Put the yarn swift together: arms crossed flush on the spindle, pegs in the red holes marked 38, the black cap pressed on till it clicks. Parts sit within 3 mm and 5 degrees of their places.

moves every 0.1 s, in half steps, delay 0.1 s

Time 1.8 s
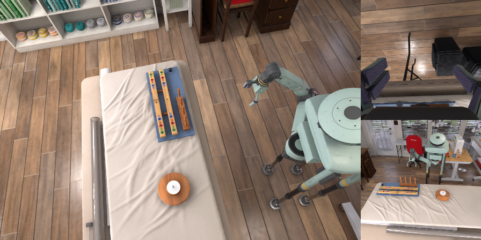C563 R580826453464593498509501400120e669830451

hold
R500494500
R500482500e500482500
R500464500e500464500
R500450500e500452500
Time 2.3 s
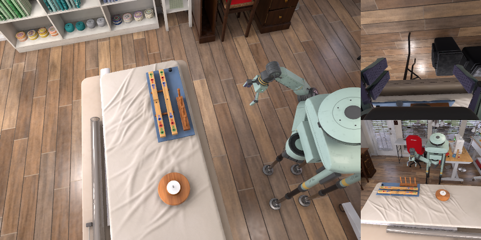C563 R580824453464593497509501400120e668828451

R500448500e498452500
R500458500e500460500
R500464500e500462500
R500464500e502462500
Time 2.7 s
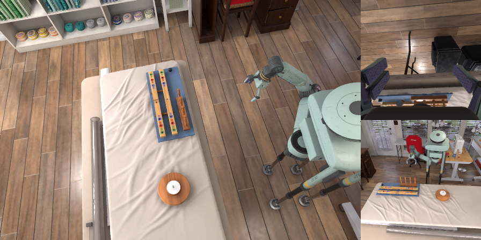C563 R580813453464593497509501400120e668818451

R500470500e504468500
hold
hold
hold
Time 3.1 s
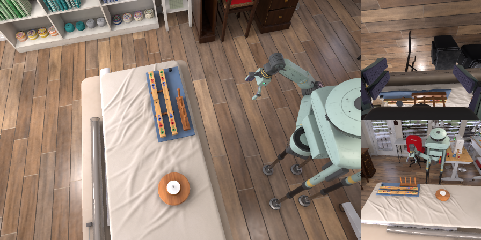C563 R580809453464593498509501400120e669812451

hold
hold
hold
R498498496
R492492490496498504500
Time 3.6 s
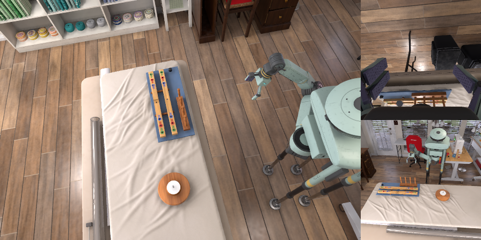C563 R580808453464593497509501400120e669813451

R481486481492494510500e498496500
R473478471489492516500e502492498
R467470459487490520500e504494498
R462458447481488525500e498494500
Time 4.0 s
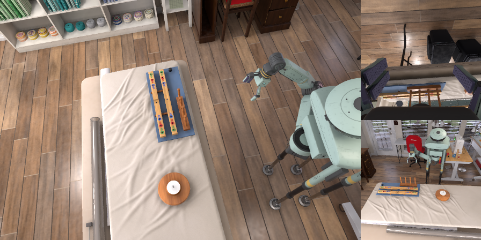C563 R576806449458591492512496401120e668812451

R456446438477486529500e498492500
R453432428471486533500e502488498
R455418418465484535500e502488498
R461402413461484537500e498492500
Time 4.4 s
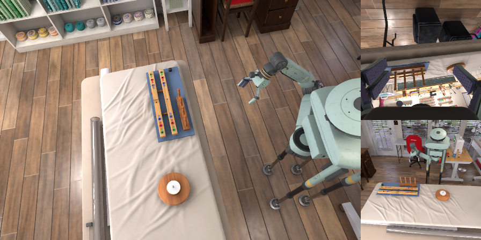C563 R566793434441575470525482405120e668809451

R465384409455484542500e498492500
R473364409448486544500e500490498
R483348415441486542500e500488498
R493334424437488542500e498486498
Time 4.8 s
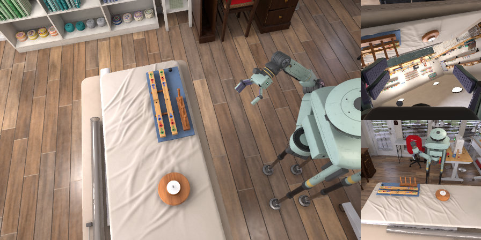C563 R560767415429542443543462418120e668806450

R506322440431490540500e494490500
R517312459425490537500e496486498
R523314485421492533500e496486498
R526316509417494527500e496486498
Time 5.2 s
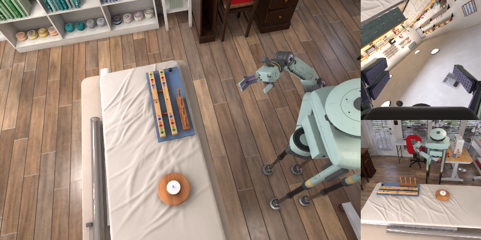C563 R562730404430491429561441447120e667802450

R527324533413494521500e494484498
R524344555410496515500e494486498
R517366575410498507500e494490500
R507392592410498499500e492488500
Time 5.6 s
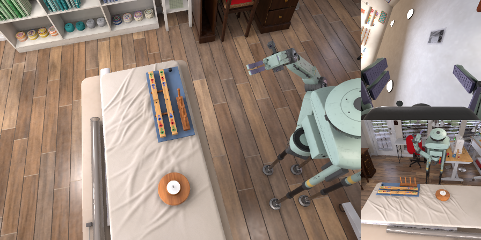C563 R567695411436444448570429490120e667797449

R495424598412498493500e492484498
R485454599413498487500e492486498
R473484593417498479500e492486498
R467512581423496473500e490484498
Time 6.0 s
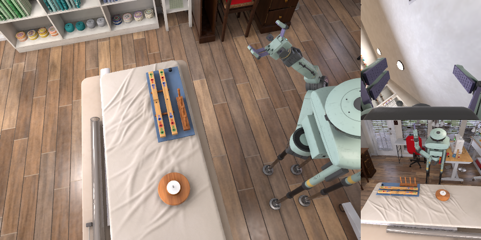C563 R565681431431429488564432536120e666793448

R462534565429496468500e490484498
R460552549435496464500e492486498
R459566533441494462500e494484496
R465576517447494460500e496482494
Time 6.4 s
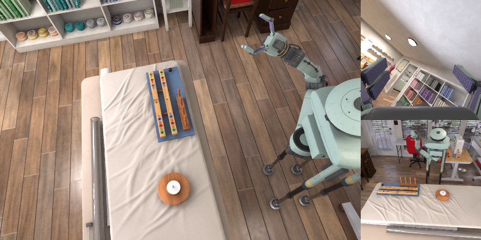C563 R557688444415450517547445569120e664790447

R470580501455492460500e498482494
R478580489461492459500e498484494
R485576481467492461500
R489572474471492463500
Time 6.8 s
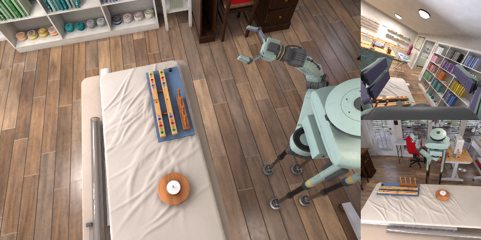C563 R551705444404483523528460587120e664787446

R495564472475492467500
R501554474479492473500
R503546476485492477500
R503536480489494480500
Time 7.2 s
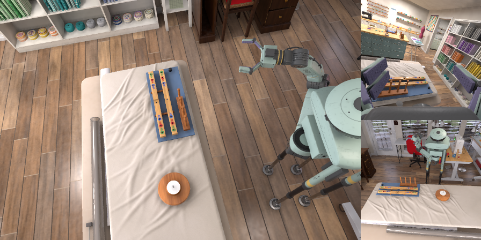C563 R550718438402508518515470594120e663785445

R502524486492496486500
R502514492496498492500
hold
R500500500500500498500
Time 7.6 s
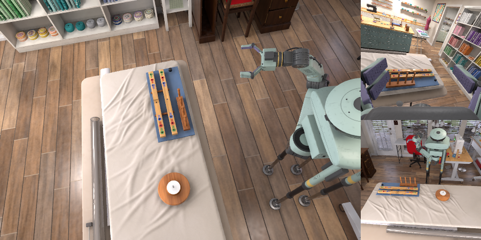C563 R551723435403517515510474596120e663784445

R500500500
hold
hold
Re486508508
Re469516519
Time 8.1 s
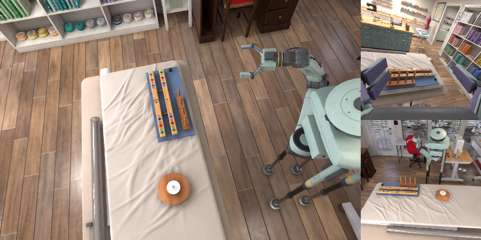C563 R551723435403518515510474596120e663784445

Re461520521
hold
hold
hold
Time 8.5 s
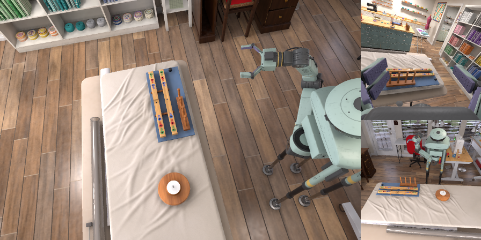C563 R551723436403518515510474596120e657787448

hold
hold
B501499500
B503495500
B507489500
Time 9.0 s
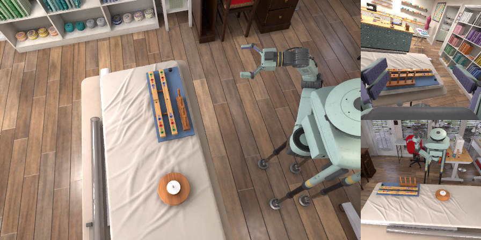C563 R551723436403517515510474596120e657787448

B511482500
B514476500
B517472500
B520467500
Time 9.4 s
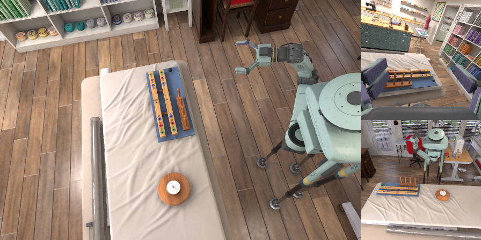C563 R546723443403518515510474596120e653787455

B522464500
B524461500
B526458500
B526457500
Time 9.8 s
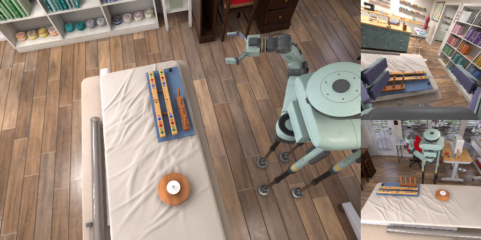C563 R536723459403517515510474596120e643787469

B526457500
B526458500
B525459500
B524461500
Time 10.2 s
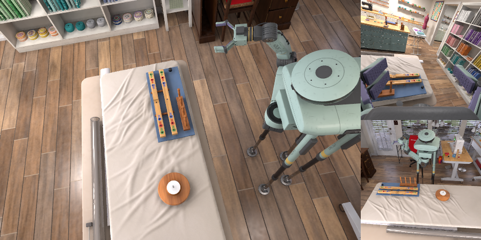C563 R525723474403518515510474596120e631787487

B521465500
B519469500
B516473500
B513478500
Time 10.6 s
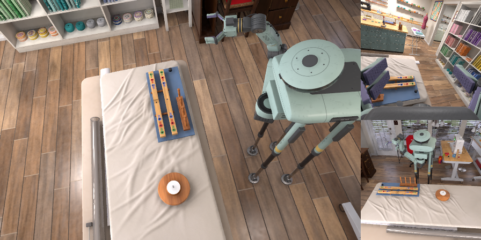C563 R514723491403518515510474596120e621787502

B510483500
B507490500
hold
hold
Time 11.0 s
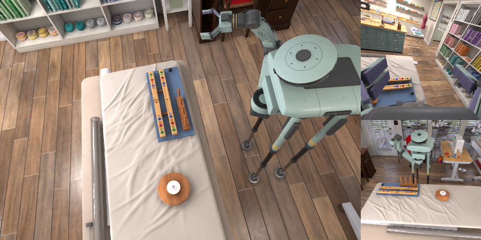C563 R510723497403518515510474596120e616787510

hold
hold
hold
hold
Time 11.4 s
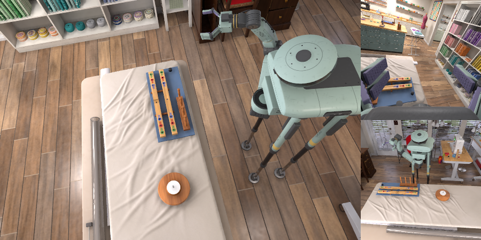C563 R510723497403517515510474596120e616787509

hold
R490494496502492498497
R476492493502482494490
R458510489504468488500
R443534484507456484489
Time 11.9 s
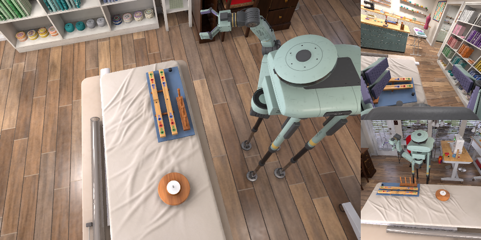C563 R509722496402518511506473596117e612786510

R433554482509448482500e413526521
R429564480509446480488e408526515
R433566480509448480500e404520507
R431570480509448480488e400516500
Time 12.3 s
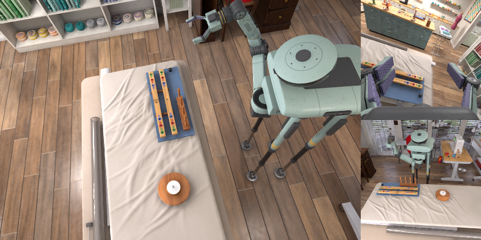C563 R497730493407531481472469591102e594791514

R431574478511448480500e400508492
R431576474511446478489e397502482
R433578470513448478500e395494472
R429584464513448478488e393492462
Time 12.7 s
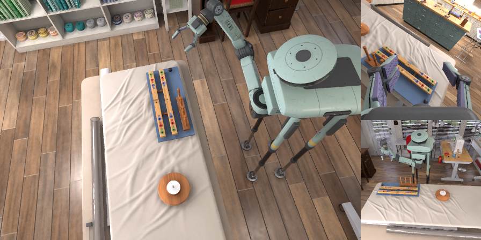C563 R481747488429548448431471566085e573793512

R426590457515450479500e392490454
R426594449517452479489e392490444
R432592440517456479500e400490438
R433594430517458479492e401494429
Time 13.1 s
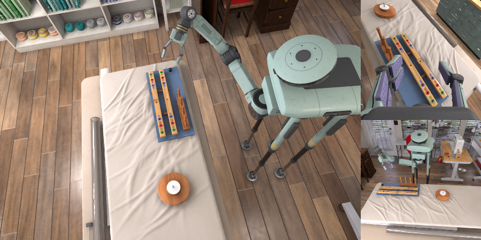C563 R466766479461563433408478533070e550792503

R437594426515462483500e412502431
R443592422513466486494e424504433
R447594420513470486500e434504432
R451592420516474487496e442504434
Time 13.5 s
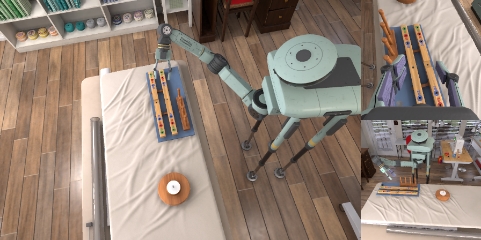C563 R452786463490574433401489503059e531792488

R459588427514478492500e450514446
R468586435510480492500e460524453
R476580447506486494500
R485566459504492498500
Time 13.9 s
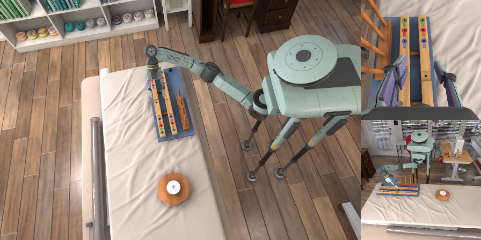C563 R444805447508579440401498484055e520794475

R495550472504496500500
R499532484
R502516492
R500506498
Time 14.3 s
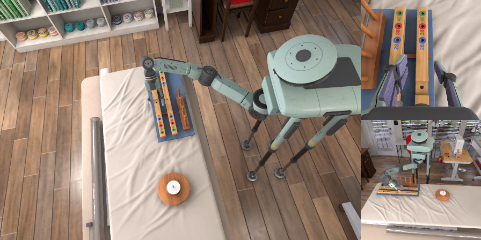C563 R442816441512581442402500480055e518801475

hold
hold
R502510486
R503522474500502500500
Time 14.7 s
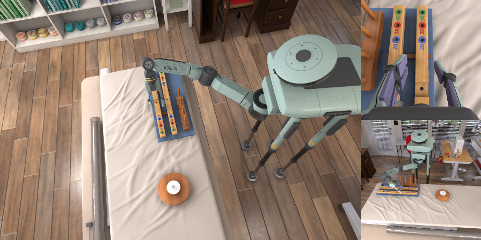C563 R442817440511581442402500480055e519802476

R501530476
R500532488
R500532496
R500526500500500498460e506512508
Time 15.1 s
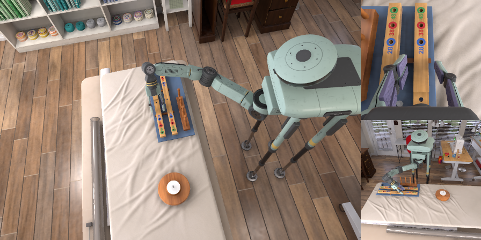C563 R442822436511581442402500481055e519807478

R500514500500500500460e504504506
R500506500500500500460e504498504
R500502500500500500460e504502502
R500500500500500500460
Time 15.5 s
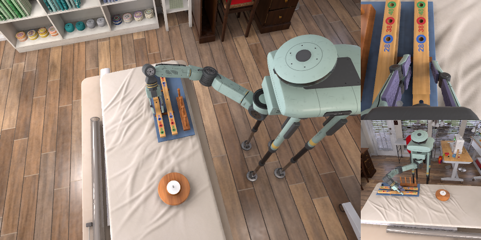C563 R442826436511581442402500481036e520808480

hold
hold
hold
R500496500
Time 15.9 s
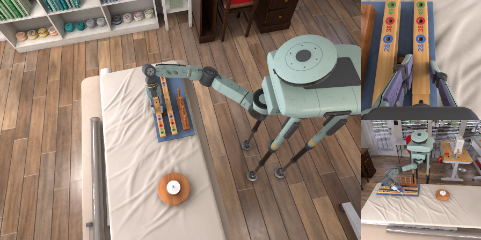C563 R442826436511581442402500481032e520808480

R500484500
R500470500
R502458500
R504448494
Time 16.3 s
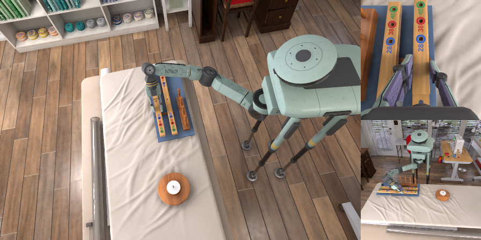C563 R442822436511581442402500481031e519807479

R517430479
R533416459e510458498
R552420438e516466511
R565428422e519476517
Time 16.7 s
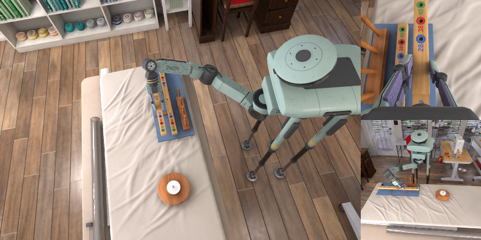C563 R447807430511581442402500481031e520800477

R571444413e517486517
R575454407e514486513
R575464403e508488506
R574468397498496498500e502486496
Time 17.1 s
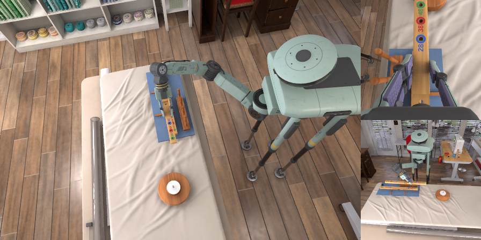C563 R463796411511581443402500481031e524796481

R568474392e493484484
R560480388500496500500e487482472
R552488380500496500500e479482459
R542496376500496500500e474484449
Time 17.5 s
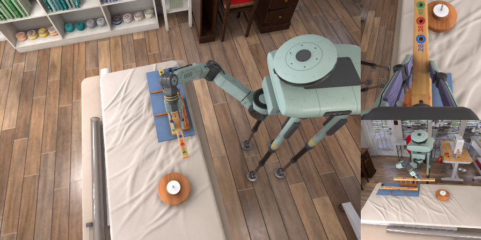C563 R477791388512581443402500479031e523792478

R530506377500496500500e470486441
R524512373500494500500e467486429
R512518376500494500500e467492423
R505524372498496500500e465498413
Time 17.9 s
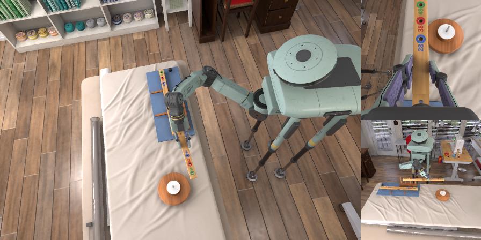C563 R483793362515581443403500475031e517789465

R497528372498496500500e469500409
R494532378500496502500e473502405
R492534382500496502500e479504403
R490534392500496502500e485506408
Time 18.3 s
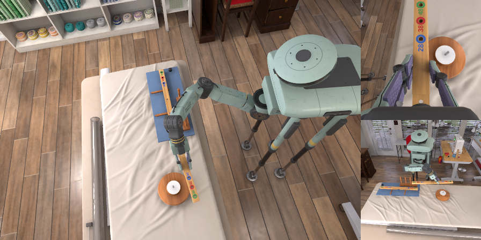C563 R483799336517581444404501472031e511788446

R485532412e489510422
R484530431e492512436
R482528453e494512456
R485522471500500500500e497510470
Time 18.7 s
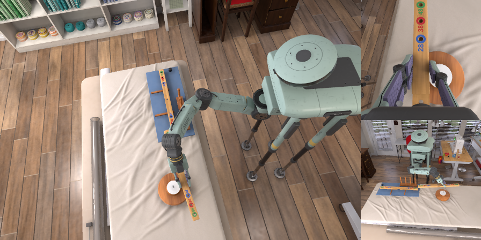C563 R481806318518581444405500470031e508790429

R490512486
hold
hold
hold
R489502482
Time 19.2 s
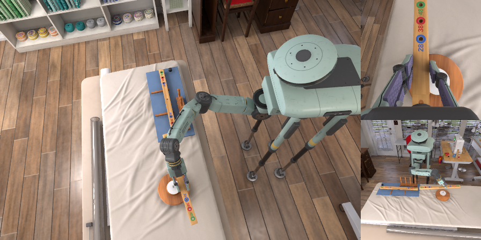C563 R479808316518581444405500470031e508792425

R477504465500500502500
R470508453
R468510453
R475512463
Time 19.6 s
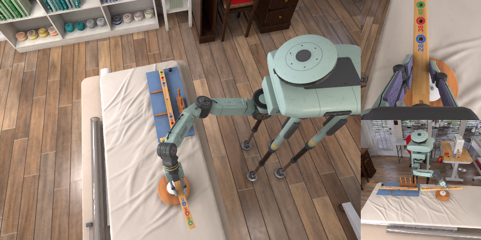C563 R476809310518581444405500470031e508793416

R483512477502500502500
R492512490
R498510498
R498510500
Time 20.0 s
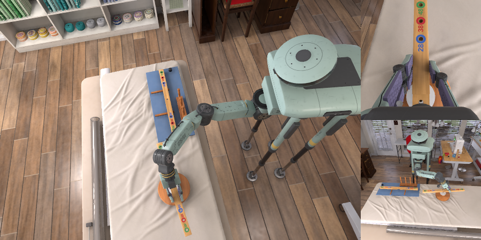C563 R472812304518581444405500470031e510794407

R500510500
R500518500500500500500e498502510
R498524500
R498522498
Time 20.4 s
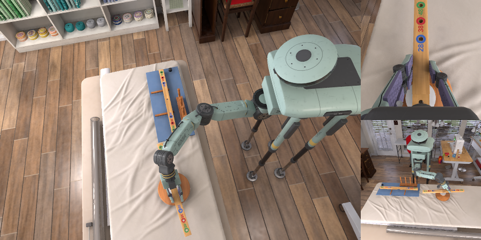C563 R472814304517581445405500470031e509795409

R498518498
R498514498
R498510498
R498506498
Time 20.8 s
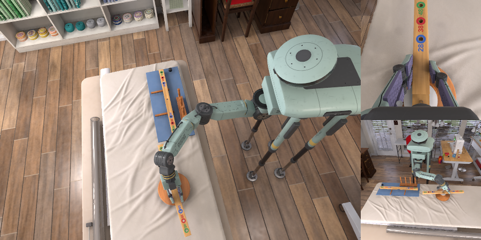C563 R472818304517581444404500471031e508797410

hold
hold
hold
R500500498496498500500
hold
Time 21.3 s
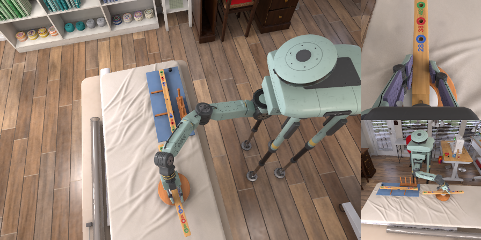C563 R472819304517581444404500470031e508797410

R498502498496498500500
hold
hold
R500502498498498500522
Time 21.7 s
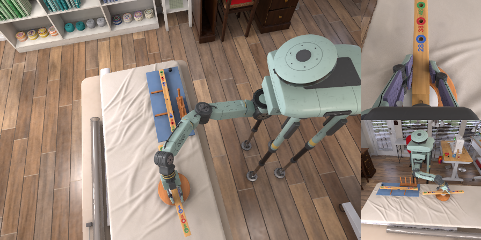C563 R472819304518580443405500470031e508798411

hold
hold
hold
hold
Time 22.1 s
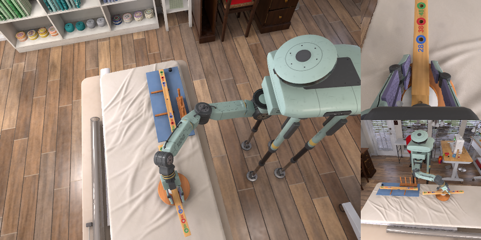C563 R472820304518580442405500470045e507798411

hold
R498490502
R496472508
R493454520
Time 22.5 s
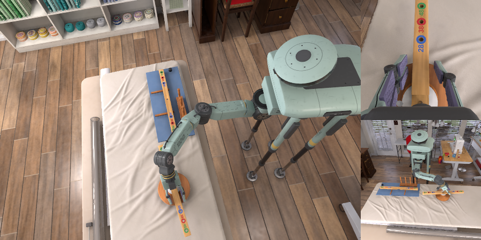C563 R471819304518580442405500469054e508798411

R489444534
R478446559502502500500e507468530
R467452589502504500500
R456464614502504500500
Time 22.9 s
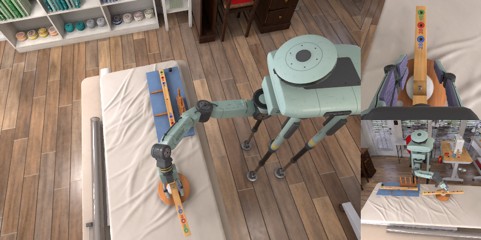C563 R469808311518580443405499470054e509793413

R454480622502504500500e497494576
R454494620502506500500e499496578
R454500624502506500500e501498576
R456502624502506500500
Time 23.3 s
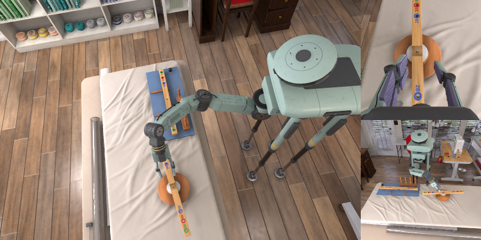C563 R459803335515581443403499474054e508791429

R460504625504506500500
R466504627e510502568
R473504629502504500500e515502572
R481502629502504500500e517504571
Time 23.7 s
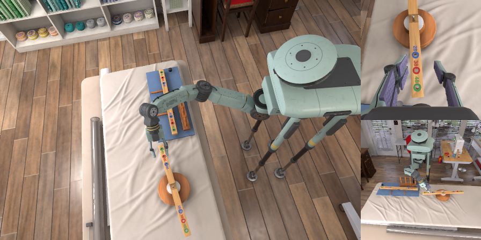C563 R450804362513582444403499478054e509792445

R489502632502504500500e519506573
R497500632e523504571
R505500630e529506571
R513498632502502498500e533504571
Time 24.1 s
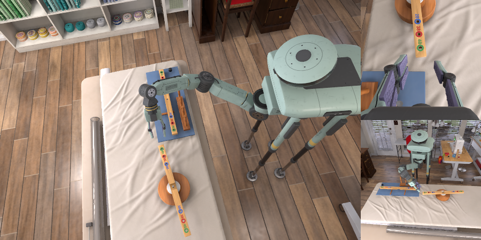C563 R447804386511582444402499480054e514793461

R521496629e536504569
R525498629e540506567
R529500627e540508563
R528508623e544512560
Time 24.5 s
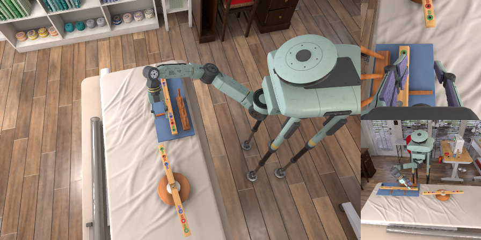C563 R451803417510582444402500481054e521794476

R528516613e542514555
R525528589e536520547
R520540561
R515546535
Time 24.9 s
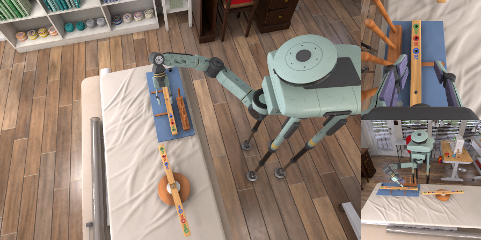C563 R456807440510582444402500481054e529797488

R510540510
R504526496
R502512494
R500502498
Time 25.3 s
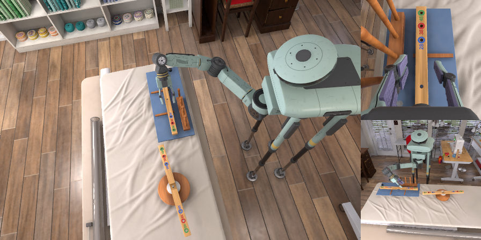C563 R459815444511582444402500481054e532803493

hold
hold
R502516486
R505532474e508516510
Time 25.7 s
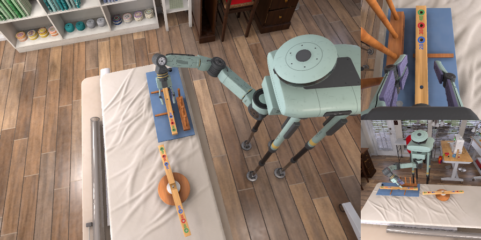C563 R459815444511582444402500481054e532803493

R505540476
R503538484
R502536492
R500528498500500500460
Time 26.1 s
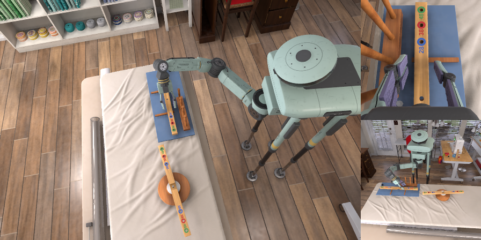C563 R460821440511583445402500481054e533807495

R500516500500500500460
R500506500500500502460
R500500500500500502460
R500498500500500500460
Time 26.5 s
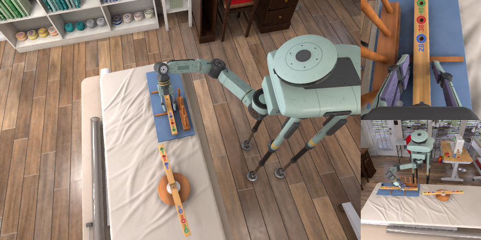C563 R460826439511583445402500481042e534810496

R500500500500500500467
R500500500
hold
R500498500
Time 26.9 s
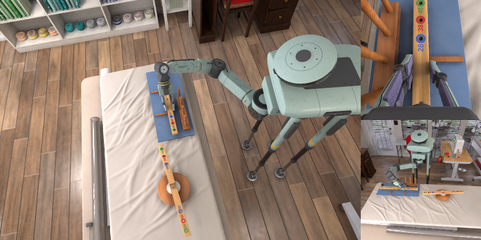C563 R460826439510583444402499481032e534810496

R500484500
R500468500
R500456498500500500500e496468490
R500448494e498462488
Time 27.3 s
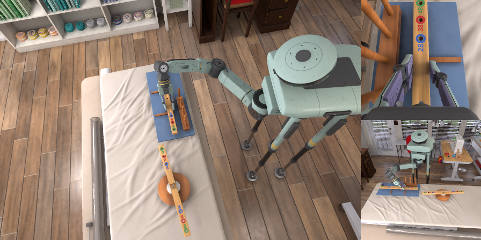C563 R460823439510582444402500481031e533809495

R499428480500508500500e493456484
R499410458502516500500e493446478
R496406430502524500500e495442474
R495410410500530500500e493442470
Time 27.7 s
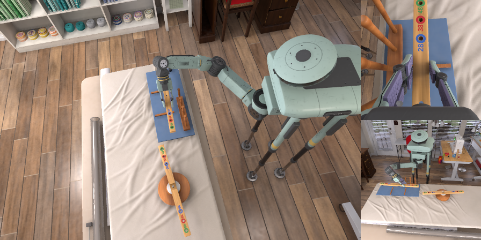C563 R459811436508582444401500485031e532799492

R494420396500534500500e495442468
R494430392500536500500e497444466
R494442386500540502500e487460462
R494452380500544502500e474480457
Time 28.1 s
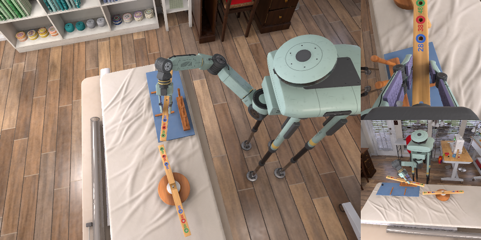C563 R459792414494583444401500511031e531787485

R496466376500546500500e460498447
R497478372498548500500e454500438
R500496374498550500500e458500435
R502510376500552500500e457500425
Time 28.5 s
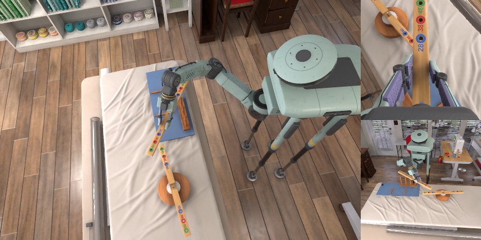C563 R458784388475583450410500544031e524784474

R504528376500554500500e455506418
R506542378500554500500e455512408
R506552382500552500500e462506401
R504556386500550500500e466512391
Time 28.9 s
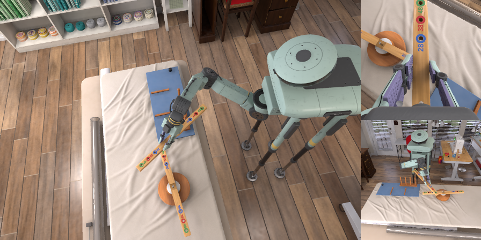C563 R458788365459582460430500572031e515785456

R502556394500544500500e474510389
R499554404500536500500
R495546422500528500500
R494540438500520500500
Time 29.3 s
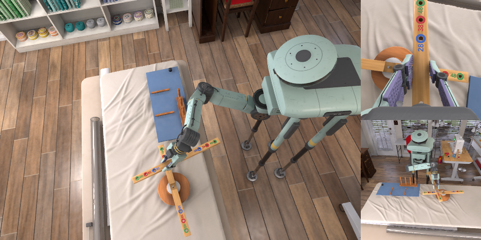C563 R459801339447582478461500592031e510786433

R491532458
R491526470502504498500
R494512486
hold
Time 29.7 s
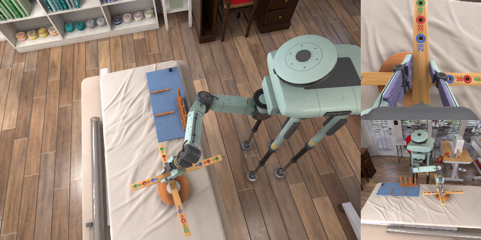C563 R458807328445582483470500596031e509788422

hold
R500500502
hold
hold
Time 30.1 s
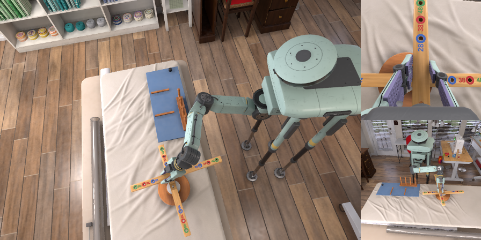C563 R458808328446582484471499596031e509788421

R491502480
R483504459
R478508443500502498500e510500436
R478510443e512500436
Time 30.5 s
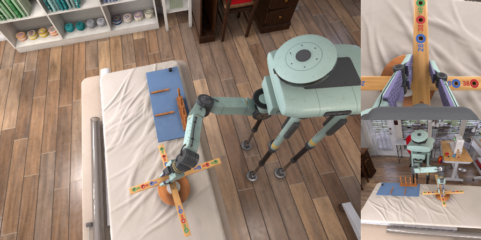C563 R456809324446583484471499596031e510789416

R482510457
R489512474
R496514488
R500516496
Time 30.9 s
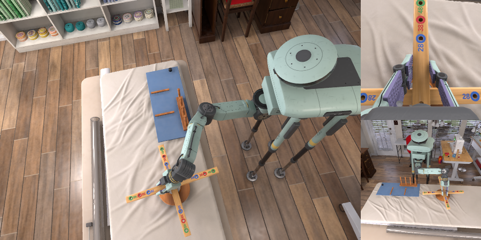C563 R452811315446583484472500596031e511790405

R500516500
R500512502
R500510500
R500508498
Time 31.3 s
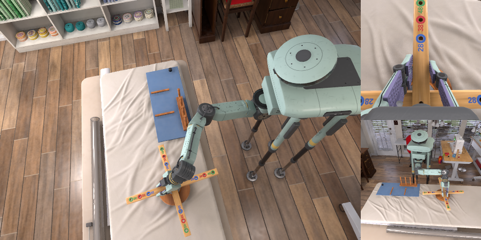C563 R452815314446583484471500596031e511792406

R500510498
R498512498
R498512498
R498510498
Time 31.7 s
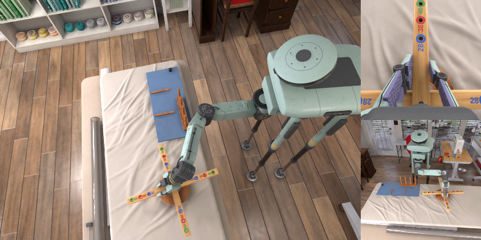C563 R452816314447583484471500596031e510792406

R498512498
R498512498
R498510500
R498508500
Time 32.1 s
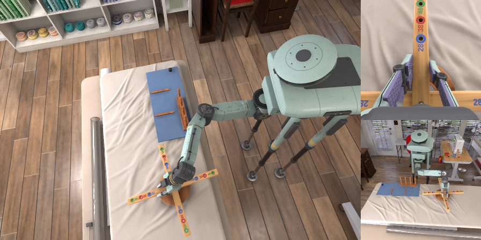C563 R452818314446583484471500596031e510794406

hold
hold
hold
R498502500500500500522
hold
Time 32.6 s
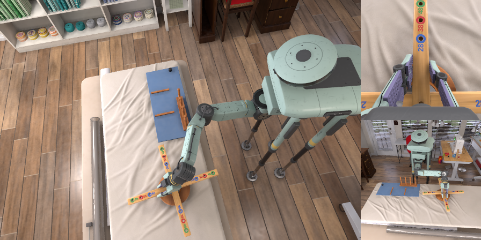C563 R452819314446583484471500596031e510794407

hold
hold
hold
hold
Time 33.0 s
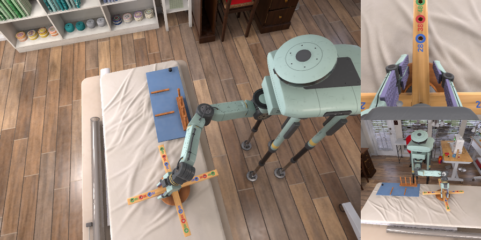C563 R452820314446583484471500596053e510794407

R504490500
R510472502
R518452509e508470506
R529436519500502502500e510460514
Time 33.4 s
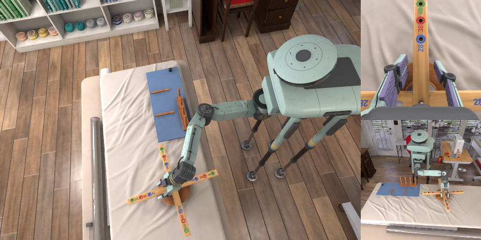C563 R453817314446583484471500596054e510793407

R541432541500506502497e507462536
R557440570498508504500e500466568
R565454596498512504493e501466596
R570468610500514504500e506472604
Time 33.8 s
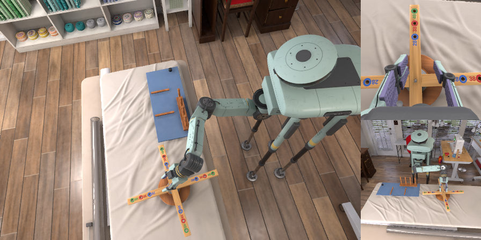C563 R460806320445582485474500596052e511785415

R570482614500514504496e508480604
R568490614500514504500e512488604
R564494618500516506496e518492599
R564496618500516504500e521498597
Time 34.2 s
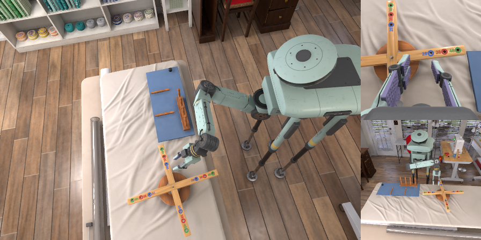C563 R476799346439579490484500599043e513781438

R564498620500516504500e525500597
R562502620502514504500e529504595
R558506622502514504496e542502599
R556508626500516504500e564490608
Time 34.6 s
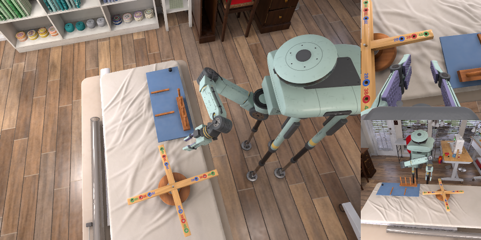C563 R489798371434575496494500600040e518781459

R550510622500516504500e572494608
R540516617502514504500e582496605
R517524597502512504500e569512588
R493530578502510502500e546528566
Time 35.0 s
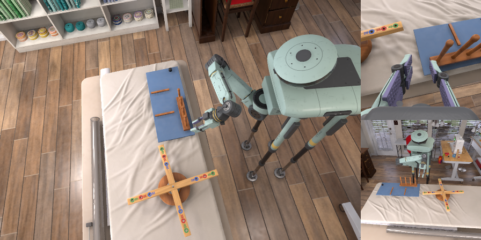C563 R499800396431572502504501600036e532781481

R478530549500506500500e521534539
R471526525
R478516509
hold
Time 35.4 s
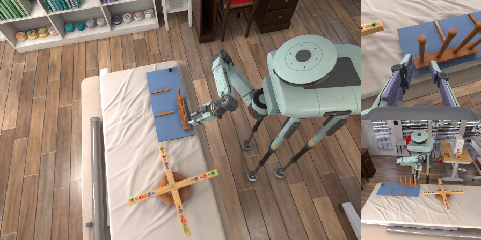C563 R496806408430572505508500600036e538787491

hold
hold
R500500500
R498502500
R488514500
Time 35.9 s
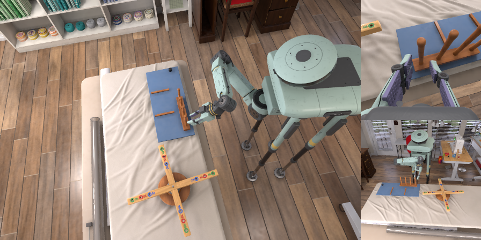C563 R494807408430572506508500600036e538787492

R474528501
R462530503
R460522503
R464514503
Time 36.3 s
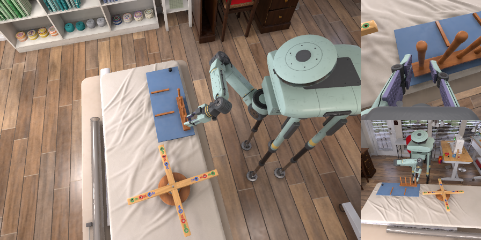C563 R488812408431572506509500600036e537790492

R472508503500500500464
R482502503
hold
hold
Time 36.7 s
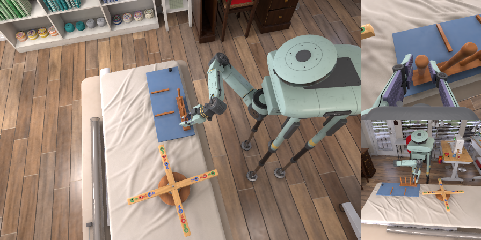C563 R483814409431572506508500600029e536792492

hold
hold
hold
hold
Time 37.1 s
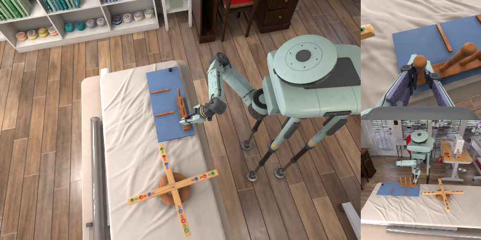C563 R483813409431572506508500600011e536792492

R500498500
R500484500e506484498
R500468500
R502456498
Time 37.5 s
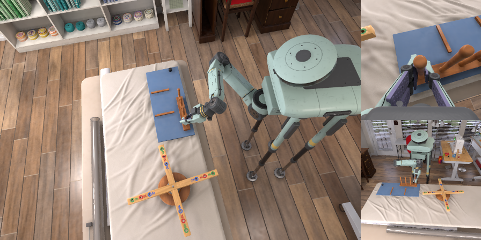C563 R483811409431572506508500600011e536791492

R500450492500496500500
R497440464500486502500
R496432432500472502500
R496446396500458500500e462482449
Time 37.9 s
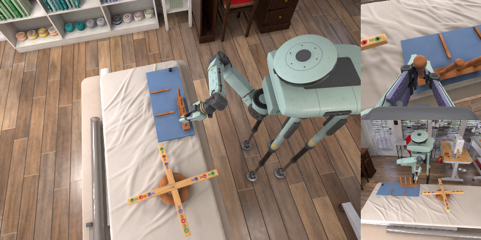C563 R483800404430572501502500600011e535787489

R494466374500448500500e452494444
R493488366500444502500e448508440
R493498360498442502500e444520436
R495502360498446500500e445522430
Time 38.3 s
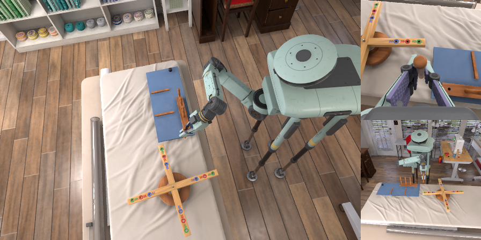C563 R483793378435572476465499594011e526785477

R495502362498448500500e449520424
R495502358498452502500e453516416
R493500360498456502500e459510409
R493498362498462500500
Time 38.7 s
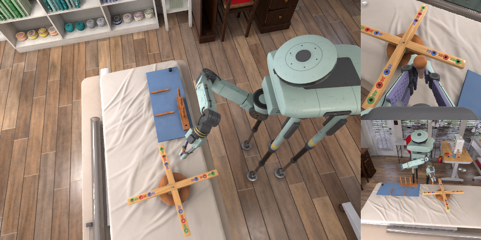C563 R482793352446572457437500578011e515788460

R495496360498466500500
R495494360498472502500e480498389
R493490362498478502500
R493488362498480502500
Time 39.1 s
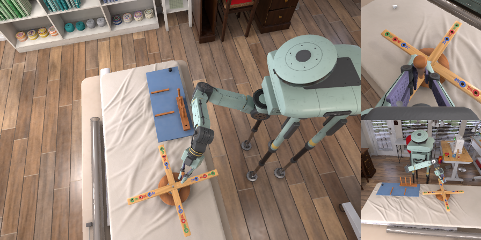C563 R481792320459572444419500559011e509788438

R493492364498484502500e508494378
R493496368498486502500e516498379
R494502378498488502500e522500385
R494518400500490502500e521510407
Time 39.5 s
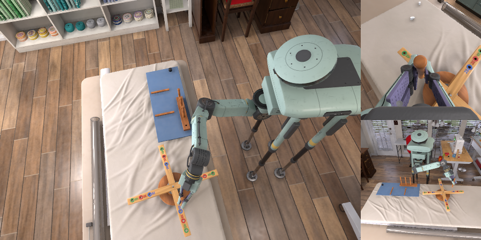C563 R480790292466572439413500548011e511787412

R495528422498492502500e516514431
R496534454
R497534476498498500500
R498524494
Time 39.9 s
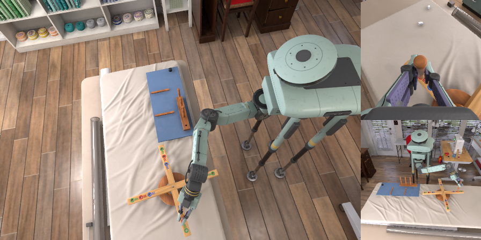C563 R479795278469571437410500544011e515789396

hold
hold
hold
R500508498502500500500
R500514498502500498500
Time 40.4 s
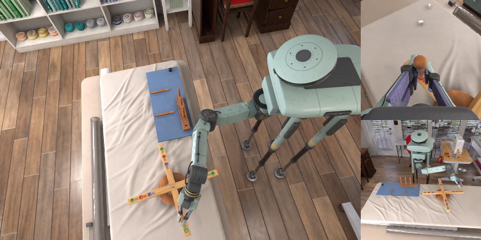C563 R479797277469571437410500544011e514791397

R500516498
R500512500
R500508500
R500506500
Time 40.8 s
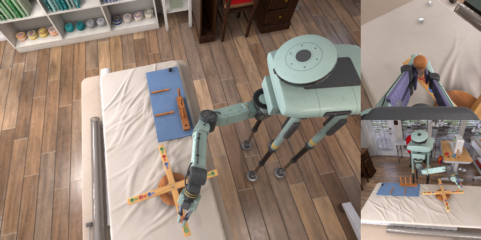C563 R479800277470572438410501544011e514793396

R500508500
hold
R500504500
hold
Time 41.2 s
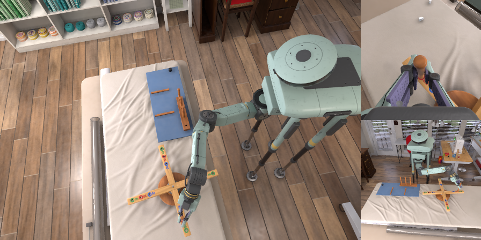C563 R479801277470572438410501544011e513793397

hold
hold
R500504500
R500510500
R500512500
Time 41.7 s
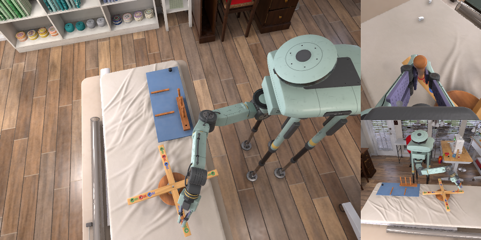C563 R479802277470572438410501544011e513794397

R498512500
R498510500
R500506500500500500523
hold
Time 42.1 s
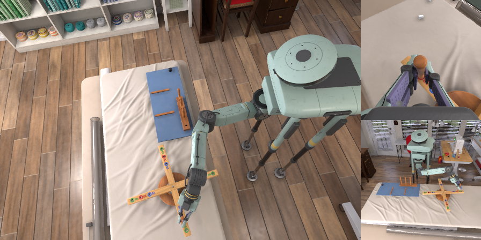C563 R479804277470572438410501544011e512795397

hold
R500502500
hold
hold
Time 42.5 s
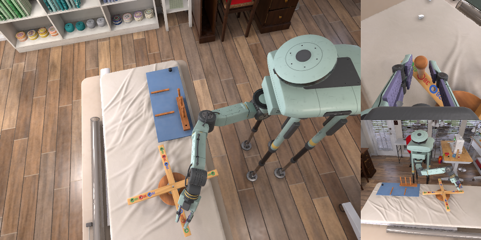C563 R479805277470572438410501544034e512795397

R502498504
R509492518
R515486531e491490534
R522482543e490486546
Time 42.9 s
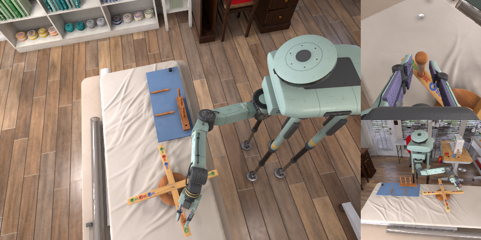C563 R480804279470572438410500544034e512795399

R524480551e490486552
R525480571500504500500e488488566
R523482591500508500500e489486584
R518488611502514498500e492488600
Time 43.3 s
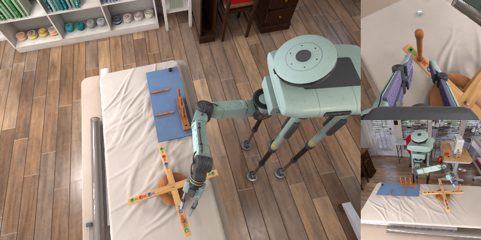C563 R485800292468571438411500546034e509792411

R512494626502520498500e496490608
R507498630502522498500e502496608
R503502630502524498500e510498608
R501506634502526498500e516500610
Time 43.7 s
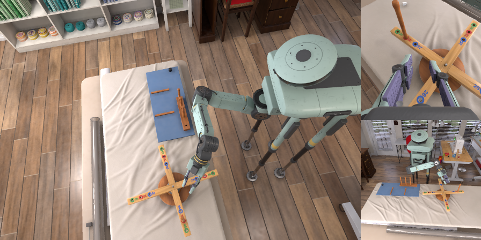C563 R488799318460572443418501558034e508791433

R501506630502526500500e522500603
R503506630502528498500e528500599
R505506632502530498500e535500597
R509506634502532498500e541500595
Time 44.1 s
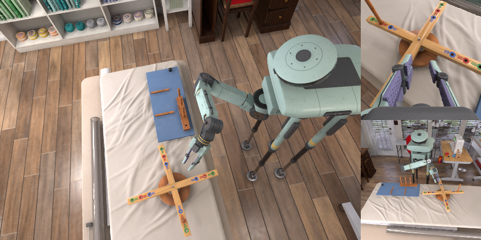C563 R488800345450572452431501573034e512791455

R513504634502532498500e547500592
R517502629502532498500e549502582
R521502631502536498500e555502582
R527500629502538498500e561498578
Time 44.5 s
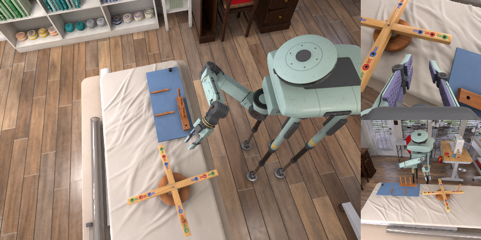C563 R491800373440572465450501586034e522792475

R529500627502536498500e565500572
R529502629502538498500e569506572
R525504631502540498500e587496573
R516508623502538498500e598488569
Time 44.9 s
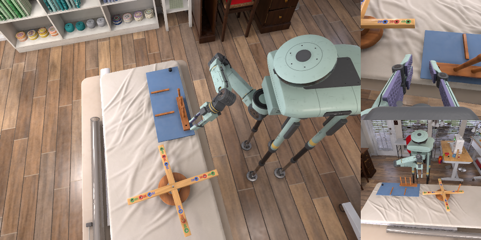C563 R497801400434573482474501597034e535793492

R506512608502532498500e584500557
R487518583500526498500e551514536
R472524559500520498500e527520523
R469524535
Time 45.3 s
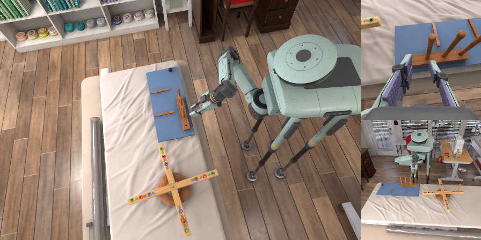C563 R496804421432573496495501600034e551794504

R475518515502504500500
R484508503
R494502498
hold
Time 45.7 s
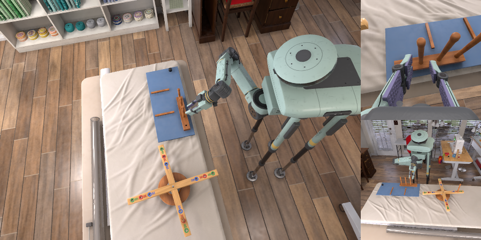C563 R491807424432573499499500600034e552797506

hold
R488514500
R474528499
R462532499
R458526499
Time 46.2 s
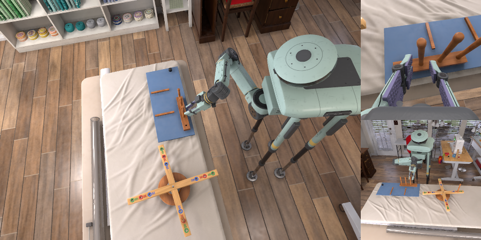C563 R489810423432573499499500600034e551798505

R462516499
R470508499500500500466e494498496
R484502501e498496498
hold
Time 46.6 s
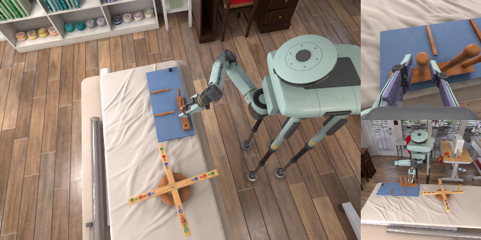C563 R481814423432574499499500600034e548800504

hold
hold
hold
hold
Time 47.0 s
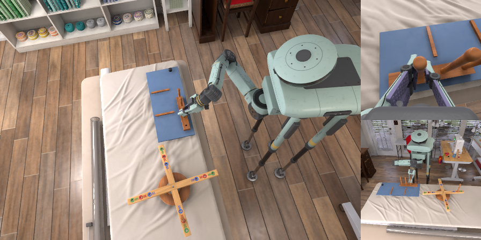C563 R480814423432574499499500600012e548800504

hold
R500496500
R500484500
R500468500
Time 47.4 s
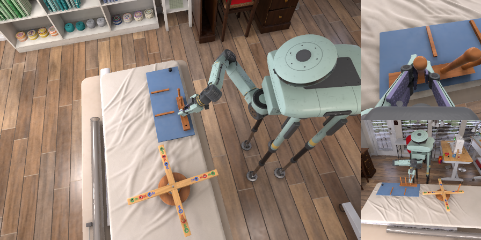C563 R480814423432573499499500600011e548800504

R500456498
R498450494500498500500
R491436478500490500500e485466479
R480426455500480500500e473460467
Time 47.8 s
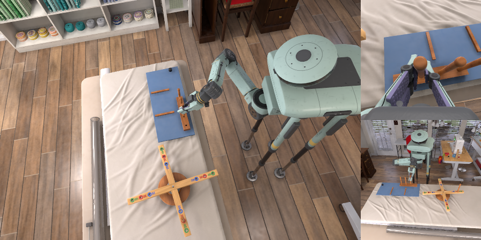C563 R480805423432574499498500600011e547796503

R465446419500468500500e450476456
R454472390500456502500e432496446
R448492376500454502500e426506439
R447496372498456502500e425506429
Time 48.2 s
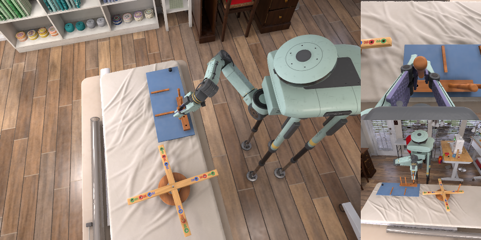C563 R474794408435574485477500597011e538791493

R447492372498466502500e431496420
R448488376498476502500e437486410
R450484378500484502500e442480402
R454490390500490502500e455480408
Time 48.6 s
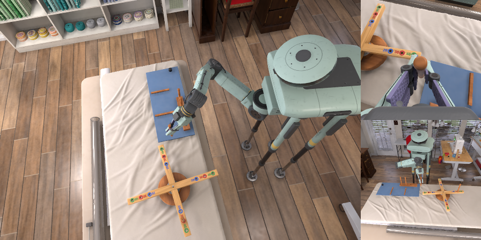C563 R463792381441574468453500588011e523789476

R463506407498494502500e465492427
R469524429498496502500e474504447
R483534461
R491536484
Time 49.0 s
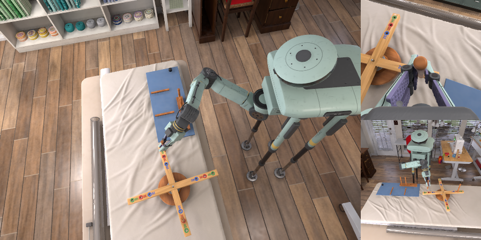C563 R456792362442574465448500586011e515787460

R498522498
R500510500
hold
hold
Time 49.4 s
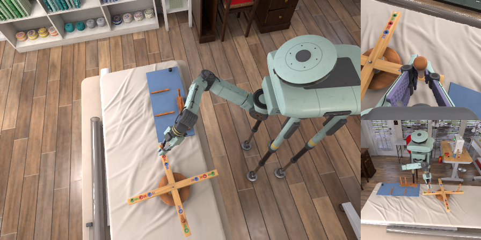C563 R454797359442573465448500585011e514789459

R496506498
R492512498498500498500
R494514498
R496512498
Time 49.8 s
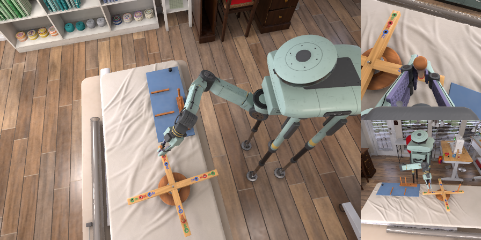C563 R454798358442574464448501585011e514790459

R500510498
R500510500
R500508502
R500506502
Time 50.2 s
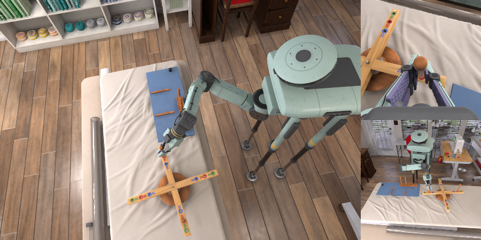C563 R453801358443574464448501585011e513792459

R500506500
R500506500
hold
hold
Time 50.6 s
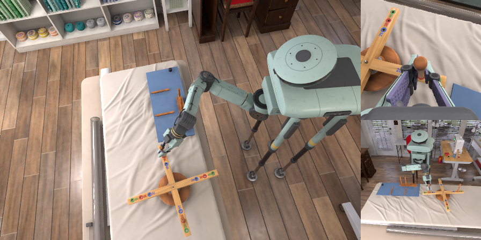C563 R453802358443574464448501585011e513793460

hold
R500506498
R500512498
R500514500
R500512500
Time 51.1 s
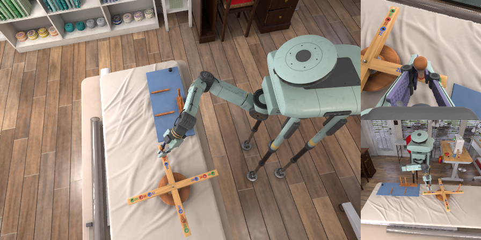C563 R453803358443574464448501585011e513793460

R500508500
R500506500500500500523
hold
hold
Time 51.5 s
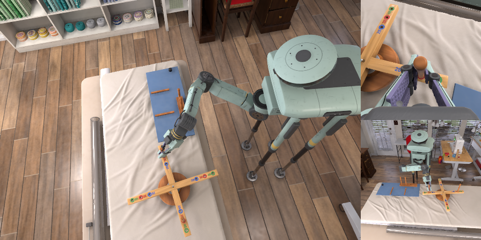C563 R453805358443574464448501585011e513794460

hold
hold
hold
R504498502
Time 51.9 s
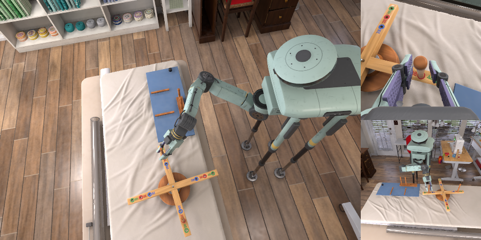C563 R453805358443574464448501585034e513794460

R516492509e508490514
R531486519e515486523
R543480526
R551480532
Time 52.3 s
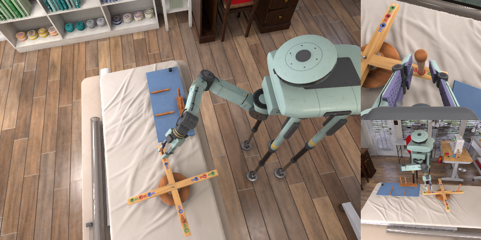C563 R456804360442573464448501585034e514793463

R558480552
R567480576e541500571
R563488598500502500500e551512586
R560496616e563526598
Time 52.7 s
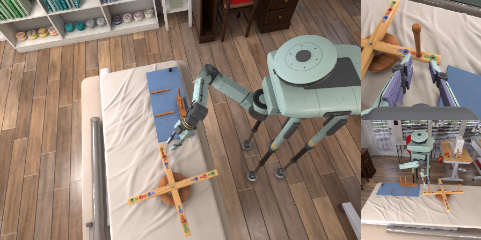C563 R468800371442573464448501585034e520792474

R550504626500504500500e569540598
R545506627500506500500e575544589
R546506624500510500500e581548585
R548504626498516502500e589546577
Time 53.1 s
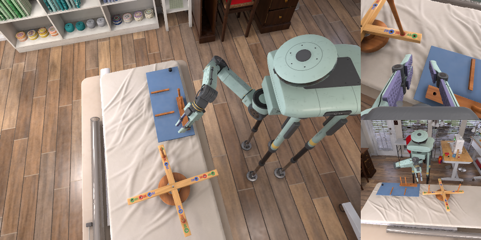C563 R478799393440572465450501587034e534800494

R550502624498520504500e594542569
R552504624498524506500e602544562
R546506616500528506500
R534512607500528506500
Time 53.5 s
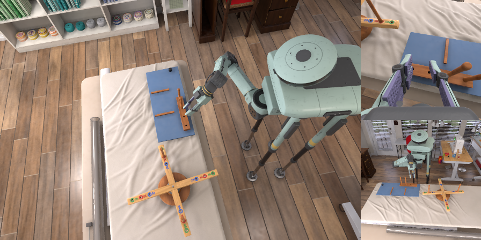C563 R489800419435570471460501592034e554810509

R507522578500522504500
R482530551500516502500
R469528525
R472520507500504500500
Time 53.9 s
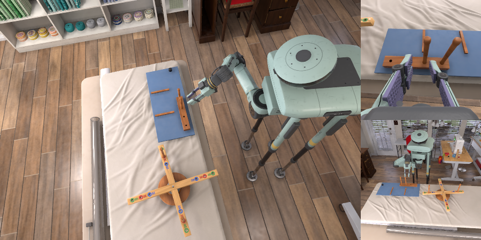C563 R492804439427566483478500598034e567819515

R484510499
hold
R500500500
hold
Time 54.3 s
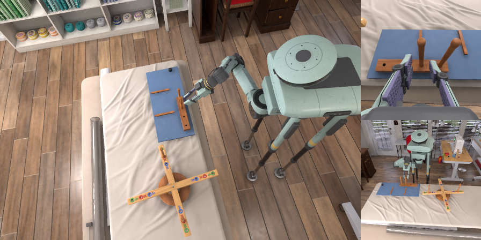C563 R488807440427566485480500598034e566821514

R498502500
R488514496
R476528495e496510498
R464530493
R460524493
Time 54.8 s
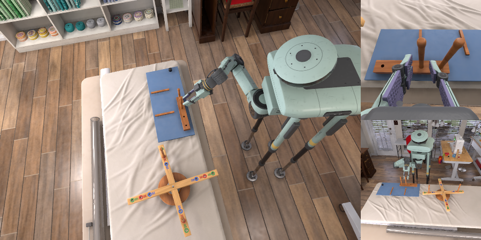C563 R486810440427566484480500598034e565822514

R464514491
R472506495500500502466
R484502497
hold
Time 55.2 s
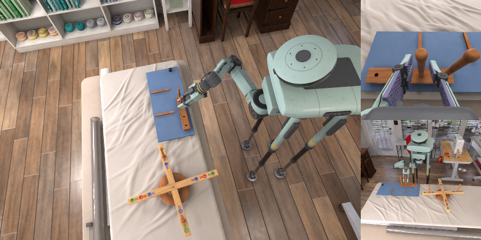C563 R478813438427566485480500598034e561823513

R500500500
hold
hold
hold
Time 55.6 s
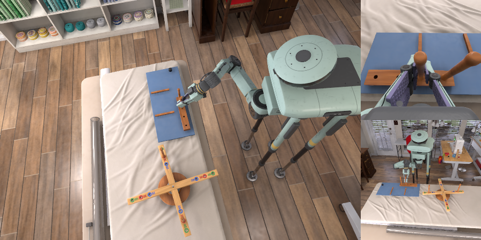C563 R478813438426566485480500598012e560823513

hold
R500498500
R500484500
R500468500
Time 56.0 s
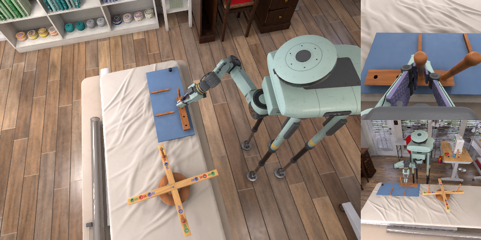C563 R478813438426566485480500598011e560823513

R500458498
R502452494e492458496
R507440474500496500500
R514432445500492500500
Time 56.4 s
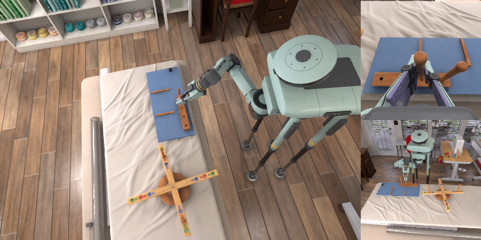C563 R478805438426566485480500598011e558817512

R521446411500488500500
R528464385500484500500e445436460
R532486375500482500500e444444456
R533496369500480500500e440450448
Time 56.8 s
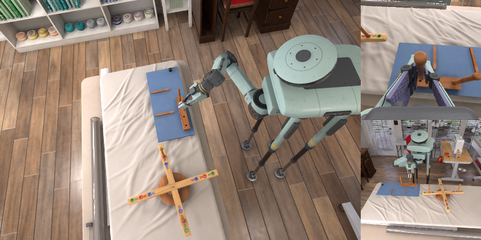C563 R482794421428566479472500596011e549804505

R533502371500480500500e438458444
R533502369500478500500e438458436
R533498369498476500500e441460430
R535496369498474500500e443464426
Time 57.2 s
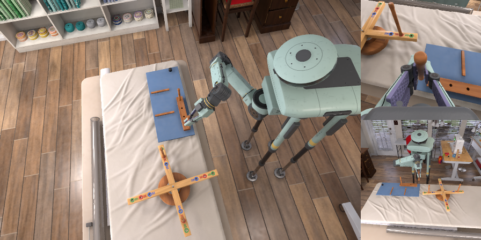C563 R490794394432566469459499591011e536793493

R535492369498472500500e445466420
R534488373500472500500e449470418
R535486371500468500500e451474410
R535486371498468500500e438502398
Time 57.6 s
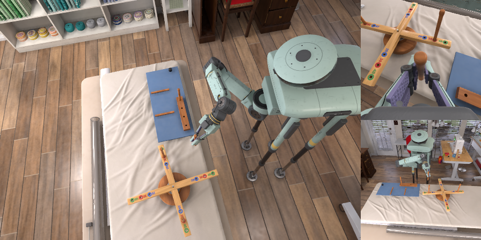C563 R497792366439567457442500582011e525785476

R534492377498468500500e440516398
R528502387498470500500e457512411
R525514407498476502500
R520524431498482502500
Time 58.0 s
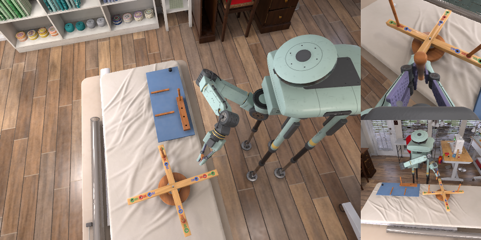C563 R504790343449567446427500568011e515785455

R511532460498488500500
R503532482
R500520496
hold
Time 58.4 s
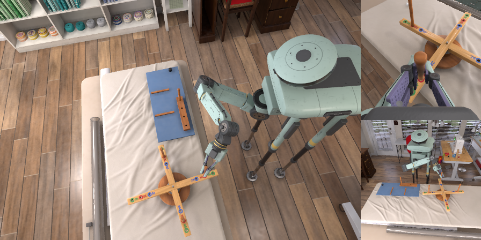C563 R508796330455566440420500560011e511788449

hold
hold
R498510500
R498518500
R498518500
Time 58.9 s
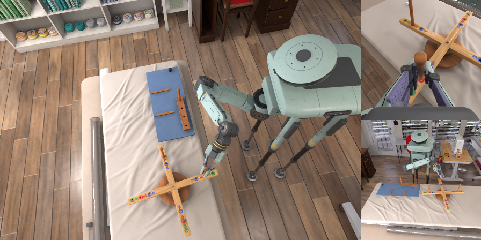C563 R507798330455566440420500560011e511789449

R498510500
R500508500
R500508500
R500506500
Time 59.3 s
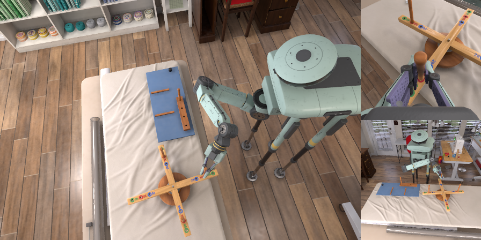C563 R507800330455566440420500560011e511790449

R500504500
hold
hold
hold
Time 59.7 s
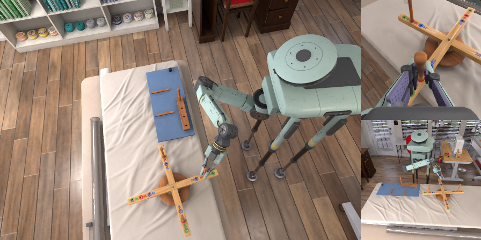C563 R507802330455566440420500560011e510791449

R500506500
R500512500e502500506
R500514500
R500510500
R500508500
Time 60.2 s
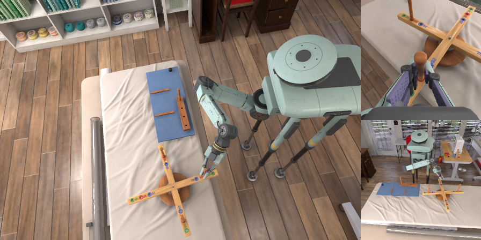C563 R507804330455566440420500560011e511791450

R500506500500500500523
hold
hold
hold
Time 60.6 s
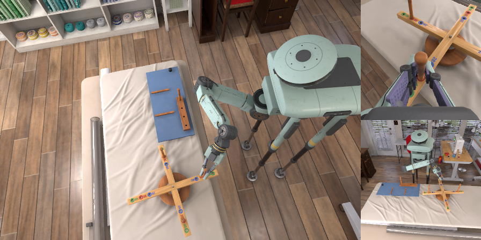C563 R507805330455566440420500560016e511792450

hold
hold
R502500502
R513494516
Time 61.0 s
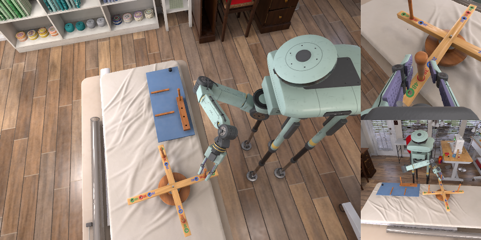C563 R507805330455566440420500560034e511792450

R523486529
R529480541
R532478551
R525476575e522504563
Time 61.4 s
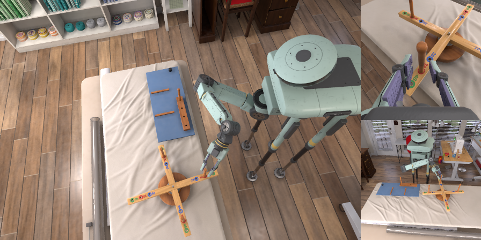C563 R511802336455566439420500560034e512791454

R514478602500502500500
R494482620500504500500
R477488631500506500500
R463494629502506498500e548566598
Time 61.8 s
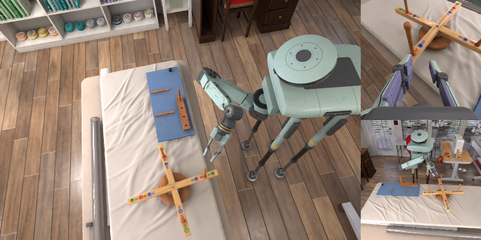C563 R514798356454565440421500561034e517796471

R457496630502508498500e555564592
R457498630502514500500e561558584
R461500633502520500500e567554578
R467502635502526498500e573542569
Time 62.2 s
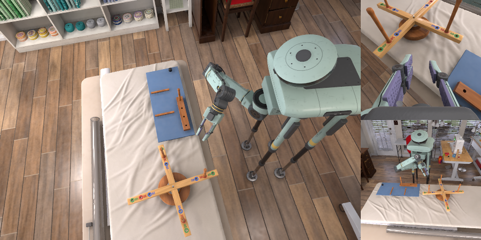C563 R506797383450566443425500566034e528810490

R471504639502534498500
R479506637502542500500
R483508637502550500500
R487510639502556498500e590502549
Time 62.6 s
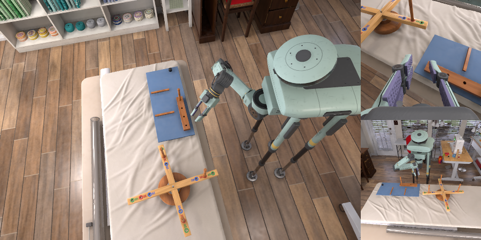C563 R500797411439566456442500581034e544818504

R487512637502558498500e612482552
R483518631502556498500e610478542
R474522615502550498500e577494527
R463528589502540498500
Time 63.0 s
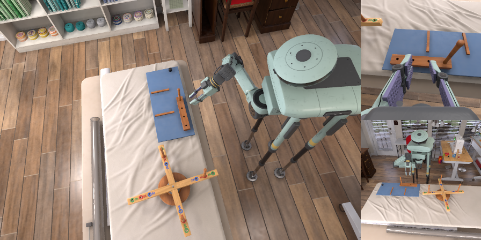C563 R497799436428567480473500596034e565817514

R456528560500526500500
R461526529500514500500
R468520511
R482510501502502500500
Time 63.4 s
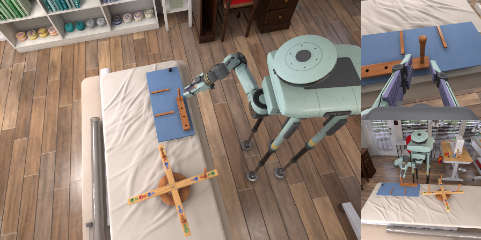C563 R488806453426567498498501600034e569820516

hold
R500500498
hold
hold
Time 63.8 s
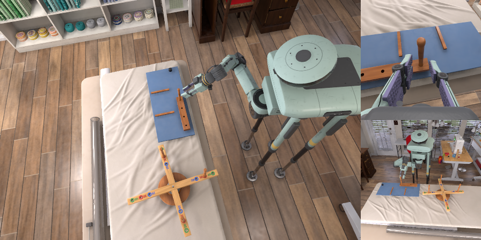C563 R486807453426567500499500600034e568820515

hold
R486514500
R472528501
R462532499
R458524497e484508495
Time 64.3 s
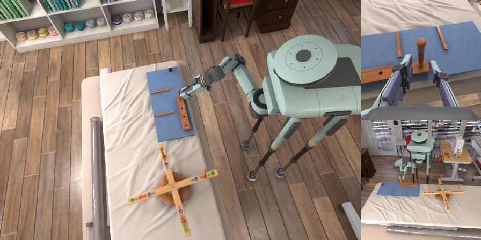C563 R483810453426568500499500600034e567822515

R462514499e486504496
R470506501500500500466e490500498
R484502501
hold
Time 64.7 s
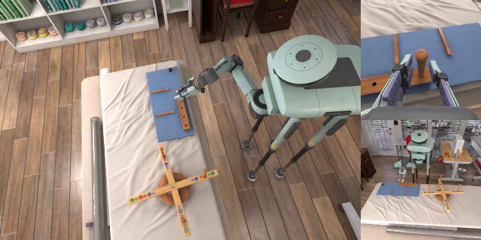C563 R475814453426568499499500600034e564823514

hold
hold
hold
hold
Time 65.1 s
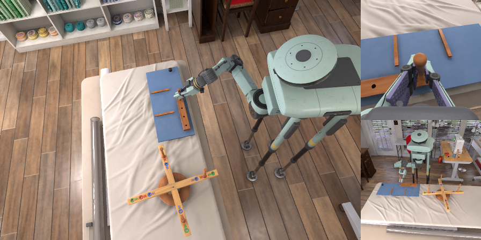C563 R474814453426568500499500600012e563823514

hold
R500498500
R500484500
R500468500
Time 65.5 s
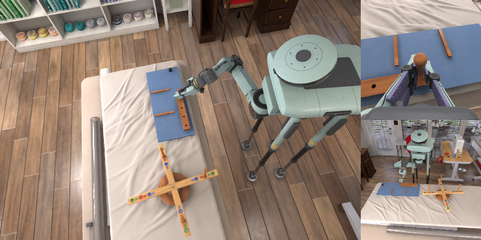C563 R474813453426568500499500600011e563823514

R500458498
R496450492
R483438469500494502500
R468430443500486502500e447440472
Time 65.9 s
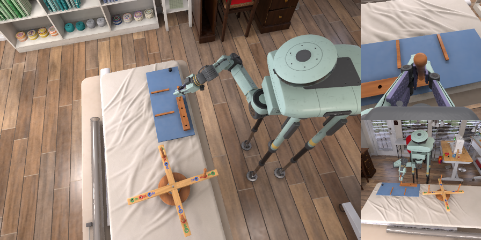C563 R474805452426568499499500600011e561817513

R453440416500480500500e431442460
R442454396500476500500e420454451
R436470384500472502500e418466443
R436480382498472502500e422474439
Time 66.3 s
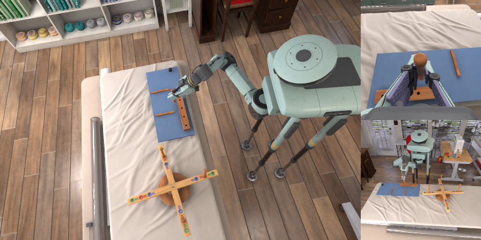C563 R465793436427568490486500599011e546805504

R436488378498472502500e422482433
R438492378500472502500e425486429
R440496380500474502500e431490426
R444496378498476502500e437488422
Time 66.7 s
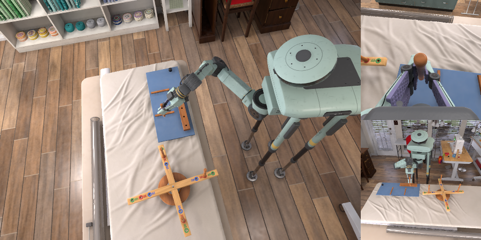C563 R452789410431568475466500594011e530800490

R448496376498478502500e441486416
R452496374500480502500e445488410
R455496371500480502500e449488404
R461498373498482502500e457488403
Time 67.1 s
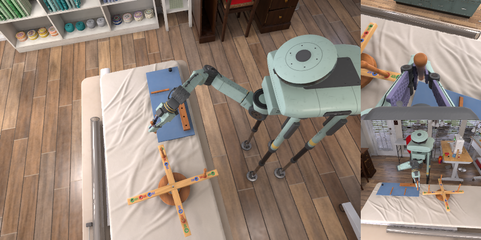C563 R443788388435568465453500588011e517797471

R465498369498484502500e462486397
R467500369500486502500e468490391
R471500367500488502500e476488387
R475502369498488502500e484488386
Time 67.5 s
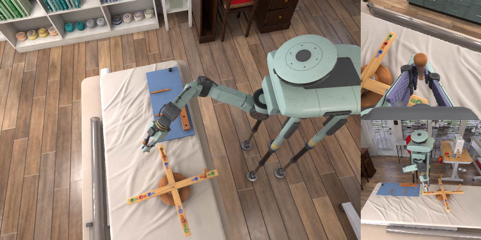C563 R434787357441568457441500581011e509794449

R477504367498490502500e492490380
R477506369500490502500e502492374
R479512373500492502500e512494374
R482518383500492502500
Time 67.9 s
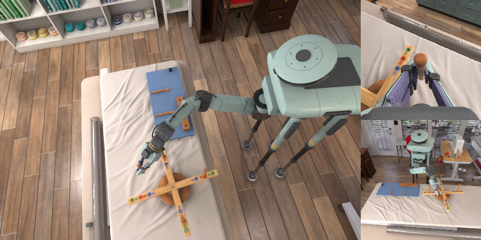C563 R430788329445568452435500576011e508791423

R485526406498494504500
R488534430500496502500
R489538458500498502500
R493536478
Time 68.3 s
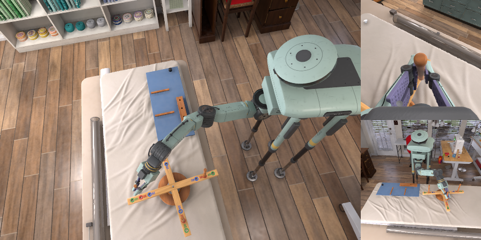C563 R427792308447568449431500572011e512791401

R496522494
hold
R500500502
hold
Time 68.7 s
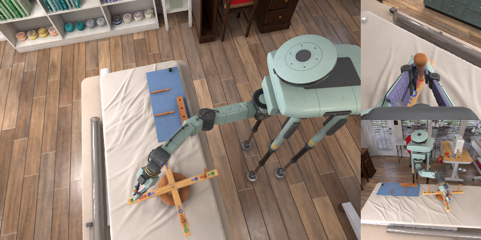C563 R426797305446567449431500572011e512794400

hold
R498510498500500498500
R498518496
R498518494
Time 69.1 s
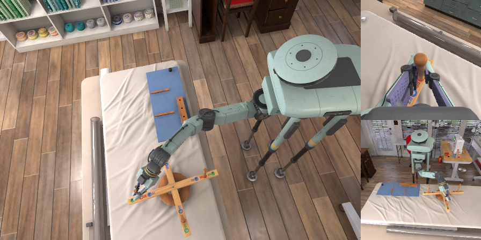C563 R426798305447568449431500572011e512794400

R500512498
R500506500
R500506502
R500506500
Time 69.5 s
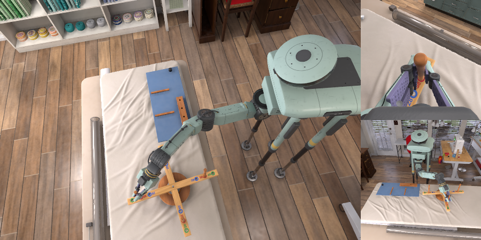C563 R426801305447568449431500572011e511796400

R500506500
hold
hold
hold
R500506500
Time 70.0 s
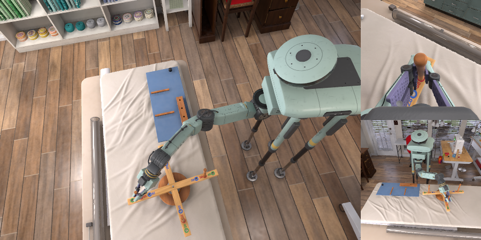C563 R426802305447567449431500572011e511797400

R500512500
R500514500
R500512500
R502508500
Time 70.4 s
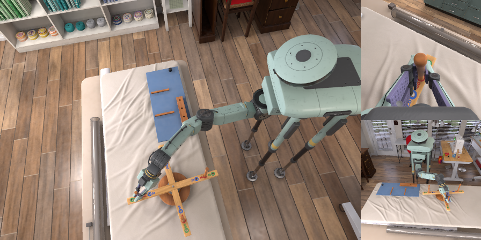C563 R426804305447568449431500572011e510798401

R500506500500500500523
hold
R500500500
hold
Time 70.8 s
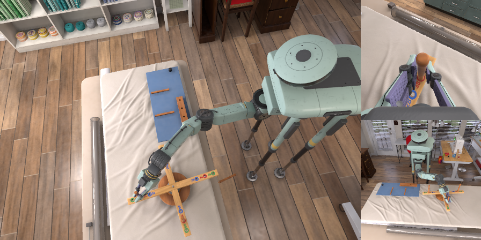C563 R426805305447568449431500572019e510799402

hold
hold
R502500502
R512494514e493494526
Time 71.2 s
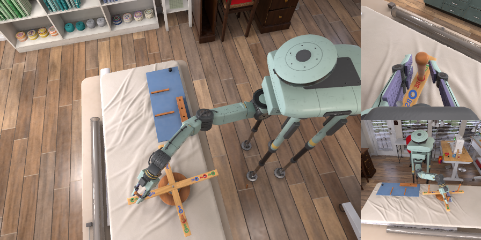C563 R426805305447568449431500572034e510799402

R527486525e488492546
R535480537e486494561
R540478543e488494566
R538472565500504498500
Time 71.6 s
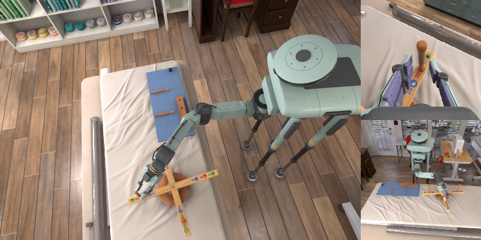C563 R431802311447567449431500572034e508798410

R535466589502510498500
R528460613502516496500
R518458623502520496500e509474592
R511458628502522496500e515470588
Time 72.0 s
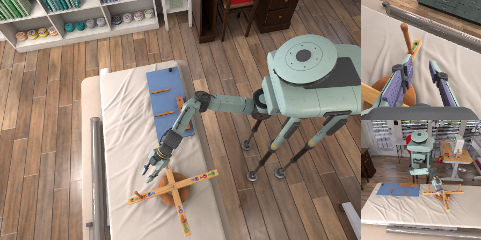C563 R438794330443568454437500578034e506796428

R507458628504522496500e521472583
R502460626504522496500e521476571
R501462628504524494503e524478569
R499460632502524494500e528478569
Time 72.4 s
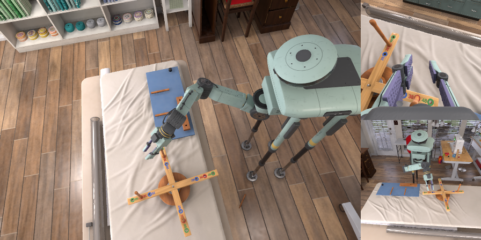C563 R439787353438570463449500586034e510790446

R501462630502524496500e530480565
R501468634502526496500e532482563
R503474634502526496500e534484563
R507480630502526494500e534488559
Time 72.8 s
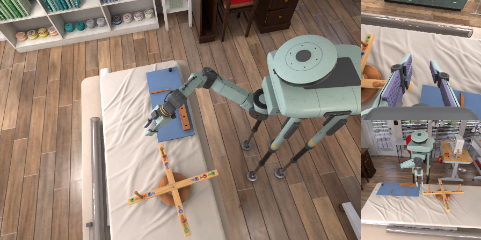C563 R439779385435572477467500594037e516786461

R511486632502526494500e536492561
R515492636502528494500e540498563
R517500637502528496500e544502564
R521508631502526496500e544506562
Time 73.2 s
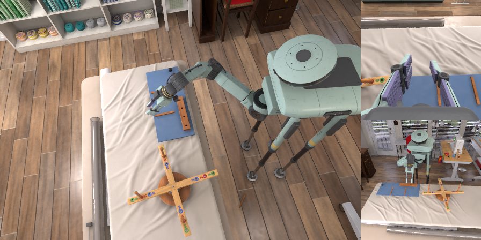C563 R441776409434574488483501599037e524785475

R523512631502528494500e546510560
R527518631500528494500e548516560
R529526629500528496500e550520558
R532532625500526496500e552522556
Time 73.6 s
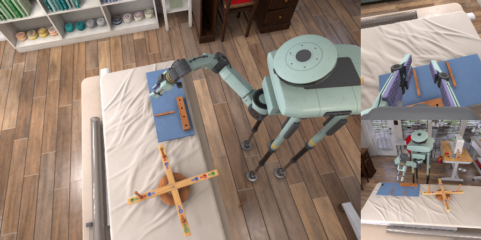C563 R446779441436577503505501600037e534788488

R534536621500526494500e554526554
R538542623500526494500e556528552
R538546619500526494503e566522550
R538548619500526496500e568520546
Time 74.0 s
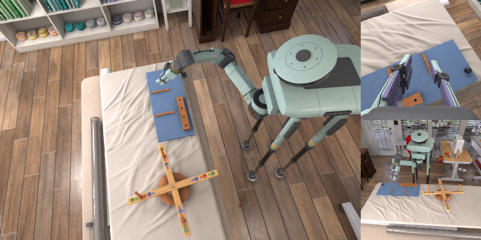C563 R454788467440579515524501597037e546794500

R536548615500526496500e561528540
R534556617500526494500e555532534
R532560613498524494500e553536530
R528560603498522496500e549538526
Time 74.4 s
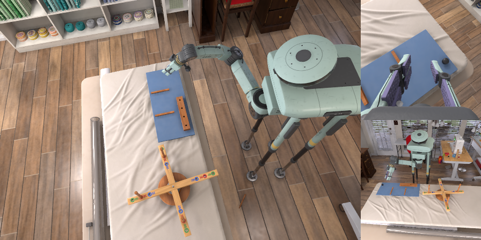C563 R461799492446581525542500591040e559800509

R521560595500520498500
R511556572500514498500
R504554554500510498500
R497544532500506498500
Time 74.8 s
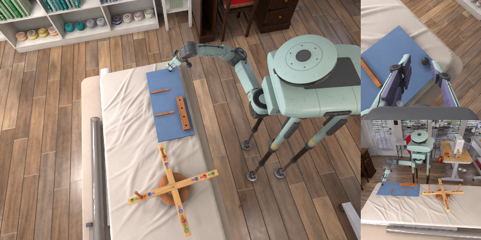C563 R464811510451582530553501585040e567808514

R495534518
R494518506
hold
hold
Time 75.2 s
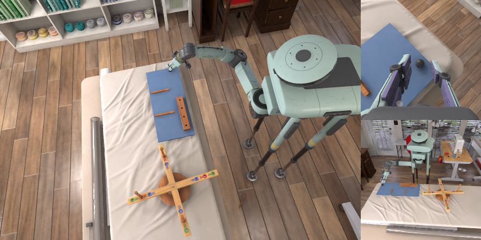C563 R463817513452582531554500584040e568812515

hold
B499500500
B493500500
B481500500
R504498500 B466500500
B454500500
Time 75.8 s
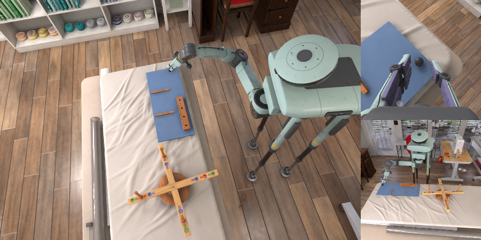C563 R466817513452582531554500584040e571812515

B445500501
B440500501
B437500501
B437500500
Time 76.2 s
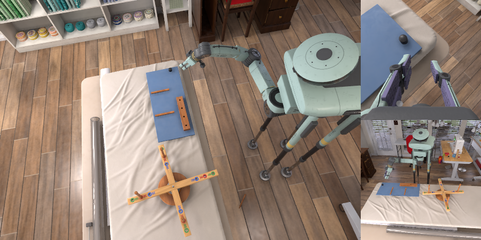C563 R485817514452582531554500584040e593812516

B441500500
B451500500
B461500500
B474500500
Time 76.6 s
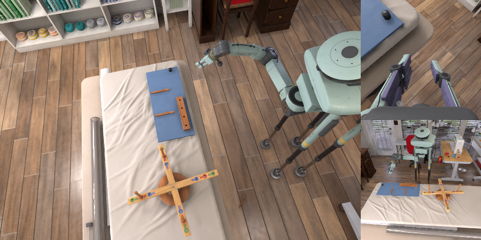C563 R514817515452582531554500584040e618812517

B488500500
hold
hold
hold
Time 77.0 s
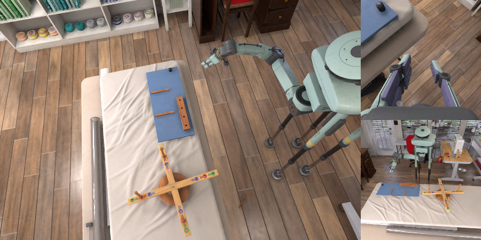C563 R520817515452582531554500584040e625812517

hold
hold
hold
R505518476498496496500
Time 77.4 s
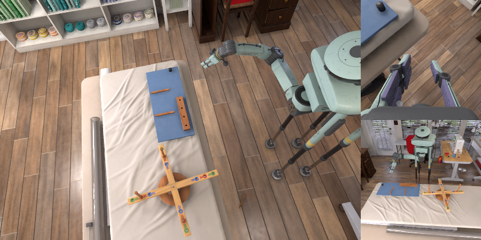C563 R520817515452582531554500584040e625812517

R512538448496492492500
R517556425494486488500
R521562417492484488500e496528500
R523566411492484486500e498522500
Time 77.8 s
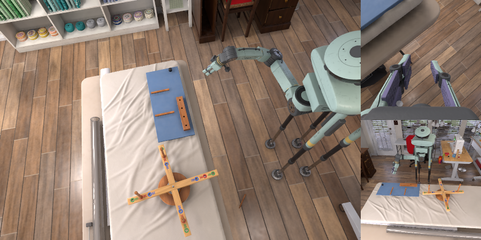C563 R523825503455586525548500588040e624816517

R523564411494484486500e506500502
R523568409494484486500e500500500
R525566411494482486500e492512498
R525566413494482488500
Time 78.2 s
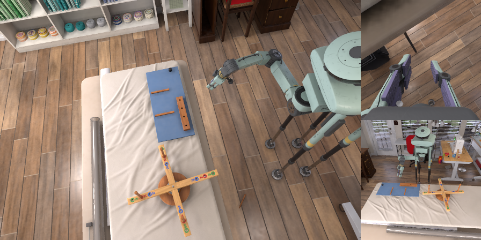C563 R528839485461590517538499593040e624818517

R527570411494482488500
R525568411496482488500
R525566411496480488500e476526491
R527568413498480488500
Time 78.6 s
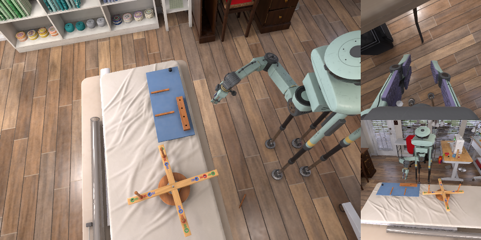C563 R534854466467594509525500597040e620825516

R527568415498480490500
R527568415498480490500
R529568413498480490500e467528483
R529566415498480492500
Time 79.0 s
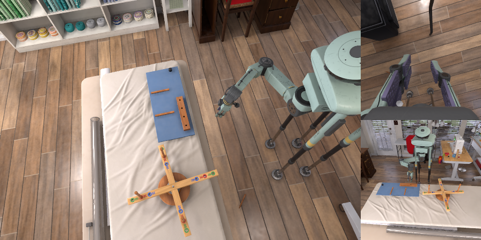C563 R540868448473596503510500599040e614832513

R529566417500480494500
R531570413500478494500
R531568417500478494500
R531568417500478494500e461530469
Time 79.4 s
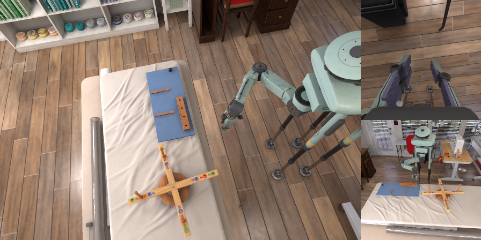C563 R546883430477597500495499600040e606838508

R533568417500476494497e459526465
R533568417500476496500
R533570419500476496500
R533570419500476498500
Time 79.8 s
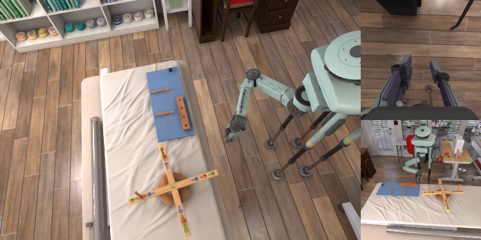C563 R553898412481598497478499598037e598845500

R535572421500476498500
R533570423500478498500e466536451
R535574423498478498500e468534447
R533574427500478498500e470534445
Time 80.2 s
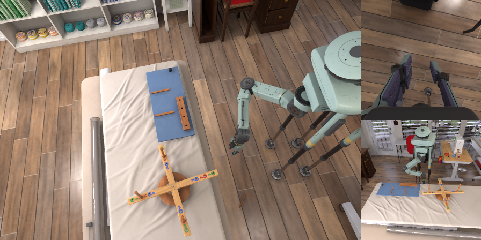C563 R560913396484598494462499592037e590853489

R535576427500478498500e472538441
R535578427500478498500e476540439
R536580429500478498500e482540437
R536580433500480498500e486540436
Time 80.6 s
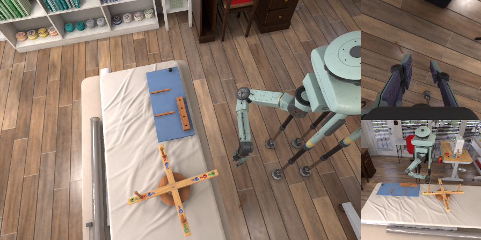C563 R568929380487599492448500585037e583861477

R538584433500480498500e490540434
R536582437500480500500e494540436
R538584437500480500500e498538434
R538586437500480498500e502540432
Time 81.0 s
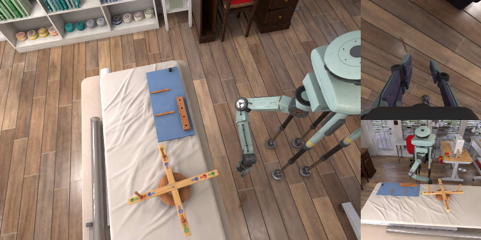C563 R576947366489599491436499576037e581869462

R536586439500480498497e506538432
R536588443500482500500e510538432
R536590443500482500500
R536590445498482500500
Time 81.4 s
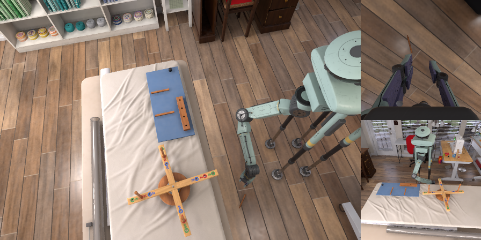C563 R584966354491599491426500567034e582877447

R536588447498482500500
R536584453500484500500e524532433
R530578457500486500500e524526435
R525566465498488500500e524522447
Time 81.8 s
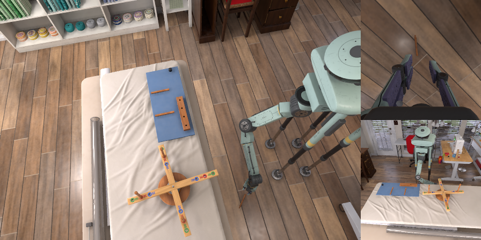C563 R592984343493599491418499557034e587885432

R521554471498492500500
R515538481500494500500
R510526488500496500500
R504514492
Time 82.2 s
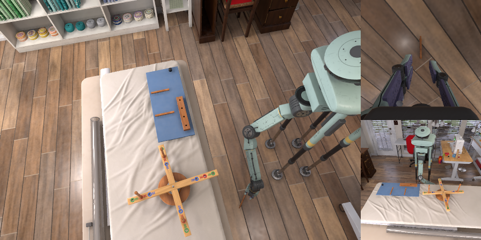C563 R596995338494599490414500552034e592889422

hold
hold
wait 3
R498498500
hold
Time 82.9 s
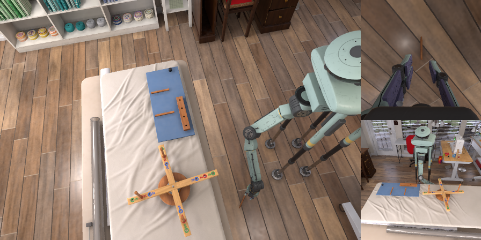C563 R596996337494599490414500551034e593890421

hold
hold
R500504500
R500510500e498508498
R500518498e498518500
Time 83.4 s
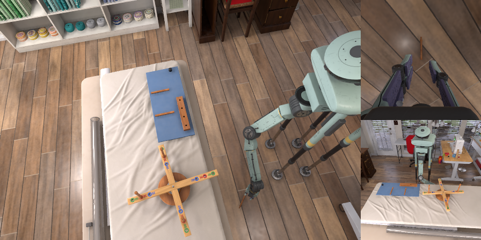C563 R596996337494599490414500551034e593890421

R500528500e498528500
R500536500e500536500
R500546500e502542500
R500554500e506546496
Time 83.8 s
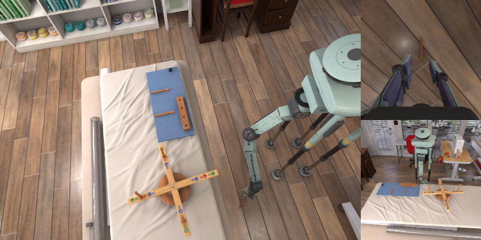C563 R596999337494599490414500551034e593895421

R500550500e504544498
R500544500e500542500
R500540500e498542502
R500542500e500544502
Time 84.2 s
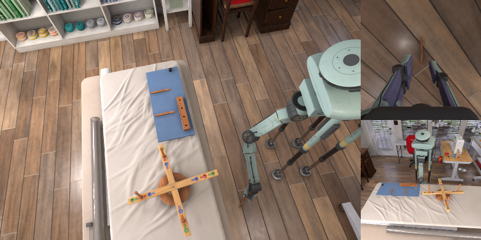C563 R596999337494599490414500551034e594904420

R500542500e500544500
R500544500e500544500
R502544500e498544500
R502542500e500544500
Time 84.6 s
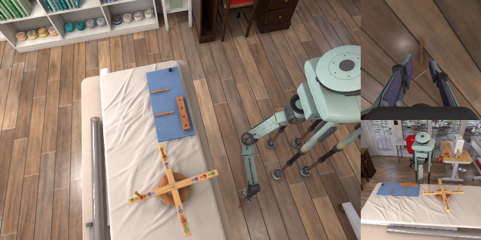C563 R596999337494599490414500551034e594914420

R500544500e500544500
R500546500e502544500
R500542498e500542500
R500542498e500542500
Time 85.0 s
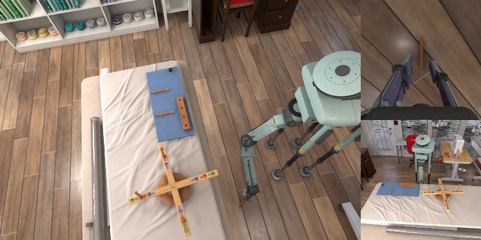C563 R596999337494599490414500551034e594923420

R500542500e498542502
R500544500e500544502
R500542500e500544502
R500542500e500544502
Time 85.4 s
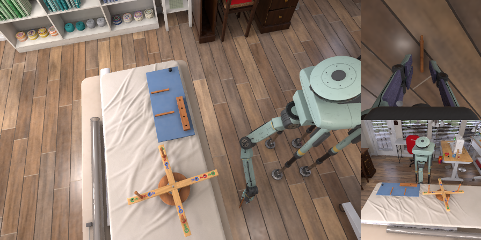C563 R596999337494599490414500551034e594932420

R500544500e500542502
R500544500e498542500
R500542500e498542502
R500538500e496542504
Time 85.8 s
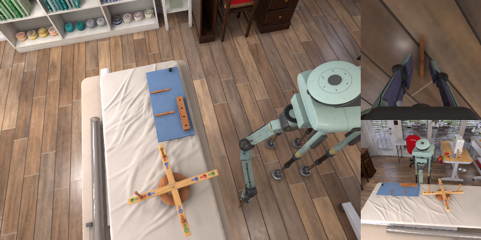C563 R596999337494599490414500551034e594941420

R500530500e494538506
R500520500e496526504
R498510500
hold
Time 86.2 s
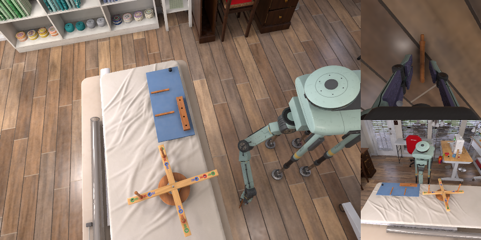C563 R596999337494599490414500551034e593949421

hold
hold
hold
R502518504
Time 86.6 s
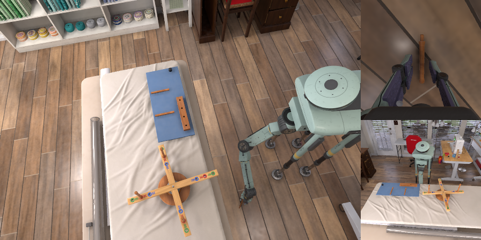C563 R596999337494599490414500551034e593949421

R502536508
R502542508
R500536504
R500528502
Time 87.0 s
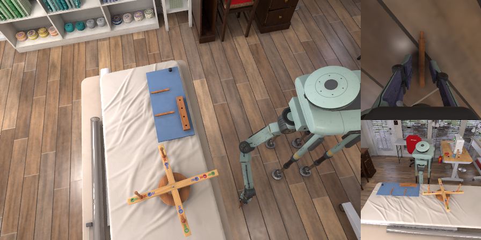C563 R596999338494599490414500551034e595951420

R500522502
R500518500
R498518500
R500512500
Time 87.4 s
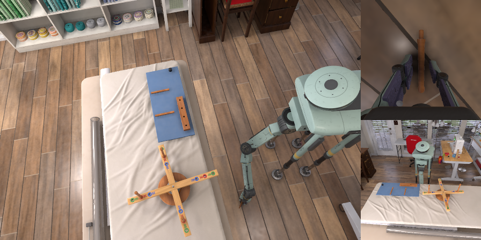C563 R596999338494599490414500551034e598953418

hold
hold
R502500500500500500466
hold
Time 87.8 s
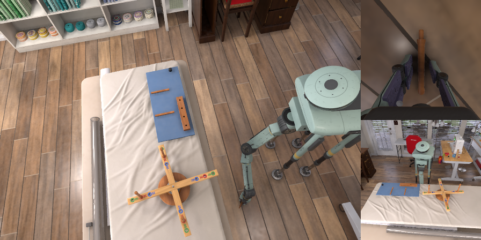C563 R596999338494599490414500551034e599953417

hold
hold
hold
hold
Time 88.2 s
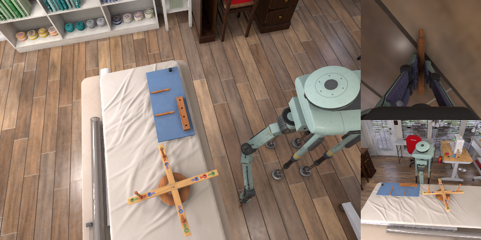C563 R596999338494599490414500551012e599953417

hold
hold
R500492500
R500478500
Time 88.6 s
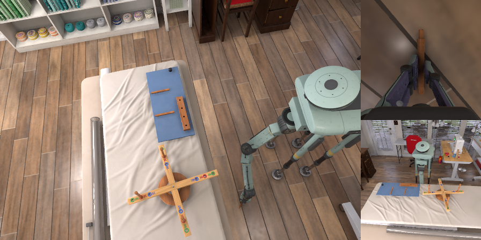C563 R596999338494599490414500551012e599953417

R498462500e477486517
R498452500
R498436500
R500420500
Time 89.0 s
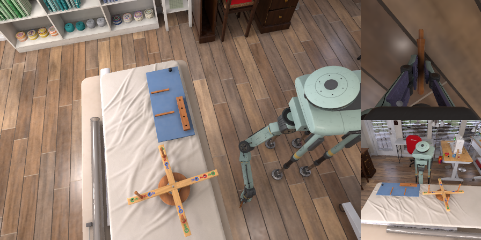C563 R596999338494599490414500551012e595951420

R500406500e463470529
R500406500e463468523
R500420500
R500438498
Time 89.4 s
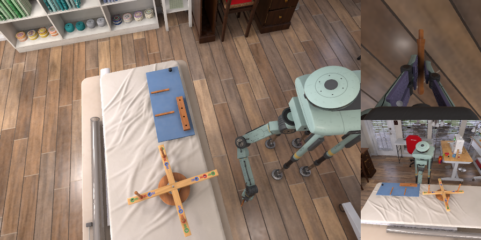C563 R596999338493599489414500551012e588945427

R500460500
R500482500
hold
hold
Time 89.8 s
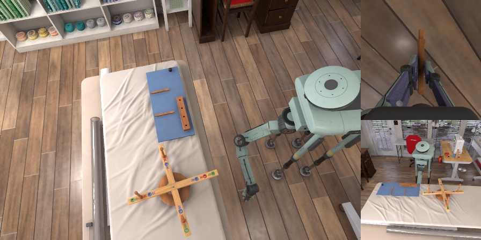C563 R596999338494599490414500551012e585943429

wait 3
R500496500
R500486500e498484498
R500476500e498470498
R500468500e500462498
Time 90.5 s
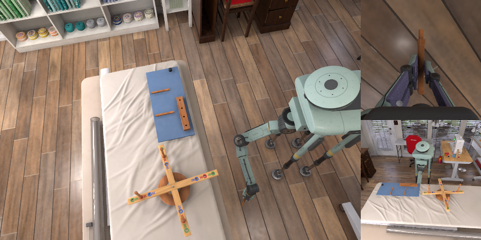C563 R596999338494599490414500551012e585942429

R500460500e500460500
R500450500e498456502
R500446500e498454502
R500450500e498454500
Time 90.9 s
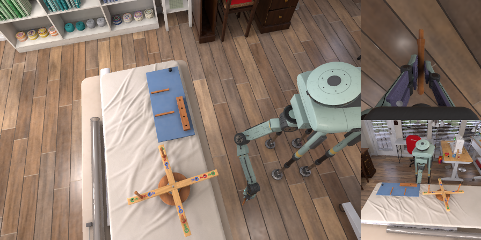C563 R596999338494599490414500551012e585933429

R500456500e500456500
R500458500e500458500
R498460500e500458500
R500458500e500458500
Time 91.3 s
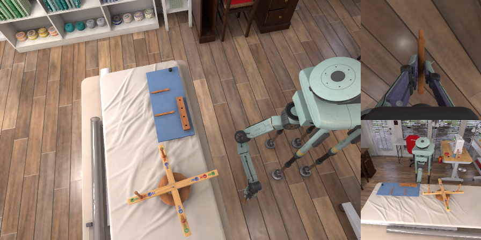C563 R596999338494599490414500551012e584924429

R500460500e500460500
R500460500e500460500
R500462500e500460500
R500458500e500458500
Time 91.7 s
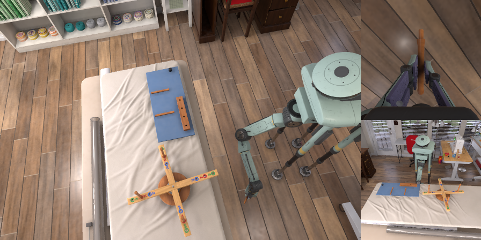C563 R596999338494599490414500551012e584915429

R500458500e500458500
R500458500e500458500
R500458500e500458500
R500460500e500460500
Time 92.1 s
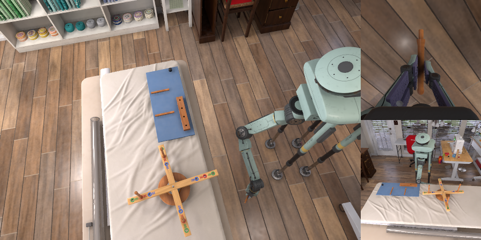C563 R596995338494599490414500551012e584906429

R500462500e500460500
R500460500e502458500
R500456500e500456500
R500458500e500458500
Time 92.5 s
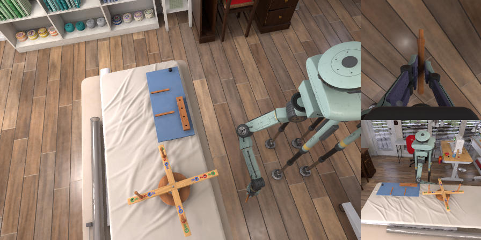C563 R596987338494599490414500551012e584897429

R500460500e500460500
R500460500e500460500
R500462500e500460500
R500468500e502460498
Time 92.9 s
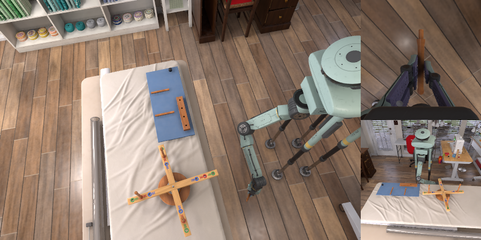C563 R596978338494599490414500551012e584889429

R500478500e504470496
Re502484498
hold
R500498500
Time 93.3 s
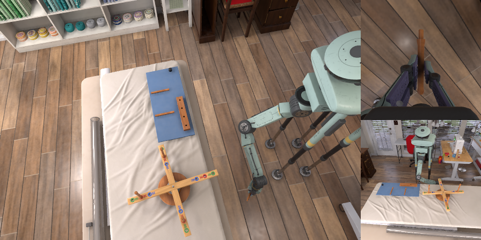C563 R596973338494599490414500551012e585883428

hold
hold
R500496500500496498500
R496476502502484498500
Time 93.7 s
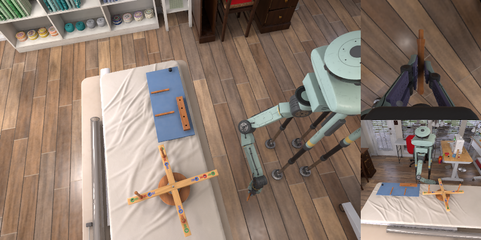C563 R596973338494599490414500551012e585883429

R492452504504472498500
R486428508506458498500
R486414510508448496500
R482406511510444498500e448426496
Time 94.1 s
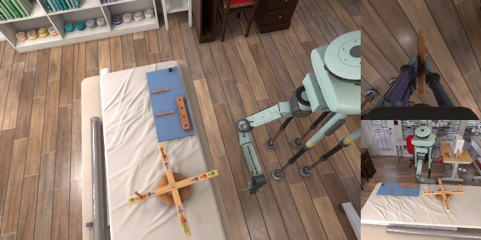C563 R595965339497600491406500534012e580877429

R482404511510442498500e452422490
R482402511510442498500e456420490
R482398511512442500500
R480398511514444502500
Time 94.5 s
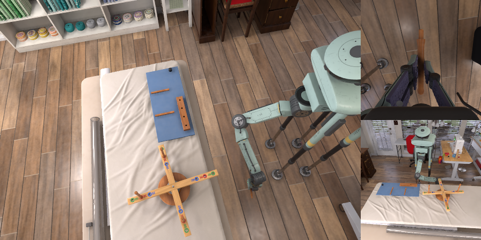C563 R591945342500600497400500494012e569861428

R478398511514444504500
R478396511514444504500e473414483
R476394511514444506500
R476390511514444509500
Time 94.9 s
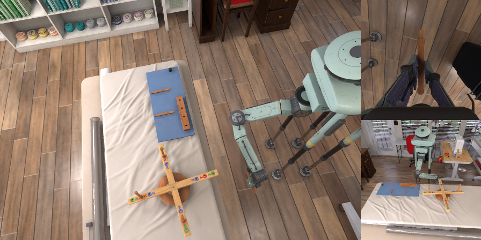C563 R588926344498600505409500459012e563844425

R474388509514444511500
R472386509514444513500e492410486
R472386509513446516500e494408494
R472384507511448518500e500408500
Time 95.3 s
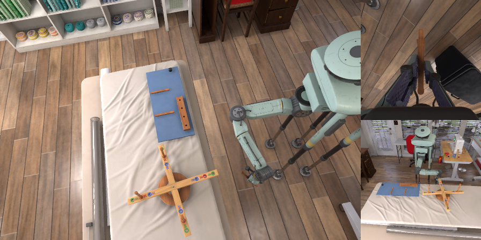C563 R582900346485598512437500422012e560826423

R468378507511448522500e504406506
R466378507511450524500e508408514
R466372507509450528500e515408517
R464372505507454530500e519412525
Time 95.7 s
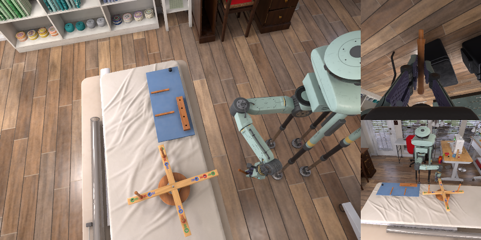C563 R577878348469594510466499406012e561807424

R462372505505456532500e521418537
R460368503501458534500e526422549
R460370503499462536500e528430557
R458372499495464536500
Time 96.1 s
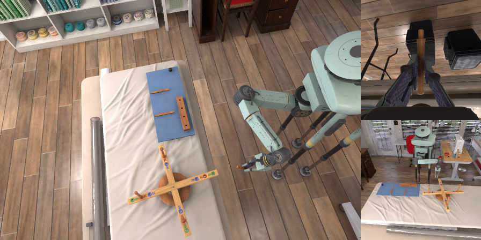C563 R568846349444583498504500400012e565789433

R456370498493464538500e514484566
R452372498489464538500e509506572
R446374496485464539500e509518578
R438376490483466539500e500540570
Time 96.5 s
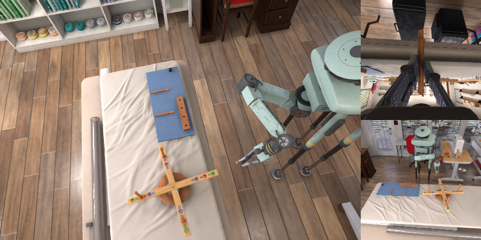C563 R559819349428565477530500405012e569783446

R431382486481468539500e498550564
R417396479479470537500
R403408473477474537500
R387444464477484533500
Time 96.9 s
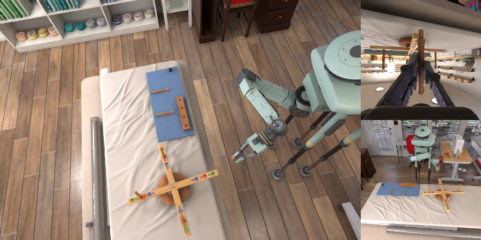C563 R546795346422541453552500414012e570791459

R380482456481492527500
R386514452485496521500
R402534457487500514500
R429546466490500510500
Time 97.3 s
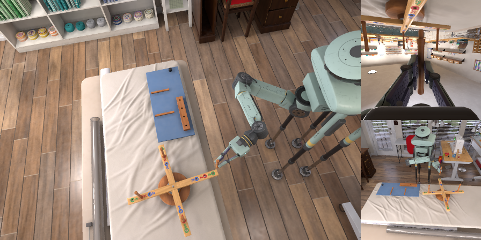C563 R522788337420518443558501419012e566801459

R451550476494500506500
R469546483
R484536489498500500500
R494520494
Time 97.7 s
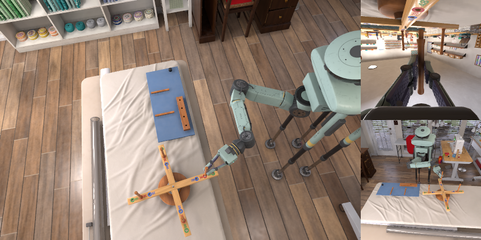C563 R511796332419511442558501419012e564811455

hold
hold
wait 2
R498506506
R498512510502500500500
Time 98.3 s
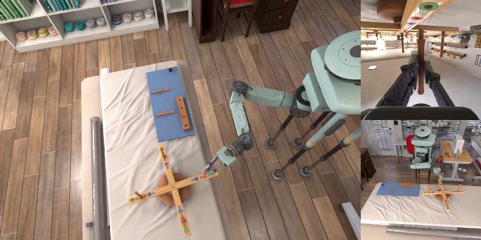C563 R510799331419511442558500419012e563812454

R498514508
R500512502
R500510500
R500508500
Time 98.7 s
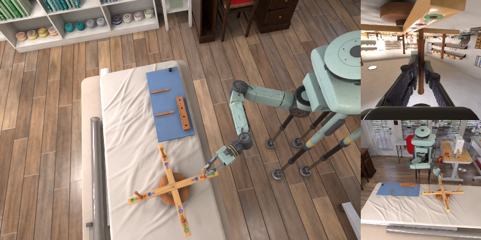C563 R510801332419512442558501419012e564814456

hold
hold
R500500500
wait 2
R504500502
R506500506
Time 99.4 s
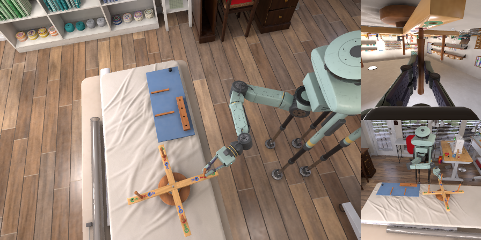C563 R510803332419512442558501419012e564814456

R504500506498500500500
hold
R500500500
hold
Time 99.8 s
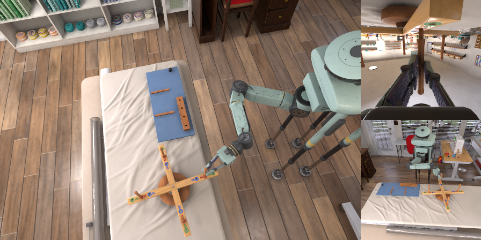C563 R511803333419511442558500419012e564815457

hold
R498500500
hold
R498502500
R500504500
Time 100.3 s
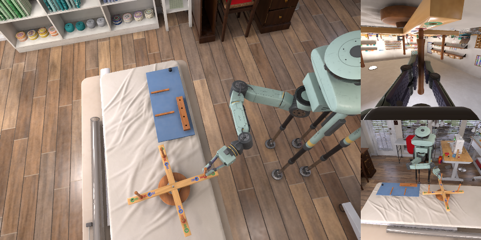C563 R511803333419511442558500419012e564815457

R500504500
hold
R500502500
hold
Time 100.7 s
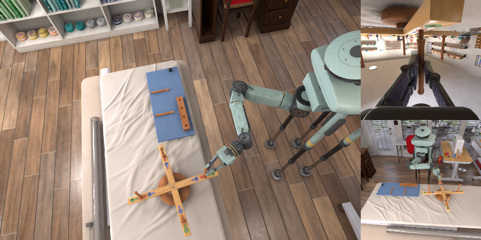C563 R511803333419511442558500419012e564815457

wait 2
R500502500
R500504500
R500504500
R500504500
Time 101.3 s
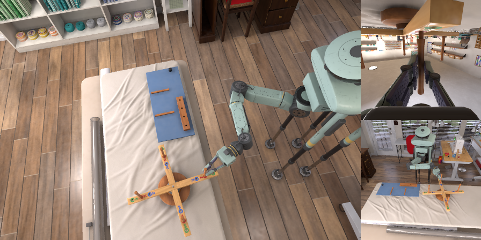C563 R511804333419511442558500419012e564816457

R500506500
R500508500
hold
hold
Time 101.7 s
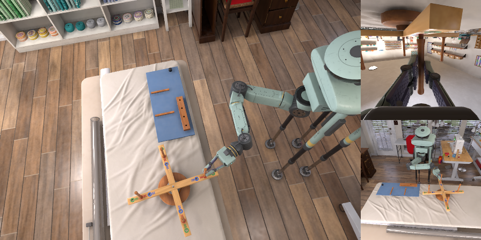C563 R511805333419511442558500419012e564817457

hold
R500502500
R500506500
R500506500
R500506500
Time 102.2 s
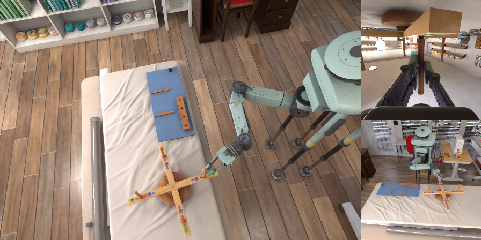C563 R511806333419511442558500419012e564817457

hold
R500504500500500500522
hold
hold
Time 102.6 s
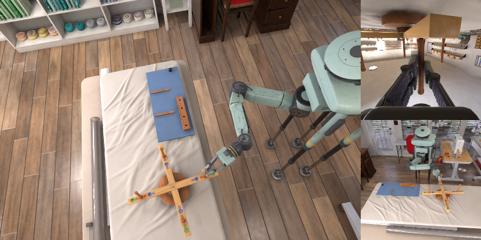C563 R511807333419511442558500419012e564818457

hold
hold
hold
R502500502
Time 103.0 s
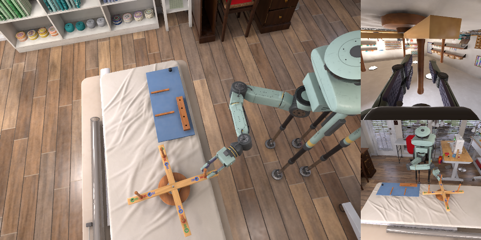C563 R511807333419511442558500419034e564818457

R514496509
R529490519500502500500
R537486527
R541486533500502498500
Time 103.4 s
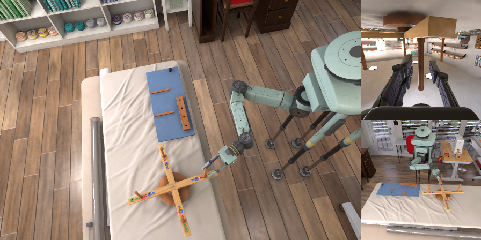C563 R513806335419511443558500418034e564817459

R542484555492508488500
R539484573481514475500
R527488587473522463500
R515492592471526459500
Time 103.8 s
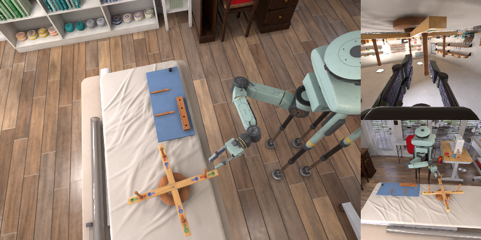C563 R522803346417515446553490416034e567817466

R505494592471530459500
R499494592471534459500
R497496590473534461500
R493498590471536461500
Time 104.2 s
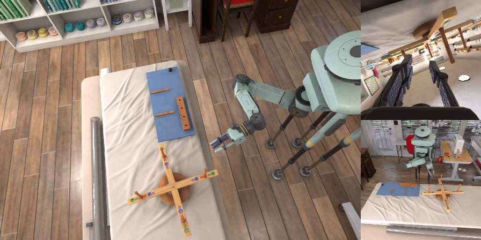C563 R524801365414530459528459413034e570820473

R489498588471538465500
R489498586471540465503
R489498586471542467500e506496512
R487500583471542469500
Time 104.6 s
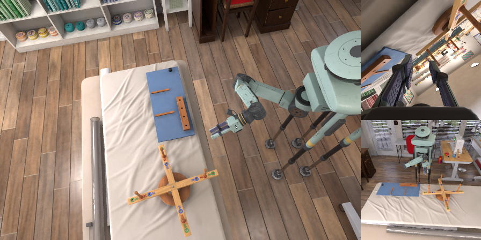C563 R522801384415545474492439421034e572822476

R487500587469544471500
R487498587469544473500e552416568
R489498584469544477500e573390589
R491496590469546479500e566418568
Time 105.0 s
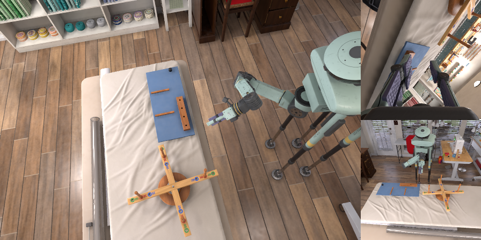C563 R519801401420559487457429444037e577816483

R489502584467544481500e548462542
R485500587467546483500e543472536
R489498588468548487500e537482531
R489498588470548489500e543476532
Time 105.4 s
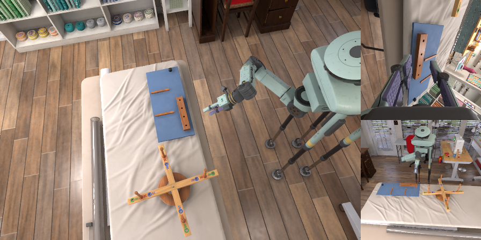C563 R517800420427568498434428479037e588804495

R487500589470548489500e539482529
R487500591470550491500e533490523
R489500586470548493500e537484523
R489500588470550497500e539484523
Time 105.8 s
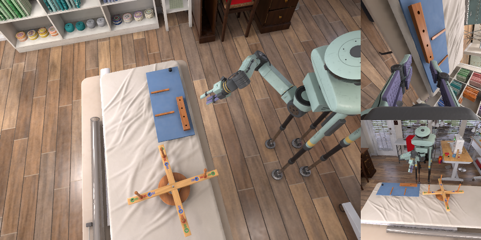C563 R514800438433574506428433521037e596801501

R489498592470550499500e531494519
R487498591472548499500
R485500593472550501500
R487500591472552503500
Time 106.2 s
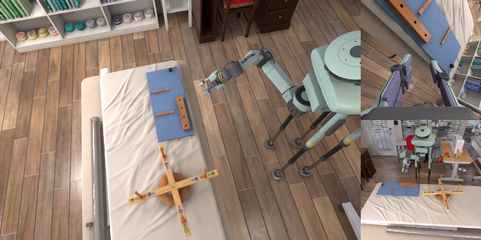C563 R512800457438578513441444558037e603800505

R489500590472552505500e518510513
R487500593472552505503e516508511
R487502591474550507500e514506509
R487504593474550507500
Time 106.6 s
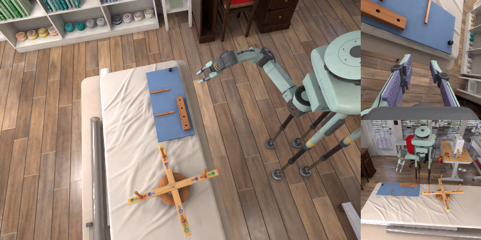C563 R509800477442579518470458586037e606803507

R487504593474550509500
R487506593474552509500
R485510593474552511500
R485514591476552511500e500508502
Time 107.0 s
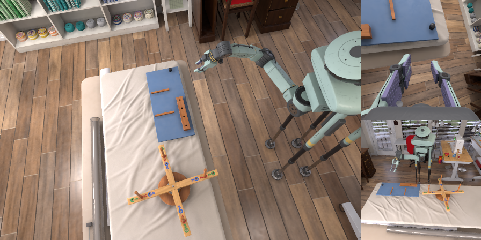C563 R506801496446581523506476597040e607805509

R485520591476552511500e502508502
R485526587478548511500
R485538575484538509500
R486546561490524504500
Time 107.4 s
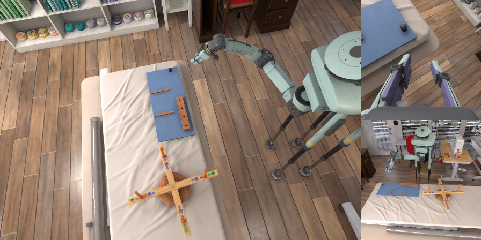C563 R502805515449581528542495591040e606807509

R489544536496512502500
R493538518
R494522504
R498508500
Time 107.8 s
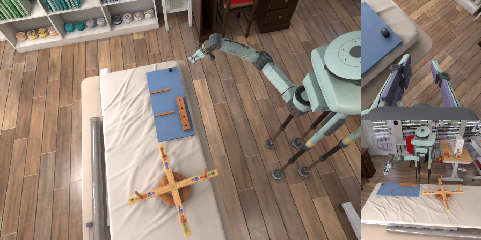C563 R500813524451582530553501585040e606813509

hold
hold
B502500500
B509502500
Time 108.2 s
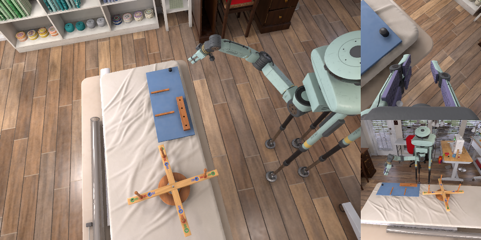C563 R500815524451582530553500585040e606813509

B522506500
B537511501
B549514501
B555516501
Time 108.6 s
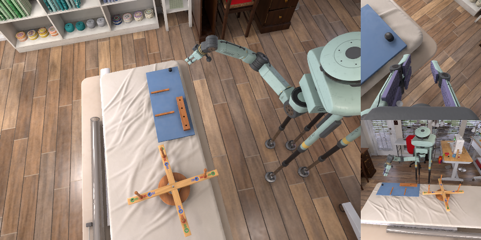C563 R492814522451582530553501585040e598814507

B554516501
B549514501
B539511500
B526507500
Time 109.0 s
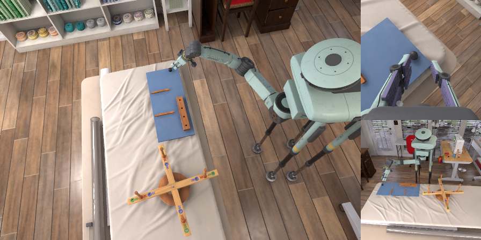C563 R471815514451582530552500585040e575813499

hold
hold
hold
hold
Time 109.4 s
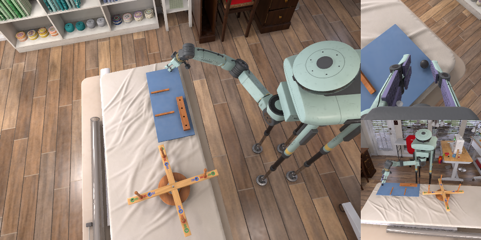C563 R462815511451582530552500585040e569813497

hold
hold
hold
hold
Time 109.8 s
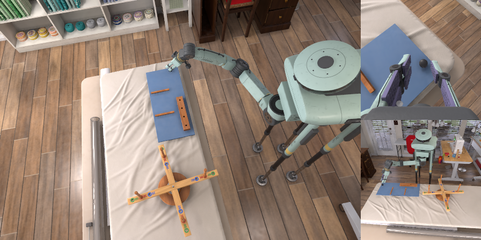C563 R463815511451582530552500585040e569813497

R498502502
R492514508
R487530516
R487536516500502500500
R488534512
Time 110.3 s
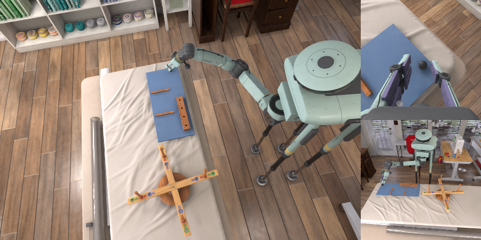C563 R461818513451582530552500585040e568815497

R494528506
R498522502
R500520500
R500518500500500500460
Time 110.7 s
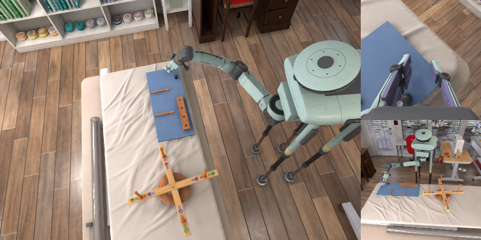C563 R460824515451582530553500585040e568819497

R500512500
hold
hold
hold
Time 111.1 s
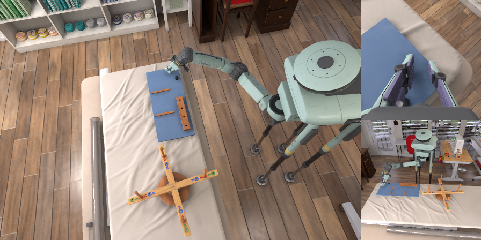C563 R460827515451582530553500585028e569820497

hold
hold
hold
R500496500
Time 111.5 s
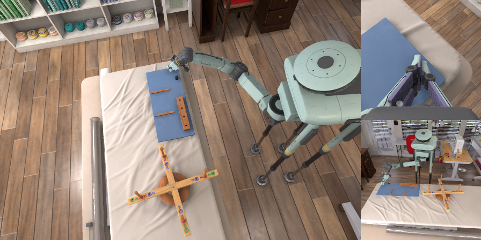C563 R460827515451582530553500585000e569820497

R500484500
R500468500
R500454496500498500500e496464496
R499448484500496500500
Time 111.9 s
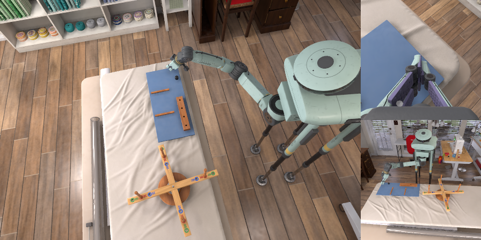C563 R460823515451582531553500585000e568818496

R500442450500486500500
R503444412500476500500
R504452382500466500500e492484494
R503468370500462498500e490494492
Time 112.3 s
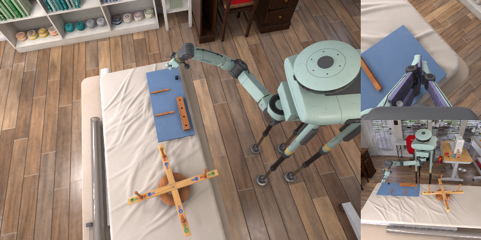C563 R460812505448582526545500589000e567812495

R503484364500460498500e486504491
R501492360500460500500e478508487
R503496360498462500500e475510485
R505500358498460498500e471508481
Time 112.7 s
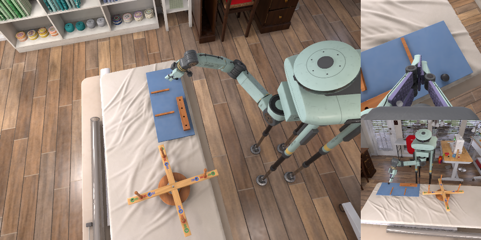C563 R461807477443582511519499598000e564812493

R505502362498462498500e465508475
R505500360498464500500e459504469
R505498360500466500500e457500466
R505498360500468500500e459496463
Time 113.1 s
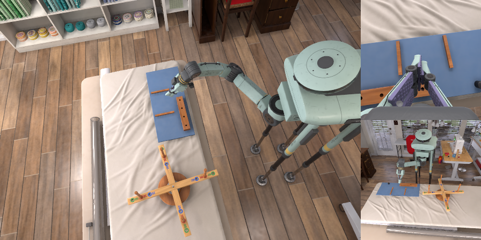C563 R463807447443582495492500600000e557813488

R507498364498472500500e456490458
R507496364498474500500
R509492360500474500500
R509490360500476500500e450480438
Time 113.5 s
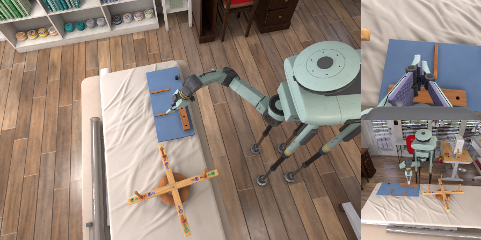C563 R464806418445582483471500596000e547812479

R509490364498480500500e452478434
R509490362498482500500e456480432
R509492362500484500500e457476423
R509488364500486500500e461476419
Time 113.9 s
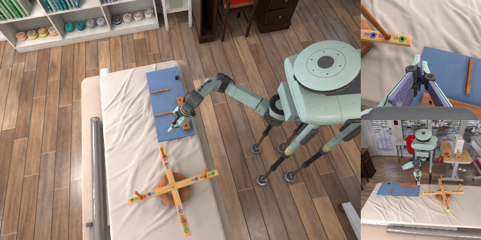C563 R467804389448582475456500590000e537807465

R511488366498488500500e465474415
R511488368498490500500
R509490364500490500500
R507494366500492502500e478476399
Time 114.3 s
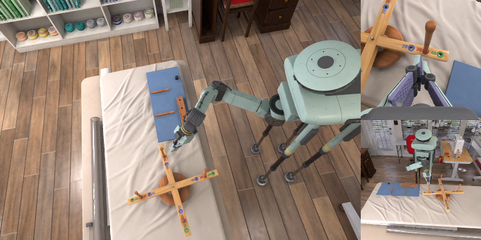C563 R469802360451582471448500586000e530801446

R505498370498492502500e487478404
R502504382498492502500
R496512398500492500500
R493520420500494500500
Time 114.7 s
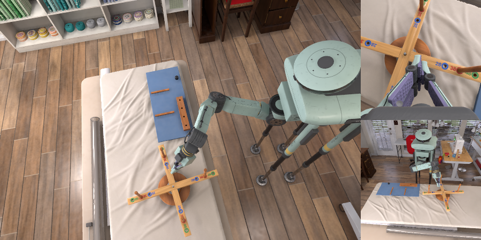C563 R471801332453582468443500582000e527797425

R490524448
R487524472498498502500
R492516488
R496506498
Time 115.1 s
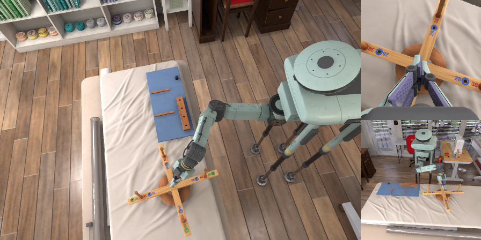C563 R469806320454582467441500581000e526799414

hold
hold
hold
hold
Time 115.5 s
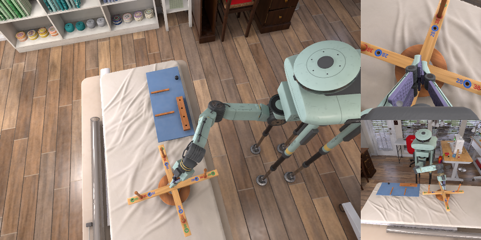C563 R468806319454582466441500580000e526799414

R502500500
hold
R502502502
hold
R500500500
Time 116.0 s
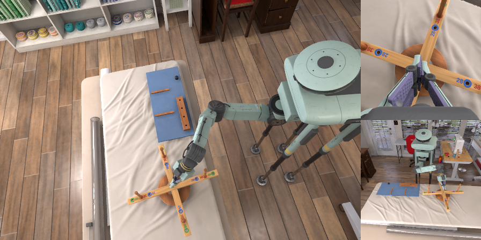C563 R469807320454582466441500581000e526799415

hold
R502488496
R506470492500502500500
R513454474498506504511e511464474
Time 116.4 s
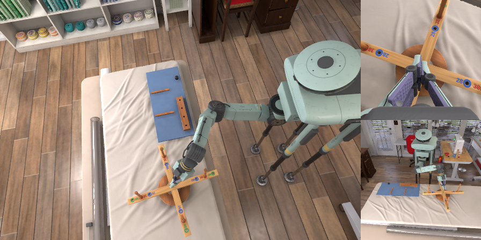C563 R469805319454582466441500581000e526799414

R526446447496510506500
R539450427494512508521
R549460414494516510500
R555474416494518512519
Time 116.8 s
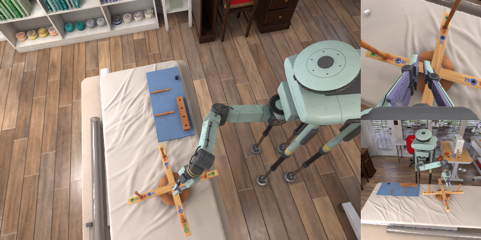C563 R475795308448579467447500585013e529792405

R565482418492518512500e524476439
R567492424492516512506e524480443
R562502430494516512500e526486441
R540516437496514510503
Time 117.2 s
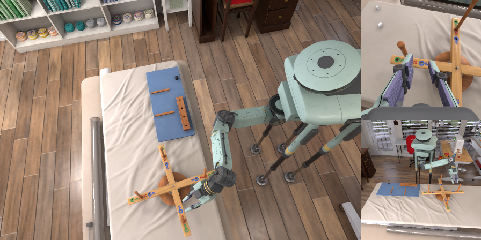C563 R487791293439573470457500590031e534787392

R502526452498508506500
R477530467498504504500
R471524481
R480514491
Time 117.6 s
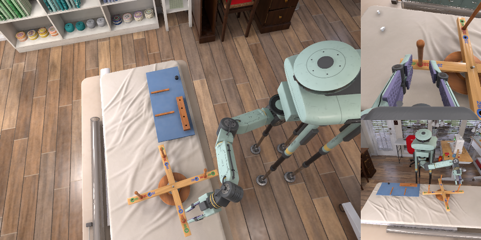C563 R489797282433569474464500593034e538788381

R492506496
hold
R500500500
hold
R506490502
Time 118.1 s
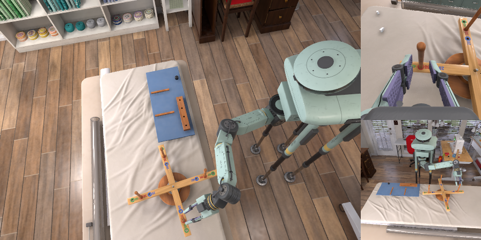C563 R487798281433569474464500593034e538789380

R518476507
R531458515
R537446523
R534440545500502498500e503462532
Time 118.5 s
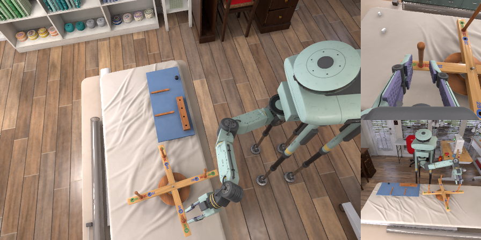C563 R490793282433569473463500593034e538787381

R527434579502506498500
R512440610502508498500
R498450624502508496500e483476593
R487462631502508496500e484484601
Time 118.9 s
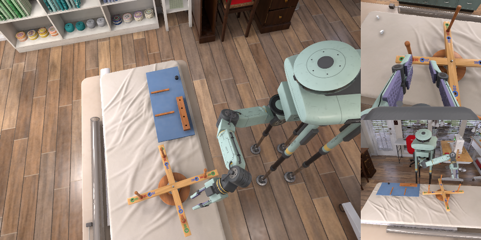C563 R496780297432569476466500594034e537780392

R481468633502508496500e488490601
R475474635502508496503e489498598
R471478637502510494500e493502598
R473484633502510494500e499506594
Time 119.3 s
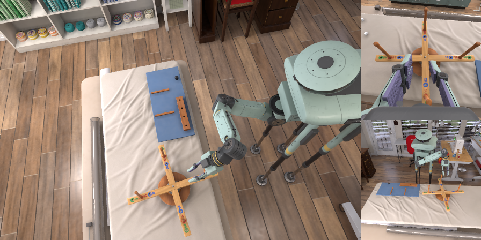C563 R492773325432571479471500596034e534778414

R475490633502512496500e503510594
R477496635502514496500e507514592
R477502639502514496500e511518594
R479508639502514496500e519516595
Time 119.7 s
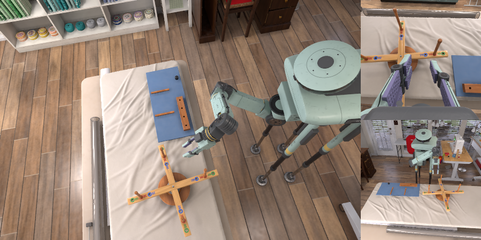C563 R487770353433573485479501598037e534780434

R481512641502516496500e536504605
R487516637502518494500e539504597
R489520636502518494500e552500598
R489524632500518496500e553506592
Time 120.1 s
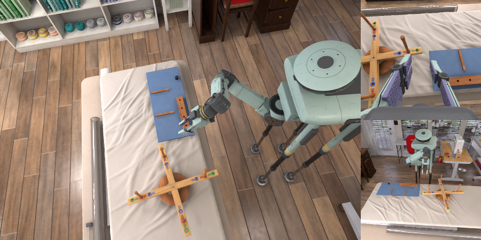C563 R483772382434575493490500599037e540783455

R491526632500520496500e551516582
R493530632500520496500e553520576
R495534632502520496500e563512574
R497536632502522496500e571508572
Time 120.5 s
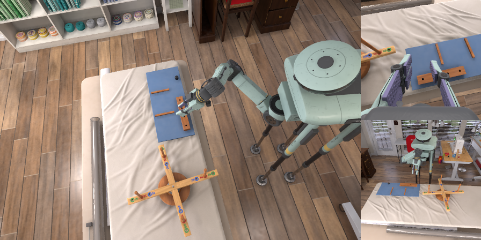C563 R481778410436577502504501600037e551786474

R499540632500522494500e564516564
R499542630500522494500e556530556
R497544628500522496500e566516550
R497546630500522496503e568512546
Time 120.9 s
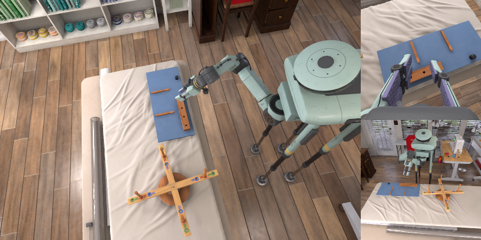C563 R480786438439579512519500598037e565790488

R499544628500520496500e557522540
R497550628498520496500e543534534
R494554624500520496500e537536529
R494556618500520498500e529536523
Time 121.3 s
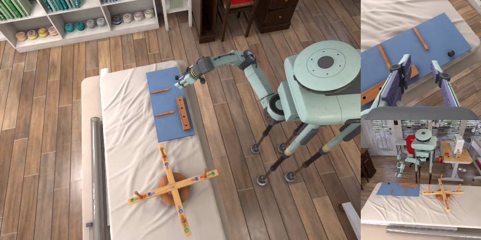C563 R479796465444580520533500594040e577795497

R492556608500518498500e527534519
R489556594500516498500
R488552570500512498500
R488544544
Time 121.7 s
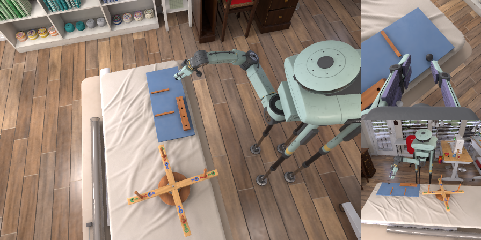C563 R477808489449582526546500589040e582802501

R489536526500504500500
R492526510
R496512502
hold
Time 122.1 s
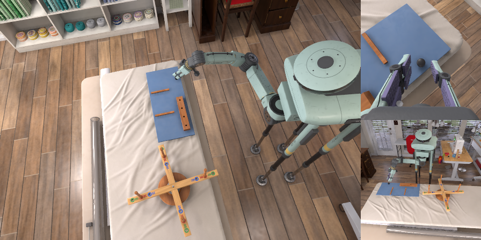C563 R475816496450582528549500587040e582807502

hold
R500500500
R494506502
R484518509
R480526511e492508498
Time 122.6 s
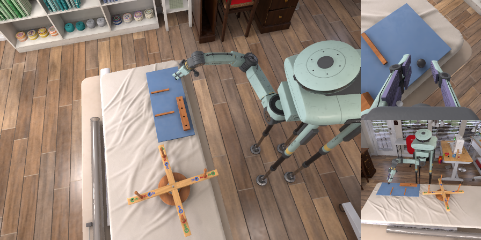C563 R474817496450582528549500587040e582807502

R484528509e498506500
R492524504e502510502
R498522502
R500520500
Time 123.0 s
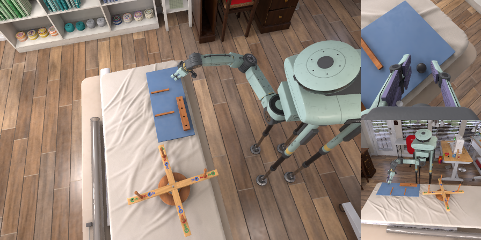C563 R471822497450582528549500587040e581809502

R500518500
R500514500
hold
hold
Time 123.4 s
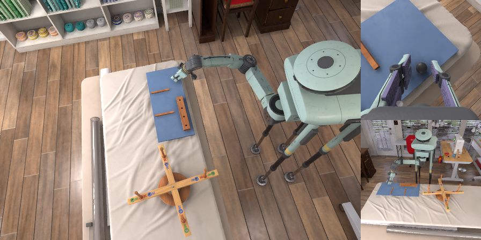C563 R471826497450582528549500587040e581812502

hold
R500500500
R500502500500500500460
hold
hold
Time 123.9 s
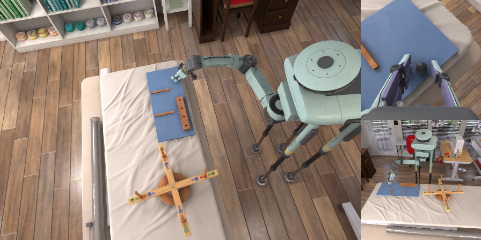C563 R471827497450582528549500587037e582812502

hold
hold
hold
hold
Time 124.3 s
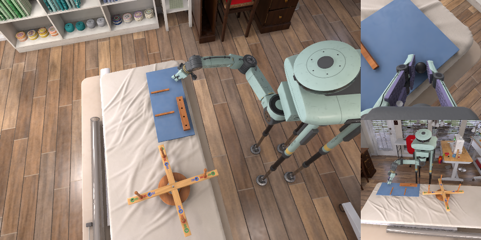C563 R471827497450582528549500587023e582812502

hold
hold
hold
R500484500
R500468500
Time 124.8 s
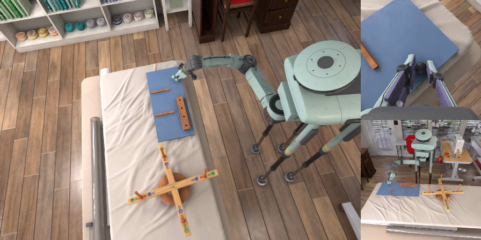C563 R471827497450582528549500587022e582812502

R500454496500498500500
R500448486500494500500
R498442452500484500500e490466490
R497440416502474500500e488466488
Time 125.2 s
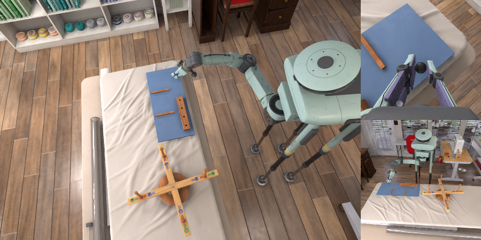C563 R471818496450582527547500588022e580808501

R496450386502464500500e480476487
R495468370500456500500e474492487
R495484366498454500500e467500485
R497492364498454500500e465502483
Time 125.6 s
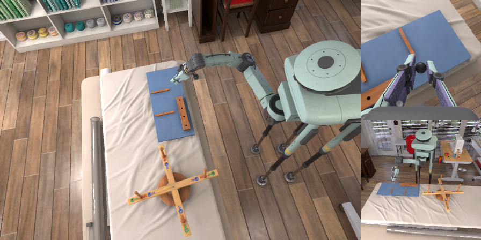C563 R470808474444582515524499597022e576803499

R497498364500456500500e459506479
R497498360500456500500e451506474
R497498362498458500500e449502470
R497498364498462500500e449498466
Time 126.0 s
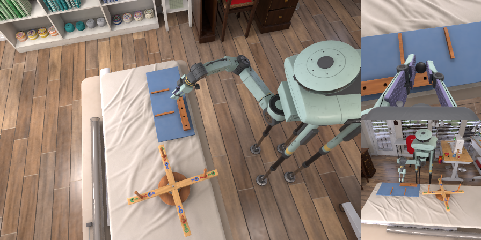C563 R470807445443582496492499600022e567803494

R499498366500466500500e447494460
R499496362500468500500e444490454
R501494362500470500500e442490448
R501494364498474500500e442490442
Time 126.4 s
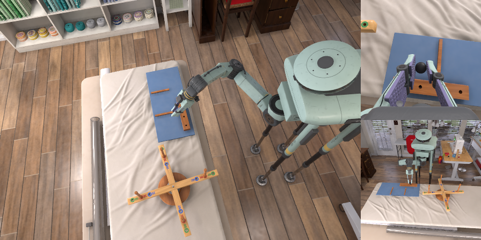C563 R470806416446582482467499594022e556802485

R501492366498478500500e446486438
R501490364498482500500e445478428
R503488364500486500500e449474422
R503488364500488500500e451474414
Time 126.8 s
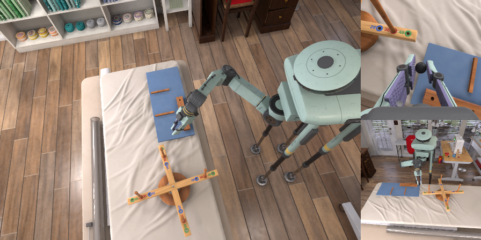C563 R471805388450582472451500587022e544798471

R503488366500490502500e457474409
R503488364498492502500e461472403
R503488366498494502500e466476399
R501490366500494500500e472478393
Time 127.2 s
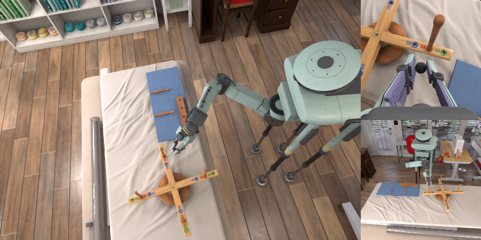C563 R472802359452582469445499584022e535792452

R497498372e478484393
R496504382498496502500e482492401
R492512400498496502500e489500416
R487520424e492506434
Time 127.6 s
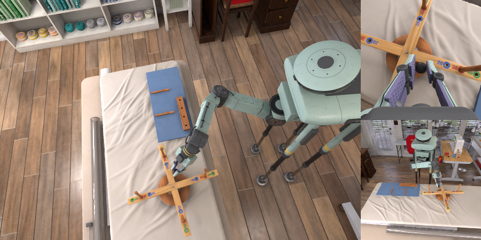C563 R472801332454582467442500581022e530788429

R486524450e492514456
R487526472e495512480
R492516490
R496506498500498500500
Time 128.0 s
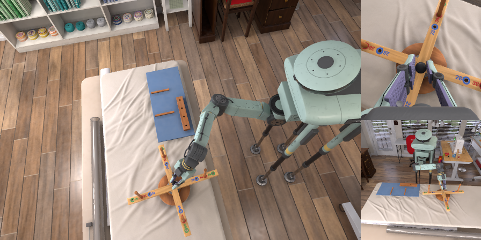C563 R470806320454582467441500581022e528790418

hold
hold
R492506500
R488512498498500498500
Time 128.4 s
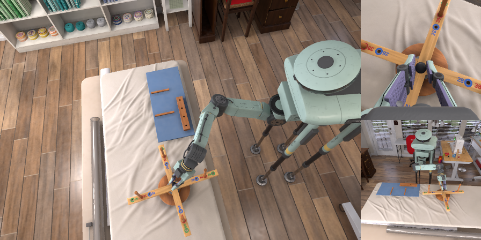C563 R469807319454582466440500580022e528790418

R490516498
R496514498
R500510500
R500510500
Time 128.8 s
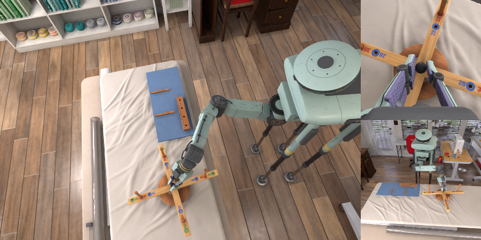C563 R468809319455582465440501580022e528792418

R500510500
R500512500
R500510502
R500510500
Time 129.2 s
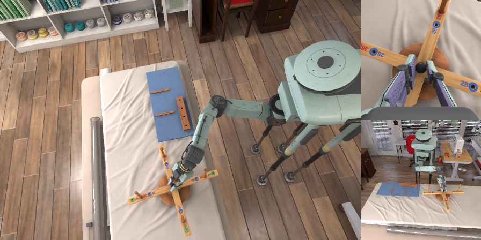C563 R468812319455582466440501580022e527793419

R500512500
R500514500
R500520500
R500524500
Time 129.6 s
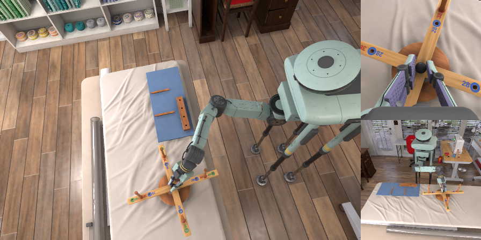C563 R468813319454581465440501580022e527794419

R500528500
R498530500
hold
hold
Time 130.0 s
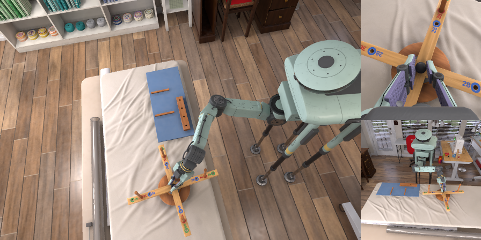C563 R468813319453581464440501580022e527795420

R500520500
R500512500
R500508500
R500504500
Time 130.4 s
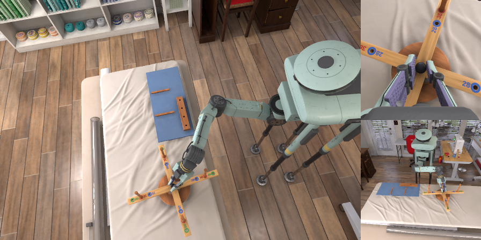C563 R468813319454581465440501580022e527795420

hold
hold
R502500500
R500498500
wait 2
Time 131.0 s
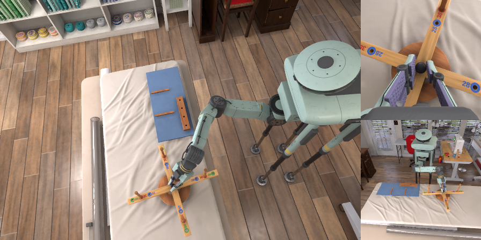C563 R468813319454582465440501580022e527795419

hold
hold
R502500500500500500518
hold
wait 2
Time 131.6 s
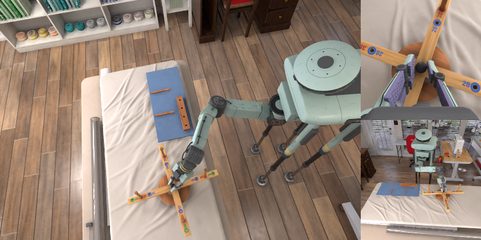C563 R468813319455582465440501580028e527795419

hold
hold
R500498500
R500484500e504486498
R500466500e508476494
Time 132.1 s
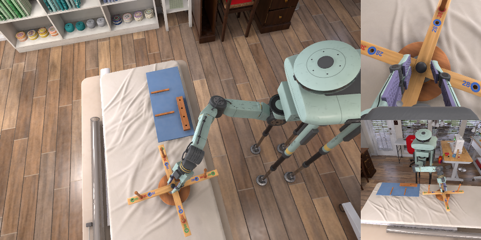C563 R468813319455582466440501580040e527795419

R500442504e512468488
R500422508500502502505e513464484
R501398520498504502500e516460487
R503384538496506504514e514462496
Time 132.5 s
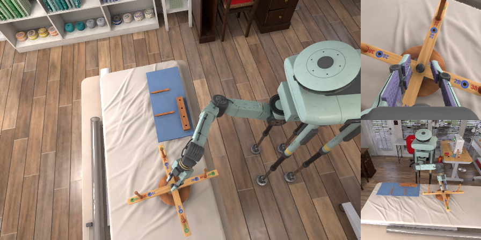C563 R468804320455582466440501580040e529789417

R502388564496510506500e513472518
R503402584496512510517e509480540
R503422598494514512500e508488564
R506438606494516512517e513490582
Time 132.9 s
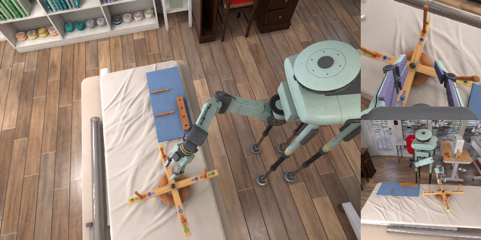C563 R468779332449579466446500584058e532782420

R506458604494516510500e515494586
R505472590496514510508
R502486570496512508500
R502492550498508506500
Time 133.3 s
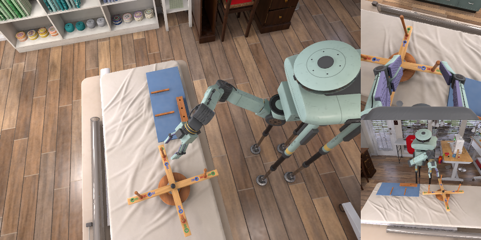C563 R470769353439573469455500589078e534781437

R501498528500504502500
R500500508500502500500
hold
hold
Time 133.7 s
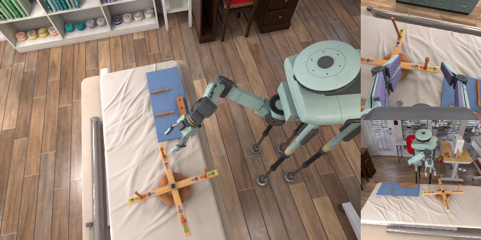C563 R470768360435571471459500591080e535782442

hold
hold
hold
hold
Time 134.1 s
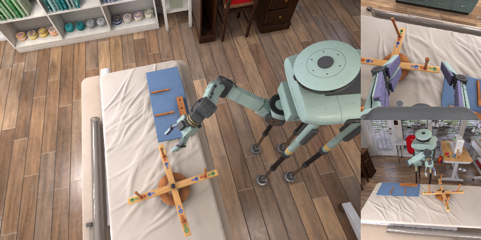C563 R470768360436571471459500591080e535782442

hold
hold
hold
hold
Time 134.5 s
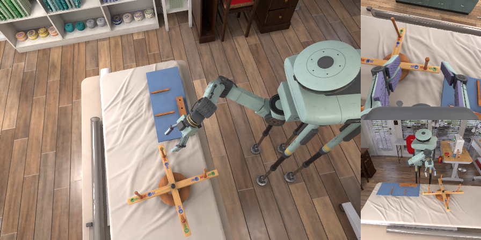C563 R470768360436571471459500591080e535782442

done
